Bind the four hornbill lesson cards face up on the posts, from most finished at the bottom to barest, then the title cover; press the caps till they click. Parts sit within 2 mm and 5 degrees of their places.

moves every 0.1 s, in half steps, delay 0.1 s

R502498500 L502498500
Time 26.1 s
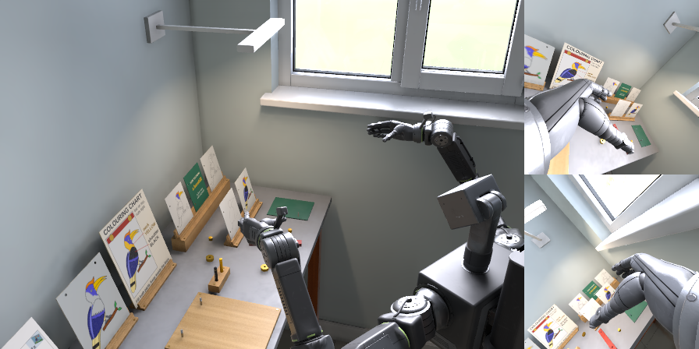C529 R591687646406514469469498595080t513490603i518589604m503590605r489590602l476588586e681745634 L497691534534527590594491467081t513510603i518411604m503411605r489410602l476412586e532733443

hold
Li501500500r500509501l500502501
Lm501500500r500536496l502520506
Li502500500m502500500r502554473l505545497
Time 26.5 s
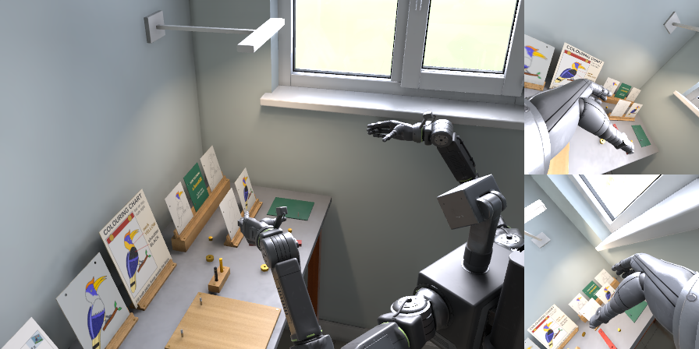C529 R591687646406514469469499595080t513490603i518589604m503590605r489590602l476588586e681745634 L497691534534527590594491467081t513510603i518411604m503411605r489415603l477414587e532733443

Lr502546457l506552474
Lr502523461l504535460
Lr501504479
Ll500501486
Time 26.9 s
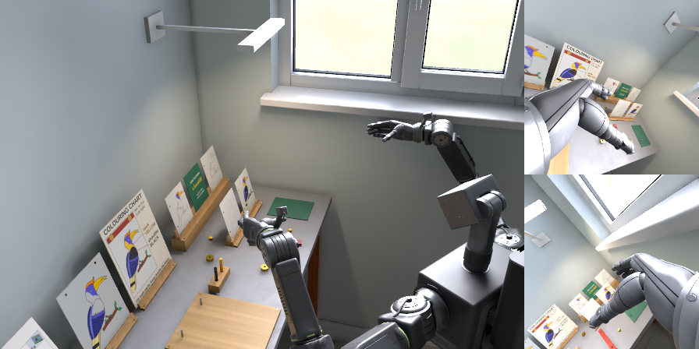C529 R591687646406514469468498595080t513490603i518589604m503590605r489590602l476588586e681745634 L497691534534527590594491467081t513510603i520411604m505411605r491467562l482468559e532733443

Lr500500498l501500498
Lr500499497l500499498
Ri501500500r500491501l500498501 Lr500500498l501500498
Rm501500500r500464495l502480506 Lr500500498
Ri502500500m502500500r502446473l505455497 Lr500500499l500500499
Rr502455456l506448474
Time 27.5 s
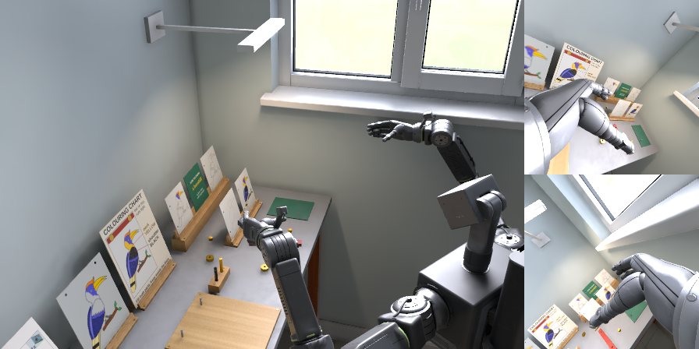C529 R591687646406514469468498595080t513490603i519589604m504590605r489567602l477577590e681745634 L497691534534527590594491467081t513511603i520411604m505411605r492467556l483468551e532733443

Rl504465460
hold
Rl500499486
Rr500500498l501500498
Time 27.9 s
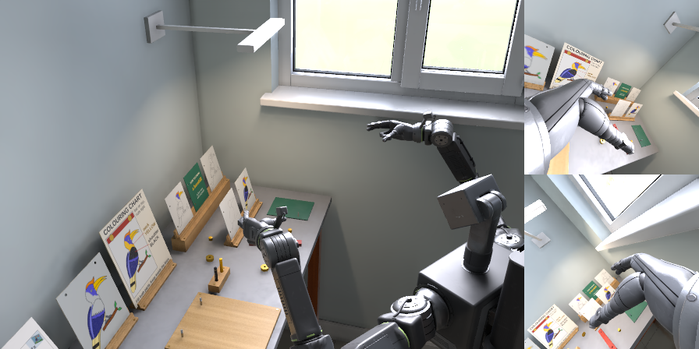C529 R591687646406514469468498595080t513489603i520589604m505590605r491533560l482532555e681745634 L497691534534527590594491467081t513511603i520411604m505411605r492466556l482467550e532733443

R500506500498500500500r500500498l501500498
R486528501491498498500
R464570505481494496500r500500498l500500499
R437624505465488492500l500500499e489560497
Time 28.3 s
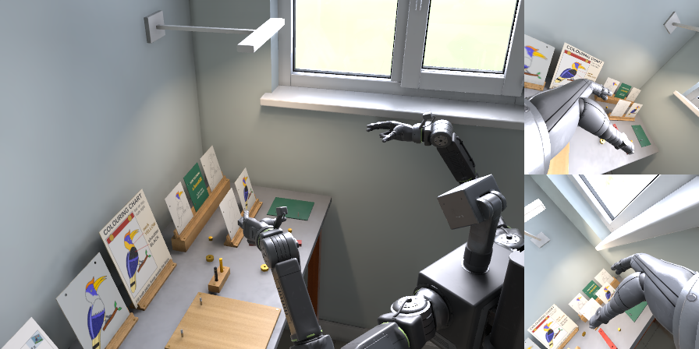C529 R590688646406514469468500595080t513489603i520589604m505590605r491533558l483532551e681745634 L497691534534527590594491467081t513511603i520411604m505411605r492466556l482467550e532733443

R416682500448484490500e486586491
R404734484431482486500r500500499e488608482
R404776461418482485500l500501500e491628469
R415804430407484481500r500501499e497640455
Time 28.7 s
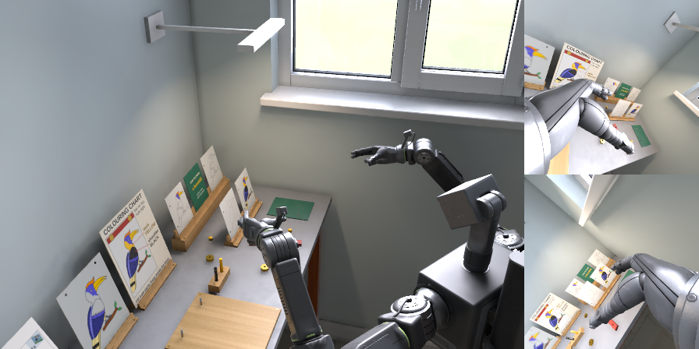C529 R577714646410509458462526589080t513489603i520589604m505590605r491533557l482532550e679758632 L497691534534527590594491467081t513511603i520411604m505411605r492466556l482467550e532733443

R434816397399486481500e508646438
R458810368394490478500e517642424
R481788346396492478500e526632411
R503752335400496479500e531616406
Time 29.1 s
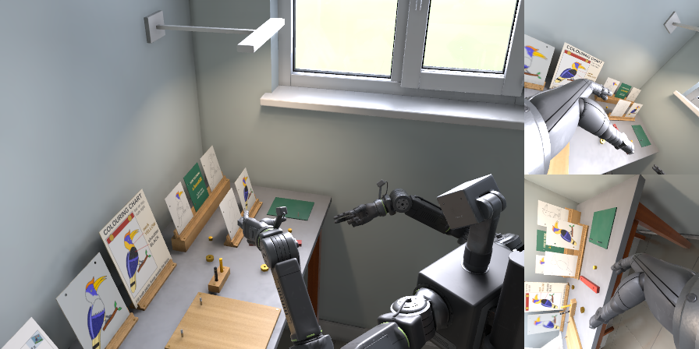C529 R565766631414492450460573556080t513489603i520589604m505590605r491534556l482533550e679782623 L497691534534527590594491467081t513511603i520411604m505411605r492466556l482467550e532733443

R516708338411498480500e534596410
R525660354424500483500e532574420
R523614383441502485500
R518570422461502491500
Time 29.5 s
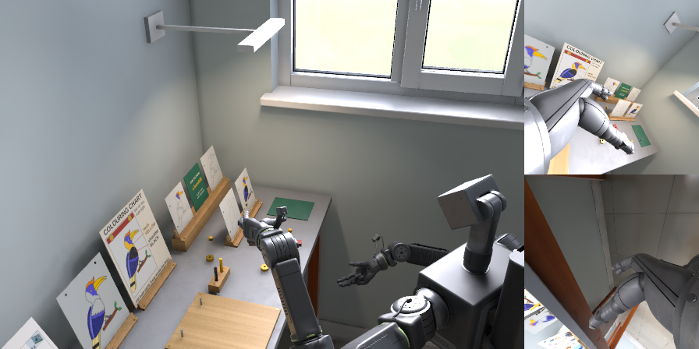C529 R566803605413476458470595509080t513489603i520589604m505590605r491534556l482533550e685800608 L497691534534527590594491467081t513511603i520411604m505411605r492466556l482467550e532733443

R511534458480500494500
hold
hold
hold
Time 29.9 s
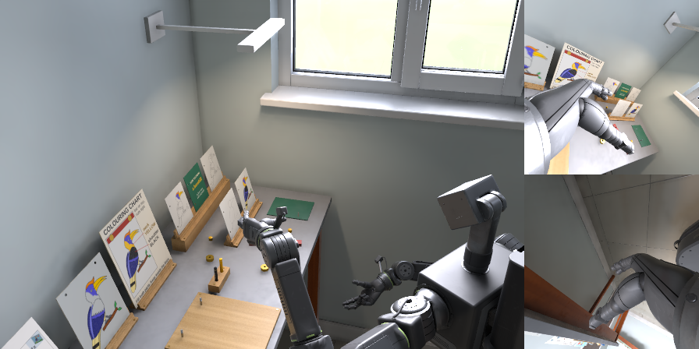C529 R568812595411473463474596492080t513489603i520589604m505590605r491534556l482533550e687804602 L497691534534527590594491467081t513511603i520411604m505411605r492466556l482467550e532734443

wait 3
R504498501
hold
hold
R502498500
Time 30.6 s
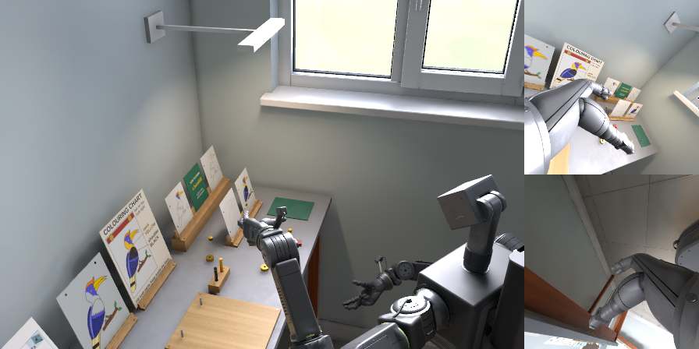C529 R568812595411473462474596492080t513489603i520589604m505590605r491534556l482533550e688804602 L497691534534527590594491467081t513511603i520411604m505411605r492466556l482467550e532734443

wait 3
L505496505504502493500
L508492517514504480500
L511486530526508463500
L512478542539512441500
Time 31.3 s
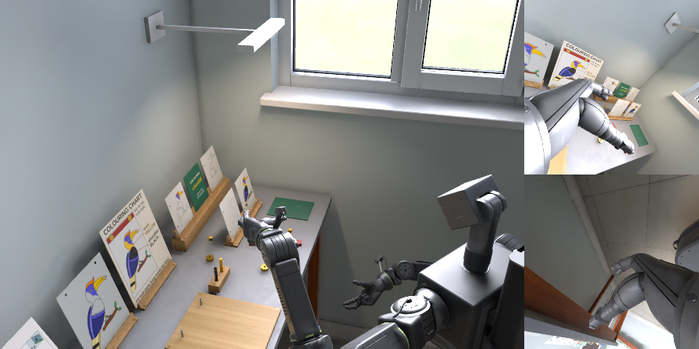C529 R568812595411473462474596492080t513489603i520589604m505590605r491534556l482533550e688804602 L498691535536523590593488466081t513511603i520411604m505411605r492466556l482467550e531734443

L513470553548518418500
L508462560555522396500
L502456567560528374500
L488456571561534352500
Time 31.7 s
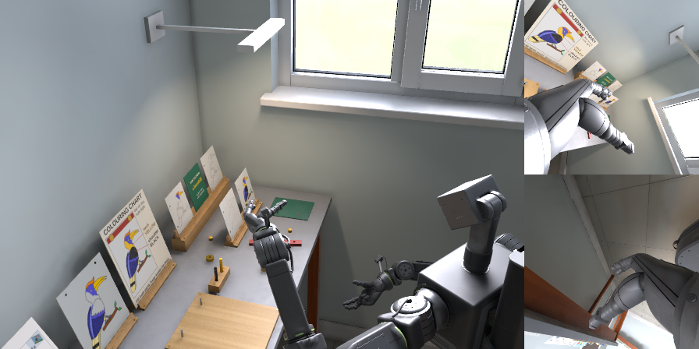C529 R568812595411473462474596492080t513489603i520589604m505590605r491534556l482533550e688804602 L500685543545483588579462452081t513511603i520411604m505411605r492466556l482467550e528736447

L473462576562540331500e461526561
Re500496498 L458478582557546311500e462518563
Re500500498 L444500594552552296500e463512569
L437528606546556287500e467508576
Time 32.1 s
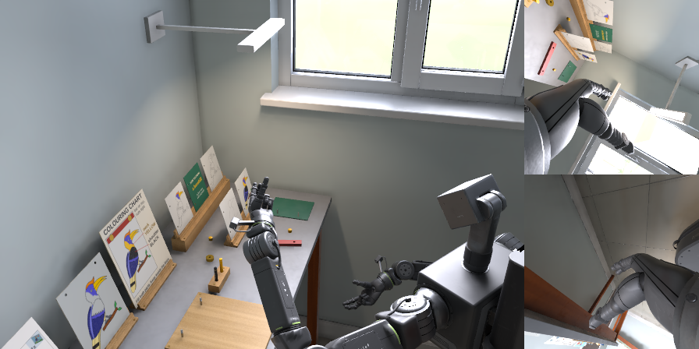C529 R568812595411473462474596492080t513489603i520589604m505590605r491534556l482533550e688804602 L494677555514423562514439422081t513511603i520411604m505411605r492466556l482467550e521740456

L437560622540556281500
L444594635534552276500
L461624639531546277500e475492586
L484650638525534280500e479486585
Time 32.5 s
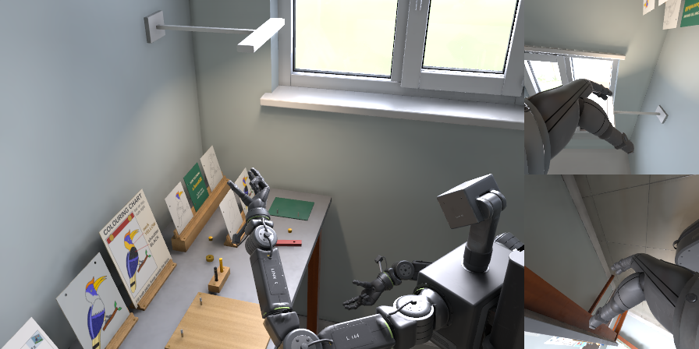C529 R568812595411473462474596492080t513489603i520589604m505590605r491534556l482533550e688804602 L481685574436443551438499421081t513511603i520411604m505411605r492466556l482467550e516741469

L506666628521520289500e485480582
L527674613514504303500e490472577
L541674593510488319500e494470576
L549664568504474337500e498466568
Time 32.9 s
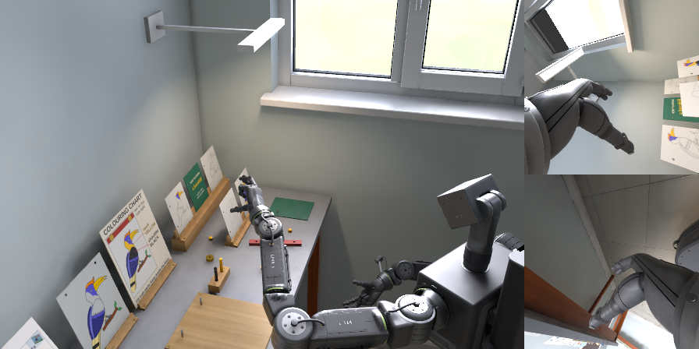C529 R568812595411473462474596492080t513489603i520589604m505590605r491534556l482533550e688804602 L479715597427531561477573435081t513511603i520411604m505411605r492466556l482467550e512738483

L552650545499464358500e501466564
L549632523494456382500e503470555
L543612508491454403500e504474550
L537592499490456424500e505474540
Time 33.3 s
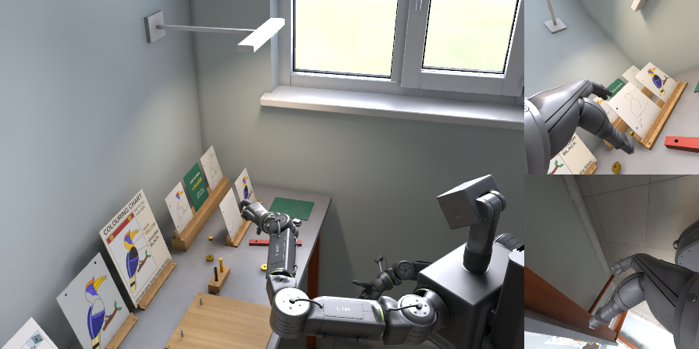C529 R568812595411473462474596492080t513489603i520589604m505590605r491534556l482533550e688804602 L488743606468579553552561440081t513511603i520411604m505411605r492466556l482467550e512733494

L529568493491462445500e506478532
L522548490493470463500e504486526
L513526493495480479500e502494518
L507512496e502494508
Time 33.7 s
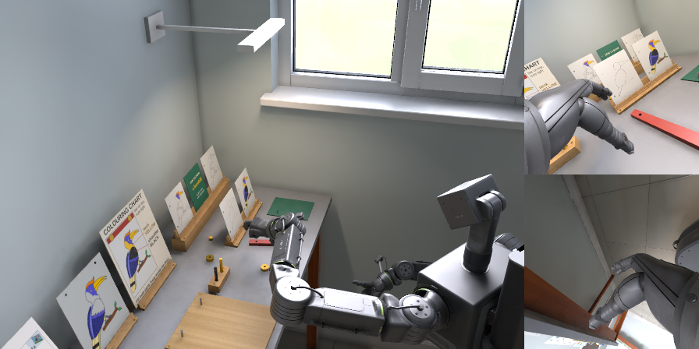C529 R568812595411473462474596492080t513489603i520589604m505590605r491534556l482533550e688804602 L494757605488589544583533454081t513511603i520411604m505411605r492466556l482467550e513730499

Le501496506
hold
hold
hold
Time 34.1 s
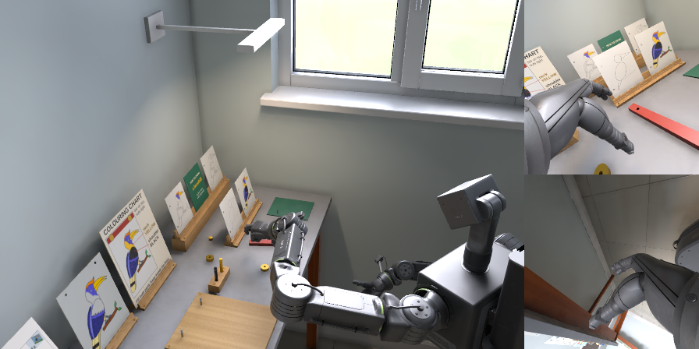C529 R568812595411473462474596492080t513489603i520589604m505590605r491534556l482533550e688804602 L494759605490590542586529458081t513511603i520411604m505411605r492466556l482467550e513729500

hold
L504496499
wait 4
R502496500 L501494498
R502490500e499490502 L501490498e500494502
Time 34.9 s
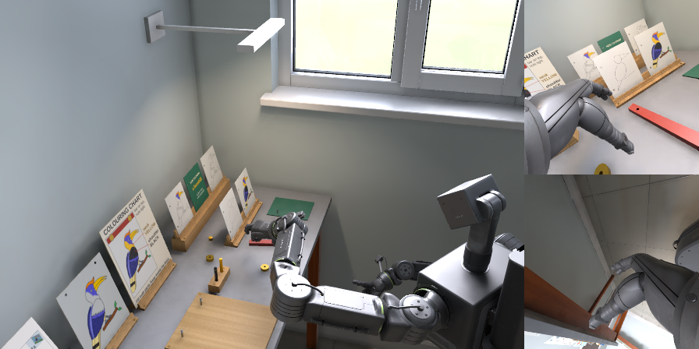C529 R568812595411473462474596492080t513489603i520589604m505590605r491534556l482533550e688804602 L495759605490590542586529458081t513511603i520411604m505411605r492466556l482467550e513729500

R502482500e499482502 L501482498e500486502
R502474500e498472500 L502474500e500476502
R502466500e498466500 L502464500e500466502
R502458500e498458500 L502456500e500458502
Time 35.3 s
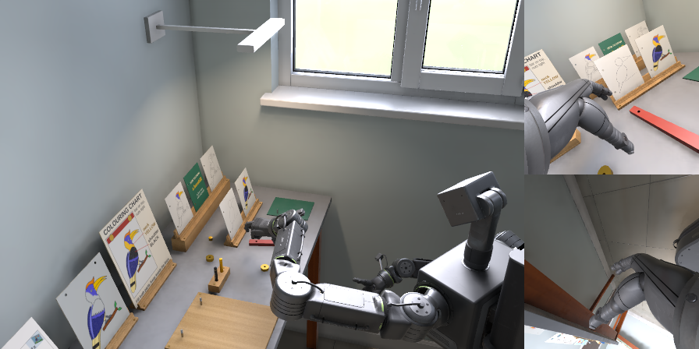C529 R568808595411473462474596492080t513489603i520589604m505590605r491534556l482533550e688800602 L495755605490590542586529458081t513511603i520411604m505411605r492466556l482467550e513725500

R502448500e498452500 L502448500e500452502
R501440498e499448502 L502440500e500448502
R500438498e499446502 L502438500e500446502
R500440500e499446502 L501440498e500446502
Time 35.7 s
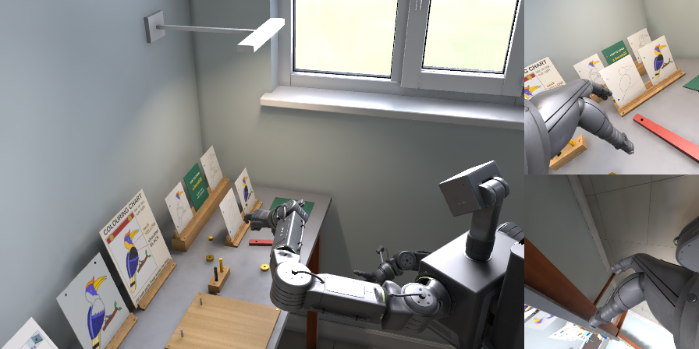C529 R568800595411473462474596492080t513489603i520589604m505590605r491534556l482533550e688794603 L495747605490590542586529458081t513511603i520411604m505411605r492466556l482467550e513719500

R502442500e498446500 L501442498e500446502
R502444500e498446500 L501444498e500446502
R501446498e498446500 L502444500e500446502
R501446498e498446500 L502446500e500448502
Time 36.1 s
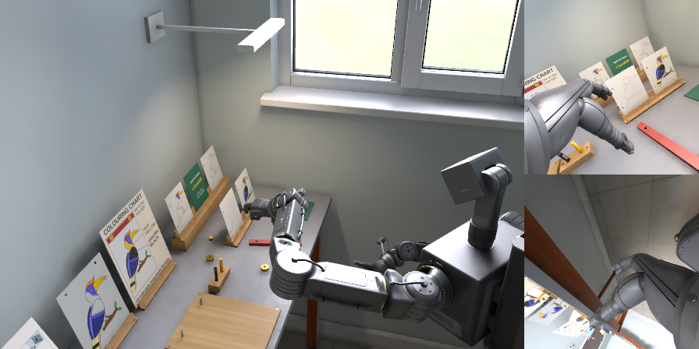C529 R568791595411473462474596492080t513489603i520589604m505590605r491534556l482533550e688785603 L494737605490590542586529458081t513511603i520411604m505411605r492466556l482467550e513710500

R502444500e498446500 L502444500e500448502
R502446500e498448500 L502446500e500448502
R502448500e498450500 L501448498e500448502
R502450500e498450500 L502450500e500450502
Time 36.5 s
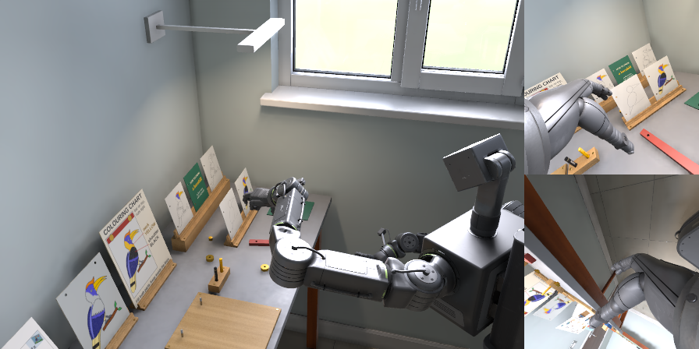C529 R568782595411473462474596492080t513489603i520589604m505590605r491534556l482533550e688776603 L494728605490590542586529458081t513511603i520411604m505411605r492466556l482467550e513701500

R502446500e498450500 L502446500e500450502
R502450500e498450499 L502450500e500452502
R501446498e498448500 L503446497e500450502
R501448498e498448500 L503448497e500448502
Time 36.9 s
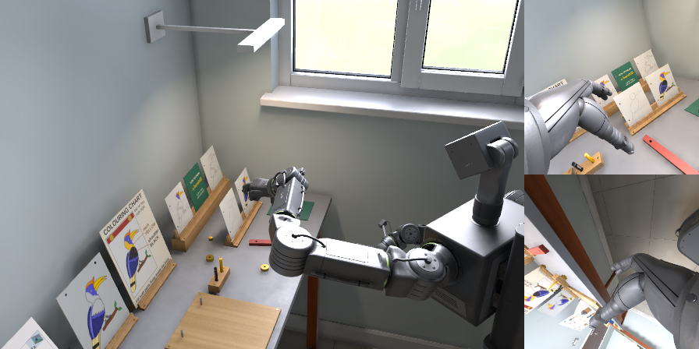C529 R568773595411473462474596492080t513489603i520589604m505590605r491534556l482533550e688767603 L494720605490590542586529458081t513511603i520411604m505411605r492466556l482467550e513692500

R501446498e498448500 L501446498e500448502
R502448500e498448500 L502448500e500448502
R502448500e498448499 L502448500e500450502
R500446500e498446500 L502444500e500448502
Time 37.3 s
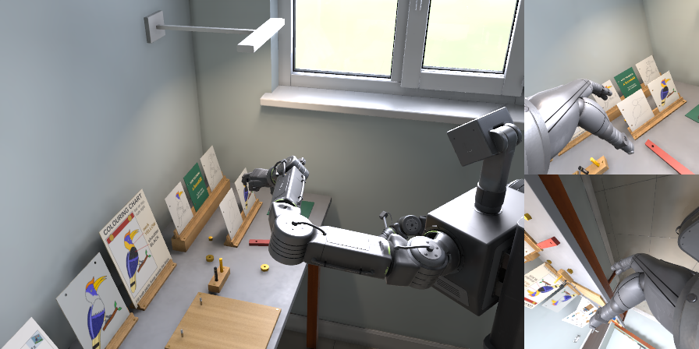C529 R568764595411473462474596492080t513489603i520589604m505590605r491534556l482533550e688759603 L494711605490590542586529458081t513511603i520411604m505411605r492466556l482467550e513683500

R502446500e498446500 L502444500e500448502
R501444498e498446500 L501442498e500446502
R501446498e498446500 L501446498e500446502
R502444500e498446500 L502444500e500446502
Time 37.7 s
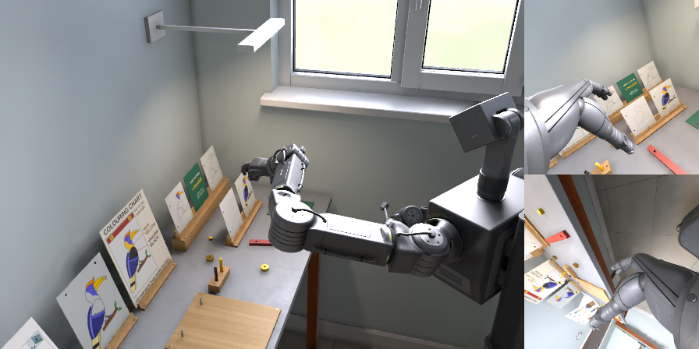C529 R568755595411473462474596492080t513489603i520589604m505590605r491534556l482533550e688750603 L494702605490590542586529458081t513511603i520411604m505411605r492466556l482467550e513675500

R502444500e498446500 L502444500e500446502
R502444500e498446500 L504444499e500446502
R501444498e498446500 L504444499e500446502
R501446498e498446500 L503446497e500448502
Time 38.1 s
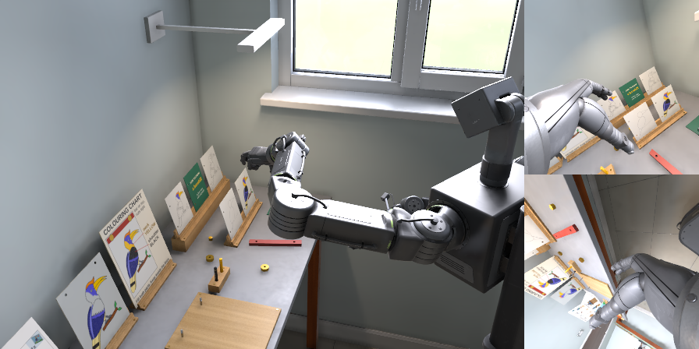C529 R568746595411473462474596492080t513489603i520589604m505590605r491534556l482533550e688740603 L494692605490590542586529458081t513511603i520411604m505411605r492466556l482467550e513665500

R502446500e498446500 L501446498e500448502
R502446500e498446500 L501446498e500448502
R502446500e498448500 L502446500e500446502
R502448500e498450499 L502448500e500448502
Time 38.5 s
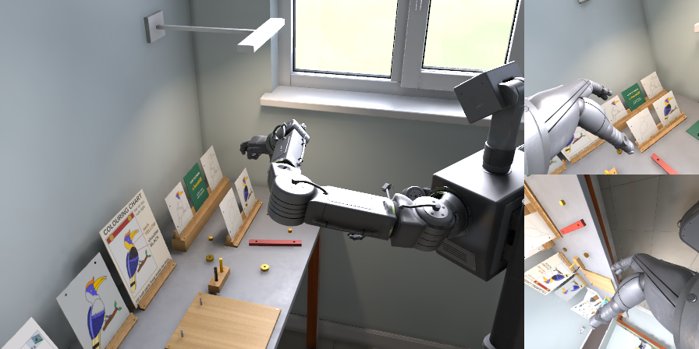C529 R568737595411473462474596492080t513489603i520589604m505590605r491534556l482533550e688731603 L494684605490590542586529458081t513511603i520411604m505411605r492466556l482467550e513656500

R502448500e498450500 L502446500e501450504
R501448498e498450500 L502446500e500450502
R501450498e498450500 L504448499e500450502
R501454498e498450499 L503454497e500452502
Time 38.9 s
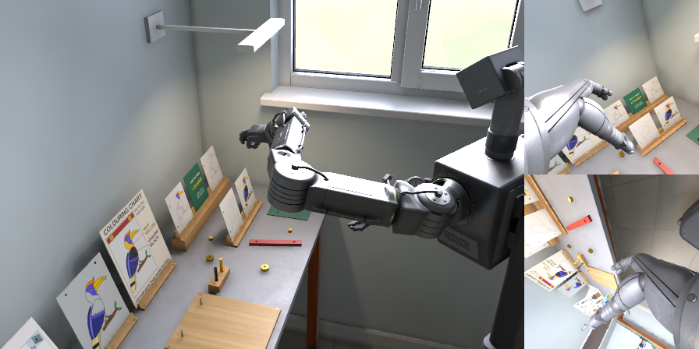C529 R568729595411473462474596492080t513489603i520589604m505590605r491534556l482533550e688723603 L494675605490590542586529458081t513511603i520411604m505411605r492466556l482467550e513648500

R502460500e499452496 L503462497e499456502
R502470500e497462497 L501470498e499466502
R502480500e498476499 L502478500e500476502
hold
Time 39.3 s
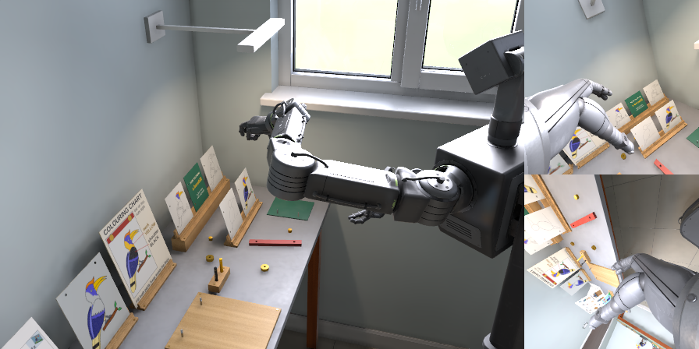C529 R568723595411473462474596492080t513489603i520589604m505590605r491534556l482533550e688715602 L494669605490590542586529458081t513511603i520411604m505411605r492466556l482467550e513640500

hold
hold
hold
hold
B504501499
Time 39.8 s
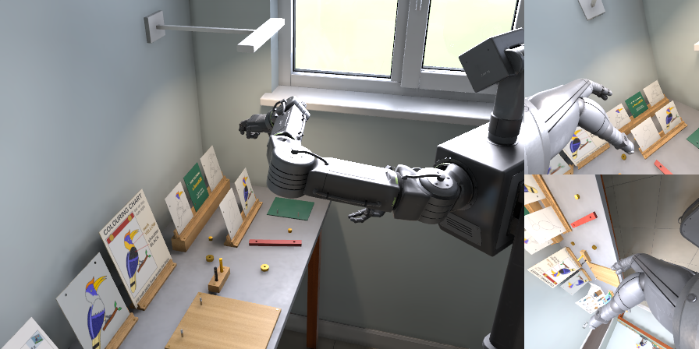C529 R568722595411473462474596492080t513489603i520589604m505590605r491534556l482533550e688714602 L494668605490590542586529458081t513511603i520411604m505411605r492466556l482467550e513638500

B512503496
R500498500 B522506494
B531508491
B538509489
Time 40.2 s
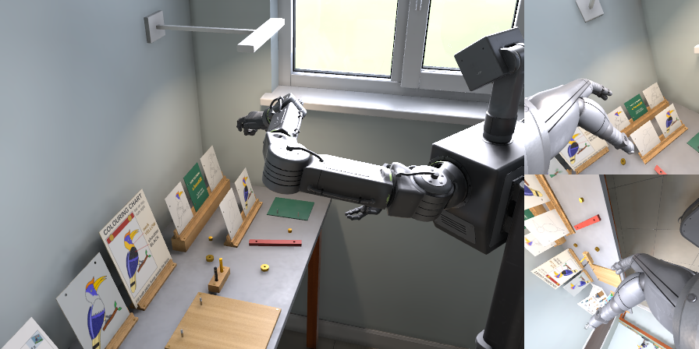C529 R565721599411473464474596493080t513489603i520589604m505590605r491534556l482533550e685714605 L491667610491590543585529457081t513511603i520411604m505411605r492466556l482467550e509638505

B544510487
B549512486
B554513484
B556514483
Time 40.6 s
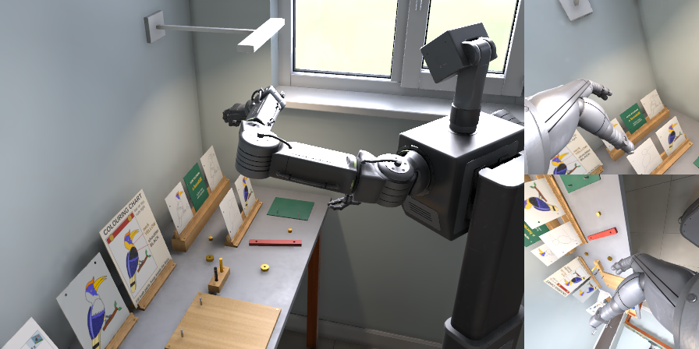C529 R553722616410473467474596493080t513489603i520589604m505590605r491534556l482533550e674714615 L480668630493590543583529453081t513511603i520411604m505411605r492466556l482467550e495638521

B557514483
B557514484
B555513484
B551512485
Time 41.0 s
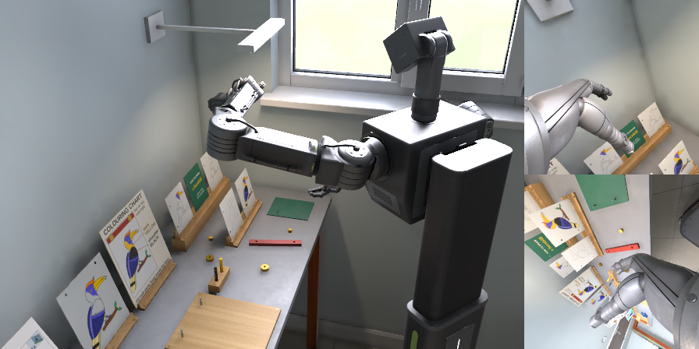C529 R538722636408473472473596495080t513489603i520589604m505590605r491534556l482533550e660714629 L466668654495590543581529449081t513511603i520411604m505411605r492466556l482467550e477638544

B546511486
B541510488
B534508490
R503498497 B525506493
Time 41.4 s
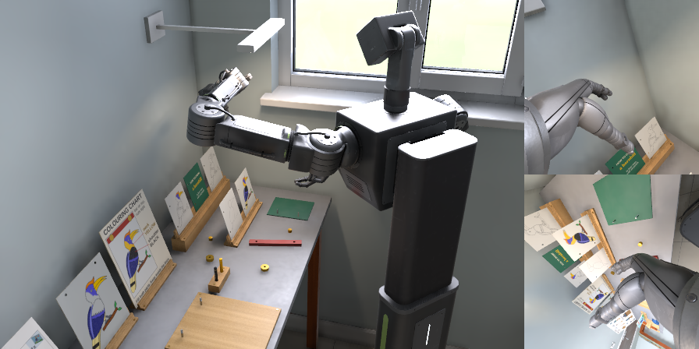C529 R529722653407473475473596496080t513489603i520589604m505590605r491534556l482533550e650714642 L457668673496590543579529446081t513511603i520411604m505411605r492466556l482467550e462638564

B516504496
B508502498
hold
hold
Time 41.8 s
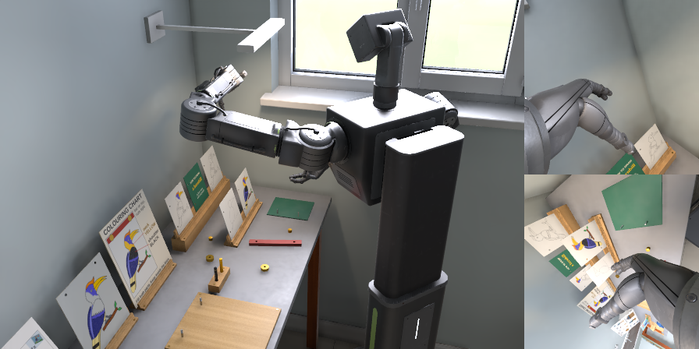C529 R526722658407473476473596496080t513489603i520589604m505590605r491534556l482533550e645714647 L454668679497590543578529445081t513511603i520411604m505411605r492466556l482467550e457638572

hold
hold
hold
hold
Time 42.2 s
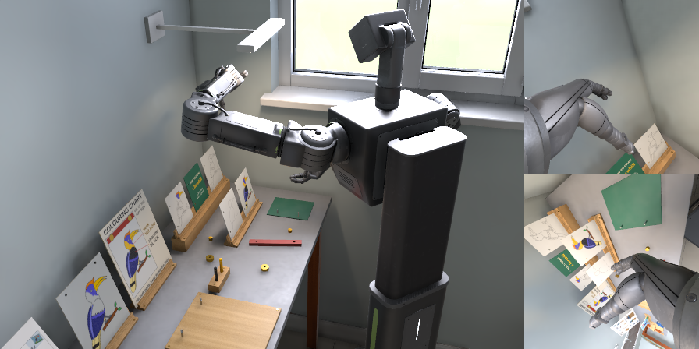C529 R526722658407473476473596496080t513489603i520589604m505590605r491534556l482533550e645714647 L455668679497590543578529445081t513511603i520411604m505411605r492466556l482467550e457638572

hold
hold
R513508495502506501500t500504501i500493501m500496500 L507514494499498496500t500496501i500507501m500504500
R525520494502512501500t500510501i500487501m500490500 L511534493496494493500t500490501i500513501m500510500
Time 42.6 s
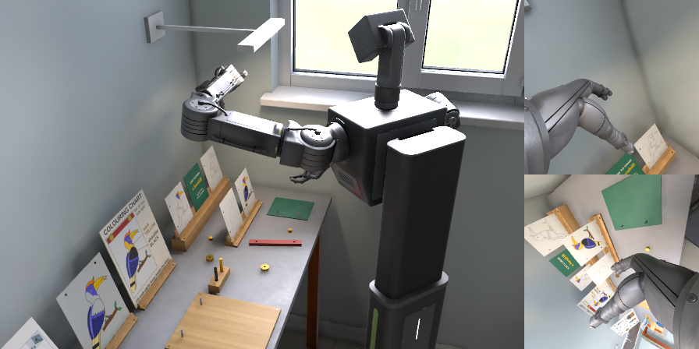C529 R526722658407473476473596496080t513489603i520589604m505590605r491534556l482533550e645714647 L455668679497590543578529445081t513511603i520411604m505411605r492466556l482467550e457638572

R543536492505520503500t500511501i500486501m500488500 L520564489493490487500t500489501i500514501m500512500
R559548488507528504500t500513500i500488500m500488500 L527586483491484481500t500487500i500512500m500512500
R569562488507534504500t500512500i500489500m500488500 L532606480489482478500t500488500i500511500m500512500e500530516
R575566488507536504500t500512500i500489500m500488500 L534616477488478474500t500488500i500511500m500512500e500534518
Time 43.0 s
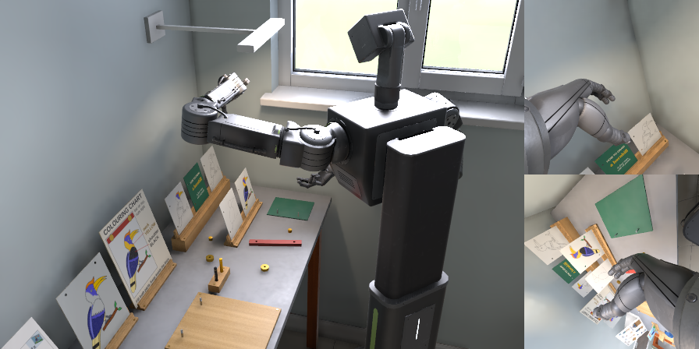C529 R533728657405472487471596503059t513503605i520572606m505576605r491534556l482533550e652715641 L458679677502592540584520449059t513497605i520428606m505424605r492466556l482467550e457641573

R568562490505532505500t500512500i500496500m500488500 L536622477488478474500t500488500i500504500m500512500e504534524
R554550493505526503500t500505500i500495500m500495500e535508432 L536624477488478474500t500495500i500505500m500505500
R536534497502518501500t500503500m500495500e519506452 L534624477488480476500t500497500m500505500
R520518499502512501500t500502500m500498500e509500471 L534624477489482478500t500498500m500502500
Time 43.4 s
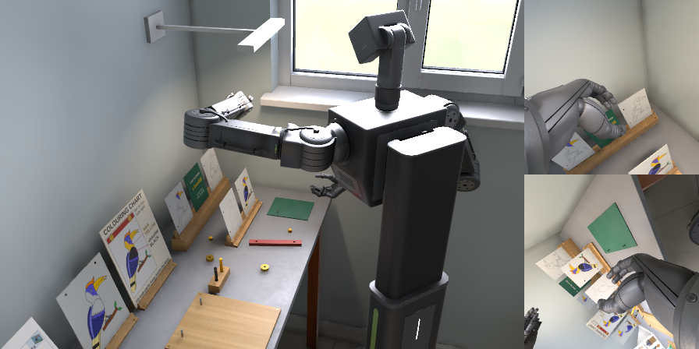C529 R544738656405470503471595511038t513514605i520564606m505564605r491534556l482533550e661717628 L464700673511593534591504460038t513486605i520436606m505436605r492466556l482467550e457647577

R510508498t501515497i499492498m500492498r500500498l500500498 L534626479489482480500t501485497i499508498m500508498r500500498l500500499
Rt500501500i500499500m500499500r500500499l500499500 L532622480489484482500t500499500i500501500m500501500r500500499l501500500
R501500498t500499500r501500500 L529606485492486483500t500501500l501500500
Rr500500501l500500501 L523584486495490487500r500500501l500500501
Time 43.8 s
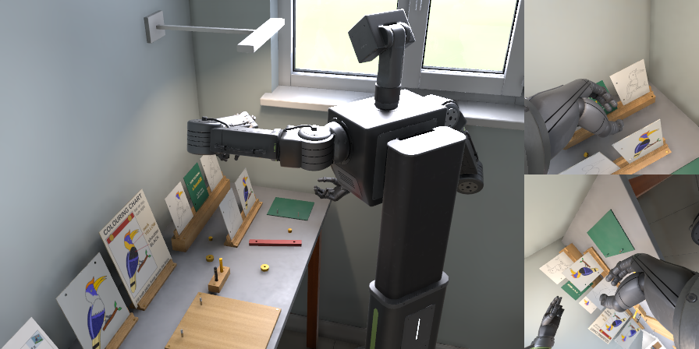C529 R545740656405470506471595513026t513521604i519559605m505560605r492534555l482533550e662717624 L469721670519594530595491469026t513479604i519441605m505440605r492467555l482467550e458655581

L517556492496494493500
L509532494
L505514497
hold
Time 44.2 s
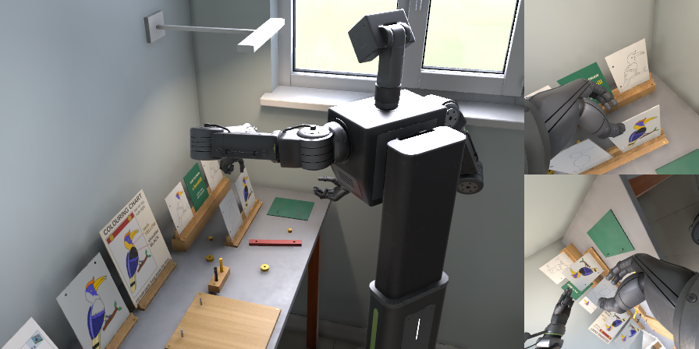C529 R545740656405470507470595513032t513517604i520562606m505562605r492534556l482533550e662717624 L472731669522593529595486473033t513483604i520438606m505438605r492467556l482467550e459661583

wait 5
R501500498
hold
hold
L503508497t500495500i500506500m500505500
L507518494
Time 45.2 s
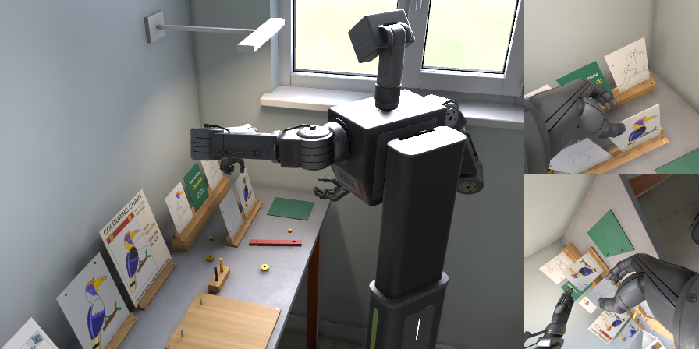C529 R545740656405469506470595513032t513517604i520562606m505562605r492534556l482533550e662717624 L472731669522593528595486473033t513483604i520438606m505438605r492467556l482467550e459661583

L511534493502498500500t500495500i500506500m500505500
L513542493t500496500i500506500m500505500
L513544495t500496500i500506500m500505500
L511538495500500500500i500506500m500505500
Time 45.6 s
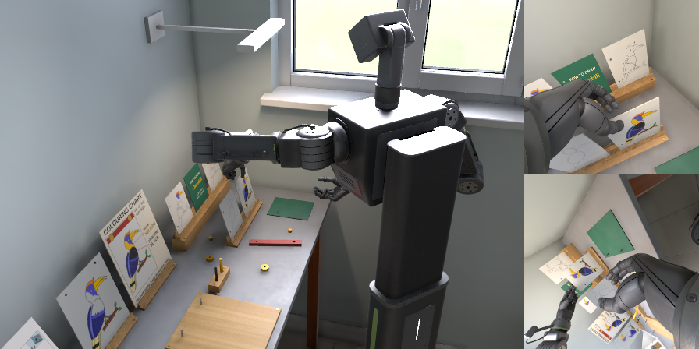C529 R545740656405470506471595513032t513517604i520562606m505562605r492534556l482533550e662717624 L474737668522593529595486474020t513478604i520446606m505445605r492467556l482467550e460664584

L507526496t500496500i500506500m500505500e507510511
L505516497t500496500i500506500m500505500
Lt500496500i500507500m500505500
Lt500496500i500506499m500505500
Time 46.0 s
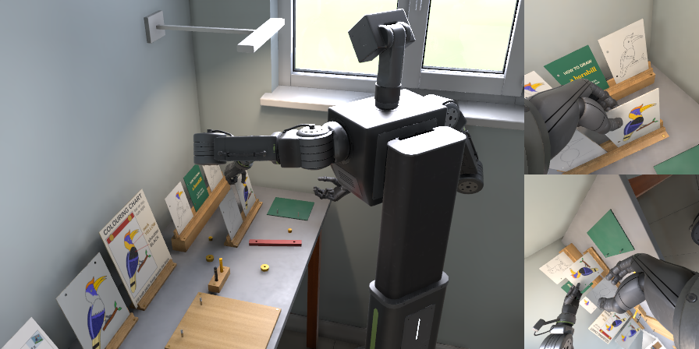C529 R545740656405469507470595513032t513517604i520562606m505562605r492534556l482533550e662716624 L475741668522593529595486474009t513473604i520453606m505451605r492467556l482467550e461666585

Lt499496500m500505500
Lt499496500m500505500
Lt500498500m500502500
Lt502486495i498508497m499506496r500500499l500500499
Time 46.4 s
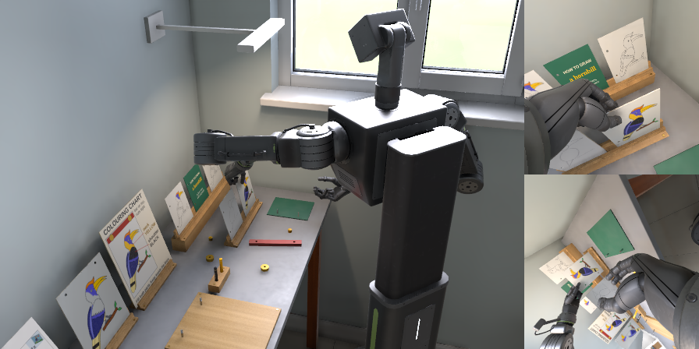C529 R545740656405470506470595513032t513517604i520562606m505562605r492534556l482533550e662716624 L475742668522593529595486474000t513470605i520457605m505457606r492467556l482467550e461666585

Lt504472485i495515493m499512491r500500497l501500498
Lt506463476i494520489m498517487
Lm499516489l501500498
Li492520488m499517489r500500498l501500498
Lt505466478l501501497
hold
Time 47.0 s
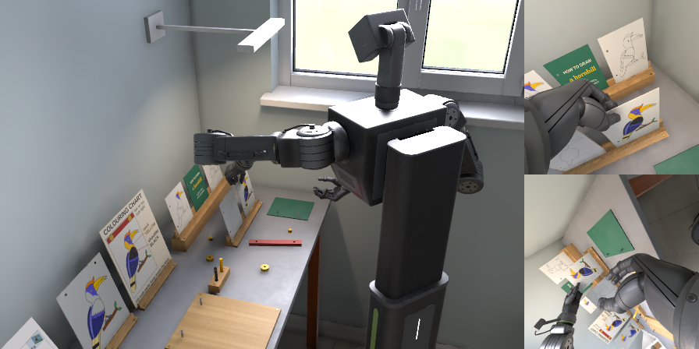C529 R545740656405470506470595513032t513517604i520562606m505562605r492534556l482533550e662716624 L475742668522593529595486474000t513466603i520458605m505458604r492467553l483467548e461666585

hold
hold
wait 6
L500490498
L498480499
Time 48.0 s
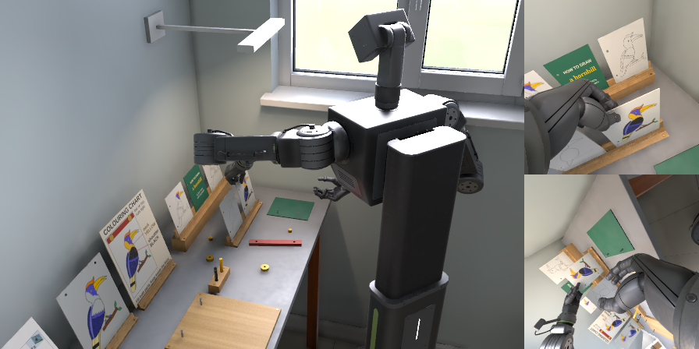C529 R545740656405470506470595513032t513517604i520562606m505562605r492534556l482533550e662716624 L475742668522593529595486474000t513467603i520459605m505458604r492467552l483468546e461666585

L494466501499500496500
L495458503498500490500
L497456505497500480500
L505458505495500472500
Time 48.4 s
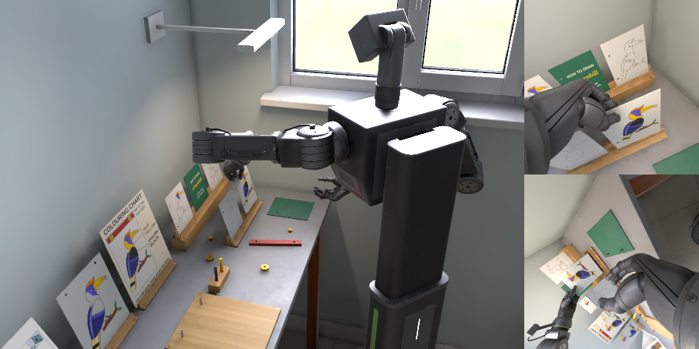C529 R545740656405469506470595513032t513517604i520562606m505562605r492534556l482533550e662716624 L474736668525593528595483474000t513467603i520459605m505458604r492467552l483468546e460664584

L515464505492498465500
L526468504490498459500
L535472500489500455500
L544474494489500455500e498492499
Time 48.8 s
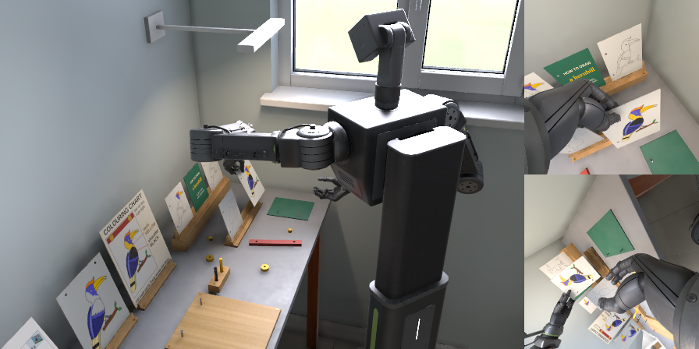C529 R545740656405470506470595513032t513517604i520562606m505562605r492534556l482533550e662716624 L477731669543587525590463476000t513467603i520459605m505458604r492467552l483468546e459662583

L550478486487500456500e497492495
Re498502499 L554482477487500456500
L557484464485502454500
L558488449485504454500
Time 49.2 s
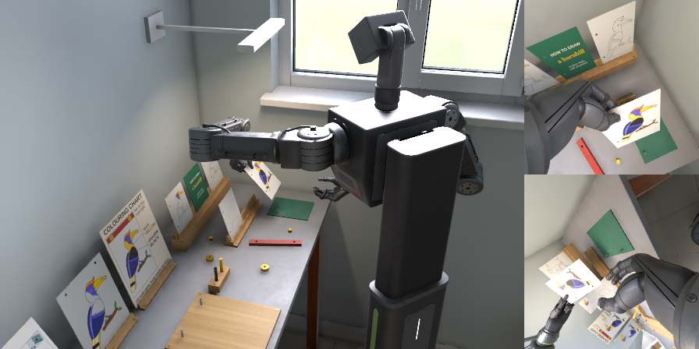C529 R545740656405470506471595513032t513517604i520562606m505562605r492534556l482533550e662717624 L486727667564574519577439480000t513467603i520459605m505458604r492467552l483468546e459661582

L561492436483504457500
L561492428484506459500
L555492431485506463500
L546494442487506470500
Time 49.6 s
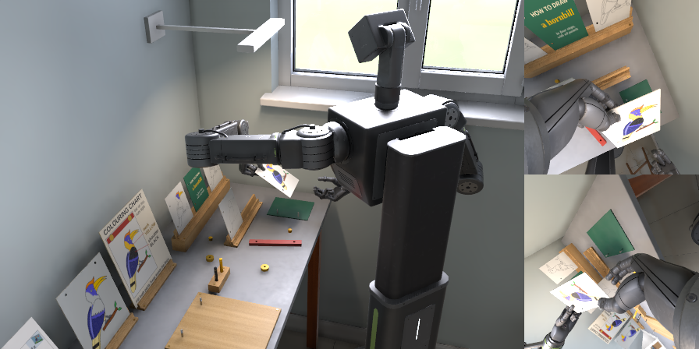C529 R545740656405469506470595513032t513517604i520562606m505562605r492534556l482533550e662717624 L497725657581558512559421484000t513467603i520459605m505458604r492467552l483468546e457662577

L533496459491504480500
L521496474493504487500
L511498487
hold
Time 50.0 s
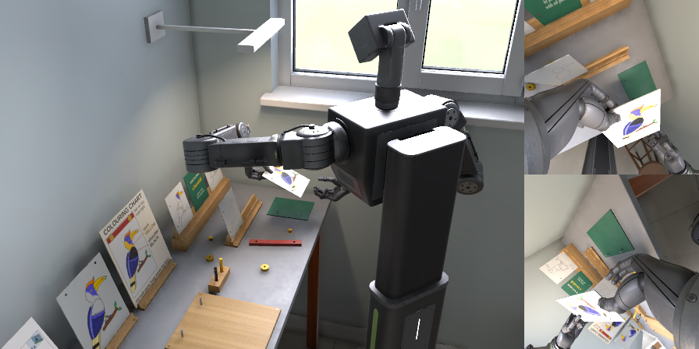C529 R545740656405470506470595513032t513517604i520562606m505562605r492534556l482533550e662717624 L502724650587548507548413488000t513467603i520459605m505458604r492467552l483468546e456664572

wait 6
L501500498
hold
hold
R491494496500502500500t500505500i500494500m500495500
R482488494500506500500
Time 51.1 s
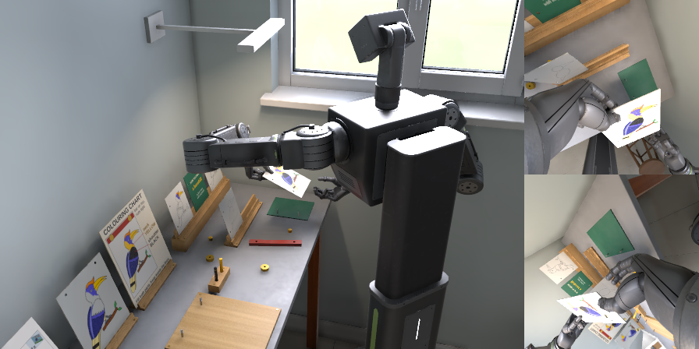C529 R545740656405470506470595513032t513517604i520562606m505562605r492534556l482533550e662717624 L502724650588548506548413488000t513467603i520459605m505458604r492467552l483468546e456664572

R468482493500510500500t500505500i500494500m500495500
R459480493498510500500t500504500i500494500m500495500
R458480498t500504500i500494500m500495500
R463484501500506500500i500494500m500495500
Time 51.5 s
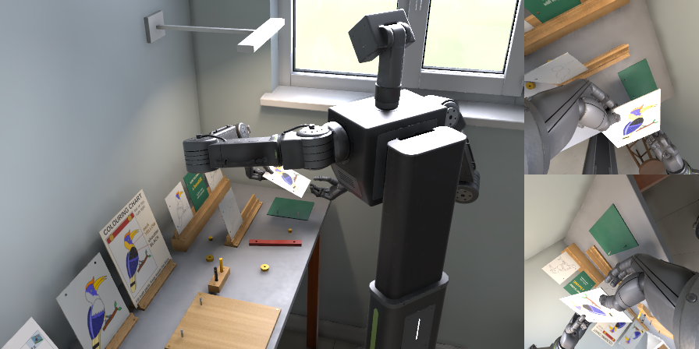C529 R541738656405470510471595514021t513522604i520555606m505556605r492534556l482533550e656722616 L502724650588548506548413488000t513467603i520459605m505458604r492467552l483468546e456664572

R476490502t500504500i500494500m500495500
R486494501500502500500t500504500i500494500m500495500
Rt500504500i500493500m500495500
Rt500504500i500494499m500494500
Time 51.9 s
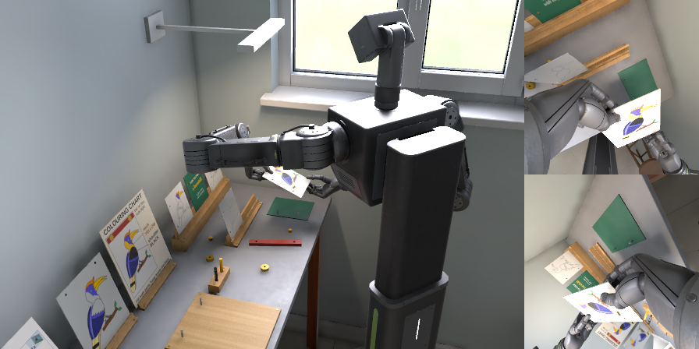C529 R535736656406470513471595514008t513527604i520547606m505549606r492534556l482533550e650725612 L502724650588547506548413488000t513467603i520459605m505458604r492467552l483468546e456664572

R501498498t499504500m500494500
Rt499504500
Rt500505500m500497500
Rt502514495i498493497m499494496r500500499l501500499
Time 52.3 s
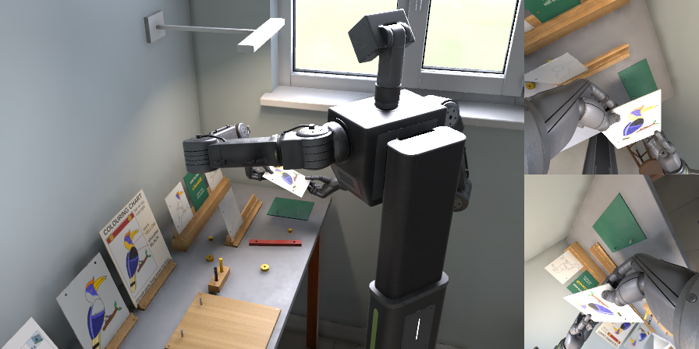C529 R535735656406470513471595514000t513530605i520543605m505543606r492534556l482533550e649725612 L502724650588547506548413488000t513467603i520459605m505458604r492467552l483468546e456664572

Rt504527486i495485493m499487491r500500497l501500498
Rt506536476i493479488m498481486
Rl501500498
Rt506535477r500500498l501500498
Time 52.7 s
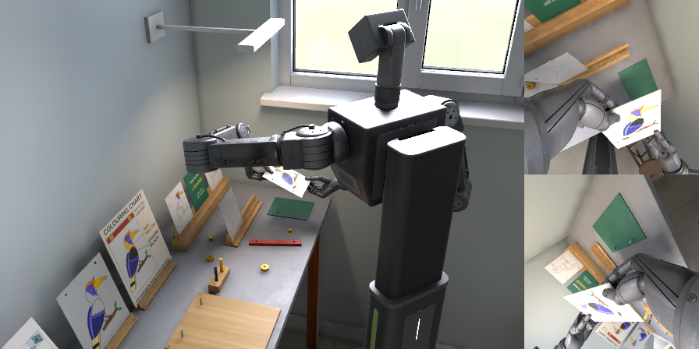C529 R535735656406470513471595514000t513533604i521541605m504542605r492534553l482533549e649725612 L502724650588547506548413488000t513467603i520459605m505458604r492467552l483468546e456664572

Rl501499497
hold
hold
hold
hold
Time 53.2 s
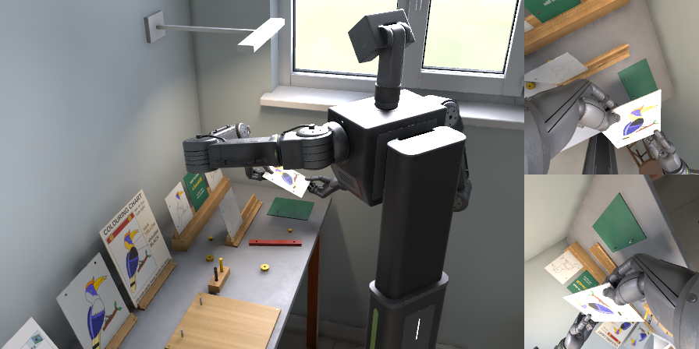C529 R535735656406470513471595514000t513534603i520541605m505542605r492534551l483532546e649725612 L502724650588547506548413488000t513467603i520459605m505458604r492467552l483468546e456664572

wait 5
L502496500t502481491i496511495m499509495
R502498500 Lt501500500i500501500m500501500
R502496500 Lt500501500i500499500m500499500
L501494498t500501500i500498500m501498500
R501494498 L498494499t500501500i500497500m500498500
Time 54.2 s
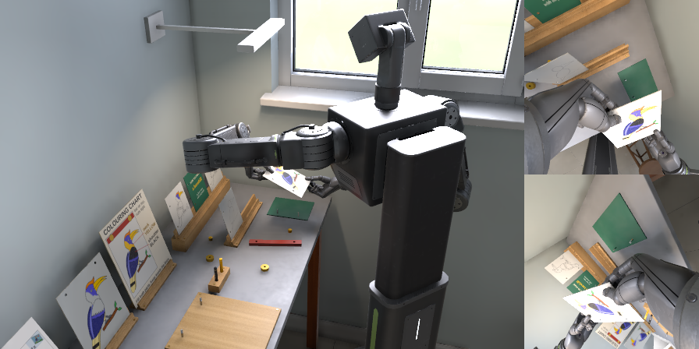C529 R535735656406470513471595514000t513534603i520541605m505542605r492534551l483532546e649725612 L502724650588548506548413488000t513470604i521458605m505457605r492467552l483468546e456664572

L489490497t500501499i501493501m500497500
R501496498 L472482496t500507500i501487499m500490500r500500502l500500501
R502498501500500498500 L453472495503498503500t500514500i501477499m501485500l500500502
R505506513501500494500 L434464491506496509500i500483499m501485500r500499503
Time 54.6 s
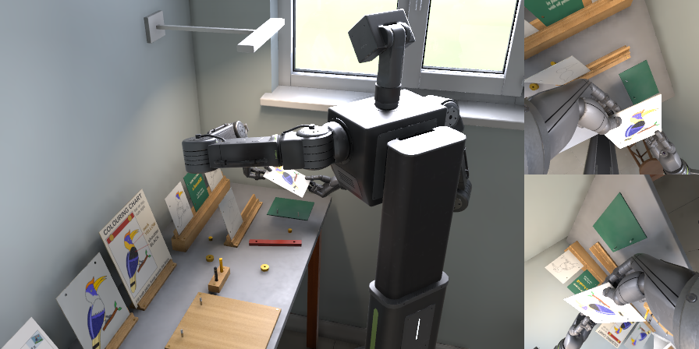C529 R535735656406470513471595514000t513534603i520541605m505542605r492534551l483532546e649725612 L499722649588548506548413488010t512474604i521452606m505451605r492467552l483468546e456663571

R509518529501498485500 L416460485512494516500t500507500r500500502
R515536552500498475500e498492552 L400462479516492525500t500502500i499498500l500500501
R518548574500498465500 L390466471520490530500r500500501l500500501
R522560591498498459500 L383472466521492536500
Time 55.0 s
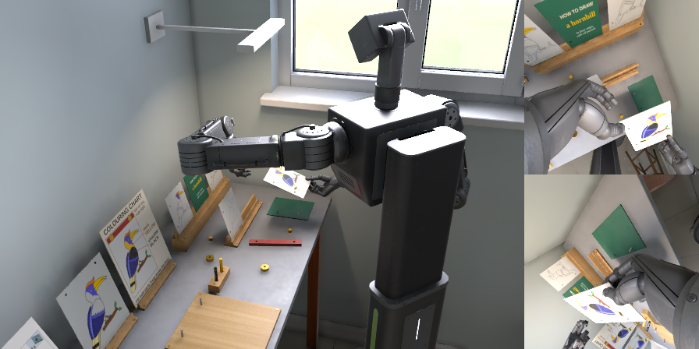C529 R536739661403479512480597514000t513534603i520541605m505542605r492534551l483532546e649725616 L484716647582555513557419484033t512484604i520438605m506439605r492467555l483468548e454660564

R523566597497498455500 L378478464520494538500
R522572589498498459500 L374486463518496539500l500499501
R518572574500498465500 L373492461516496539500
R512566549500498475500 L373498461514498540500e502486450
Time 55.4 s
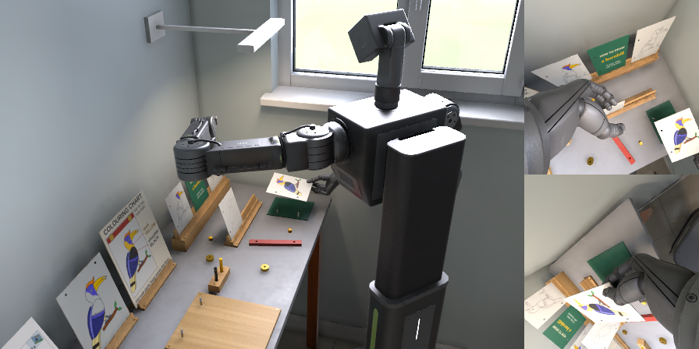C529 R539751677401502510504599513000t513534603i520541605m505542605r492534551l483532546e646723628 L463713641568570523573436478033t512484604i520438605m506438605r492466555l482468549e454657552

R508556527 L373500461514498542500l500500501
R505538511500500492500 L376504462513500544500l500500501
R505522505 L378508462511500545500
R502510501 L384516464507500546500
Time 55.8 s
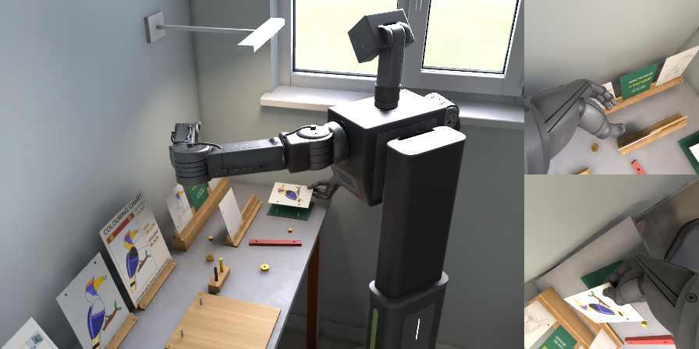C529 R540761682401511509512598513000t513534603i520541605m505542605r492534551l483532546e642722633 L440714635550582529586457474033t512484604i520438605m506438605r492466555l482468550e455656543

L392522468504500544500
L411526474499500539500
L433528479497500532500
L459522485497500521500
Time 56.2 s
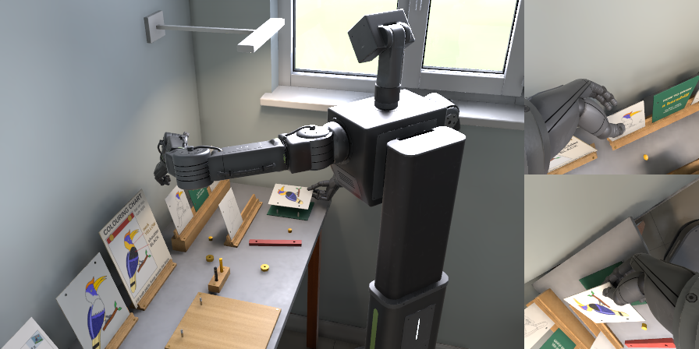C529 R540762682401512510513598513000t513534603i520541605m505542605r492534551l483532546e642722633 L422718630529591530594479473033t512484604i520438605m506438605r492466555l482467550e455656540

L478514493497500513500
L493508496
hold
L502500500
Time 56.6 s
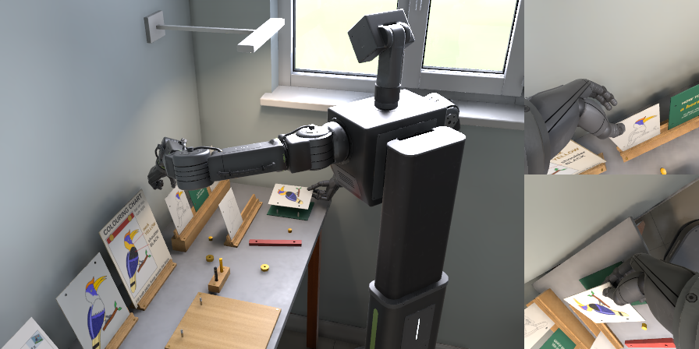C529 R540762682401512510513598513000t513534603i520541605m505542605r492534551l483532546e642722633 L417721629522593529595485473033t512484604i520438605m506438605r492466555l482467550e455657540

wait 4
L504496499
hold
L504496499
hold
hold
R503504497 L506506499t500495500i500504500m500504500
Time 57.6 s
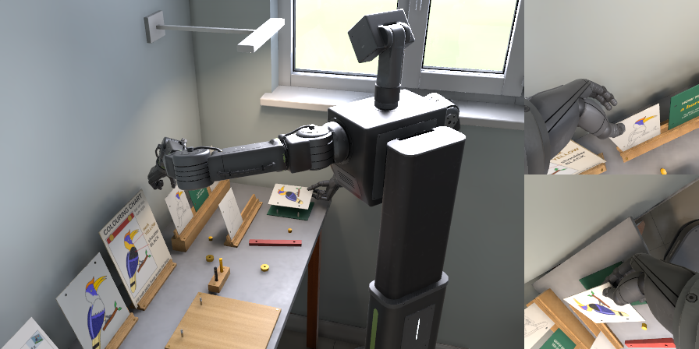C529 R540762682401512510513598513000t513534603i520541605m505542605r492534551l483532546e642722633 L417721629522593529595486473033t512484604i520438605m506438605r492466555l482467550e455657540

R503512497498502500500 L510518498
R503522497498504500500 L514534497i500504500m500504500
R501526498498506500500 L516544496t500496500i500504500m500504500
R501524498501504498500 L516546496t500497500i500504500m500504500
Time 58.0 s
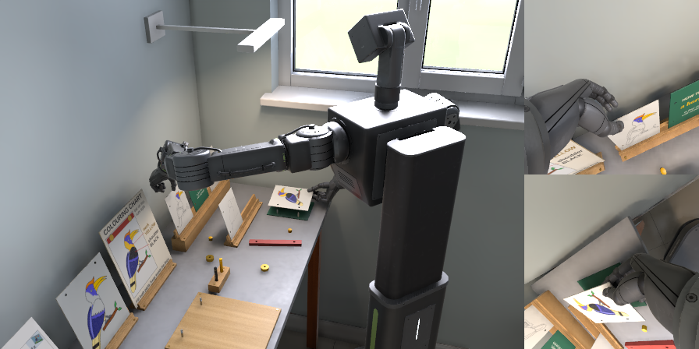C529 R540764682401512511513598512000t513534603i520541605m505542605r492534551l483532546e641723632 L418725628522593529595486473024t513479604i520442605m506442605r492466555l482467550e455658540

R501520498503504497500 L514538497t500497500i500504500m500504500
R503514497507502496500 L511526495t500497500i500504500m500504500
R501508498512502497500 L508514498t500496500i500504500m500504500
R501502496514500497500 Li500505500m500504500
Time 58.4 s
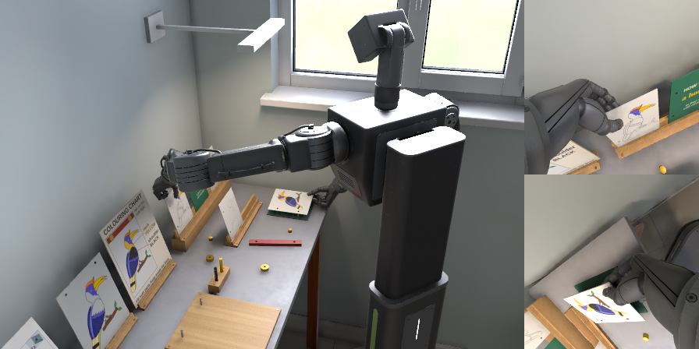C529 R540768682402513513515598515000t513534603i520541605m505542605r492534551l483532546e640724630 L420731628522593529595486473016t513476604i520447605m506447605r492466555l482467550e455660541

R501500498512500497500e499502496 Lt500496500i500505500m500504500
R501498498508500498500 Lt500496500i500505500m500504500
R502500500506500499500 Lt500496500i500505500m500504500
Lt500496500i500505500m500505500
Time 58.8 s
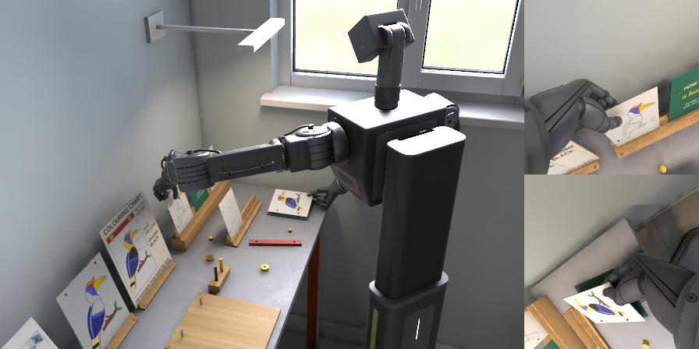C529 R540768682402514514517596521000t513534603i520541605m505542605r492534551l483532546e640724629 L420732628522593529595486473006t513471604i520453605m506452605r492466555l482467550e455660541

Lt500496500i500505500m500505500
Lt500496500m500504500
Lt500499500i499502500m499500500
Lt501484493i497508496m499506496r500500499l500500499
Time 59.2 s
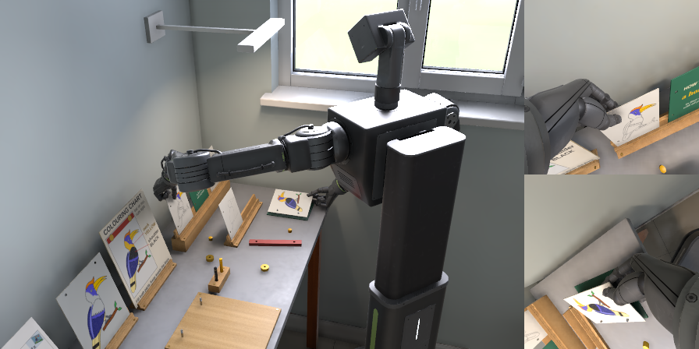C529 R540768682402514514517596522000t513534603i520541605m505542605r492534551l483532546e640724629 L420731628522593529595486473000t513469605i521457606m506456606r492466555l482467550e455660541

Lt504470483i495515492m498513491r500500497l501500498
Lt504471484l501501496
Lt504473485
hold
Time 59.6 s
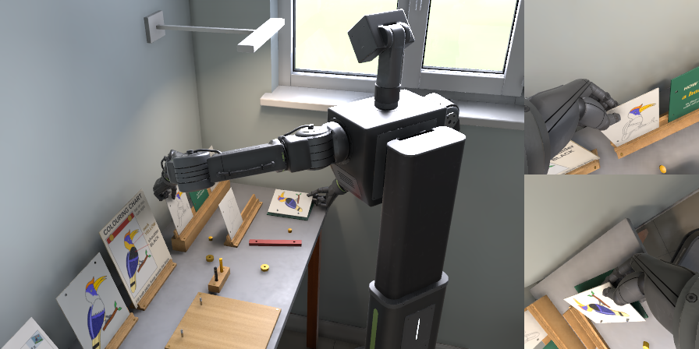C529 R540768682402514514517596522000t513534603i520541605m505542605r492534551l483532546e640724629 L420732628522593529595486473000t513466604i521457605m506457604r492466553l483468547e455660541

Li494515492
hold
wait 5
R503496497t503519491i496489495m499490494 L501490498
R503494497t499500500i500499500m500499500 L498478500
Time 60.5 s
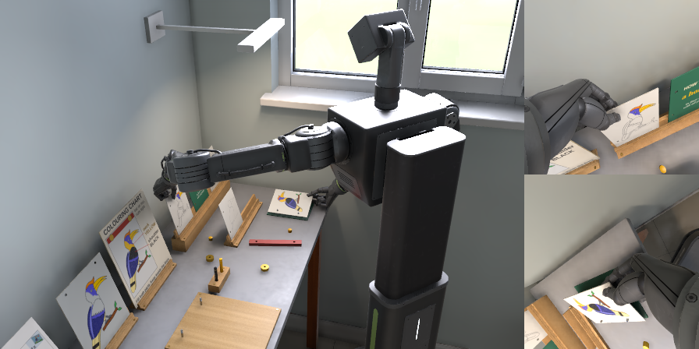C529 R540768682402514514517596522000t513534603i520541605m505542605r492534551l483532546e640724629 L420732628522593529595486473000t513466604i520457605m507457604r492466552l483468546e455660541

R504492499t500499500i501501500m500501500 L496456501502502500500
R502492500t500499500i502501500m501502500 L496438501501506498500
Rt500499499i501502499m500503499 L506414499501512496500
R506494499t500499499i500503499 L518398496502516493500
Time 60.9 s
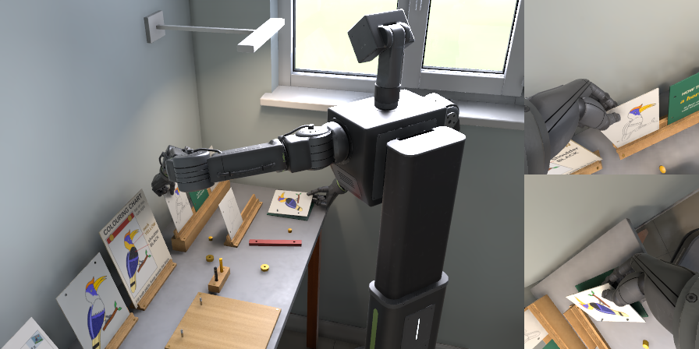C529 R540767682402514514517596522000t513531604i520543606m505544605r492534551l483532546e640724629 L419726628523593529595485472000t513466604i520457605m507457604r492466552l483468546e455659540

R512494497t500492500i501512500m500510500r500500502l500500501 L539394493502520489500
R521492495t500487501i500516500m500515501l500500503 L559400490500520484500
R529490493t500487501i500515500m500515501l500500502 L578418491498518474500
R534486488499500504500i499509500r500500502 L591438494494516466500
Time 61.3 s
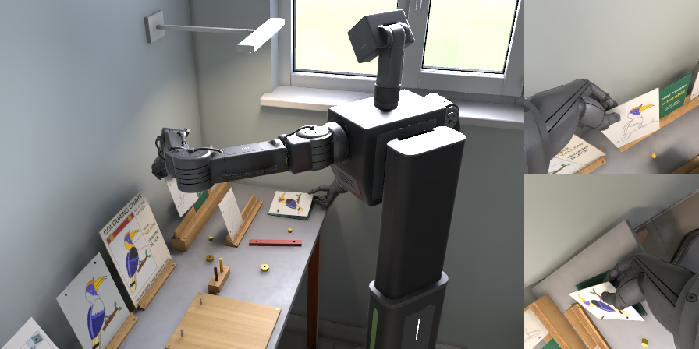C529 R541766681402514514517596522015t513525604i521553605m505552605r492533553l483532547e642724628 L424709627531591527591481463000t513466604i520457605m507457604r492466552l483468546e456655535

R531472474497498513500t500497500l500500501 L605460499492512459500
R522456456495498522500t500499500r500500502 L614480505489510455500
R514438437493496532500e556486474 L621498514487506454500e493494524
R505426425493496541500l500500501e555486470 L624516521485504454500
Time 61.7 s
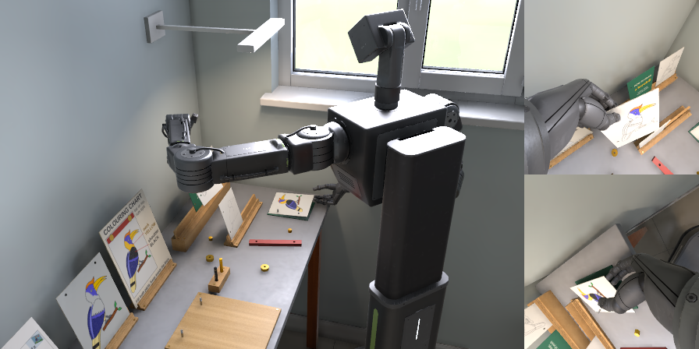C529 R546762678401509513512597520032t513517604i520562605m505562605r492533555l482532548e648723626 L441701627551584521582461457000t513466604i520457605m507457604r492466552l483468546e457654533

R499420418492496545500e553484471 L624530530485502456500
R494418417491496547500l500501501e545484473 L624542536484500459500
R494426425491496541500e538486480 L621550543482496461500
R496438439492496535500e530486489 L618556546481496463500
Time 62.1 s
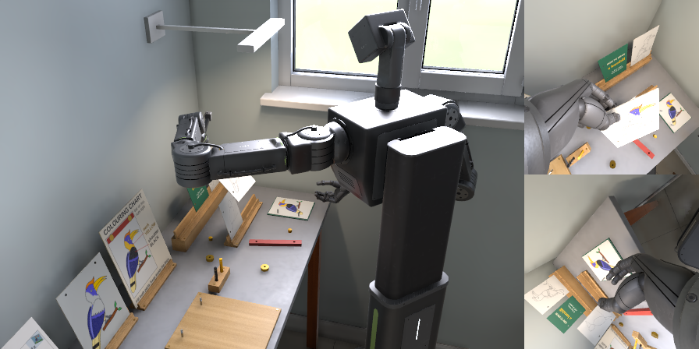C529 R546749665402486512488598516033t513516604i520562605m505562605r492534555l482532549e657720620 L462705631570570514568439460000t513466604i520457605m507457604r492466552l483468546e455654540

R498458457495496524500e519490495 L613562551479494466500
R500476473497496515500 L612564553477494466500
R501488487500498508500 L610562556476492471500
R501494494 L610556554476490477500
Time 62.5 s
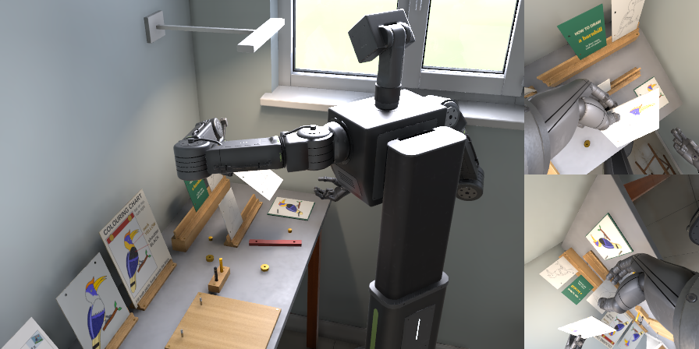C529 R546740656405471510472595512033t513516604i520562605m505562605r492534555l482533550e661719618 L484716641584553508553420472000t513466604i520457605m507457604r492466552l483468546e454659558

L597544545478490487500
L583532536483490496500
L557518521488492501500
L536508512
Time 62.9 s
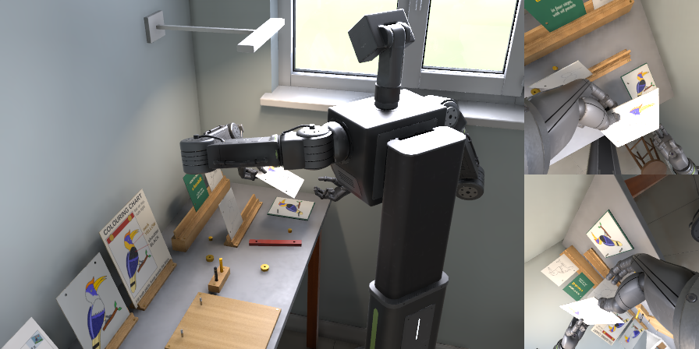C529 R546739656405470510471595512033t513516604i520562605m505562605r492534555l482533550e661719618 L498722648588547507547413484000t513466604i520457605m507457604r492466552l483468546e455662569

hold
L506500501
hold
hold
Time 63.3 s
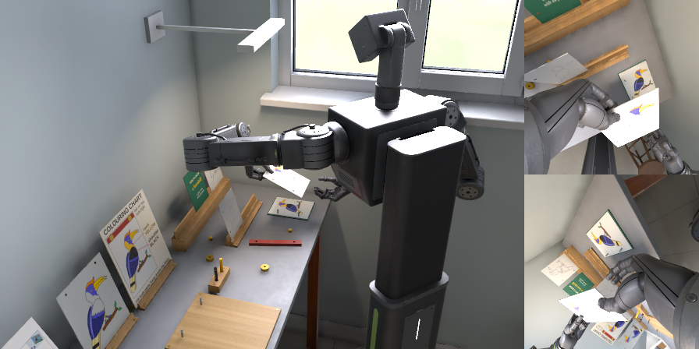C529 R546739656405470510471595512033t513516604i520562605m505562605r492534555l482533550e661719618 L502724650588548507548413488000t513466604i520457605m507457604r492466552l483468546e456663572

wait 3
L500500498
hold
hold
L501498498
hold
hold
R492498500500500502500t500505500i500496500m500495500
R480494501
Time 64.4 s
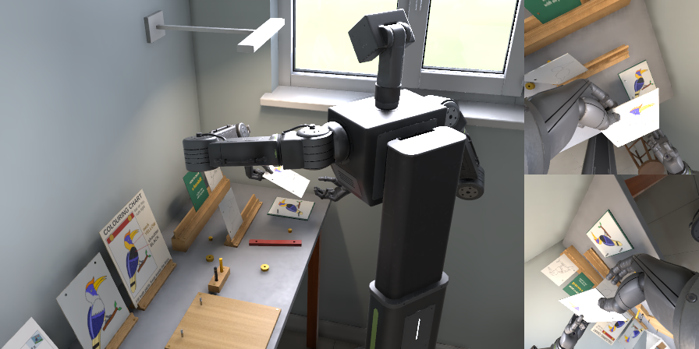C529 R546739656405470510471595512033t513516604i520562605m505562605r492534555l482533550e661719618 L502724650588548507548413488000t513466604i520457605m507457604r492466552l483468546e456663572

R464490505501500504500i500496500m500495500
R454488505t500504500i500496500m500495500
R454488505502500501500t500504500i500496500m500495500
R460488504i500496500m500495500
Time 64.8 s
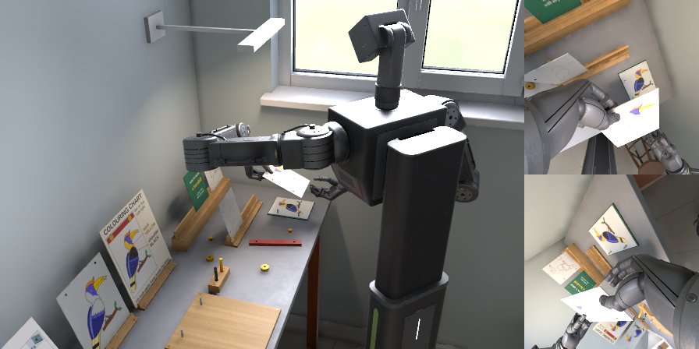C529 R541738656406468510469594512023t513521604i520557605m505556605r492534555l482533550e657721618 L502724650588548507548413488000t513466604i520457605m507457604r492466552l483468546e456663572

R474490502t500504500i500495500m500495500
R485492499t500504500i500496500m500495500
Rt500504500i500495500m500495500
Rt500504500i500495500m500495500
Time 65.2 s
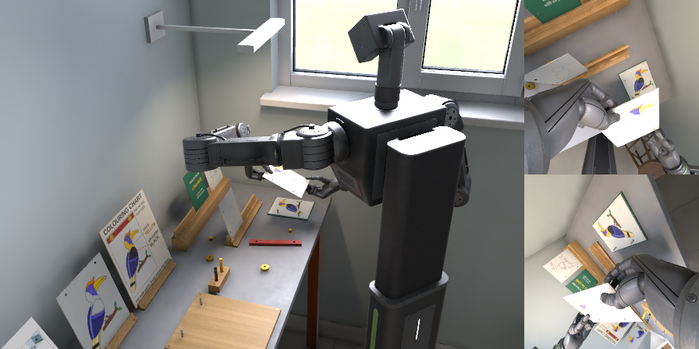C529 R535737657406468510469594513012t513526604i520552605m505550605r492534555l482533550e651724617 L502724650588548507548413488000t513466604i520457605m507457604r492466552l483468546e456663572

Rt500504500i500495500m500495500
Rt500504500i500495500m500495500
Rt500504500i500495500
Rt500504500i500495500
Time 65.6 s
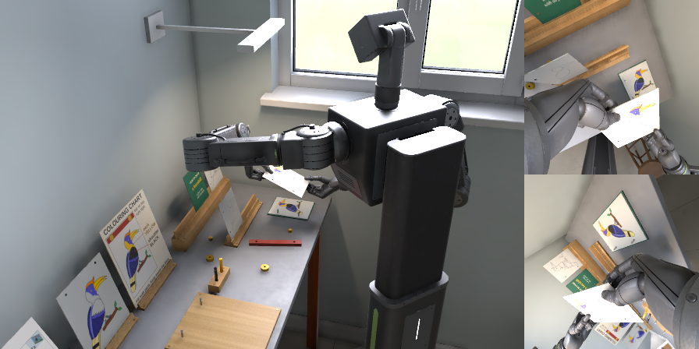C529 R535737657406468510469594513002t513530604i520546605m505544606r492534555l482533550e650724617 L502724650588548507548413488000t513466604i520457605m507457604r492466552l483468546e456663572

Rt500508497i499497498m500496497
Rt502522490i497490495m499488493r500500498l500500498
Rt505534478i495484490m498482487
R502500500t506536476i496482490m498481487r500500497l501500498
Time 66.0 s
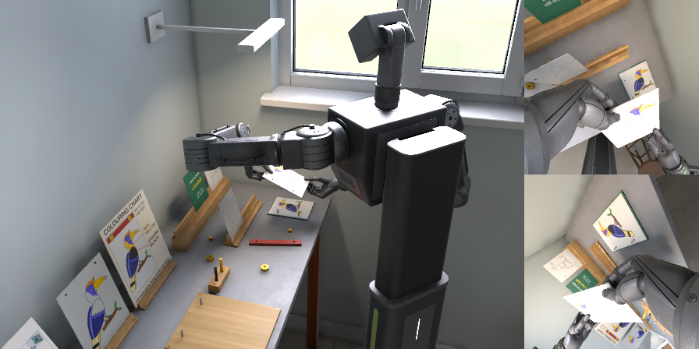C529 R535736657406468510469594513000t513533604i520543605m505543605r492534555l482533549e650724617 L502724650588548507548413488000t513466604i520457605m507457604r492466552l483468546e456663572

Rl501499497
Rm498481487r500500499
hold
Rt506534478
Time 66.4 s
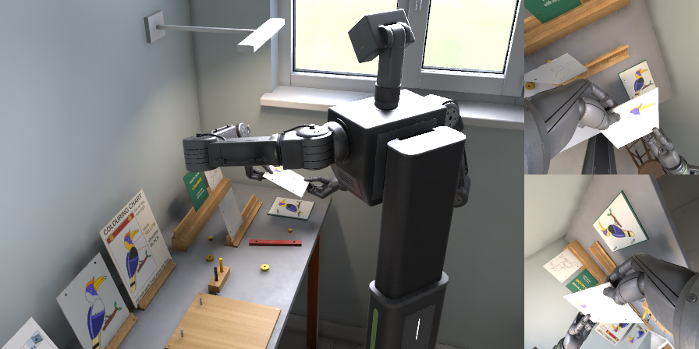C529 R534737657406468510469594513000t513535603i519543605m505543605r492533552l483532546e650724617 L502724650588548507548413488000t513466604i520457605m507457604r492466552l483468546e456663572

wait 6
R502498500 Lt501486494i498508497m498506497
R502496500 L501496498t501500500i500501500m500501500
Lt500501500i500499500m500499500
R501496498 L501494498t500501500i500499500m501498500
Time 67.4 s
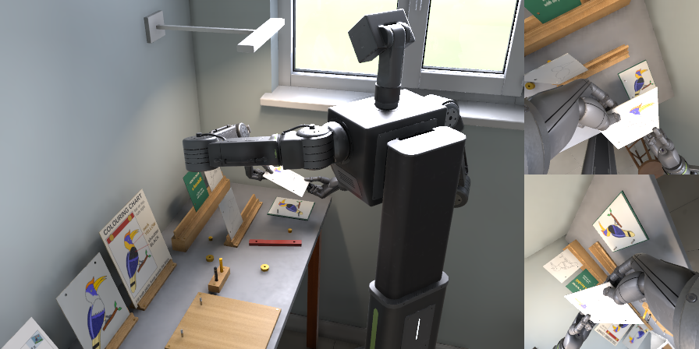C529 R534737657406468510470594513000t513535603i519543605m505543605r492533552l483532546e650724617 L502724650588548507548413488000t513467604i520456606m506457605r492466552l483468546e456663572

R501496498 L498494499t500501499i500498499m500497499
R501494498 L491490498t500502499i500497499
L475484498t499509500i500490499m500491500r500500501l500500501
R502496501 L458476498500500502500t499514501i500485500m500486501r500500502l500499502e495482489
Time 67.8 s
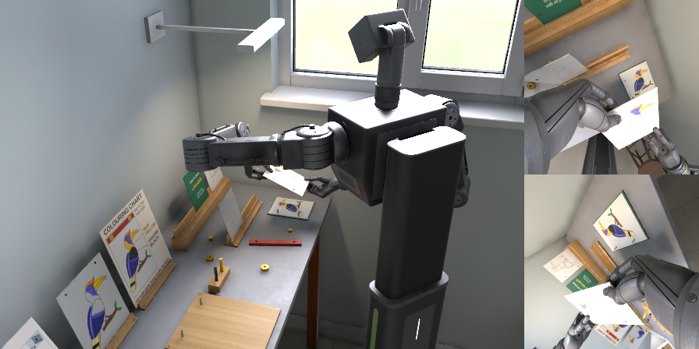C529 R534736657406468510470594513000t513535603i519543605m505542605r492533552l483532546e650724617 L501723650588548507548413488003t513470603i520454605m507454604r492466552l483468546e456662571

R507506511501500494500 L435466501504500507500t499514501i500486501m499486501
R510516526501500485500 L417460508508500515500t500508501l500500501
R516532550502502475500 L403460525512502524500t500503500r500500502l500500501
R521544569504502464500 L399468541516502531500l500500501
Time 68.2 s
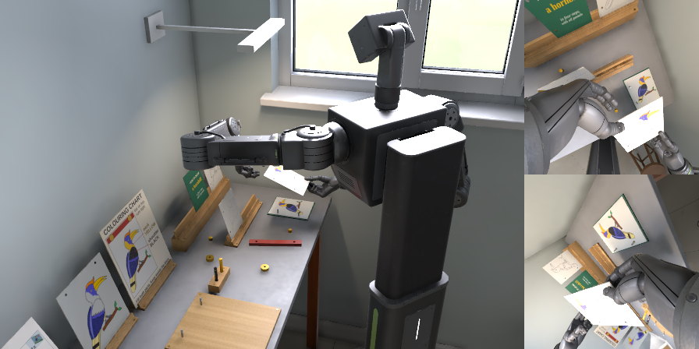C529 R535737659405471510472595513000t513535603i519543605m505542605r492533552l483532546e650724617 L492718650586550508551415486031t512483604i520439605m506440605r492466554l483468548e455660569

R526556584504502456500e484490555 L400478561517502537500
R528560590503502454500 L401488575516500539500
R526564584502502456500 L408494586516500541500l500499501
R521568571503502462500 L411500593516500541500
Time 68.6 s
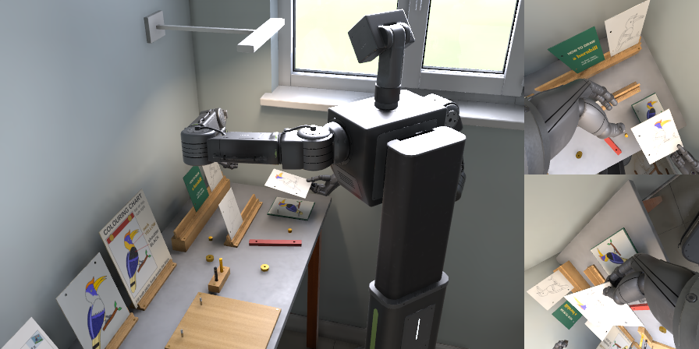C529 R538746672401493510495599515000t513535603i519543605m505542605r492533552l483532546e648723625 L474715659575565512566428478032t513483604i520438606m506439605r492466556l482468549e456657573

R516564548502502473500 L418502594517500543500e527492578
R508556527 L420506595515498546500
R505540511500500492500 L425506592516498548500
R503524503 L431508591516496548500
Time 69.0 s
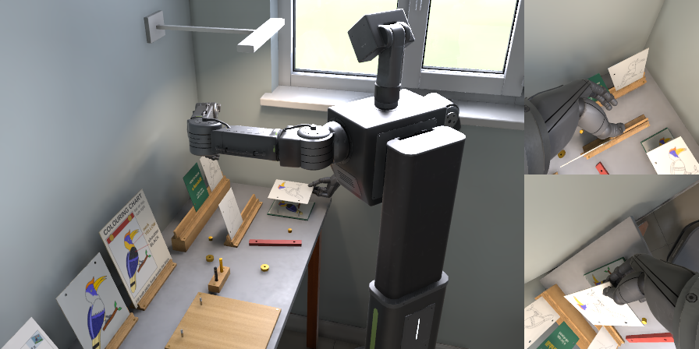C529 R541758681401510511512598517000t513535603i519543605m505542605r492533552l483532546e644722631 L458716675558579518580447473032t512483604i520438606m506438605r492466556l482467550e460656585

L436512585513496546500
R502504500 L442516582512496542500
L451518569509496537500
L464518554507494529500
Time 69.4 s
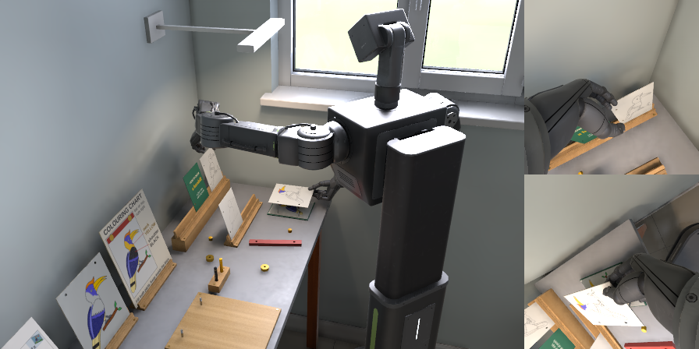C529 R541761682401512511514598517000t513535603i519543605m505542605r492533552l483532546e643722631 L445718690536590524591471471032t512483604i520438606m506438605r492466556l482467550e467658598

R501498498 L478514536505496521500
L490508519
L498504507502498508500
hold
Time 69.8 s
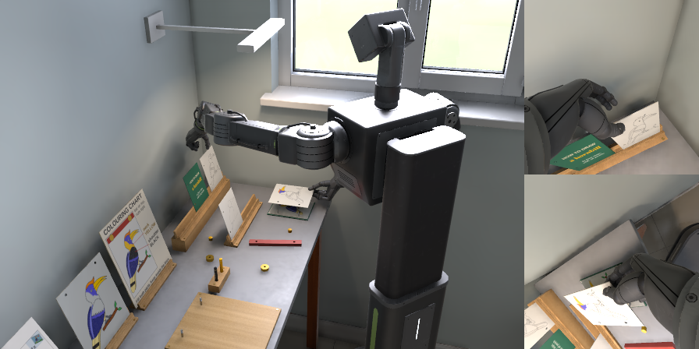C529 R541761682401512511514598517000t513535603i519543605m505542605r492533552l483532546e643722631 L440721698523593527595484473032t512483604i520438606m506438605r492466556l482467550e474661607

hold
hold
hold
hold
hold
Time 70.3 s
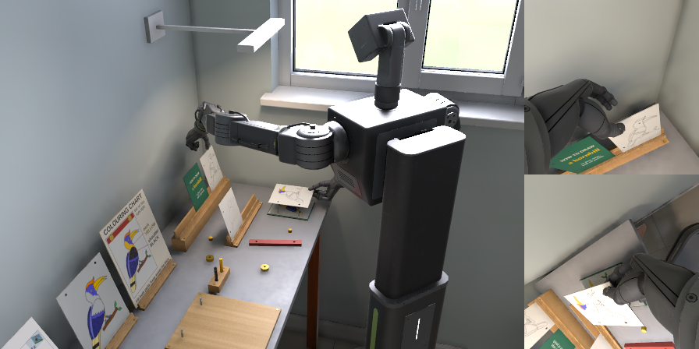C529 R541761682401512511514598517000t513535603i519543605m505542605r492533552l483532546e643722631 L439721698522594528595486473032t512483604i520438606m506438605r492466556l482467550e475662607

L503498495
hold
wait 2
R501506498502500501500 L505506495501500498500t500495500i500506499m500504500
R501512498506502499500 L507518494
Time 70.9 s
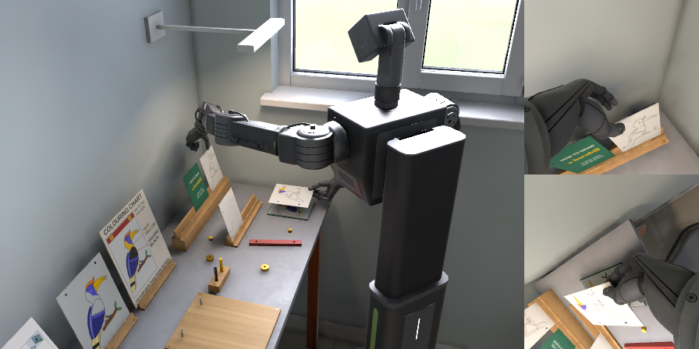C529 R541761682401512511514598517000t513535603i519543605m505542605r492533552l483532546e643722631 L439721698522594528595486473032t512483604i520438606m506438605r492466556l482467550e474661607

R501520498508502498500 L510534491501500496500i500506500m500504500
R500524498508502498500 L512544491t500496500i500504500m500504500
R499524496508500498500 L512546491t500496500i500504500m500504500
R500520498508500498500 L513540493i500505500m500504500
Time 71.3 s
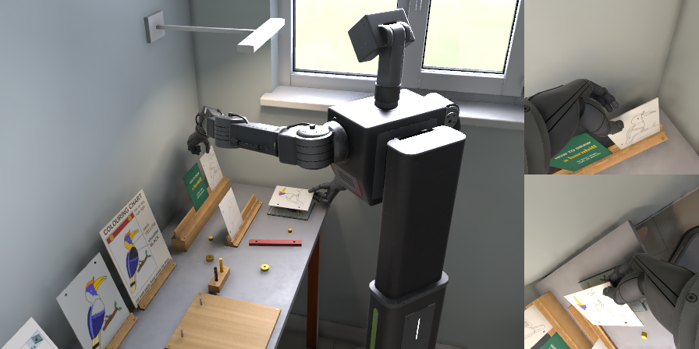C529 R541764682401512512514597520000t513535603i519543605m505542605r492533552l483532546e642723630 L441726697523593529595484473022t513478604i520445605m506443605r492466556l482467550e474664607

R501514496510500498500 L511528493t500496500i500504500m500504500
R501508496512502497500 L507516496t500496500i500504500m500504500
R501504496513502495500 Lt500496500i500505500m500504500
R499502496511502495500 Lt500496500i500505500m500505500
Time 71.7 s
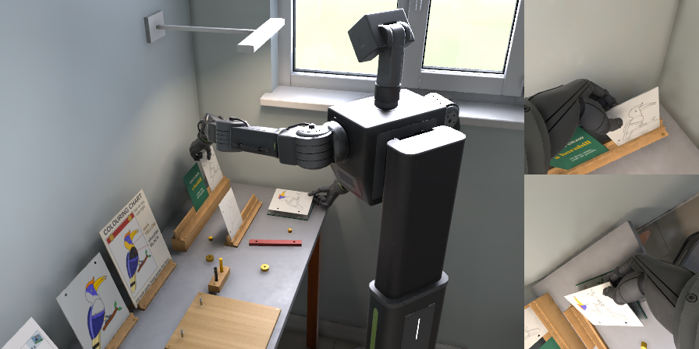C529 R541768682402513513516595526000t513535603i519543605m505542605r492533552l483532546e641724627 L442732697524593529595484473011t513473604i520450605m506449605r492466555l482467550e475667607

R500500498510500498500 Lt500496500i500505500m500505500
L503500497t500496500i500504500m500505500
R501498498 Lt500496500i499500500m500505500
Lt500496500m500505500
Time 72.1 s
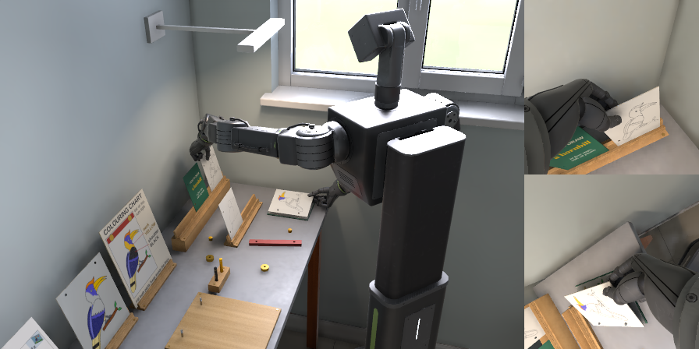C529 R541768682402514514518594531000t513535603i519543605m505542605r492533552l483532546e640725626 L442732697524593529595484473003t513469604i521454606m506454605r492467555l482467550e476667607

Lt500495500m499500500
Lt501492497i499506498m499504498
Lt503477489i497514495m498511493r499500498l500500498
Lt505466478i496520490m498519488
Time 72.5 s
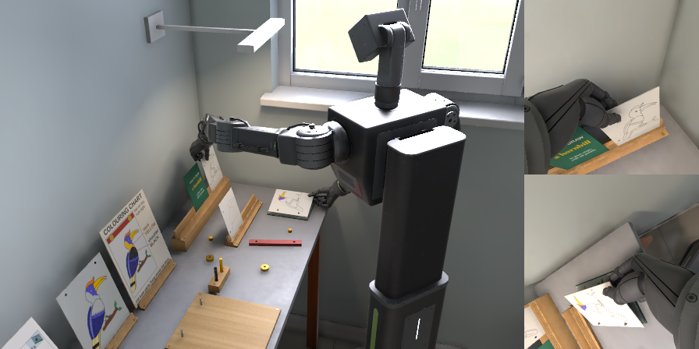C529 R541768681402514514518593531000t513535603i519543605m505542605r492533552l483532546e640725626 L442732697524593528595484473000t513466605i519454605m505455606r492466555l482467550e475667607

Ll501501496
Lr500500499
hold
hold
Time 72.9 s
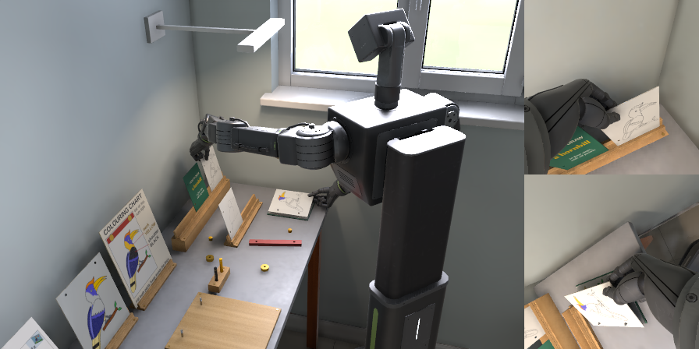C529 R541768681402514514518593531000t513535603i519543605m505542605r492533552l483532546e640725626 L442732697524593529595484473000t513465604i519457605m505456605r491467553l482468547e475667607

Lm498517489
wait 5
R500496498t502519491i498490496m499490494 L500490498
R500494498t499500500i500499500m500499500 L498478499500500498500
R501492498t500499500i500501500m500501500 L496458499501498496500e496478501
Rt500499500i501501500m501502500 L498442499504498491500e488468495
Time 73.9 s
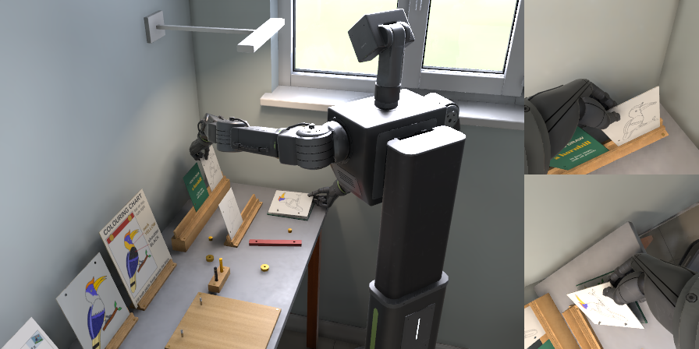C529 R541767681402514514518593531000t513534604i518544605m504542605r492533552l483532546e640725626 L442731697524593528595484473000t513465604i519456605m505456605r492467553l483468546e475667607

R504494499t501499499i500502499m501502499e504498509 L511428493508496482500
R506494499t500498499i500503499m501503499 L530424487510494473500
R512494497t500491500i500510500m500510500r500500501l500500501 L558434476510494465500
R521492495t500486501i501514501m500515501r500500502l500500503 L584450463507494459500
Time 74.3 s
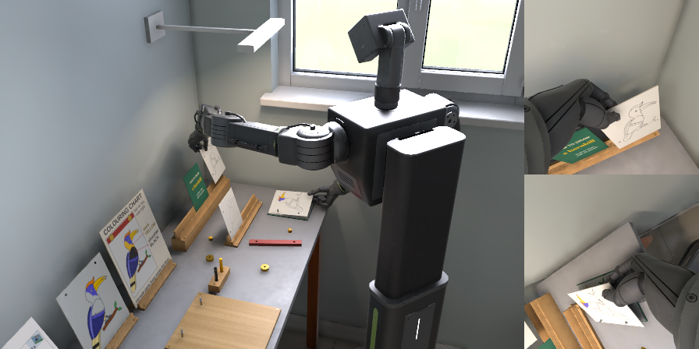C529 R541767681402514514518593531002t513531603i518546605m505545605r492533552l483532546e641725626 L443721697531589532594477475000t513465604i519456605m505456605r492467553l483468546e471661604

R529488491i501514501m500515501l500500502 L601470449502494458500
R533482484497500505500 L610488436496496460500
R529468468495498514500m500504500r500500501l500500501 L612504426493498461500e467498438
R519454452492496525500 L610516420489502462500e472502443
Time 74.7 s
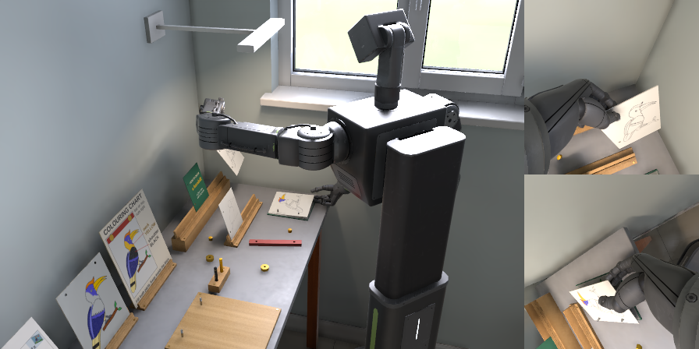C529 R545765680402513514517594530030t513518604i519561606m506561605r492533554l482532548e645724626 L458714690549579536587457477000t513465604i519456605m505456605r492467553l483468546e464657593

R508438438488496534500 L607524413485504463500
R499430428483496541500l500501501 L601530408483506463500
R493422421482494543500 L596532403479508462500
R491422420482494545500r500500501 L592532402479512462500
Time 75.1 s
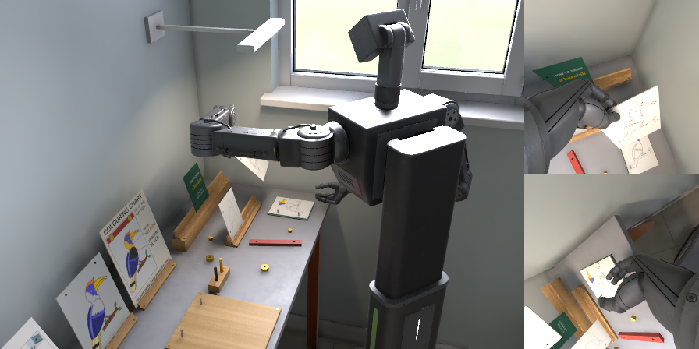C529 R547755671401498512501597524032t513517604i520562606m506562605r492533555l482532549e653722622 L477717676565570531576438480000t513465604i519456605m505456605r492467553l483468546e459658583

R491430428485494541500l500500501e535484492 L591528400477514462500e488518458
R494442440488496534500l500500501e528486497 L590524404477516464500e492514465
R496460458492498525500 L583518416478516468500
R498476474495498515500 L568514432481516474500
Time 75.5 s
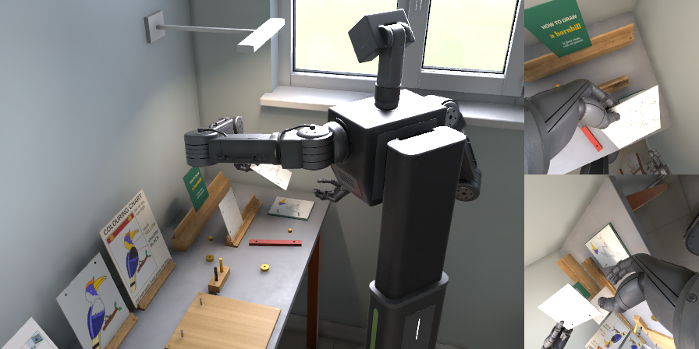C529 R545742658404475510476596514032t513517604i520562606m506562605r492533556l482532550e660719618 L494722658581556516558420485000t513465604i519456605m505456605r492467553l483468546e456661574

R499488486 L548508453487512480500
L528504473491508488500
L515500486
R502498500
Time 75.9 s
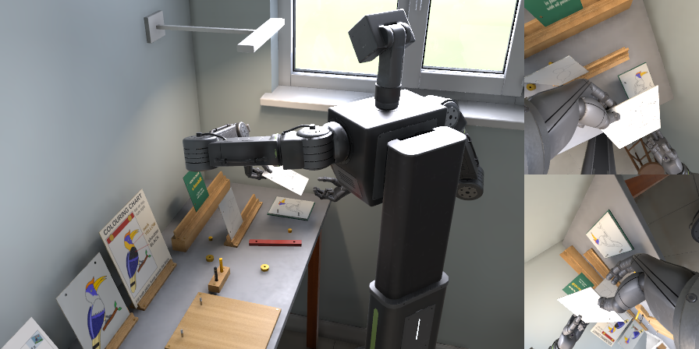C529 R545740656405470510471595512032t513517604i520562606m506562605r492533556l482533550e661719619 L502723650587548508549414488000t513465604i519456605m505456605r492467553l483468546e456663572

hold
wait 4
L500500500
hold
hold
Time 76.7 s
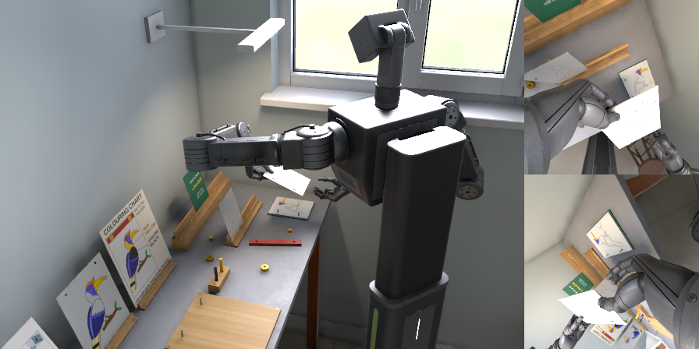C529 R545740656405470510471595512032t513517604i520562606m506562605r492533556l482533550e661719619 L502724650588547506548413488000t513465604i519456605m505456605r492467553l483468546e456663573

hold
R492494500498498500500t500503500i500497500m500497500
R482490502496496499500t500505500i500494500m500495500
R468484506496494499500m500495500
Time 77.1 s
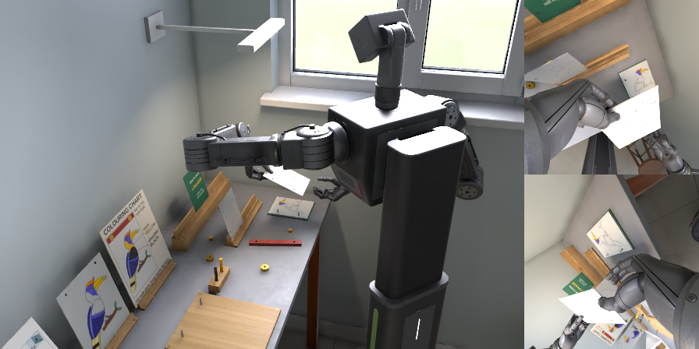C529 R544739656405470509471595511028t513519604i520560606m505560605r492533556l482533550e660719620 L502724650588547506548413488000t513465604i519456605m505456605r492467553l483468546e456663573

R458482506496494499500t499504500i500494500m500495500
R458482506498494499500t499504500i500494500m500494500
R464484503i500494500m500495500
R476490502t500504500i500494500m500494500
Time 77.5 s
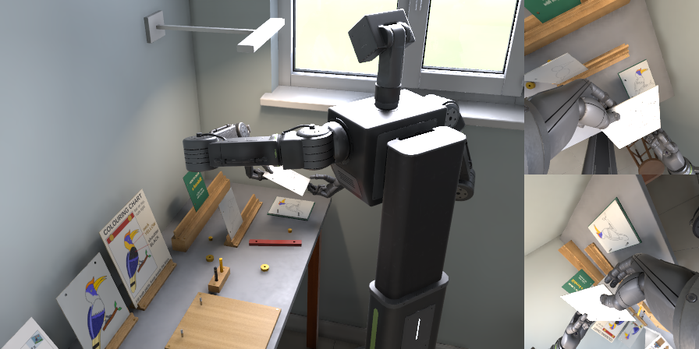C529 R537736657404471507472596508016t512524604i520553606m505553606r492533556l482533550e654722622 L502724650588547506548413488000t513465604i519456605m505456605r492467553l483468546e456663573

R486492501t500504500i500494500m500494500
Rt500504500i500494500m500494500
R500498498t500504500i500494500m500494500
Rt500504500i500494499m500494499
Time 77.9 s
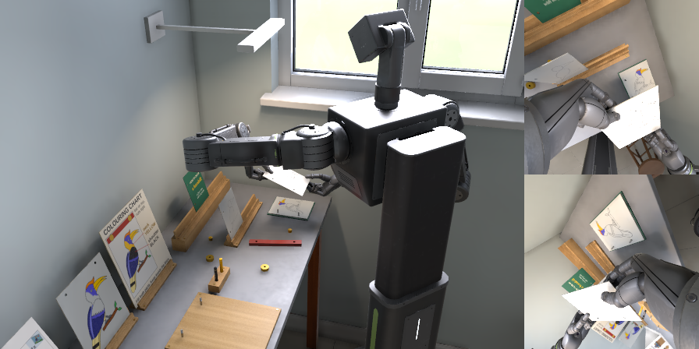C529 R535736657404471507472596508006t513528604i520547606m506547606r492533556l482533550e652722622 L502724650588547506548413488000t513465604i519456605m505456605r492467553l483468546e456663573

Rt500505500
Rt500505500
Rt501507498i499496499m499497499
Rt503522490i497489495m499490494r500500498l500501498
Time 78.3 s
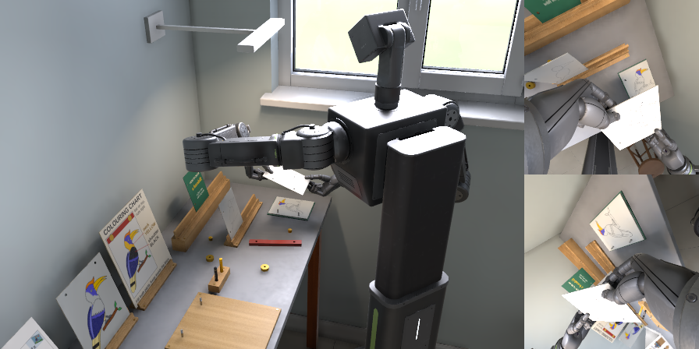C529 R535736657404471507472596508000t513531605i520543605m506543605r492533556l482533550e652723621 L502724650588547506548413488000t513465604i519456605m505457605r492467553l483468546e456663573

Rt505534479i495482490m498483488r500500497l501500498
Rt506536476i494480488m497481487
Rt506536476i493479489m496481488r500500497l501500498
Rl501499497
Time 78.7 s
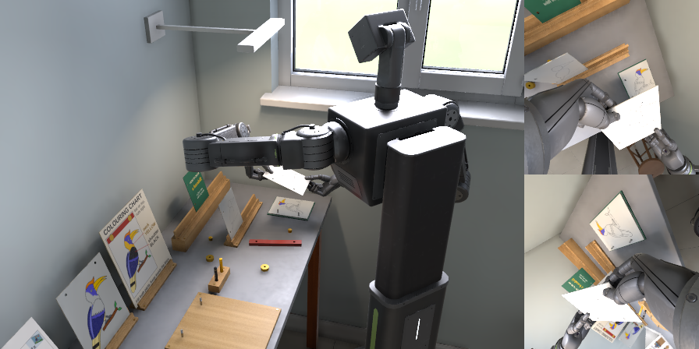C529 R535736657404471507472596508000t513534604i520542605m506542605r492533553l483533548e652723621 L502724650588547506548413488000t513465604i519456605m505456605r492467553l483468546e456663573

Rt506535477
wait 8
R502498500 Lt502482492i498510496m499509495
L501496498t499500500i500501500m500501500
R502496500 Lt500501500i500499500m500499500
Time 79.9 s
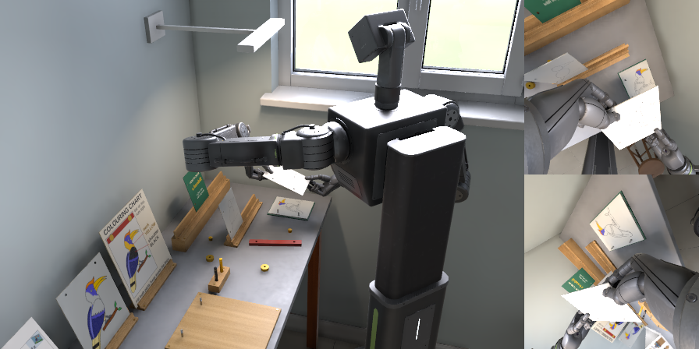C529 R535736657404471507472596508000t513533604i520541605m505542605r492533551l483532546e652723621 L502724650588547506548413488000t513465604i519456605m505456605r492467553l483468546e456663573

L501494498t500501500i500498500m500498500
R501494498 L498494499t500501499i500498499m500498499
L489490498t500502499i500497499m500497499
R502494500 L472482496500500502500t500509500i500492500m500492500r500500501l500500501
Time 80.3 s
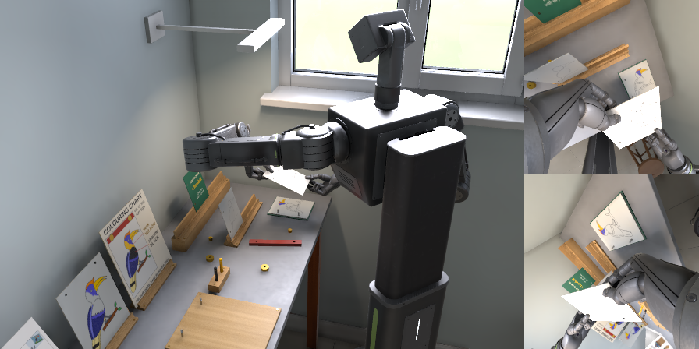C529 R535735657404471507472596508000t513533604i520541605m505542605r492533551l483532546e652723621 L502723650588547506548413488002t513468604i519454605m505454605r492467553l483468546e456663572

R502498501 L458474496501500504500t500514500i500487500m500486500r500500502l500500503
R505506511501500494500 L443468493505500511500t500514501i501487501m500486501
R510518526501500487500 L436466491507502521500i501491500
R516536550503500477500 L435470487510502533500r500500501
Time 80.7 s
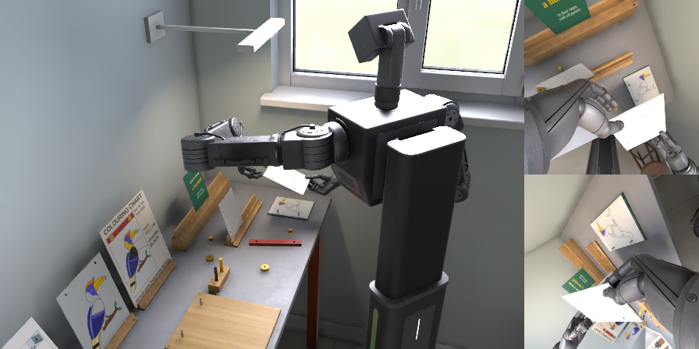C529 R535735658404473507474596509000t513533604i520541605m505542605r492533551l483532546e652723622 L494719649586550507551415487028t513481604i519441605m505440605r492467555l482468548e455661570

R521550569505502468500 L438478482512500540500m500499500l500500501
R524562585507502459500e483488556 L439488476515500544500
R526568590506502455500e477488559 L438496472515500546500
R524572581507502459500e474488554 L436506466515500546500l500499501
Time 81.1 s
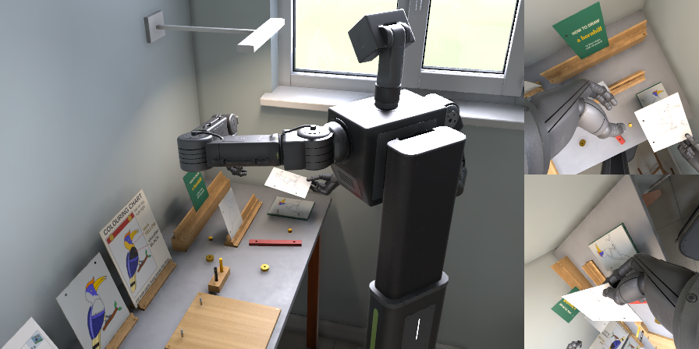C529 R538745670401491506492599511000t513533604i520541605m505542605r492533551l483532546e650721628 L483716646573568511569430481033t513484605i520438605m505438605r492467555l482468549e454657564

R520574565504502466500 L435514462515500546500
R512566542503502477500 L434524458515500546500
R508556525 L436532456515498546500
R505538511501500494500 L442542456516498548500
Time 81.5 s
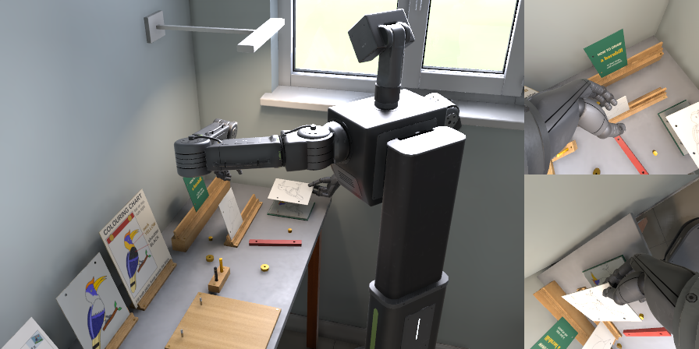C529 R541759681401510507511598514000t513533604i520541605m505542605r492533551l483532546e645720636 L469721639549585519586455476033t513484605i520438605m505438605r492467555l482467550e454657552

R503522503 L451548460517498545500
L468546469516498539500
L482540476512500534500
R502500500 L492528485510500522500
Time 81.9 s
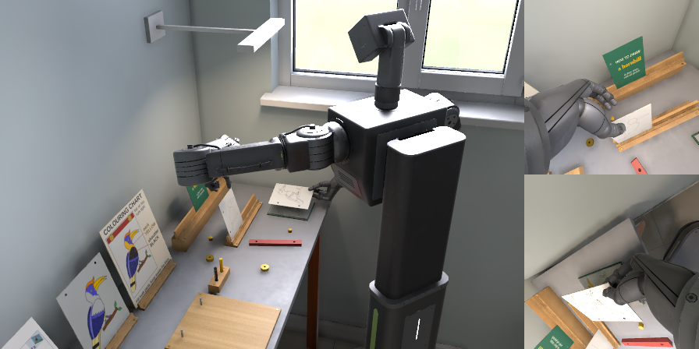C529 R541762682401511507512598514000t513533604i520541605m505542605r492533551l483532546e644720636 L462728634530592526594477474033t513484605i520438605m505438605r492467555l482467550e454659546

L498516492506500515500
hold
hold
hold
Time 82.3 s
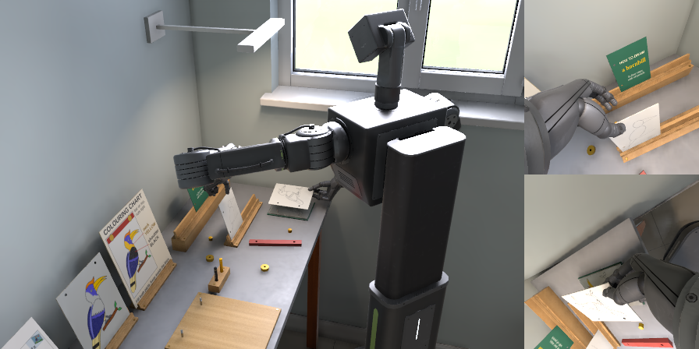C529 R541762682401511507512598514000t513533604i520541605m505542605r492533551l483532546e644720636 L460731633522593529595486473033t513484605i520438605m505438605r492467555l482467550e455660545

hold
R501504498500502500500 L503510497t500495500i500505500m500505500e498494511
R501512498 L505522497500500498500e499500513
R501520498500504500500 L507536496t500495500m500505500
R501526498 L511544495t500495500i500505500m500505500
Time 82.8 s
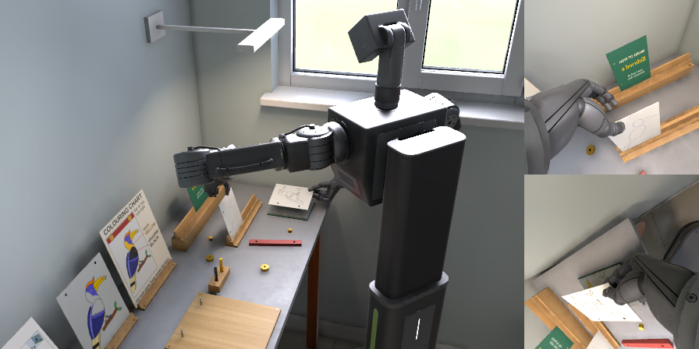C529 R541763682401511508512598514000t513533604i520541605m505542605r492533551l483532546e644720635 L461732633522593529595486473027t513481605i520442605m505441605r492467555l482467550e454660546

R501524498501502498500 L511546495i500505500m500505500
R501520498503502497500 L511540495t499496500m500505500
R501512498507502496500 L509528496t499496500i500505500m500505500
R501506496511502495500 L507516496500500500500t500495500i500505500m500505500
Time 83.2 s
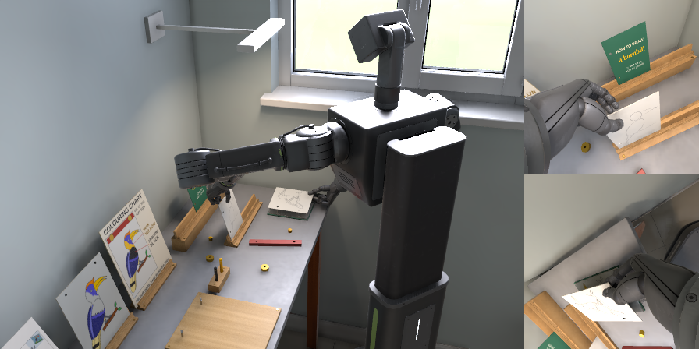C529 R541767682401512509513598515000t513533604i520541605m505542605r492533551l483532546e642722634 L462741632523593529595485473015t513475605i520447605m505448605r492467555l482467550e454663549

R501502496513500495500 Lt500495500i500505500m500505500
R501500496513500495500 Lt500495500i500505500m500506500
R501500498510500498500 Lt500495500i500505500m500506500
L502502500t500495500i500505500m500505500
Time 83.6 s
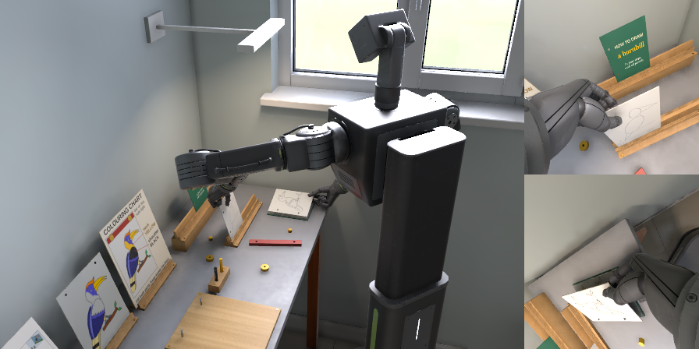C529 R541768681402514510516596522000t513533604i520541605m505542605r492533551l483532546e642723632 L463742632523593528595485473004t513470605i520453605m505454606r492467555l482467550e455664549

Lt500495500i500505500
Lt501493498i499504499m499504498
Lt503478490i497511495m499512493r500499499l500500498
R502498500 Lt505465478i495517490m498518487r500500498
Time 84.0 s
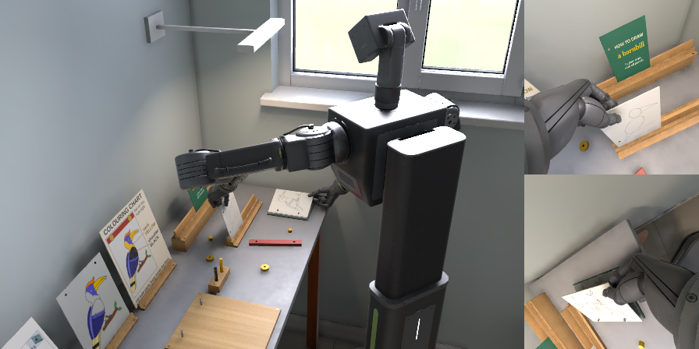C529 R541768681402514511516596523000t513533604i520541605m505542605r492533551l483532546e642723631 L463742632523593528595485473000t513467605i521456606m505456606r492467555l482467550e454664549

Lt506462474i494519489m499520486r500500498l501500498
Lr500500498l501499498
Ll501501497
hold
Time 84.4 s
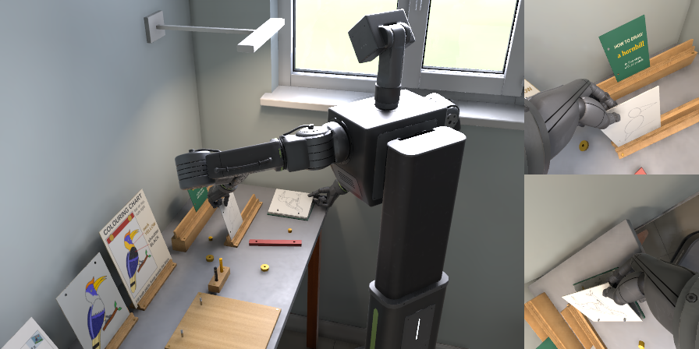C529 R541768681402514511516596523000t513533604i520541605m505542605r492533551l483532546e642723631 L463742632523593528595485473000t513465604i520457605m505457605r492466552l482467548e455664549

Lm498520486
hold
hold
Ll501500500
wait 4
R502496500t503520491i497490496m499490495 L500490500
R502494500t499500500i500499500m500499500 L498480500
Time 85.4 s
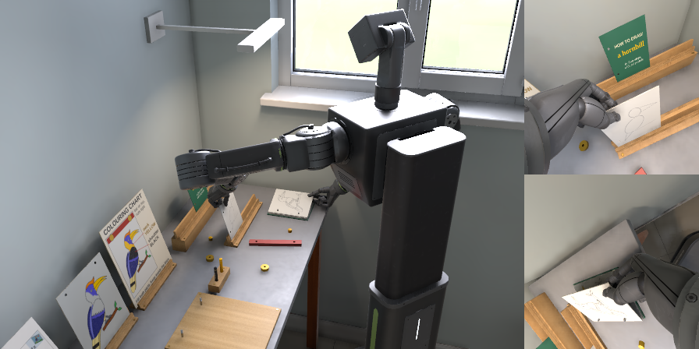C529 R541768681402514511516596523000t513533604i520541605m505542605r492533551l483532546e642723631 L463742632523593528595485473000t513465604i520457605m505457605r492466551l483468546e455664549

Rt500499500i500501500m500501500 L495464503499500496500l499500500
R501494498t500499500i500502501m501502500 L495454503498500490500
R503494497t501500499i500502500m500502499 L498446509494500483500
R506492499t501499499i500503500m500503499 L507444513492500473500
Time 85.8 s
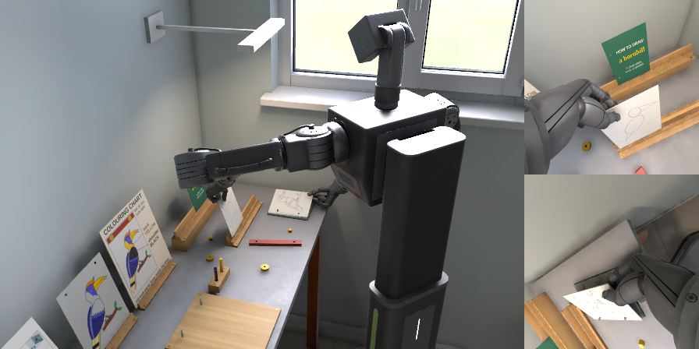C529 R541767681402514511516596523001t512530604i521543606m505544606r492533551l483532546e642723631 L462737633526593528595482473000t513465604i520457605m505457605r492466551l482468546e454662547

R512494499t501492500i499511500m500510500r500500502l500500501 L521448518490498465500
R520494497t500487500i500515500m500514500r500500503l500500502 L536454522488500460500
R529492493t500486501i500516500m500515501 L554462526488500458500
R534486488501500504500t500492500m500510500 L567470529487500456500e497486548
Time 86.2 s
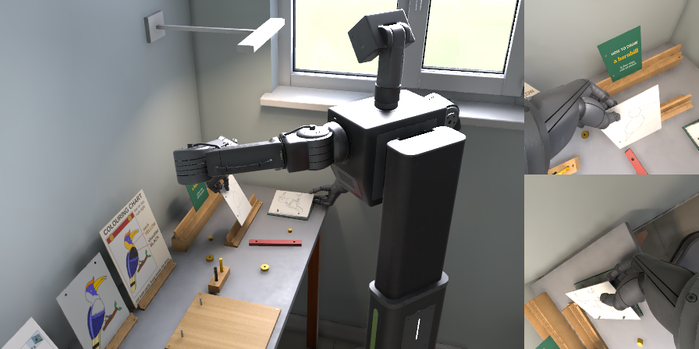C529 R543766681402514511516596523020t513522604i520554606m505554605r492533553l483532547e644722631 L466728636543587522589462476000t513465604i520457605m505457605r492466551l482468546e454659548

R528470473499498513500i499505500r499500501l500500501 L578480533485500456500e498496552
R523456458495498522500l500500501 L584488533485500456500e500500560
R510438440493496532500r500500501e554484483 L588494534485502456500e503508563
R501428428491496539500r500501501l500500501 L590498534485502456500
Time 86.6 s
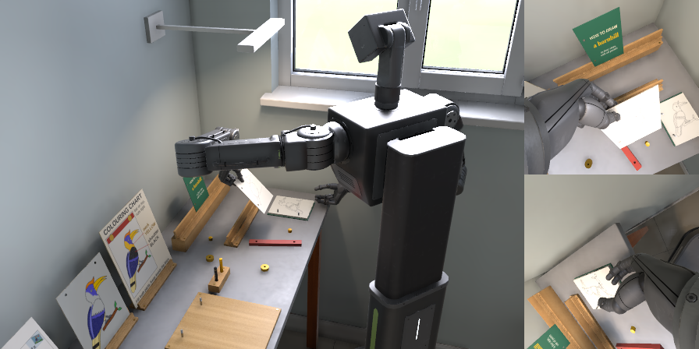C529 R547761676401507510509597522033t513516604i520562606m505562605r492533554l482532548e650721629 L479725641564575516576439480000t513465604i520457605m505457605r492466551l482468546e454658556

R495420419490494544500 L593498535485502456500
R492418417490494546500l500501501 L590500534486502458500
R492426426491494541500 L579498530487502464500
R494440440492496535500 L565496523491502469500
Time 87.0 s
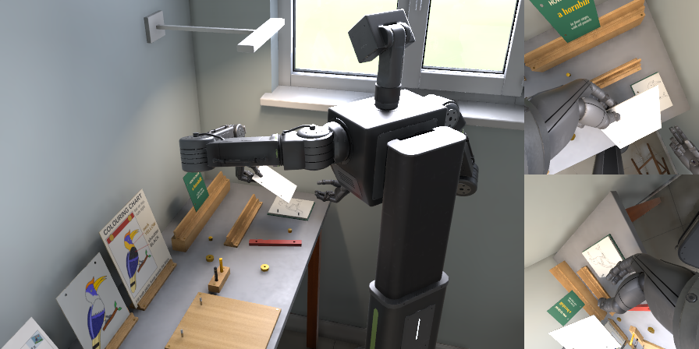C529 R546747663402484508485598516033t513516604i520562606m505562605r492534555l482532549e659719624 L495725647581558509558420485000t513465604i520457605m505457605r492466551l482468546e455660567

R494458458493496524500l500500501 L545496516495502481500
R496474474497498515500 L527496508497500488500
R499488486 L511498503499500494500
L504498501
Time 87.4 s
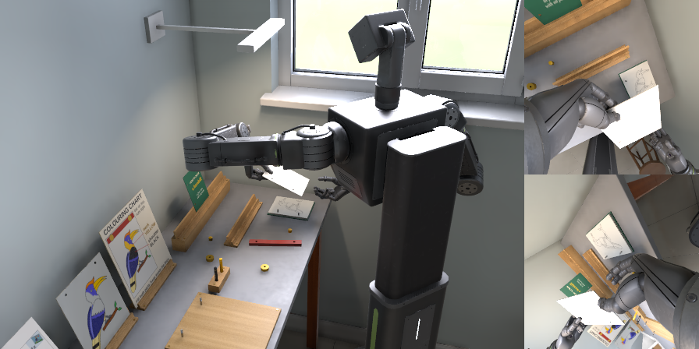C529 R546740657405471507472595513033t513516604i520562606m505562605r492534555l482532550e662717623 L502724650587548507549413488000t513465604i520457605m505457605r492466551l482468546e456663572

hold
hold
hold
R492494502498498500500t500504500i500494499m500495500
R482490502496496501500
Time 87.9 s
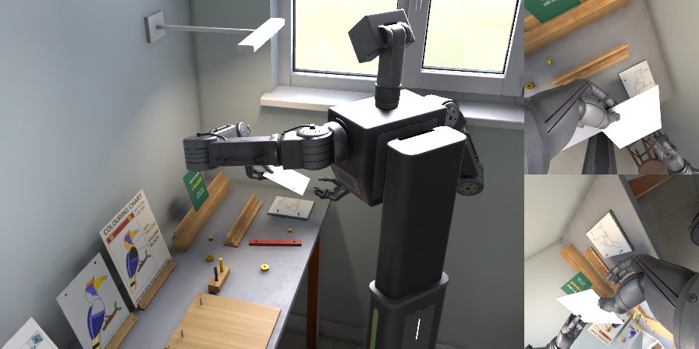C529 R545740656405470507472595513033t513516604i520562606m505562605r492534555l482532550e662717623 L502724650588547506548413488000t513465604i520457605m505457605r492466551l482468546e456663573

R466484506t500504500i500494500m500495500
R457480508496496499500t500503500i500496500m500495500
R454480507t500503500i500496500m500495500
R460484504t500503500i500495500m500495500
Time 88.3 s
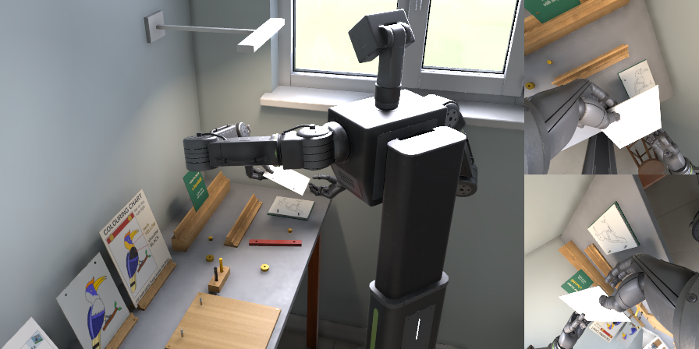C529 R540737657405471505471595510022t513521604i520555605m505555605r492534555l482532550e658719624 L502724650588547506548413488000t513465604i520457605m505457605r492466551l482468546e456663573

R473490500t500503500i500496500m500495500
R485492499t500504500i500496500m500495500
Ri500495500m500495500
Rt499504500i500495500m500495500
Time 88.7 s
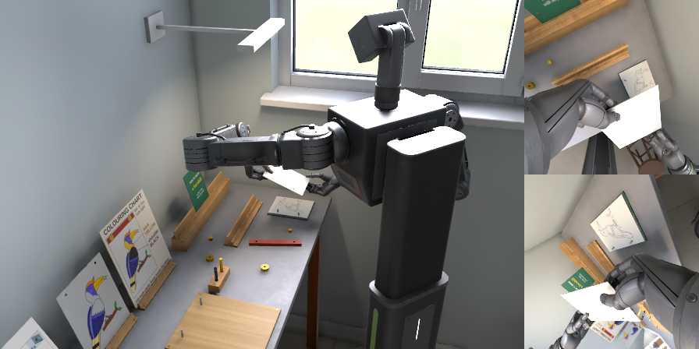C529 R535736658404471505472595509012t513524604i520550605m505549605r492534555l482532550e652722624 L502724650588547506548413488000t513465604i520457605m505457605r492466551l482468546e456663573

Rt499504500i500495500m500495500
Rt500504500i500495500m500495500
Rt500504500i500496500m500496500
Rt500504500
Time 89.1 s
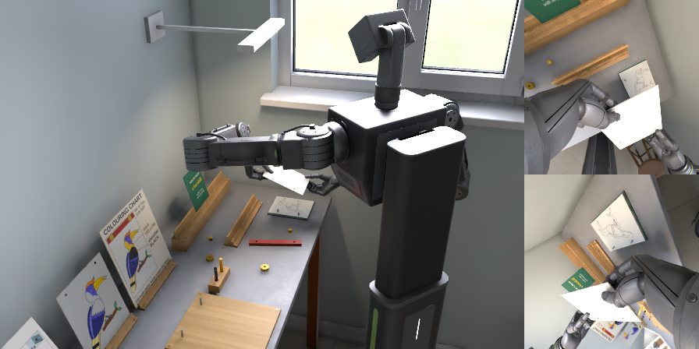C529 R535735658404471505472595509002t513529604i520544606m505544606r492534555l482532550e652722624 L502724650588547506548413488000t513465604i520457605m505457605r492466551l482468546e456663573

Rt500504500
Rt501506498i499496499m500496498
Rt503521491i497488495m499488493r500500498l500501498
Rt505533480i495481490m498482488l501500498
Rr500500498l501499496
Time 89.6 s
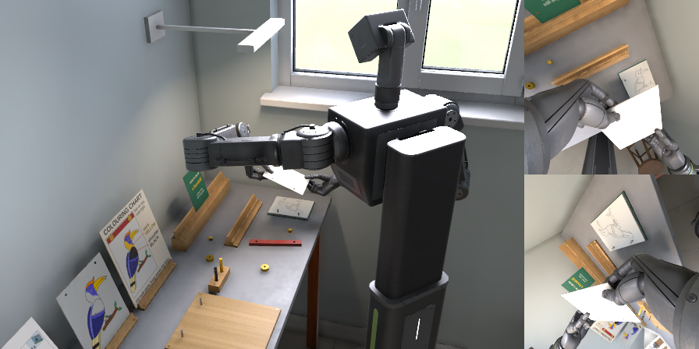C529 R535735658404471505472595509000t513532604i520542605m505542605r492534555l482533550e652722624 L502724650588547506548413488000t513465604i520457605m505457605r492466551l482468546e456663573

hold
hold
hold
Rt505531482
hold
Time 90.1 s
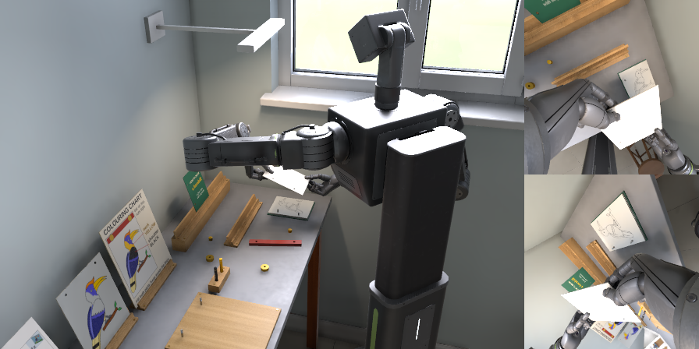C529 R535735658404471505472595509000t513533603i519541605m505541605r492534553l483532546e652722624 L502724650588547506548413488000t513465604i520457605m505457605r492466551l482468546e456663573

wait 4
L501498498t502479490i497510496m499511494
R502498500 L501496498t500499500i500501500m500501500
R502496500 Lt500501500i500499500m500499500
L501494498t500501500i500499500m500499500
R501496498 L498494499t500501499i500498499m500498499
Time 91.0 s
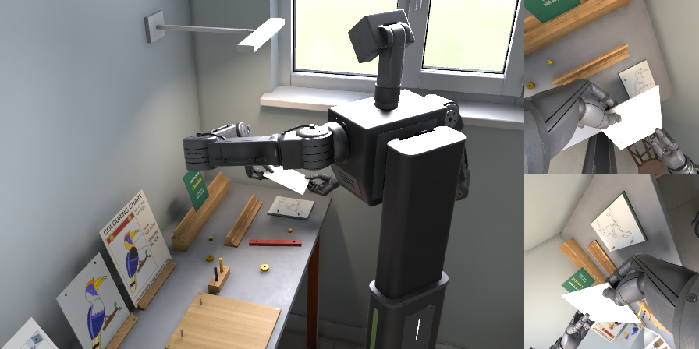C529 R535735658404471505472595509000t513533603i519541605m505541605r492534553l483532546e652722624 L502723650588547506548413488000t513468605i521455606m505456606r492466551l482468546e456663573

R501496498 L491492498t500502499i500497499m500497499
R501496498 L477484497t500508499i500492499m499491499r500500502l500500501
R502496501 L460476495501500504500t499514500i500487500m500486500l500500503
R505506511501500494500 L439464494504498509500t499514501i500486501m500486501r500500503
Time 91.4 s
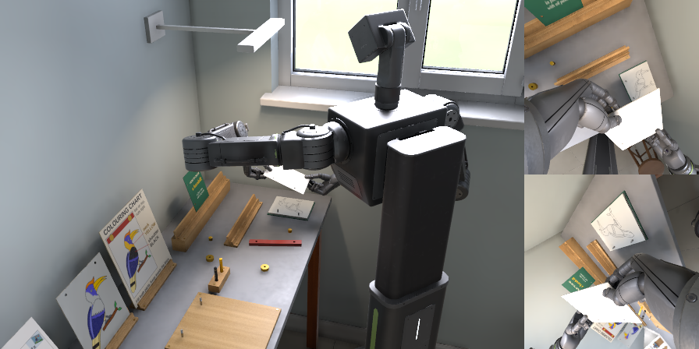C529 R535735658404471505472595509000t513533603i519541605m505541605r492534553l483532546e652722623 L500722650588548506548413488009t513472604i521450605m505450605r492466552l482468546e456662572

R508518527503500487500 L421458496510496516500t499509501i499490501e491468471
R516536548505500476500e494490534 L405454498514494523500r500500502e492468465
R520552567505502468500e490488546 L395456501518494531500m500498500l501499501e494470465
R526562582505502460500 L388460504519494537500
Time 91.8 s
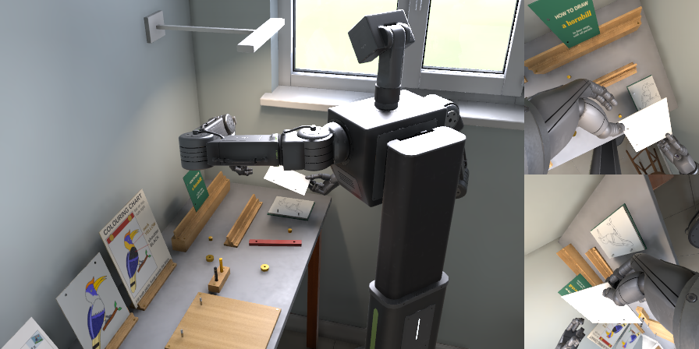C529 R536739663402479505480597511000t513533603i519541605m505541605r492534553l483532546e652722626 L486715650583555511556419485032t512483605i520438606m505439606r492466555l482468549e455658567

R527570586506504457500 L383468510518496541500
R523572579505504460500 L381476516518496541500l500500501
R519574563504504466500 L380482521519498543500
R513566544503502477500 L382492524517498543500
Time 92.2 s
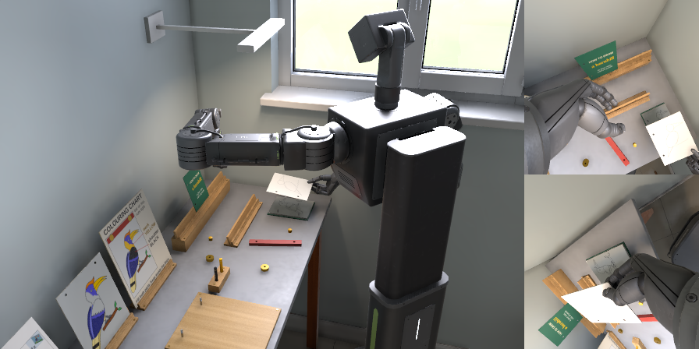C529 R540752677400502506503599514000t513533603i519541605m505541605r492534553l483532546e649719634 L465711652568571520573436478033t512484605i520438606m505438606r492466555l482467550e454655562

R510556524 L389500527515498546500
R504538509501500494500 L398508529513498546500
R503522503 L406516529513500546500
L414524529511500545500e503504530
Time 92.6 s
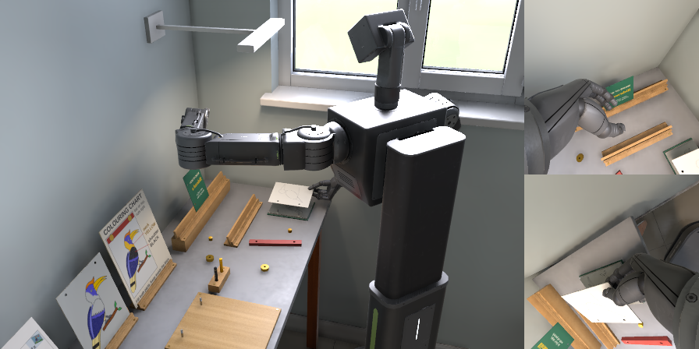C529 R541761681401510506511598515000t513533603i519541605m505541605r492534553l483532546e645720636 L445711657548584527587458474033t512484605i520438606m505438606r492466555l482467550e454655563

L423534529508500541500
L437538528503500536500
L452538522501498529500
L471528515498498519500
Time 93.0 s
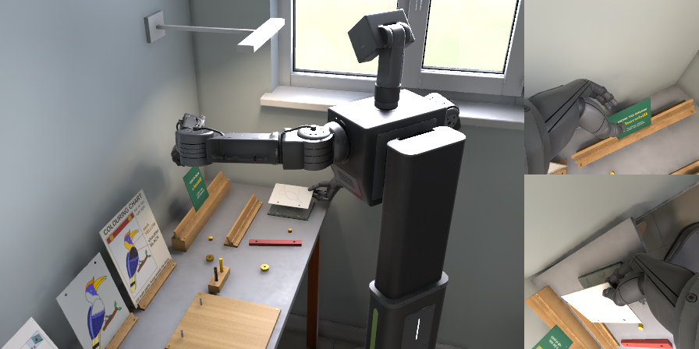C529 R541762682401511506512598515000t513533603i519541605m505541605r492534553l483532546e645720636 L432717661528591529594480473033t512484605i520438606m505438606r492466555l482467550e455656567

L486518510499500513500
L497508503499500506500
L500504500
hold
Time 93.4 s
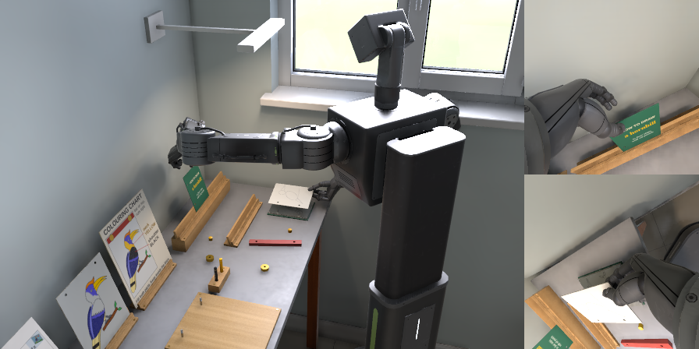C529 R541762682401511506512598515000t513533603i519541605m505541605r492534553l483532546e645720636 L428721663522593529595486473033t512484605i520438606m505438606r492466555l482467550e455658571

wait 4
L504496499
hold
L504496499
hold
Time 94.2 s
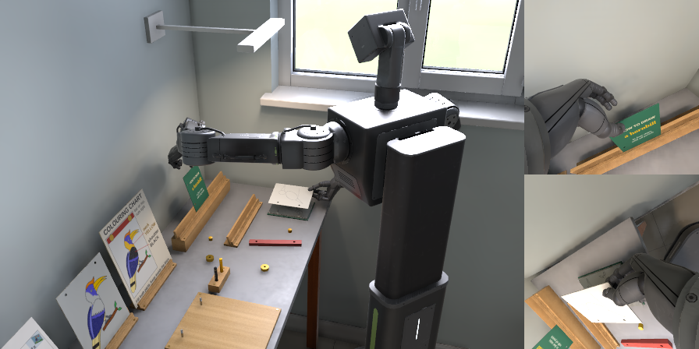C529 R541762682401511506512598515000t513533603i519541605m505541605r492534553l483532546e645720636 L428721663522593529595486473033t512484605i520438606m505438606r492466555l482467550e455658571

hold
R501506498502502500500 L505508497500500498500t500494500i500506500m500506500
R503512497 L507520496
R503522497501504498500 L510536498499500496500t500494500i500506500m500506500
R503524497501504498500 L512544497t500495500i500506500m500506500
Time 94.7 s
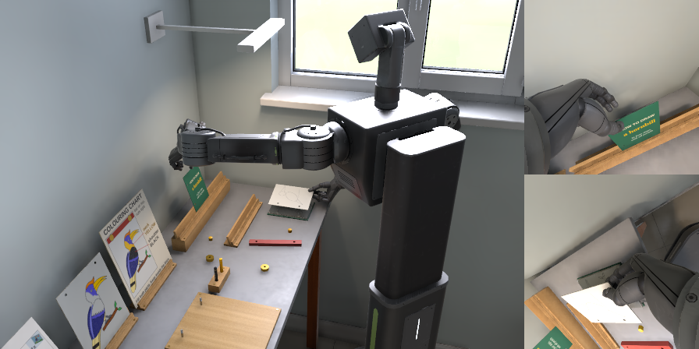C529 R541763681401511507512598516000t513533603i519541605m505541605r492534553l483532546e644720636 L429723663523593529595485473024t512479605i520443606m505443606r492466555l482467550e455658571

R501524498503504497500 L513548495t500495500i500506500m500506500
R501520498505504497500 L513540495t500495500i500506500m500506500
R501512498509502496500 L509528496t500495500i500507500m500506500
R501506496513502495500 L508516498t500495500i500506500m500506500
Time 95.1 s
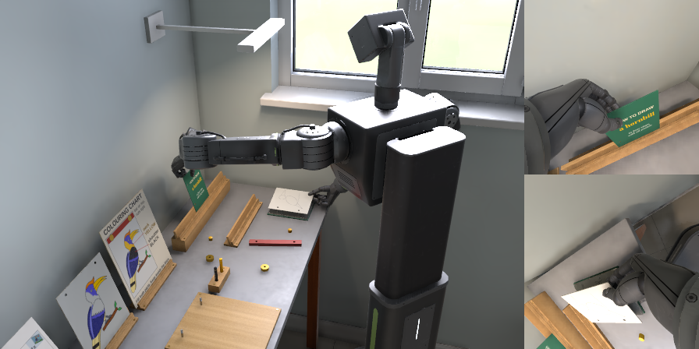C529 R541767681401513510514597518000t513533603i519541605m505541605r492534553l483532546e643721634 L431730662524593528595484473011t512473605i520450606m505449606r492466555l482467550e456661572

R501502496515500494500e496504493 Lt500494500i500507500m500506500
R501500496513500495500 Lt500494499i500506499m500506499
R501498498510500498500 Lt500494499
R501498498 Lt501492497i499506498m500504498
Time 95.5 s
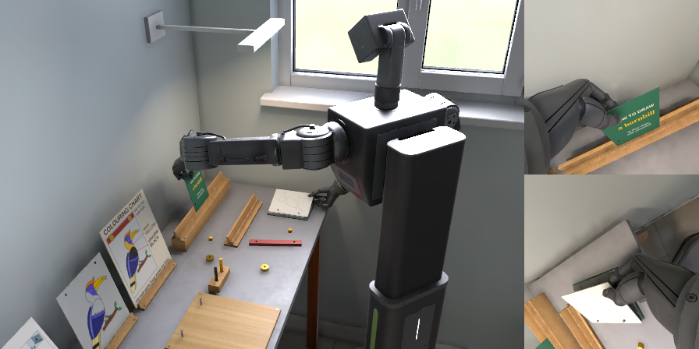C529 R541768681402515511518595525000t513533603i519541605m505541605r492534553l483532546e643722632 L431732662524593528595484473000t512468605i520456606m505456606r492466555l482467550e456662572

Lt503477490i496512495m499510494r500500498l500499498
R502498500502500500500 Lt505465479i494519491m498517489l501500498
Lt506462474i494521488m498518487r500500498
Lt505468481i496518490m498515490r500500498l501500498
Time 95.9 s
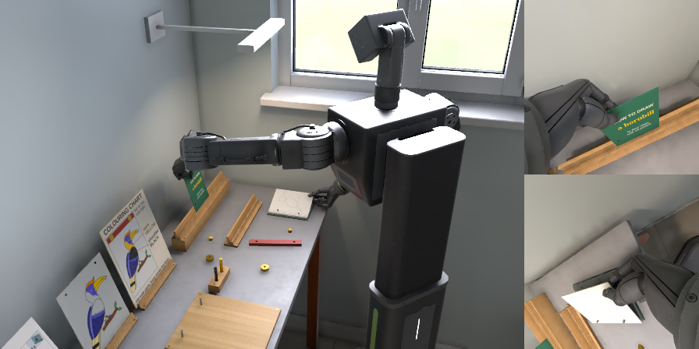C529 R541768681402515511518595527000t513533603i519541605m505541605r492534553l483532546e643723631 L431732662524593528595484473000t512466604i519457606m506457605r492466553l482467548e456662572

Lt504473485i496516492m498514492r500500498
R501500498 Lr500500498l500500498
Lm499513492l501501499
Ll501501499
Lm498514492
R502498500
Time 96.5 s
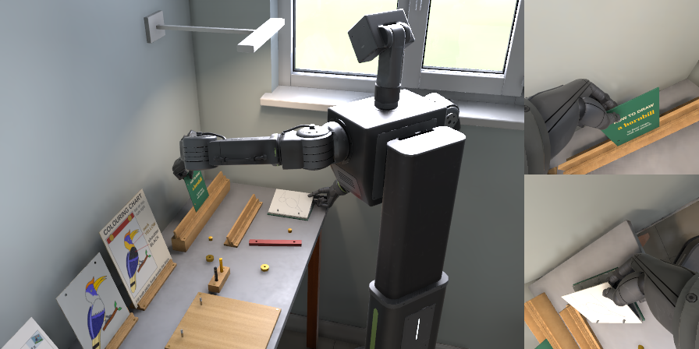C529 R541768681402515511518595527000t513533603i519541605m505541605r492534553l483532546e642723631 L431732662523593528595484473000t512466604i520457606m505457605r492466551l483468546e456663572

hold
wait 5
R502496500t502517493i498491496m499491495 L500488498
R502494500t501500500i500499500m500499500 L498476499
Rt500499500i500501500m500501500 L498456500499500496500
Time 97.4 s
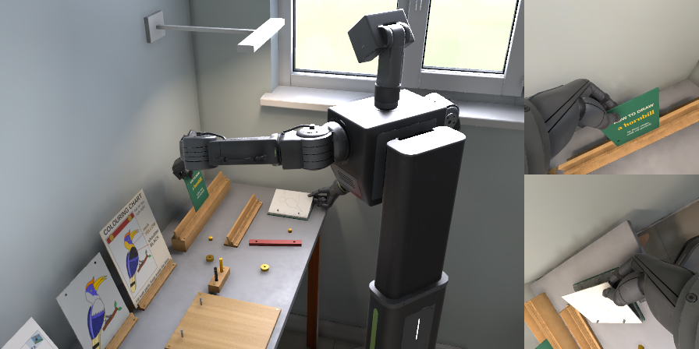C529 R541768681402515511518595527000t513532604i519541605m506541605r492534553l483532546e642723631 L431731662523593528595484473000t512466604i520457606m505457605r492466551l483468546e456662572

R503494497t500499500i500502500m500502500 L506440501496500491500e497472505
R503494497t500499499i500502499m500502499 L528430497493502481500
R506494499t500499499i501507501m500503499 L554430493489502472500
R514494499t500492500i501514499m500511500r500500501l500500501 L585444488487502464500
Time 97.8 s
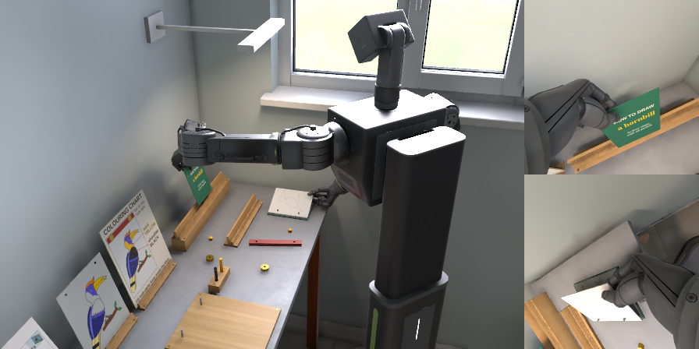C529 R541767681402515511518595527001t513529604i519541605m506543605r492534553l483532546e643723631 L433722662530592526594477474000t512466604i520457606m505457605r492466551l483468546e455658572

R522492497t500485500i501521498m500516500r500500502 L609460482486502460500
R529490491499500502500t500486501i500518498m500516501l500501503 L626480478486502460500
R534482486498500507500t500493501i500511500 L634496476486502460500e499496496
R530468470495500515500i500503501l500501502 L636510474486502458500
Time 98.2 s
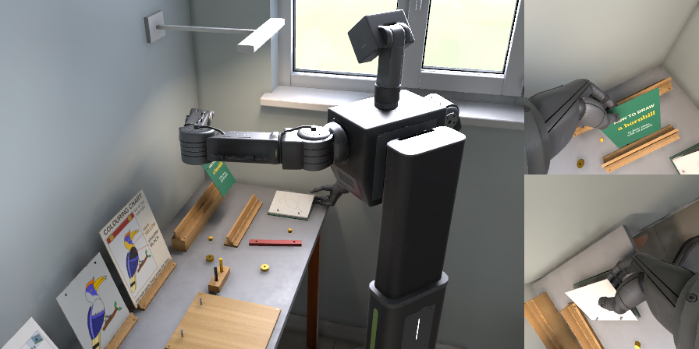C529 R544766680402515511517595527032t513516604i520561604m506560605r492534555l482532548e646722631 L451716660549585520586456475000t512466604i520457606m505457605r492466551l483468546e455656570

R520454456493498524500t500501500 L636520474486502458500
R508438438490498533500l500500501 L635528472483502457500
R499428428487498540500 L635532470483500455500
R493422421486498545500e545488475 L635532470483500455500
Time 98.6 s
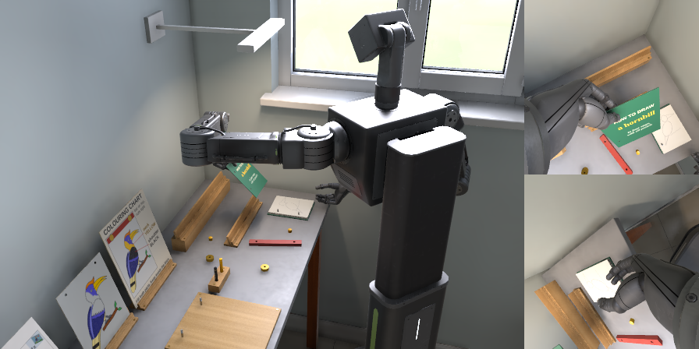C529 R547756671401499510501598521033t513516604i520562605m506562606r492534555l482532550e655720626 L477719655570570512571432480000t512466604i520457606m505457605r492466551l483468546e455658570

R491420420486498546500 L633528472485500454500
R493428428488498542500 L620522475486500460500e505524513
R494440440490498535500 L598516480488500468500e506518515
R496460458493498524500 L569510486492500477500e505512511
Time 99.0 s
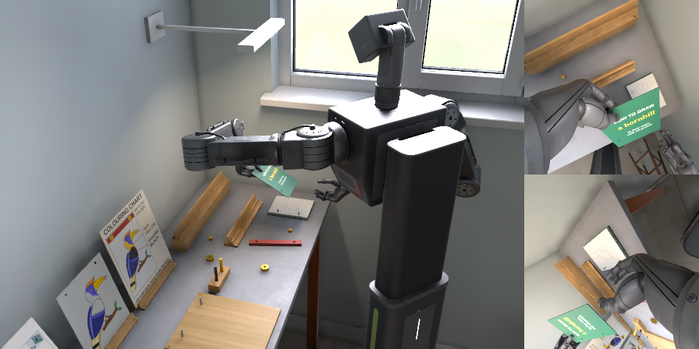C529 R546744660403478511480597514033t513516604i520562605m506562606r492534555l482532550e660718622 L495722651583555508555418486000t512466604i520457606m505457605r492466551l483468546e456661571

R498476474495498515500 L541506490
R499486488 L521502493498500492500
hold
hold
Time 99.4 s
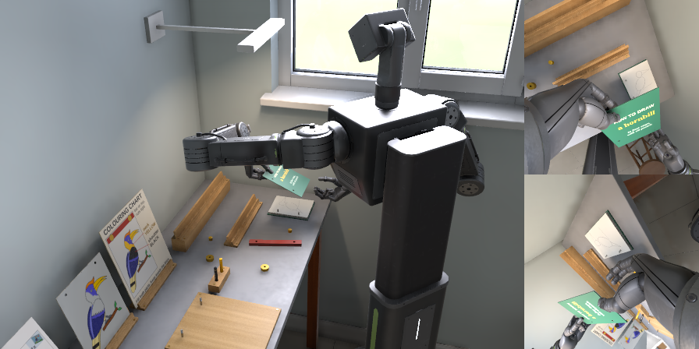C529 R546740656405470511471595512033t513516604i520562605m506562606r492534555l482532550e662717621 L502723650588548506548413488000t512466604i520457606m505457605r492466551l483468546e456663572

L502498500
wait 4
L500500498
hold
hold
hold
R491496498500502502500t500502500i500498500m500496500
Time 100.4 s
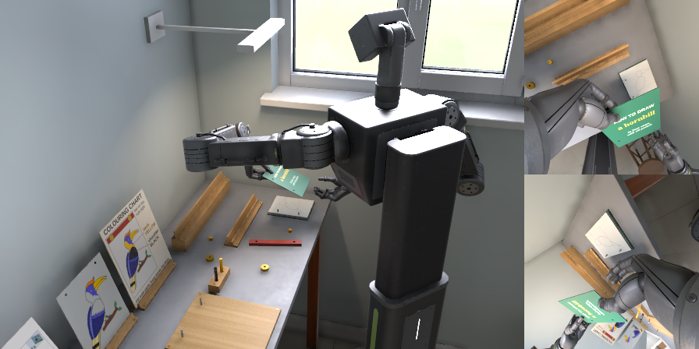C529 R546740656405470510471595512033t513516604i520562605m506562606r492534555l482532550e662717622 L502724650588547506548413488000t512466604i520457606m505457605r492466551l483468546e456663572

R482490500t500505500i500495500m500494500
R466484502502504500500
R458480504502504500500t500504500i500495500m500494500
R456482504t500504500i500495500m500494500
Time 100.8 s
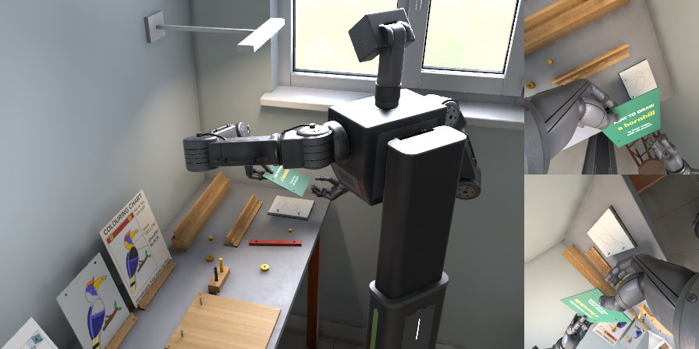C529 R542738656405469511471595512024t513520604i520558605m506557606r492534555l482532550e659719620 L502724650588547506548413488000t512466604i520457606m505457605r492466551l483468546e456663572

R462484503t500504500i500495500m500494500
R474490502500502500500t500504500i500495500m500494499
R486494501t500504500i500495500m500494499
Rt500504500i500495500m500494500
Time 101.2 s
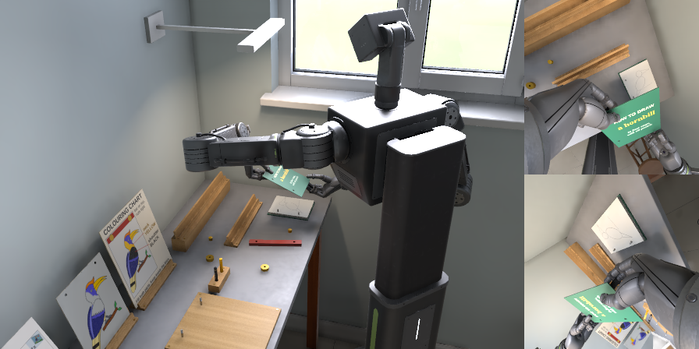C529 R535736657406469513471595513013t513525604i520552605m506550605r492534555l482532550e652723617 L502724650588547506548413488000t512466604i520457606m505457605r492466551l483468546e456663572

Rt500504500i500495500m500495500
Rt500505500i500495500m500495500
Rt500505500i500495500
Rt500505500i500495500
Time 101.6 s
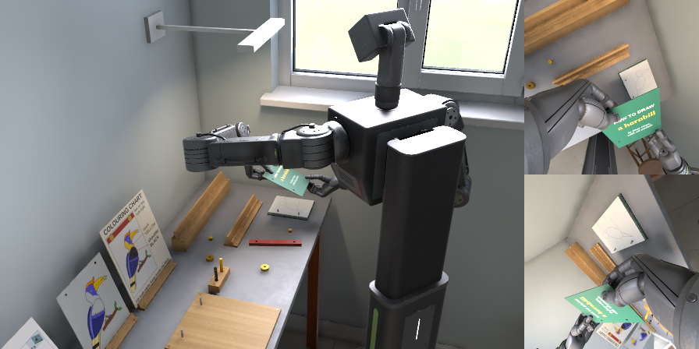C529 R535736657406470513471595513003t513529605i520546606m506543605r492534555l482532550e651724616 L502724650588547506548413488000t512466604i520457606m505457605r492466551l483468546e456663572

Rt500502500
Rt501515494i498493496m499492495r500500499l500501499
Rt504529484i496487492m498485490r500500497l501500498
Rt506538475i495482489m497480486
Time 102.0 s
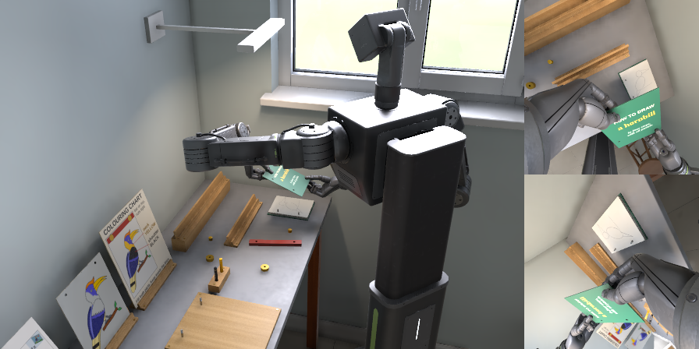C529 R535736657406470513471595513000t513532604i520542605m506542605r492534555l482533549e651724616 L502724650588547506548413488000t512466604i520457606m505457605r492466551l483468546e456663572

Rt506536476i495483490m497481487l501500498
Rl501499497
Rt506534477
hold
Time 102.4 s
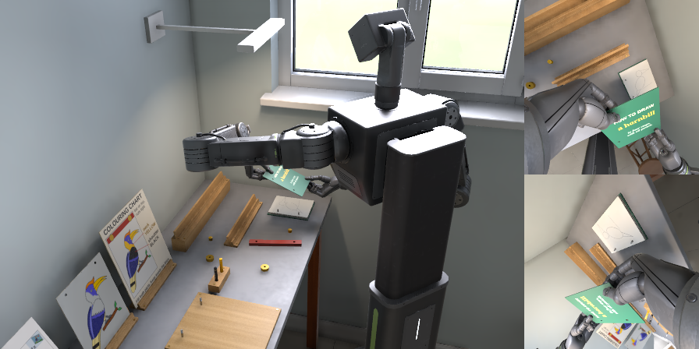C529 R535736657406470513471595513000t513534603i520543605m505542605r492534552l483532546e650724616 L502724650588547506548413488000t512466604i520457606m505457605r492466551l483468546e456663572

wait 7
Lt502485494i498508497m499507496l499500500
R501496498 L501496498t501500500i500501500m500501500l500500501
Lt500501500i500499500m500499500l501500500
R501494498 L501494498t500501500i500498500m501498500l501500500
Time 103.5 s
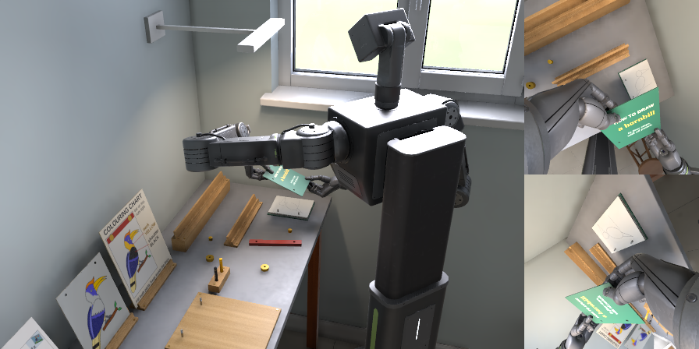C529 R535735657406470513471595513000t513534603i520543605m505542605r492534552l483532545e650724616 L502723650588547506548413488000t512467604i520456606m505456606r492466551l483468546e456663572

L498492499t500501500i500497500m500498500
R502494500 L489490498t500501499i501493501m500497500
L470482497500502502500t500507499i501487500m500491500r500500502l500500501
R502498501 L453476495501502504500t500515499i500481499m500486500
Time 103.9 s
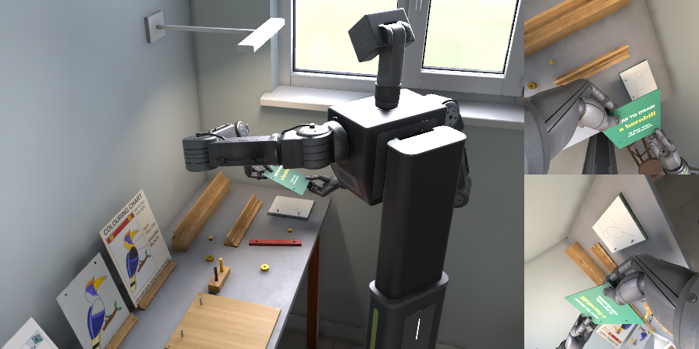C529 R535735657406470513471595513000t513534603i520543605m505542605r492534552l483532545e650724616 L500722650588547506548413488006t512471604i520453607m505452605r492466551l483468546e456662571

R507506511501500494500 L438474488505506511500t500515500m500486500
R510518526501500487500 L428480484509510519500t500509501r500500502l500500501
R517536552502500475500 L425494477515518527500i500497500l500500501
R521550571502500467500 L425510471516522533500l500500501
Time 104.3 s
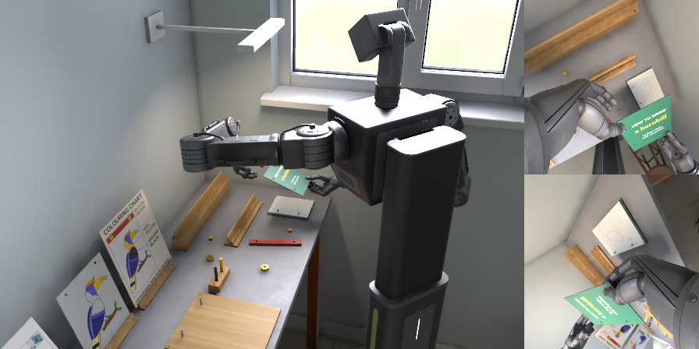C529 R536738661404476513477596514000t513534603i520543605m505542605r492534552l483532545e650723618 L488719647584555504555418482034t512484605i519438605m505439606r492466554l483468548e455660567

R525562587502502458500 L426526466517526537500m500499500r499500502l500500501
R526566592501502454500 L427538462518526539500l500500501
R523570585502502458500e476492563 L429550460518528539500
R519572571502502465500 L431556459517528537500l500500501e498504457
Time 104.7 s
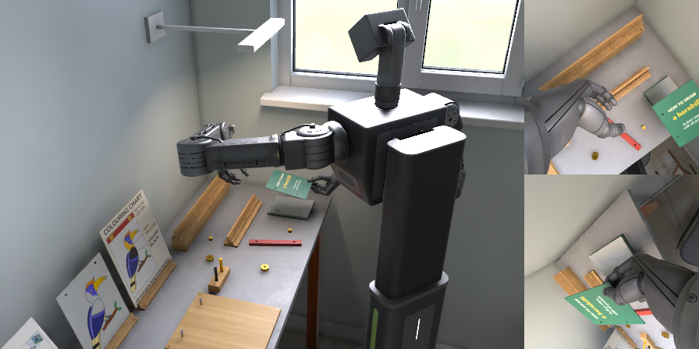C529 R539748674401497513498599515000t513534603i520543605m505542605r492534552l483532545e648722626 L477724642572569499565432467034t512484605i520438605m505438606r491467555l482468549e454660561

R514566548502500475500 L433562461517528537500e499504463
R511556528501500485500 L435564462515528537500l500499501
R507538511 L440568465515528537500
R505524503 L445568470516530539500
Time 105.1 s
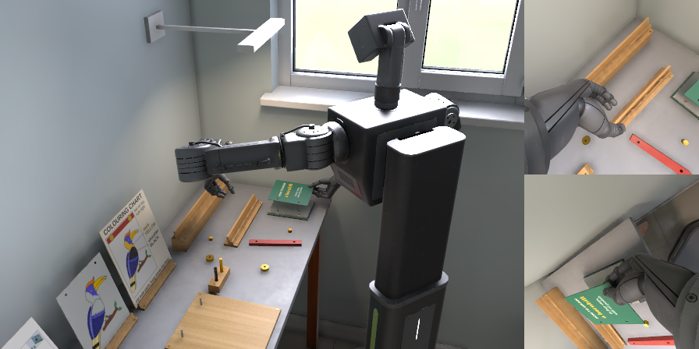C529 R541759682401510513512598516000t513534603i520543605m505542605r492534552l483532545e645721633 L465735636555583496571451450034t512484605i520438605m505438606r491466556l482468550e454661554

R502510500 L451568475514530540500
L456568478513530538500
L463568482513530538500
L470568487513528538500
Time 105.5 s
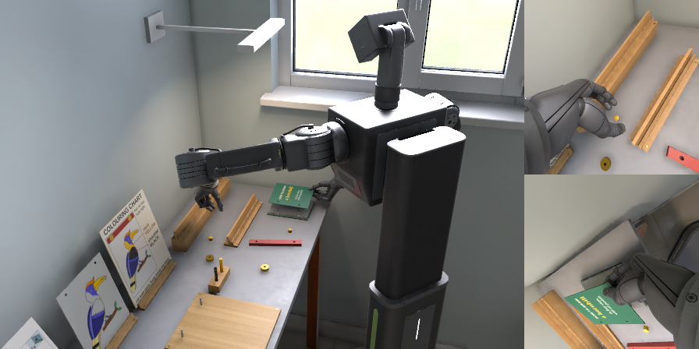C529 R541762682401510513513598516000t513534603i520543605m505542605r492534552l483532545e644722633 L454749631532595495568473432034t512484605i520438605m505438606r491466556l482467550e455665551

L477570489512528540500
L484570494511528538500
L491564496510526535500
L497554497509522529500
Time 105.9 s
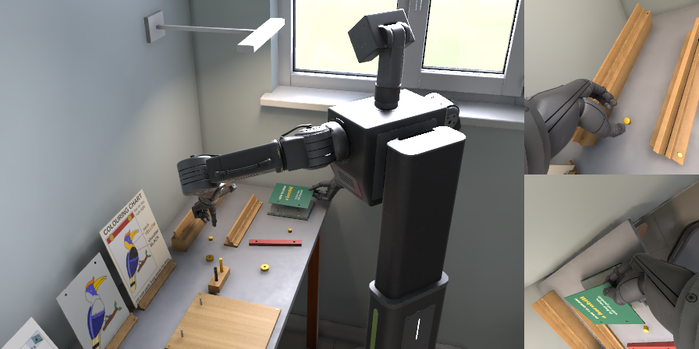C529 R541761682401511513513598516000t513534603i520543605m505542605r492534552l483532545e644722633 L450760630512599497561490422034t512484605i520438605m505438606r491466556l482467550e455669551

L501538498505514521500
L502522500503508514500
hold
hold
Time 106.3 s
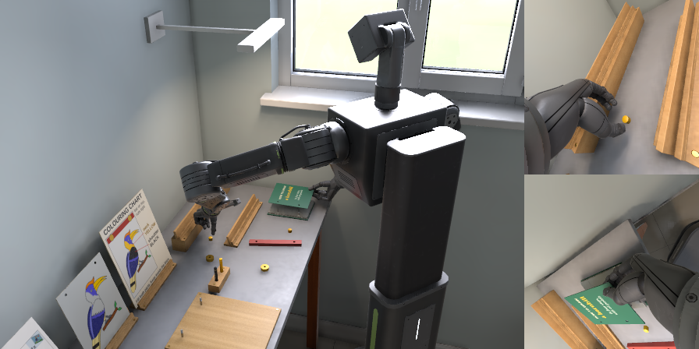C529 R541761682401511513513598516000t513534603i520543605m505542605r492534552l483532545e644722633 L449766630500600500555500416034t512484605i520438605m505438606r491466556l482467550e457674552

hold
L501498498
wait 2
R502506500501500498500 L504506499t500496499i500501499m500502499e500500508
R502512500 L503514497t501488497i500505499m500505498r500500499l500500499e501506512
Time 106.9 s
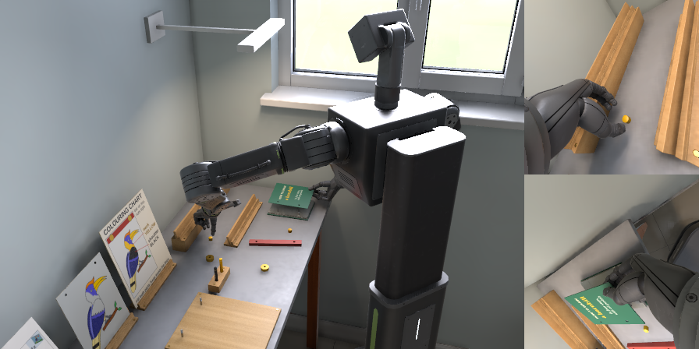C529 R541762682401511513513598516000t513534603i520543605m505542605r492534552l483532545e644722633 L449766630500600500555500416034t512484605i520438605m505438606r491466556l482467550e457674552

R501520498501500498500 L503526497t500496500i500501500m500502500r501500500l501500500e503512514
R500524498501500498500 L504532499t501490498i500505500m500505499r500500498l501500499
R500524498503500497500 L504532499t500504501i500500501m500499501r500500501l500500501
R501520498505500497500 L503526497
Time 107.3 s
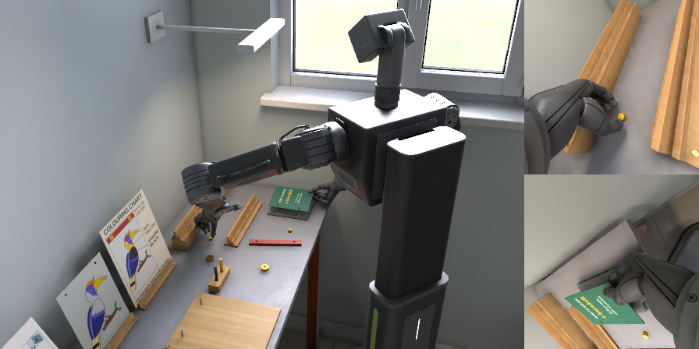C529 R541765682402512513514598517000t513534603i520543605m505542605r492534552l483532545e643722633 L449771629500600500555500416021t513475603i520442605m505442604r492466555l482467549e457676554

R501514498507500496500 L502516500m500498501r500500501l500500501
R501508498509500496500 L501510498
R501504498511502495500 L502504500
R501500496512502497500
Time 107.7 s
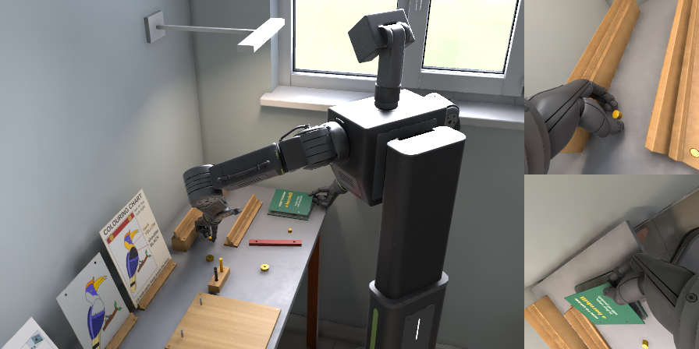C529 R541768682402514514517596521000t513534603i520543605m505542605r492534552l483532545e642723631 L449774629500600500555500416027t513480604i520441606m505441605r492466556l482467550e458678555

hold
R501498498506500499500
hold
hold
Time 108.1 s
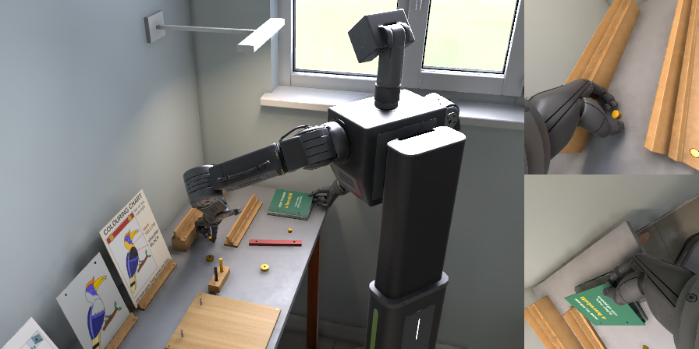C529 R541768682402515515518595526000t513534603i520543605m505542605r492534552l483532545e641724629 L449774629500600500555500416027t513480604i520441606m505441605r492466556l482467550e458679555

hold
Rt504527485i497487493m498485491l499500500 Lt500498500i500504500m500503500
R502496500t501510496i499495498m499495497l499500500 L502496500502498500500t500495500i500506500m500505500
R502494500t500499500i501500500m500501500l501500500 Li500506500m500505500
R504492499t500499500i501501500l501500500 L504498499t500496500i500506500m500505500
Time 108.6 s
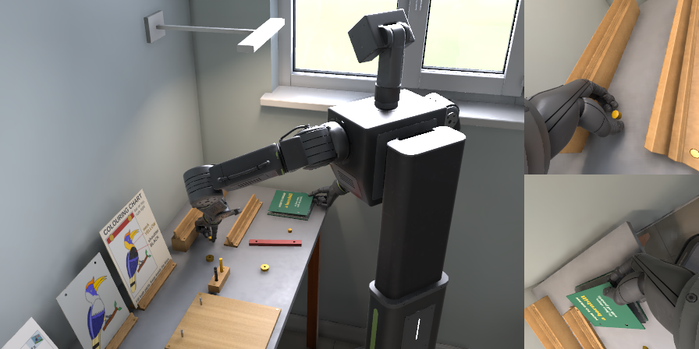C529 R541768682402515515518595526000t513534603i518544605m505542605r492534552l482532545e641724629 L449774629500600500555500416023t513479604i520444606m505443605r492466556l482467550e458679555

R504492499t500499500i500502500m500502500 Lt500497500i500506500m500505500
R504494499t500499500i500502500m500502500 Lt500497500i500506500m500505500
R510494498t500495500i500506500m500508500l500500501 Lt500496500i500507499m500505500
R518494496t500489500i501511500m500514500r500500502 L502498500t500496500i500507499m500505500
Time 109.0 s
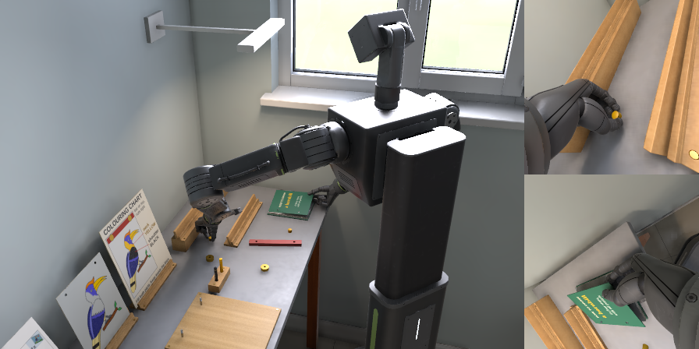C529 R541767682402515515518595526001t513531604i519546605m505545605r492534552l483532546e641724629 L450774629500600501556501417012t513474604i520451606m505449605r492466556l482467550e458679555

R527494493t500486500i500515500m500516500l500501503 L502494500t500501500i500504500m500506500
R534492488500498500500 L502486500t500496499i500502499m500502499r500500499
R536486471497492497500r500500502 L504474499t501490497i499503498m500503498r500500498l500500498
R535480448494486493500l500500501 L506460501m500501498r500500497l501500498
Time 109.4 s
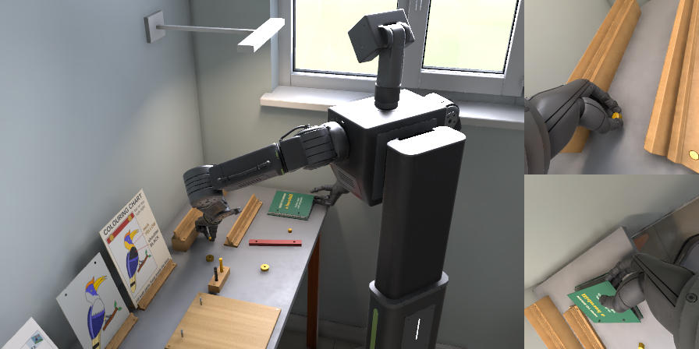C529 R544766681402515515518595526028t513519604i520560605m505560605r492534554l483532548e645723628 L450774630500600501556500417009t513475605i520455606m505453606r492466556l482467550e458678555

R531474423491478490500l500500501e552480502 L516444508t501491498i499503499m500503498
R525470406488474486500l500500501e550478504 L533432519500502502500t500493498r500500498l501500498
R521470409488474486500 L558430535502508501500m500505498r500500498l500500498
R516476420491478488500 L580436549502512501500r500500498l500500498
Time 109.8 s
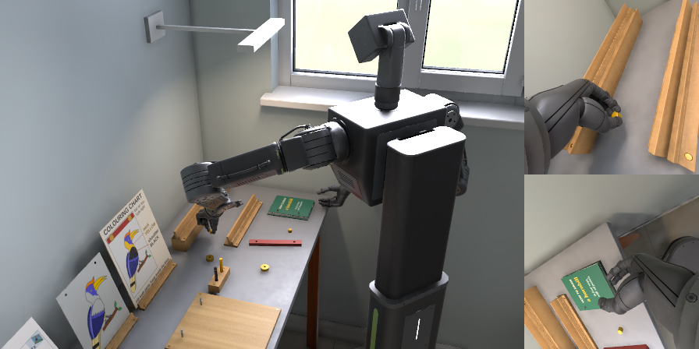C529 R550762670402521504521595524033t513516604i520562605m505562605r492534555l482532549e653720628 L452766631500600501556501417007t513472604i520454606m505451606r492467553l483467548e457674553

R510484446494484491500 L599452561502518500500t501492498i499505498r500500498l500500498e500498543
R504490466495490495500 L609464568500522500500r500500498e503502563
R503494485498494499500 L614476571500526500500t501491498l500499498
L616484573500528500500t501490497m499505498r500499498
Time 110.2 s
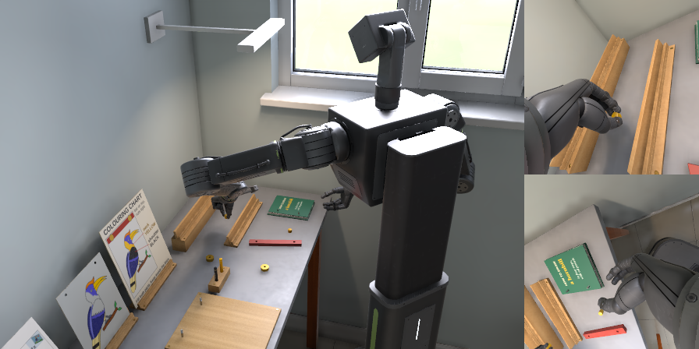C529 R552759659404527493525594522033t513516604i520562605m505562605r492534555l482532549e657718628 L466757640499600502548502412007t513473604i520455605m506452605r492467551l482467546e456673558

L618492572500528500500
L618498572500528500500l500499499e527526588
L618504570500528500500e533522593
L616512571500530500500m500506497r500499499l500499499e539522593
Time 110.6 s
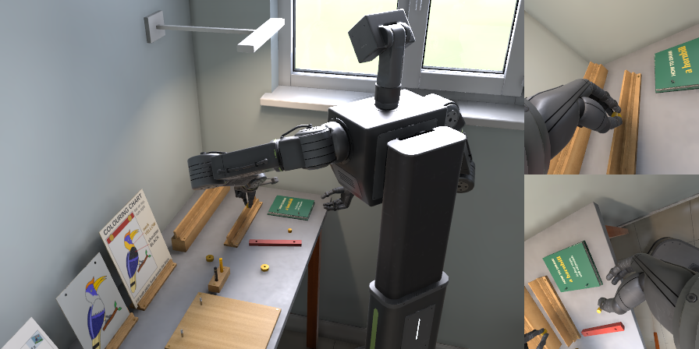C529 R552759658404527492524594522033t513516604i520562605m505562605r492534555l482532549e657718628 L486755653499600501533502406006t513472604i520455605m505451606r492466549l482466544e459677572

L606524565500528500500e546526588
L592536556500524500500e549532577
L567540539500516498500
L543538525r500499499
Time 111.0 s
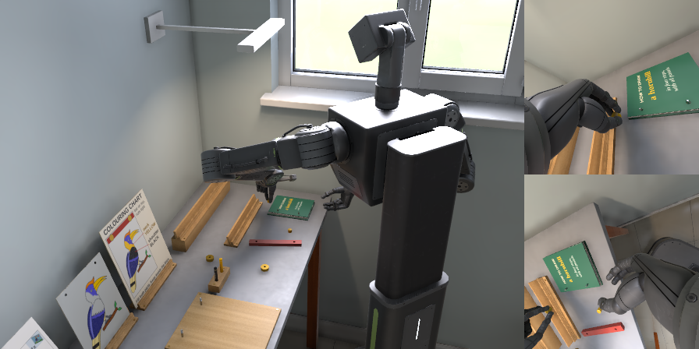C529 R552759658404527492524595522033t513516604i520562605m505562605r492534555l482532549e657718628 L505760666499600501516501401006t513472604i520455605m505452605r492465548l482465543e468683589

L523526511500504500500
L509516504500502500500
hold
hold
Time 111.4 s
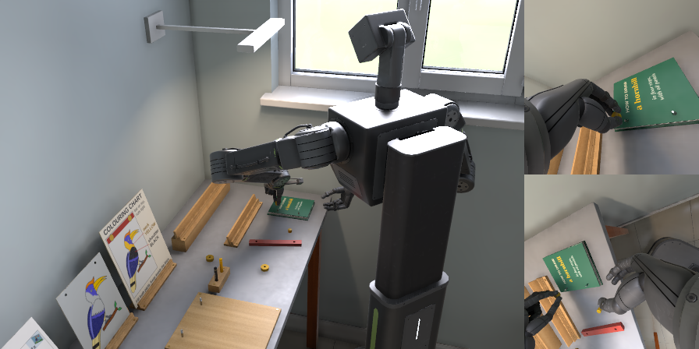C529 R552759658404526492524595522033t513516604i520562605m505562605r492534555l482532549e657718628 L509764668500600500513501401006t513472604i520455605m505452605r492464547l482465543e471685592

hold
hold
L503502497499500504500
L505506497498500509500
L507512496497500513500
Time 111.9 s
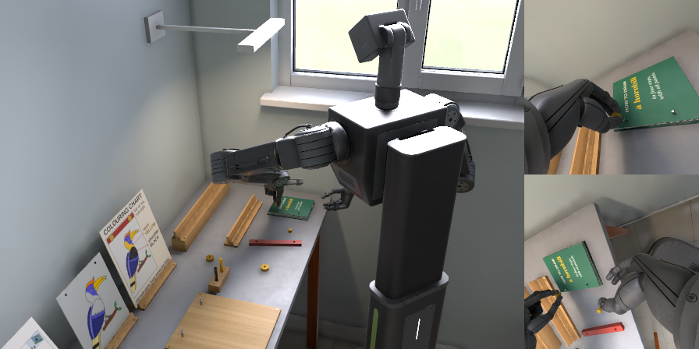C529 R552759658404526492524595522033t513516604i520562605m505562605r492534555l482532549e657718628 L509765668500600500513500401006t513472604i520455605m505452605r492464547l482465543e471685592

L508514498495500514500
L506516499495500512500
L504516499496500509500
L501516498
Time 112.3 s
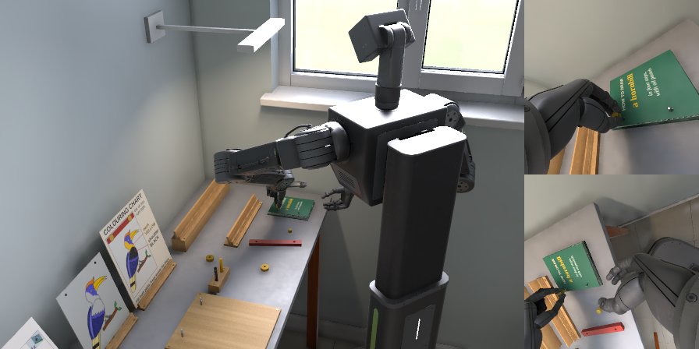C529 R552759658404526492524595522033t513516604i520562605m505562605r492534555l482532549e657718628 L510767668492600497513498401006t513472604i520455605m505452605r492464547l482465543e474687595

L500514498
L500512498
L500510498
L501506498
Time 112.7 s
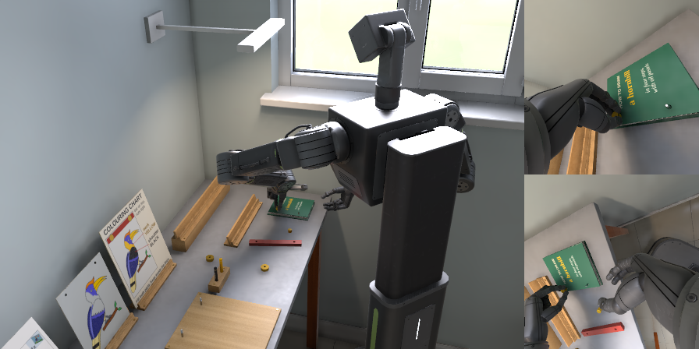C529 R552759658404526492524595522033t513516604i520562605m505562605r492534555l482532549e657718628 L510770668490599497513498401006t513472604i520455605m505452605r492464547l482465543e475688595

hold
hold
hold
hold
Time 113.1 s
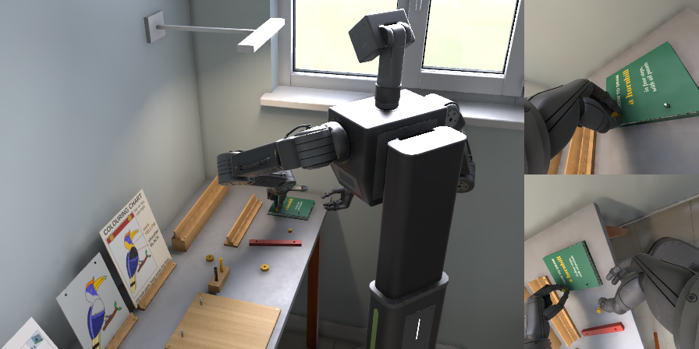C529 R552759658404526492524595522033t513516604i520562605m505562605r492534555l482532549e657718628 L510770668490599497513498401006t513472604i520456605m505452605r492464547l482465543e475689595

hold
L501502498
hold
hold
L502502500
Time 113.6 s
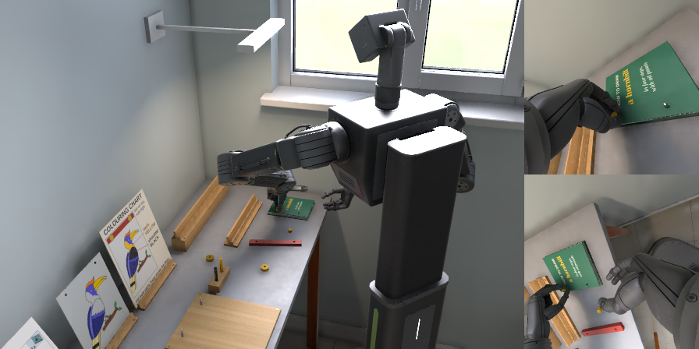C529 R552759658404526492524595522033t513516604i520562605m505562605r492534555l482532549e657718628 L510770668490599497513498401005t513472604i520456605m505452605r492464547l482465543e475689595

hold
hold
hold
L501496498i499502499
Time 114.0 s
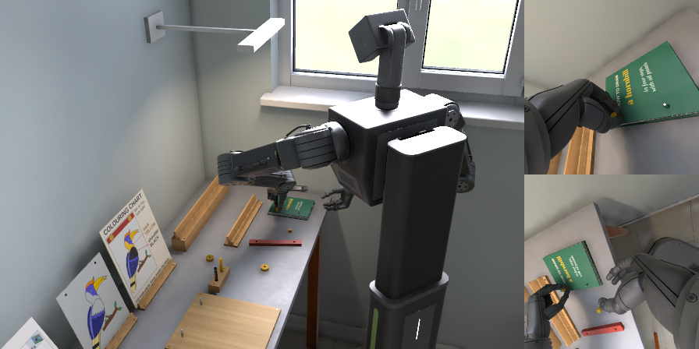C529 R552759658404526492524595522033t513516604i520562605m505562605r492534555l482532549e657718628 L510771668490599497513498401005t513472604i520457605m505452605r492464547l482465543e475689595

L501490498
L501482498
L501476498e493484504
L501474498e493482504
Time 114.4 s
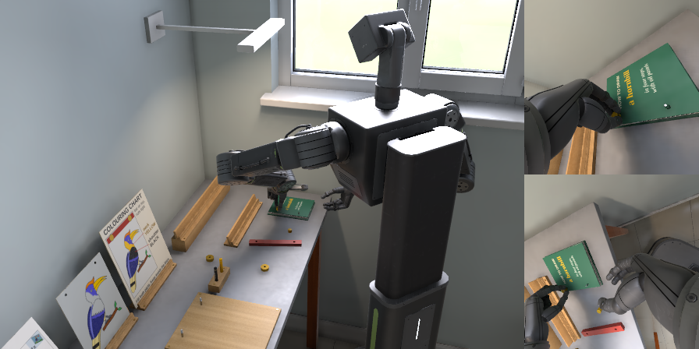C529 R552759658404526492524595522033t513516604i520562605m505562605r492534555l482532549e657718628 L510769668490599497513498401006t513472604i520456605m505451605r492464547l482465543e475688595

L500478498e493484504
L500484500
L500490500
hold
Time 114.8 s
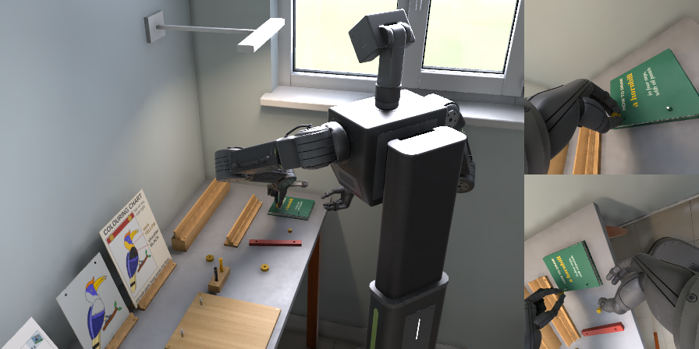C529 R552759658404526492524595522033t513516604i520562605m505562605r492534555l482532549e657718628 L510766668490599497513498401006t513472604i520456605m505451605r492464547l482465543e473686595

hold
hold
L501500496507500502500
L501502496514500507500
L501506494523500511500
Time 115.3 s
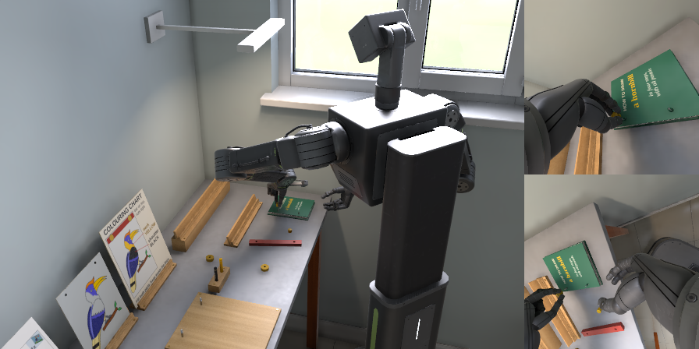C529 R552759658404526492524595522033t513516604i520562605m505562605r492534555l482532549e657718628 L510765668490599497513499401006t513472604i520456605m505451605r492464547l482465543e473686595

L501510494528500514500
L501512494528500512500
L501514496521500509500
L501514498
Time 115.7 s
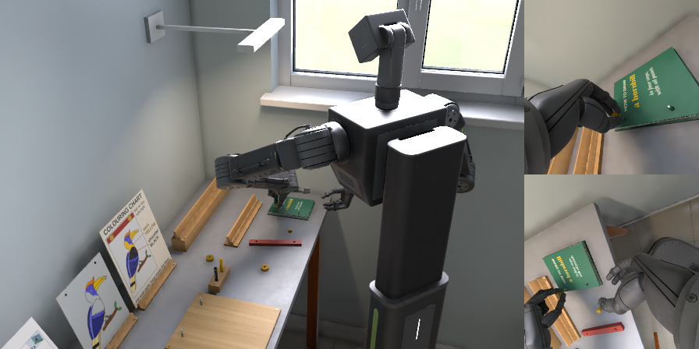C529 R552759658404526492524595522033t513516604i520562605m505562605r492534555l482532549e657718628 L510767668483598511513513402006t513472604i520456605m505451605r492464547l482465543e474691592

L501516498507500502500
L500514500
L500512498
L500510498
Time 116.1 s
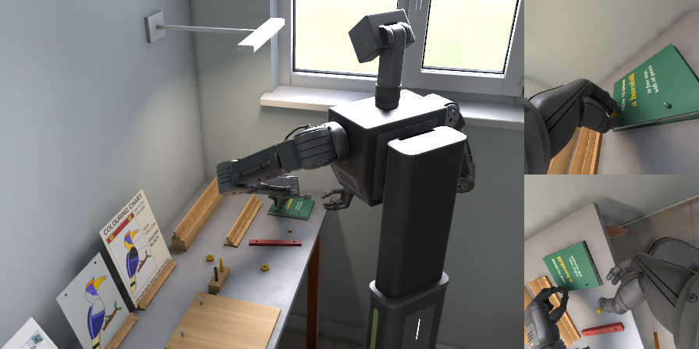C529 R552759658404526492524595522033t513516604i520562605m505562605r492534555l482532549e657718628 L510769668481597517513519403005t513471604i520456605m505451605r492464547l482465543e475694590

L500508498
Lt499492497i500501500m500507497
hold
hold
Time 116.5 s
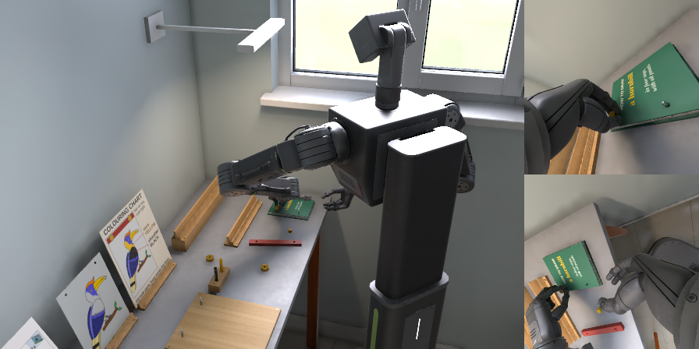C529 R552759658404526492524595522033t513516604i520562605m505562605r492534555l482532549e657718628 L510770668481597517512520403004t513470604i519457604m505451605r492464547l482465543e476694590

hold
L501502496
hold
L501504496
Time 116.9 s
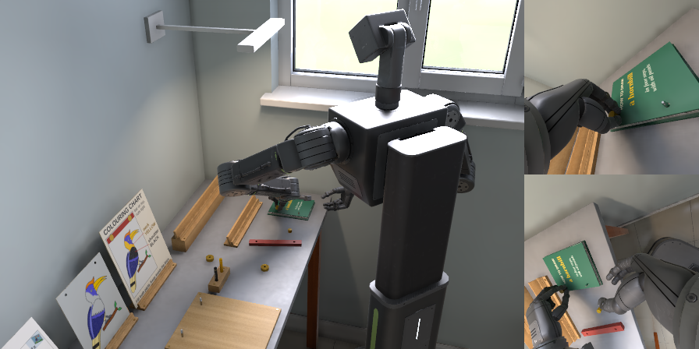C529 R552759658404526492524595522033t513516604i520562605m505562605r492534555l482532549e657718628 L510770668481597517512520403004t513470603i520457605m506451605r492464547l482465543e476694590

hold
hold
hold
hold
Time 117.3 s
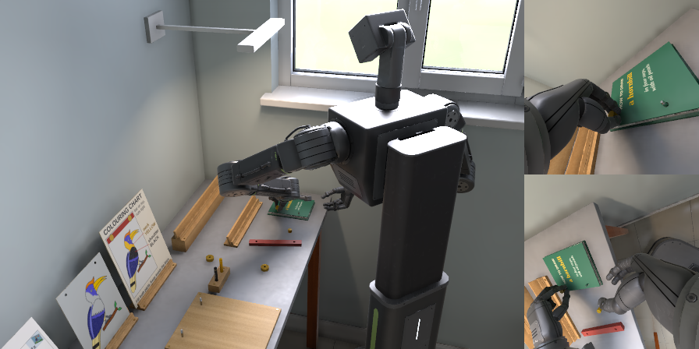C529 R552759658404526492524595522033t513516604i520562605m505562605r492534555l482532549e657718628 L510770668481597517512520403004t513470603i520457605m506450606r492464547l482465543e476694590

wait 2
L501500498
L501498496499500496500t500494499
L501498496498500492500
L499496496497500488500e492488500
L500494498498500484500t499495499i500500501r499500501
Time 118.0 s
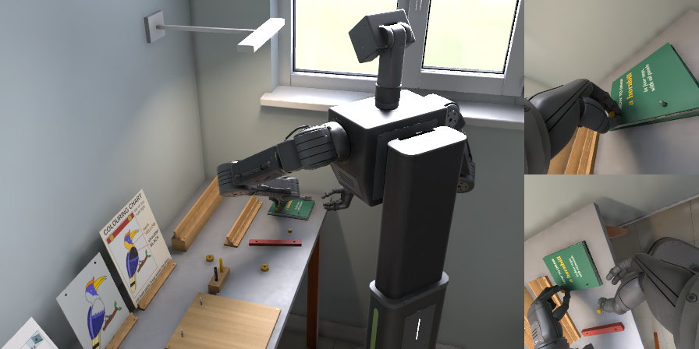C529 R552759658404526492524595522033t513516604i520562605m505562605r492534555l482532549e657718628 L511770667482597517513519403004t513470604i520457605m506451606r492464547l482465543e475694590

L500494498498500484500l500501501
L500498498498500484500
L500498498i500500499r500500501
L500498498498500492500t499496499m499505498l501500501
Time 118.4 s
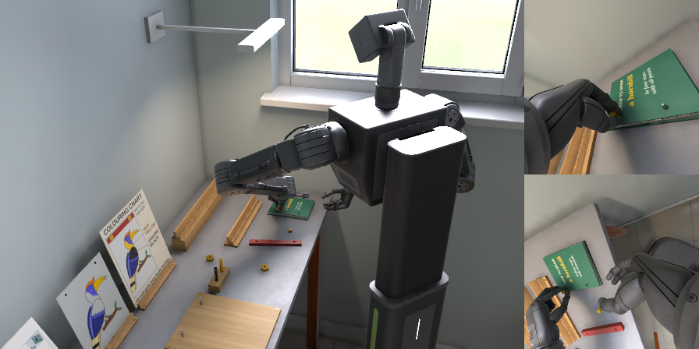C529 R552759658404526492524595522033t513516604i520562605m505562605r492534555l482532549e657718628 L511770667491598516514517402005t513471604i520457606m506451605r491464548l482466544e474693589

L501498498499500496500i500499500r500501502
Lt499494498l501500501
Lt499496499i500501500m500504499
hold
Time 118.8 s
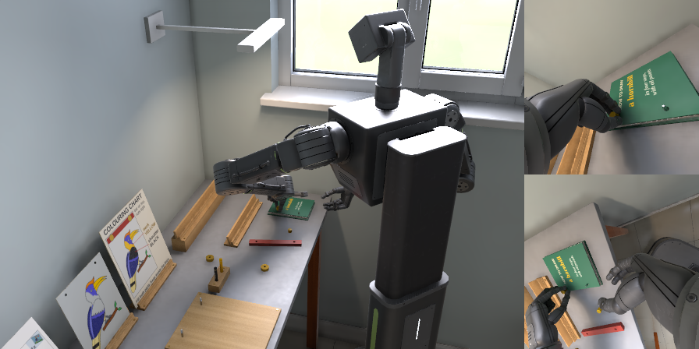C529 R552759658404526492524595522033t513516604i520562605m505562605r492534555l482532549e657718628 L511770667494599515515515402006t513472604i520456605m505451605r491465550l482466545e473692588

hold
L500500498498500499500
L500500500493500498500
L499500502487500497500
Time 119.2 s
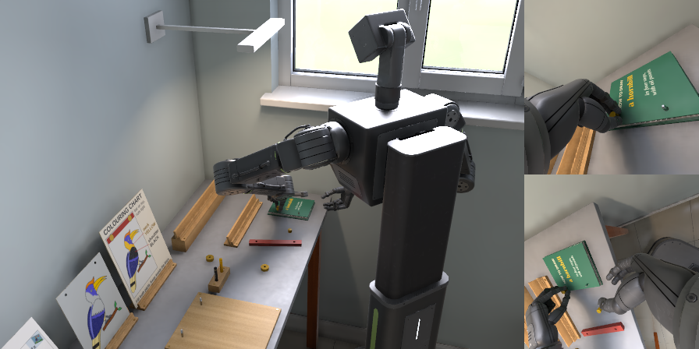C529 R552759658404526492524595522033t513516604i520562605m505562605r492534555l482532549e657718628 L511770667495599515515515402005t513472604i520457605m505451606r491465550l482466545e473692588

L499500504483500496500
L499502502482500494500
L499504502484500494500
L499506502489500497500
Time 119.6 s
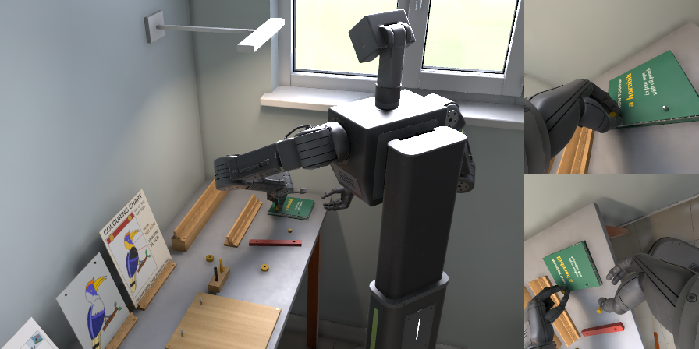C529 R552759658404526492524595522033t513516604i520562605m505562605r492534555l482532549e657718628 L511770668497600506515507401005t513472605i520457605m505452606r491465550l482466545e473690591

L498508500493500498500
Lt499494498i499502499m500505498
L501502498t499496499i500501500m500504498
L501500498
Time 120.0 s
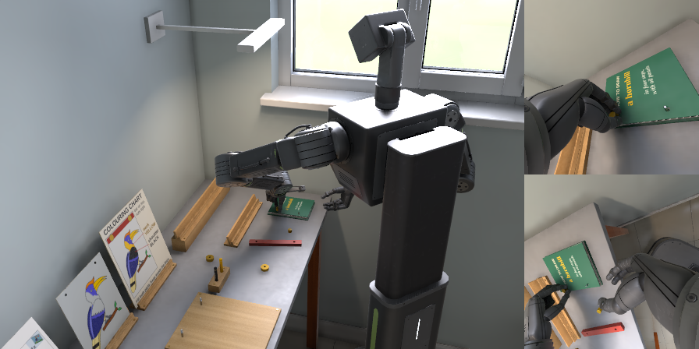C529 R552759658404526492524595522033t513516604i520562605m505562605r492534555l482532549e657718628 L510771668499600501515501401005t513472605i520457605m505451606r491465550l482466545e474689593

Lt499496499
hold
hold
Lt499498499m500502499
L501498498t501500500m500501500
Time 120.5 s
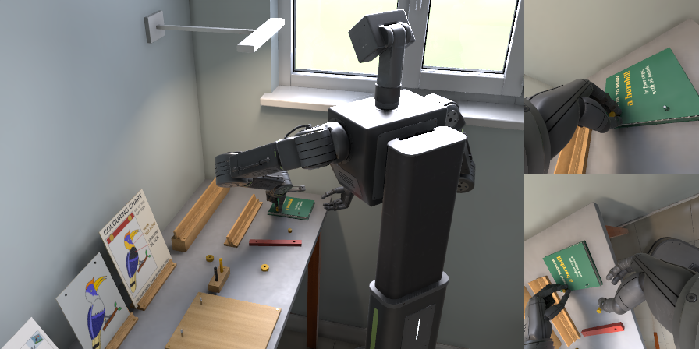C529 R552759658404526492524595522033t513516604i520562605m505562605r492534555l482532549e657718628 L511771668499600501515501401005t513472604i520458605m505451606r491465550l482466545e474689593

Lt500501500i500499500m500499500
L501496498t500502500i500498500m500498500
Lt500503500i500497500m500497500
L500494500t500503500i500496500m500497500
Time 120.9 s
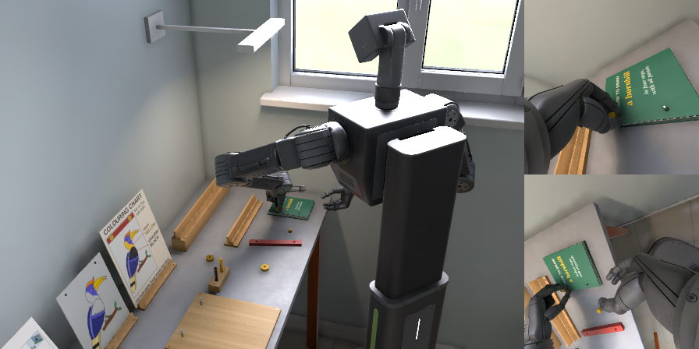C529 R552759658404526492524595522033t513516604i520562605m505562605r492534555l482532549e657718628 L511771668499600501515501401008t513473605i520457605m505449606r491465550l482466545e474689593

Lt500508500i500487500m500493499r500500502l500500501
L500494498t500511500i500483500m500490499r500501504
L501488498t500508500
L501480496t500503500l500500501
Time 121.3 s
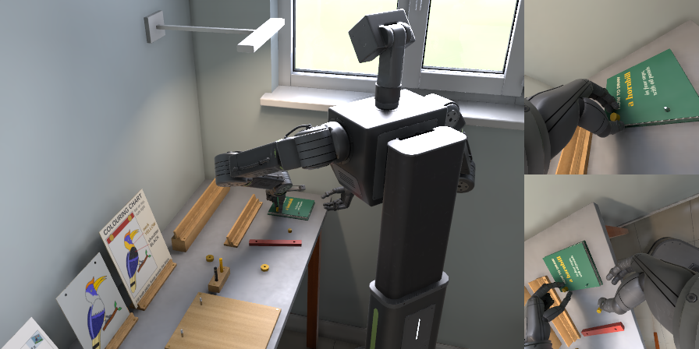C529 R552759658404526492524595522033t513516604i520562605m505562605r492534555l482532549e657718628 L511770668499600501515501401027t513482605i520443605m505441605r491466553l482466546e474688593

L504462491r500500502l500500501e485476499
L505450478499502502500l500500501
L513450452l500500501
L518462422499504502500l500500501
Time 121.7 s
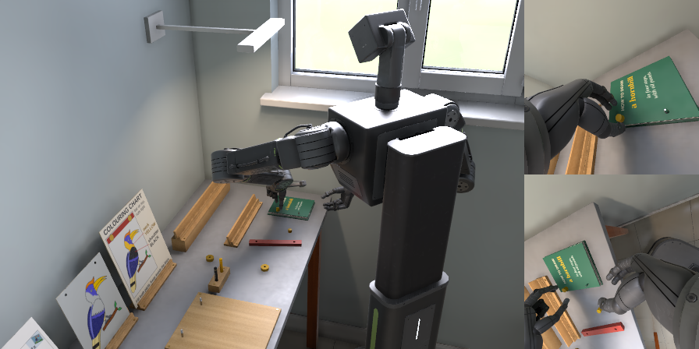C529 R552759658404526492524595522033t513516604i520562605m505562605r492534555l482532549e657718628 L511764666499600501515501401033t513483605i520438605m505438605r491466555l482466547e471685592

L528484394498502500500l500500501e473502447
L533508381e480516441
L533526389498498499500e489526447
L529534407499496496500e497530453
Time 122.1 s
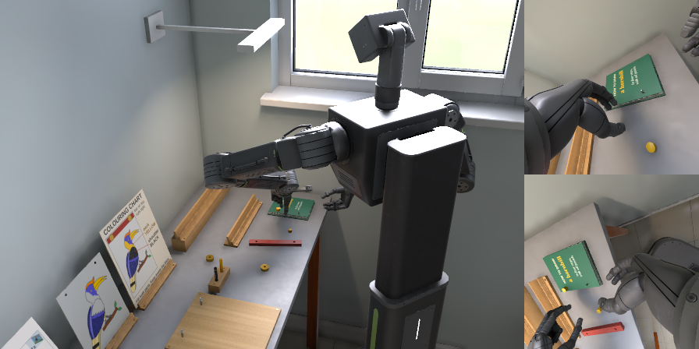C529 R552759658404526492524595522033t513516604i520562605m505562605r492534555l482532549e657718628 L516762649498600500514500401033t513483605i520438605m505438605r491466555l481466548e466684584

L520528438l501500501
L511520462
L508510482500498498500
Ll500501501
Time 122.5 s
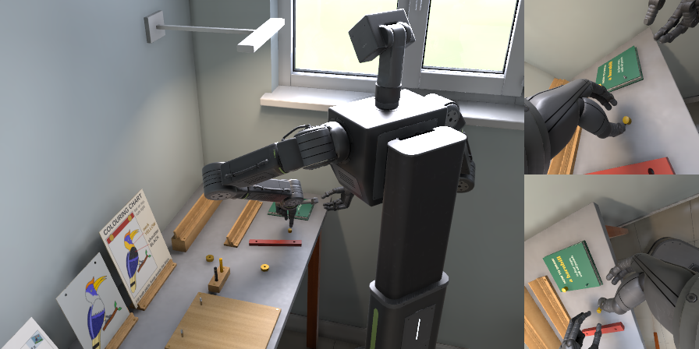C529 R552759658404526492524595522033t513516604i520562605m505562605r492534555l482532549e657718628 L519766639500600500516500401033t513483605i520438605m505438605r491466555l482466549e466689578

hold
hold
L501506498t500498500i500502500m500502500
L501514498t500496499i500501500
L501526496t500491498i500503499m500504499r500500498l501500498
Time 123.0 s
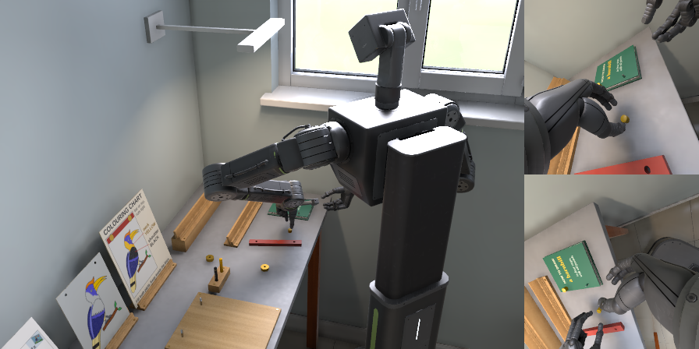C529 R552759658404526492524595522033t513516604i520562605m505562605r492534555l482532549e657718628 L519767638500600500516500401031t513482605i520439605m505439605r491466555l482467550e466689577

L501532496t500499500i500499500m500501500r501500500l501500500
L501532498t500496500i500502500m500502500r500500499
L501528498t500504501i500500501m500500501r500500501
L501518498t500498500i500501500m500501500
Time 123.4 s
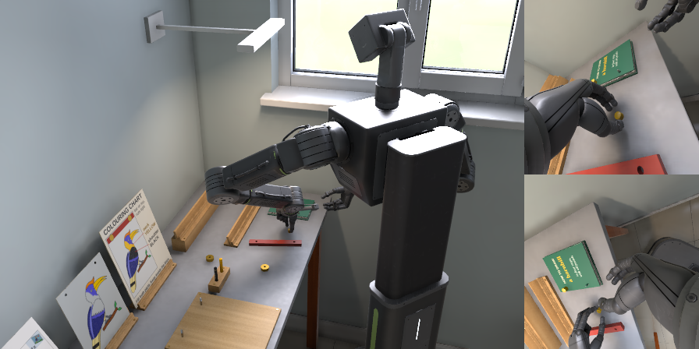C529 R552759658404527492524595522033t513516604i520562605m505562605r492534555l482532549e657718628 L519773638500600500516500401024t513478604i520441605m505441605r492466555l483467550e468693577

L500510498t500503500m500499500
hold
hold
hold
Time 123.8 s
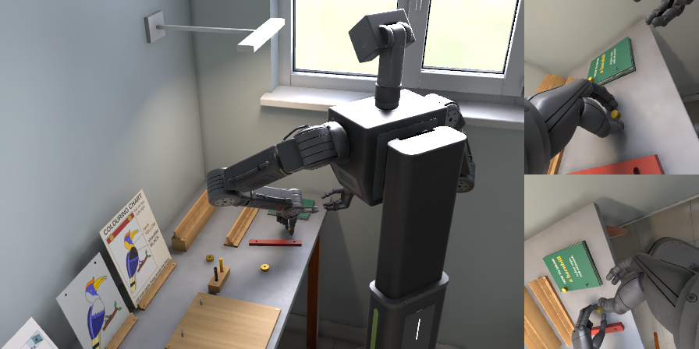C529 R552759658404526492524595522033t513516604i520562605m505562605r492534555l482532549e657718628 L519775638500600500516500401027t513480604i520441605m505440605r492466555l482467550e469693577

L502500500500502500500t500498500i500501500m500503500
Lt500496500i500503500m500505500
hold
L500498498t500497500i500503500m500505500
Lt500497500i500503500m500505500
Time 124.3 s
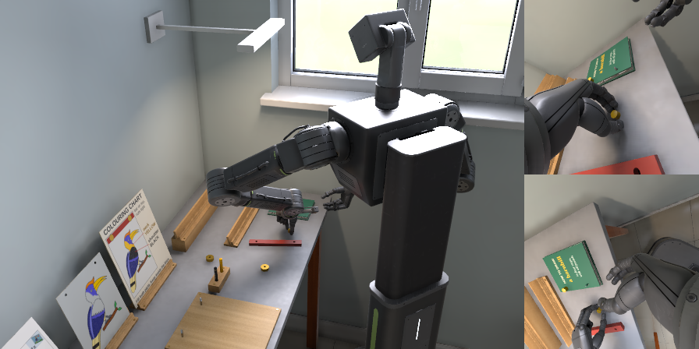C529 R552759658404526492524595522033t513516604i520562605m505562605r492534555l482532549e657718628 L519775638500600500515500401021t513477604i520443605m505444605r492466555l482467550e469693577

Li500503500m500505500
Lt500497500i500503500m500505500
Lt500497500i500503500m500505500
L500496500t500497500i500503500m500505500
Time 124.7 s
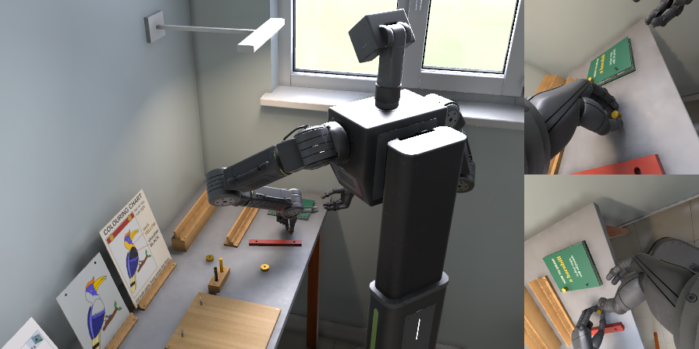C529 R552759658404526492524595522033t513516604i520562605m505562605r492534555l482532549e657718628 L519775638500600500515500401014t513475604i520446605m505450605r492466555l482467550e469693577

L500490500t499499500i500503500m500503500
L502478500t499501500i500504500m500500499e493486504
L502466501m500499499e489480505
L505452513501500498500i500504500e489474513
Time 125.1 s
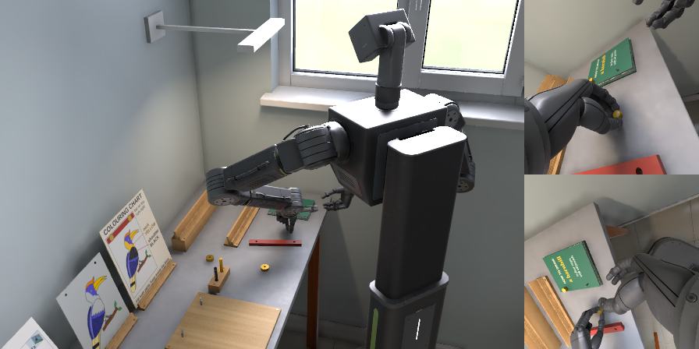C529 R552759658404526492524595522033t513516604i520562605m505562605r492534555l482532549e657718628 L519773638500600500515500401010t513474604i520450605m505453606r492466555l482467550e468692577

L514442532i500504500
L525446560501500496500t500499500i500502500
L534458582500500498500t501494498m500502499
L539478595t501493498i499500499r500500498l500500498
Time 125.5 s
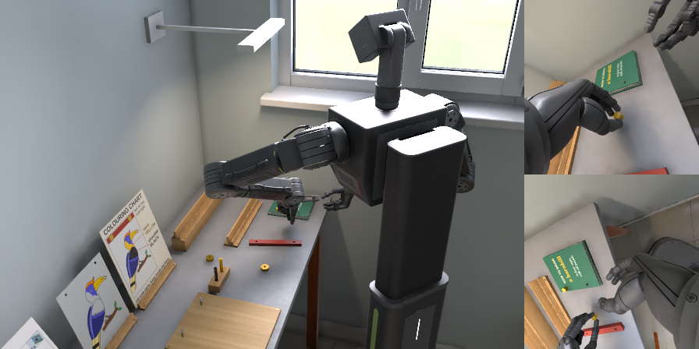C529 R552759658404527492524595522033t513516604i520562605m505562605r492534555l482532549e657718628 L521765643502600500515500401011t512476605i520453606m505452605r492466555l482467550e467688581

L541494593500500502500t501494499i499501499
L534508574501500504500t501496500i499503499m500501500r500500497l500500498e546508565
L522514550i499504499m500502500l500500498
L510514526t501495499i499505499r500500498
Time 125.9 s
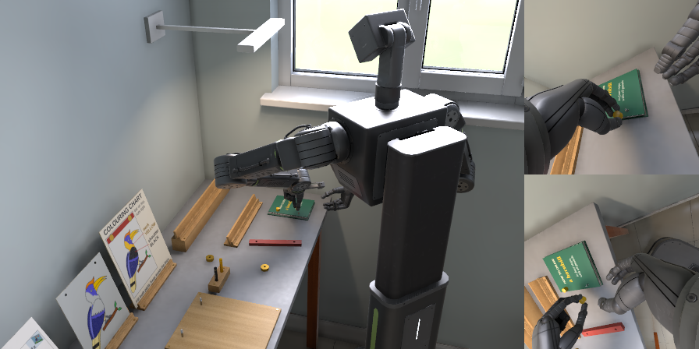C529 R552759658404527492524595522033t513516604i520562605m505562605r492534555l482532549e657718628 L527763658501600500515499401008t512473604i520451605m505453604r492466553l482467548e474689593

L504510509r500500498l500500498
Lt501493498i499505498m500502499
Lr500499498l500499498
hold
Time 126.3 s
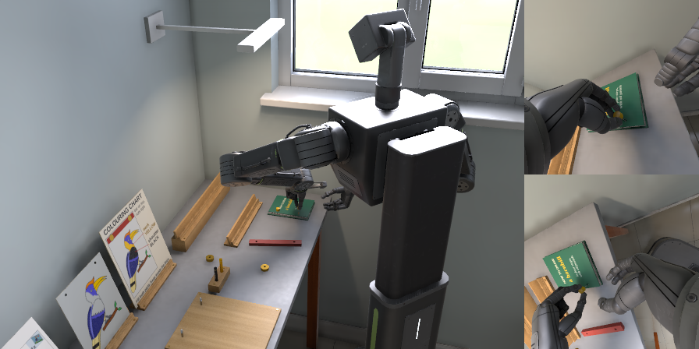C529 R552759658404526492524595522033t513516604i520562605m505562605r492534555l482532549e657718628 L529765662500600500515500401008t512473604i520452606m505454605r492466551l482467546e477690596

hold
L498504499501500496500
L495506497504500491500
L495512497505500488500
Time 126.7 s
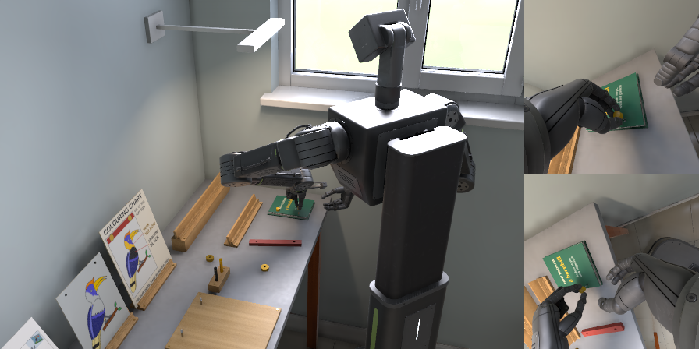C529 R552759658404526492524595522033t513516604i520562605m505562605r492534555l482532549e657718628 L529765662501600500515500401007t512473604i520452605m505454604r492466550l482466545e477690595

L497514495506500490500
L497516497504500493500
L498516499
L500514498
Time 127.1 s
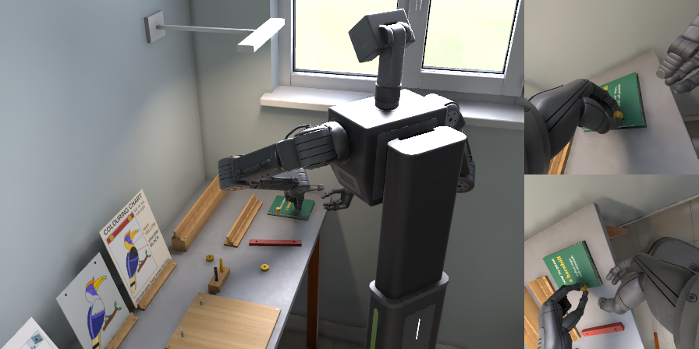C529 R552759658404526492524595522033t513516604i520562605m505562605r492534555l482532549e657718628 L528768662506600503515502401007t512473604i520452605m505454604r492466550l482466545e476692593

L501512498
L500508498
hold
hold
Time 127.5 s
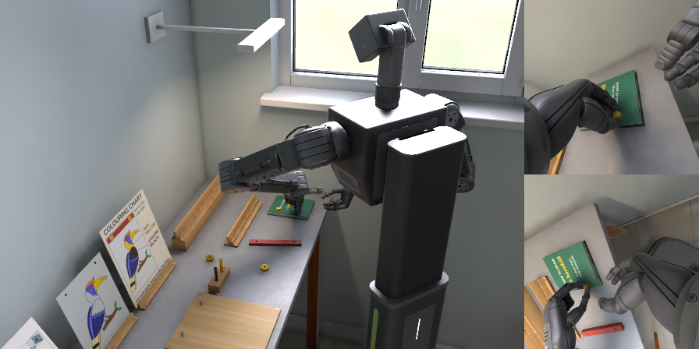C529 R552759658404526492524595522033t513516604i520562605m505562605r492534555l482532549e657718628 L528770662507600503515502401007t512473604i520452605m505454604r492466550l482466545e477693592

hold
Lt500495499i500504499
L501498498t500498500i500501500m500501500
L501496498t500501500i500499500m500499500
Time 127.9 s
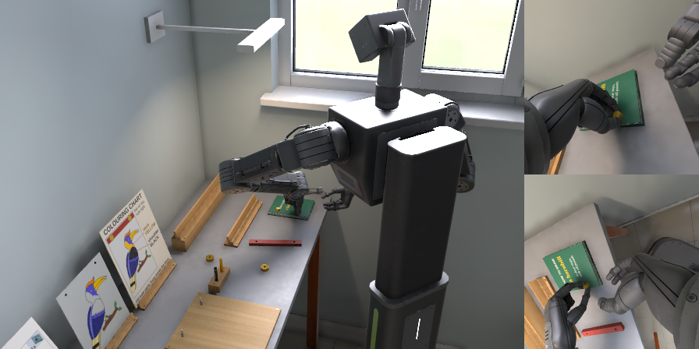C529 R552759658404526492524595522033t513516604i520562605m505562605r492534555l482532549e657718628 L528770662507600503515502401007t512473604i520452605m505454604r492466550l482466545e477693592

Lt500501500i499498500m500498500
L500496500t500502500i500498500m500498500
L500496500t500502500i500497500m500497500
L500494498t501506500i500494500m500493500r500500501l500500501
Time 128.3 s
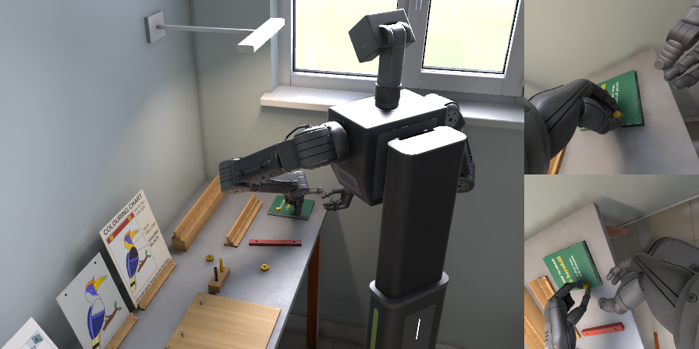C529 R552759658404526492524595522033t513516604i520562605m505562605r492534555l482532549e657718628 L528770662507600503515502401011t512474605i520450605m505452604r492466550l482466545e477693592

L501494498t501510500i500489500m500487501r500501503l500501503
L500488498t501507500r500501504
L500484498r500500504l500501503
L501476498507500502500m500497500l501501502
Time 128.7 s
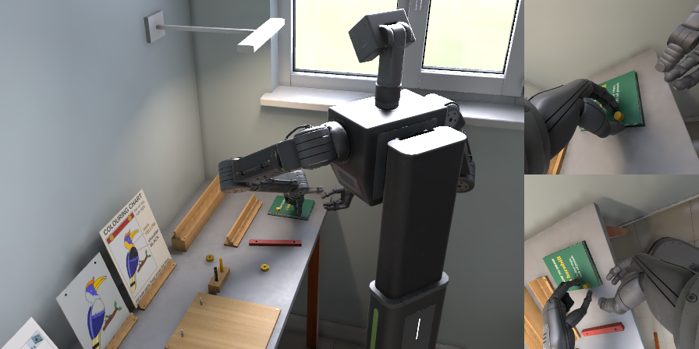C529 R552759658404526492524595522033t513516604i520562605m505562605r492534555l482532549e657718628 L528769662507600503515502401029t513482605i520441606m505441605r492466552l482467547e476693592

L503474495514500507500r500500502l501500502e492498494
L504476493525498510500e496510484
L504480491532498515500l500500501
L504486491534498514500
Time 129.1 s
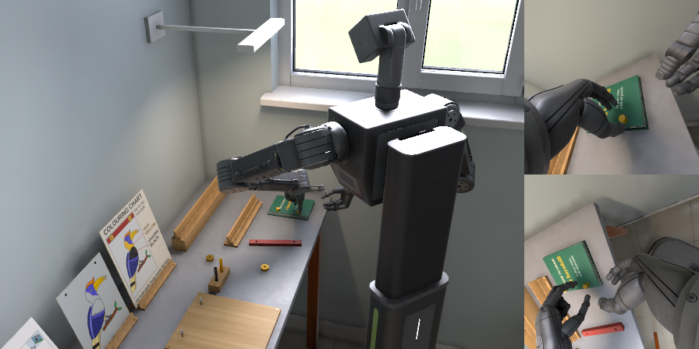C529 R552759658404526492524595522033t513516604i520562605m505562605r492534555l482532549e657718628 L528765662504599510515509402033t513483605i520438606m506438605r492466555l482467549e475693591

L502490491532498513500
L502494493523498509500
L501498496514500505500
L501500498507500502500
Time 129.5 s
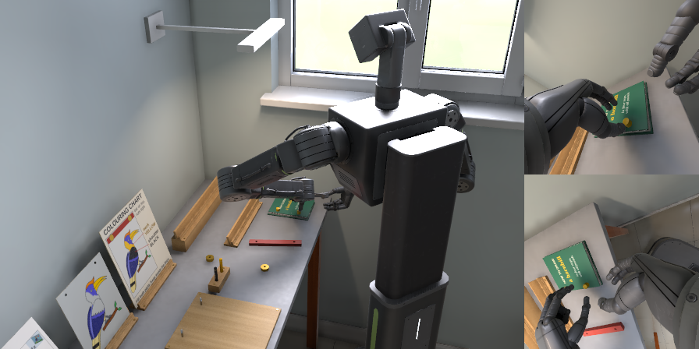C529 R552759658404526492524595522033t513516604i520562605m505562605r492534555l482532549e657718628 L528763661496596528515528405033t513483605i520438606m506438605r492466555l482467550e476697587

hold
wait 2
Li500499500
Lt513495500i501492500m500496501r500500501
Lt533479494i502472496m500478503r499500513l501502504
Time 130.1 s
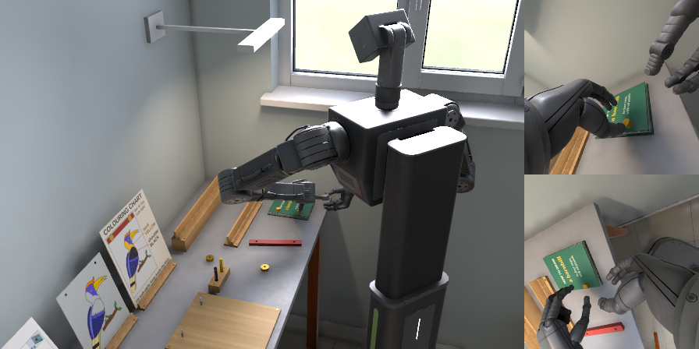C529 R552759658404526492524595522033t513516604i520562605m505562605r492534555l482532549e657718628 L528763661495595530515531406033t513483605i520438606m506438605r492466555l482467550e476698586

Lt543461481i502456488m499457497r497478540l497494524
Lt532448468i502452478m498445485r493435540l489465537
Lt504445461i501467479m498453477r494417517l480437522
Lt488461471r496434492l484438502
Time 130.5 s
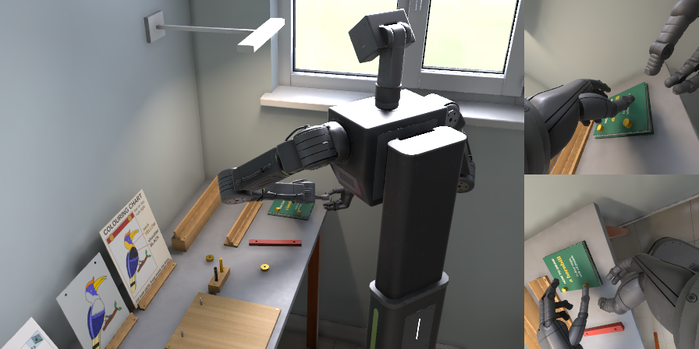C529 R552759658404526492524595522033t513516604i520562605m505562605r492534555l482532549e657718628 L528763661495595530515531406041t557450590i522397596m505398604r489449594l481462573e476698586

Lt487481486i499497497m500493494l496459486
Lt495499500i497506506m500505505r500491493
Lt499513509i492531522m499538519r501514508l502501501
Lt492525512i492558523m500576504r503559510l505533513
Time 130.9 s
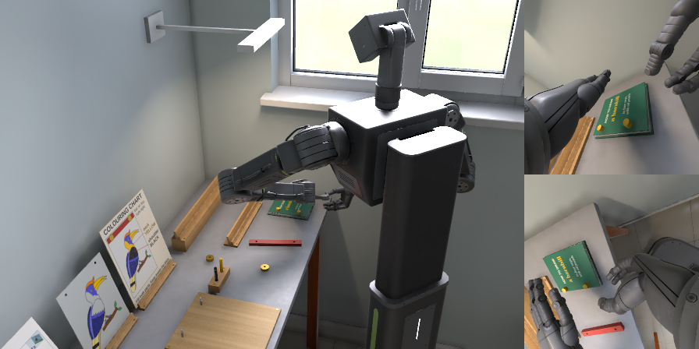C529 R552759658404526492524595522033t513516604i520562605m505562605r492534555l482532549e657718628 L528763661495595530515531406023t548414562i522383585m504374589r485383587l466400575e476698586

Lt481535508i495568514m501581473r506581483l512562498
Lt473538497i499552502m502554457r506565462l514561474
Lt480527494i501524497r504529459l506537464
Li500506498m501503487
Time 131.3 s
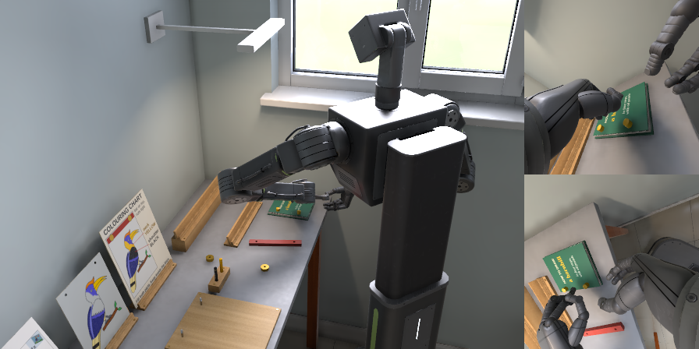C529 R552759658404526492524595522033t513516604i520562605m505562605r492534555l482532549e657718628 L528763661495595530515531406000t531446573i514453606m504461576r491461578l477458576e476698586

L500498498t493507499r500500493l503500491
L500500498t496501499m500500499r500500497l501499497
L499508496t498501499
L499516494i500499500
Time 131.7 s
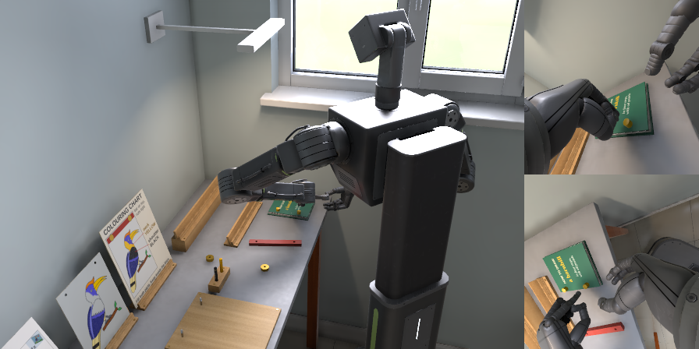C529 R552759658404526492524595522033t513516604i520562605m505562605r492534555l482532549e657718628 L528763661495595530515531406000t519463568i515460604m505464563r492466557l481468551e476698586

L499526494i500499500
L501532496t499500500i500499500
L500534498i500499500e513512503
L501530498i500499500e511510503
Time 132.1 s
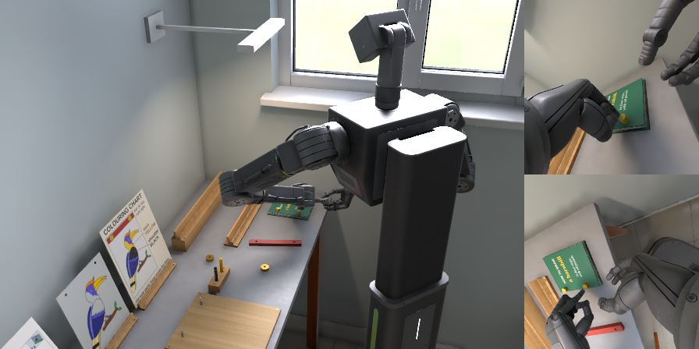C529 R552759658404526492524595522033t513516604i520562605m505562605r492534555l482532549e657718628 L528767661495595530515531406000t519463568i515462604m505464563r492467555l481467550e477700585

L500526498i500499500
L499528496i500499500
hold
L498524499
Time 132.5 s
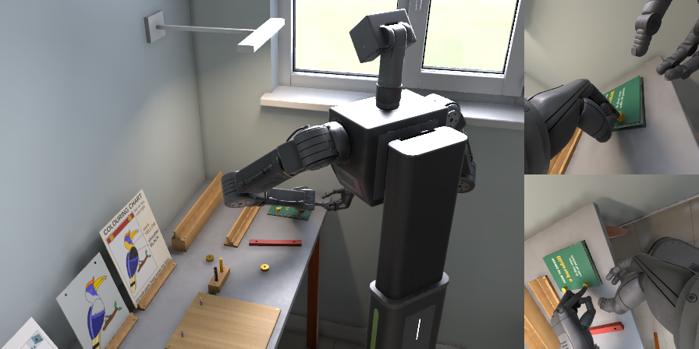C529 R552759658404526492524594522033t513516604i520562605m505562605r492534555l482532549e657718628 L528769661495595532515532406000t518464568i515462604m505464563r492467555l481467550e478701586

L498512499i500499501
L496498499i499498501
L482484504
L465472510i499497501
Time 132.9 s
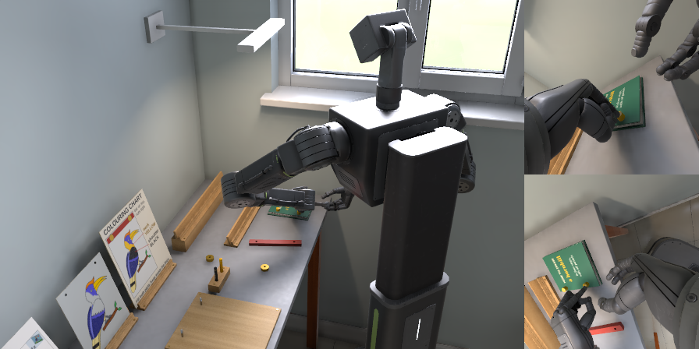C529 R552759658404526492524595522033t513516604i520562605m505562605r492534555l482532549e657718628 L528769660496595531515531406000t518463568i515461604m505464563r492467555l481467550e478700585

L440470516e468462495
L423478521i500499500
L417494522i500501500
L425508522
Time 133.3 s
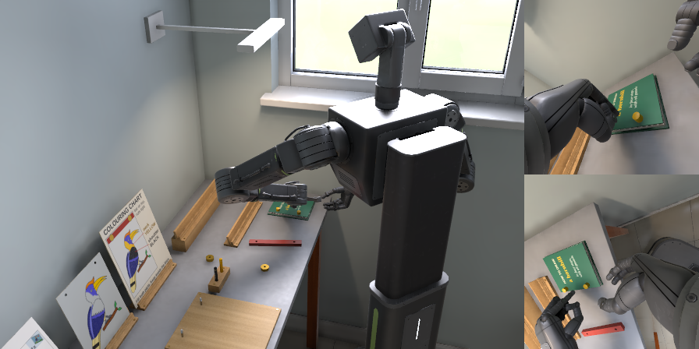C529 R552759658404526492524595522033t513516604i520562605m505562605r492534555l482532549e657718628 L520765663495595530515531406000t518463568i514458605m505464563r492467555l481467550e474696584

L446518517
L469526507
L486528501
L496528499
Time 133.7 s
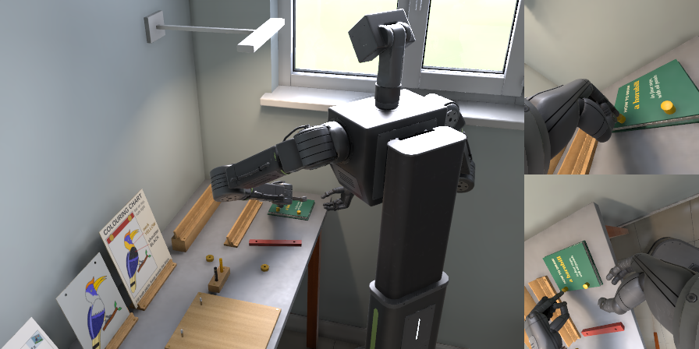C529 R552759658404527492524595522033t513516604i520562605m505562605r492534555l482532549e657718628 L509768666495595530515531406000t518463568i514459605m505464563r492467555l481467550e471694583

R501500498 L500528498
L500530498
L498526499i500502499
L498520499e504502507
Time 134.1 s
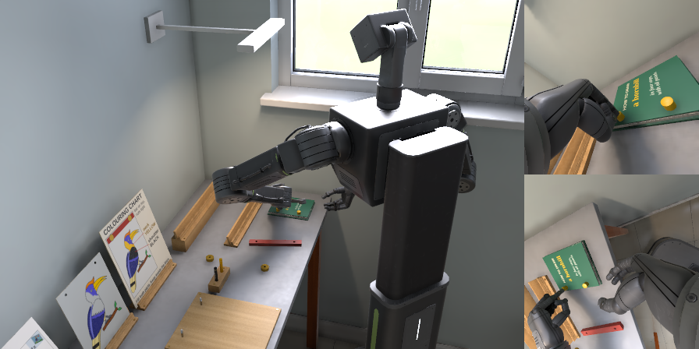C529 R552759658404526492524595522033t513516604i520562605m505562605r492534555l482532549e657718628 L509769667495595532515532406000t518463568i514458605m505464563r492467555l481467550e472695582

L498504499
L499484496i500501500
L500456484
L505424468i500501500
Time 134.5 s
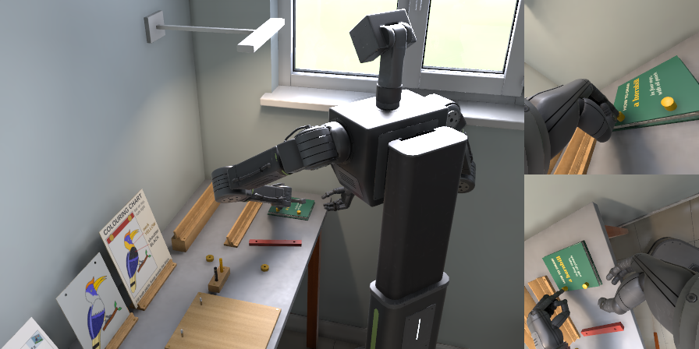C529 R552759658404526492524595522033t513516604i520562605m505562605r492534555l482532549e657718628 L509769666496595531515531406000t518463568i514458605m505464563r492467555l481467550e472694583

L510398448i500502499e455448468
L513390435e454442462
L511398436e460446460
L509414442e468456462
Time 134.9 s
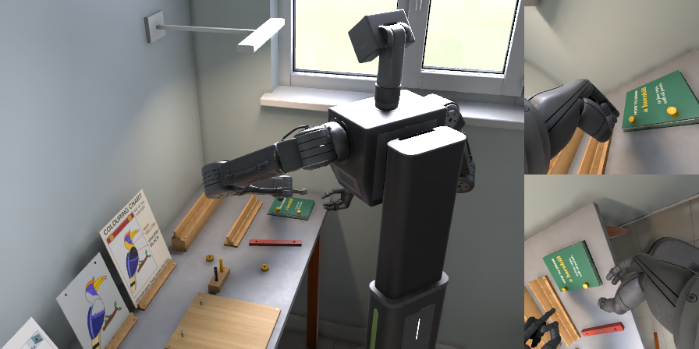C529 R552759658404526492524595522033t513516604i520562605m505562605r492534555l482532549e658718628 L510754660495595531515531406000t518463568i515460604m505464563r492467555l481467550e465687578

L507440459
L506462474
hold
hold
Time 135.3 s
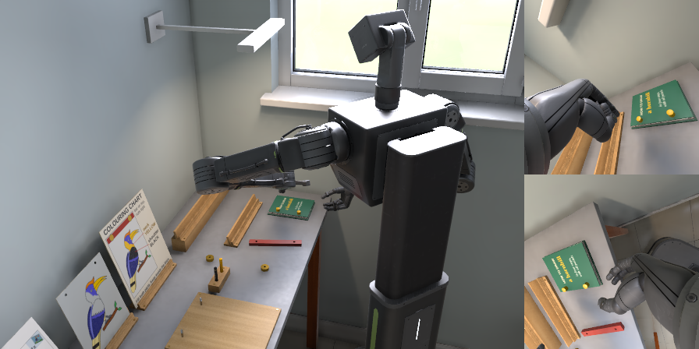C529 R552759658404526492524595522033t513516604i520562605m505562605r492534555l482532549e657718628 L511743652495595531515531406000t518463568i515460604m505464563r492467555l481467550e461681572

hold
hold
hold
hold
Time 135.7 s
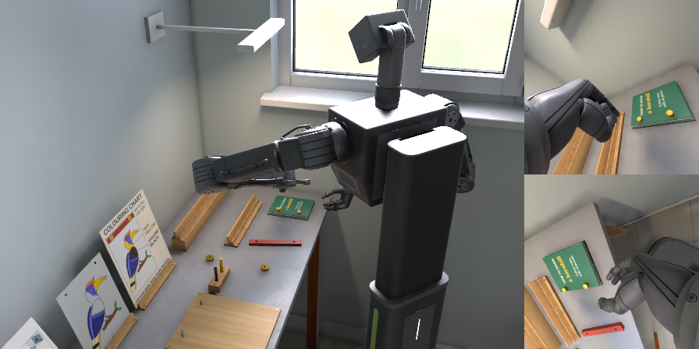C529 R552759658404526492524595522033t513516604i520562605m505562605r492534555l482532549e657718628 L511742652495595530515531406000t518463568i515460604m505464563r492467555l481467550e461681572

hold
hold
hold
hold
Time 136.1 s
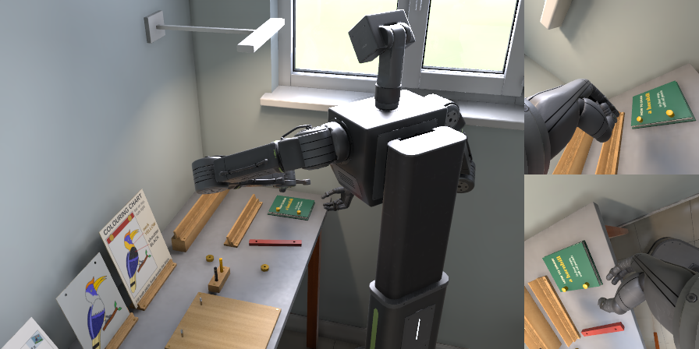C529 R552759658404526492524595522033t513516604i520562605m505562605r492534555l482532549e657718628 L511742652495595530515531406000t518463568i515460604m505464563r492467555l481467550e461681572

done
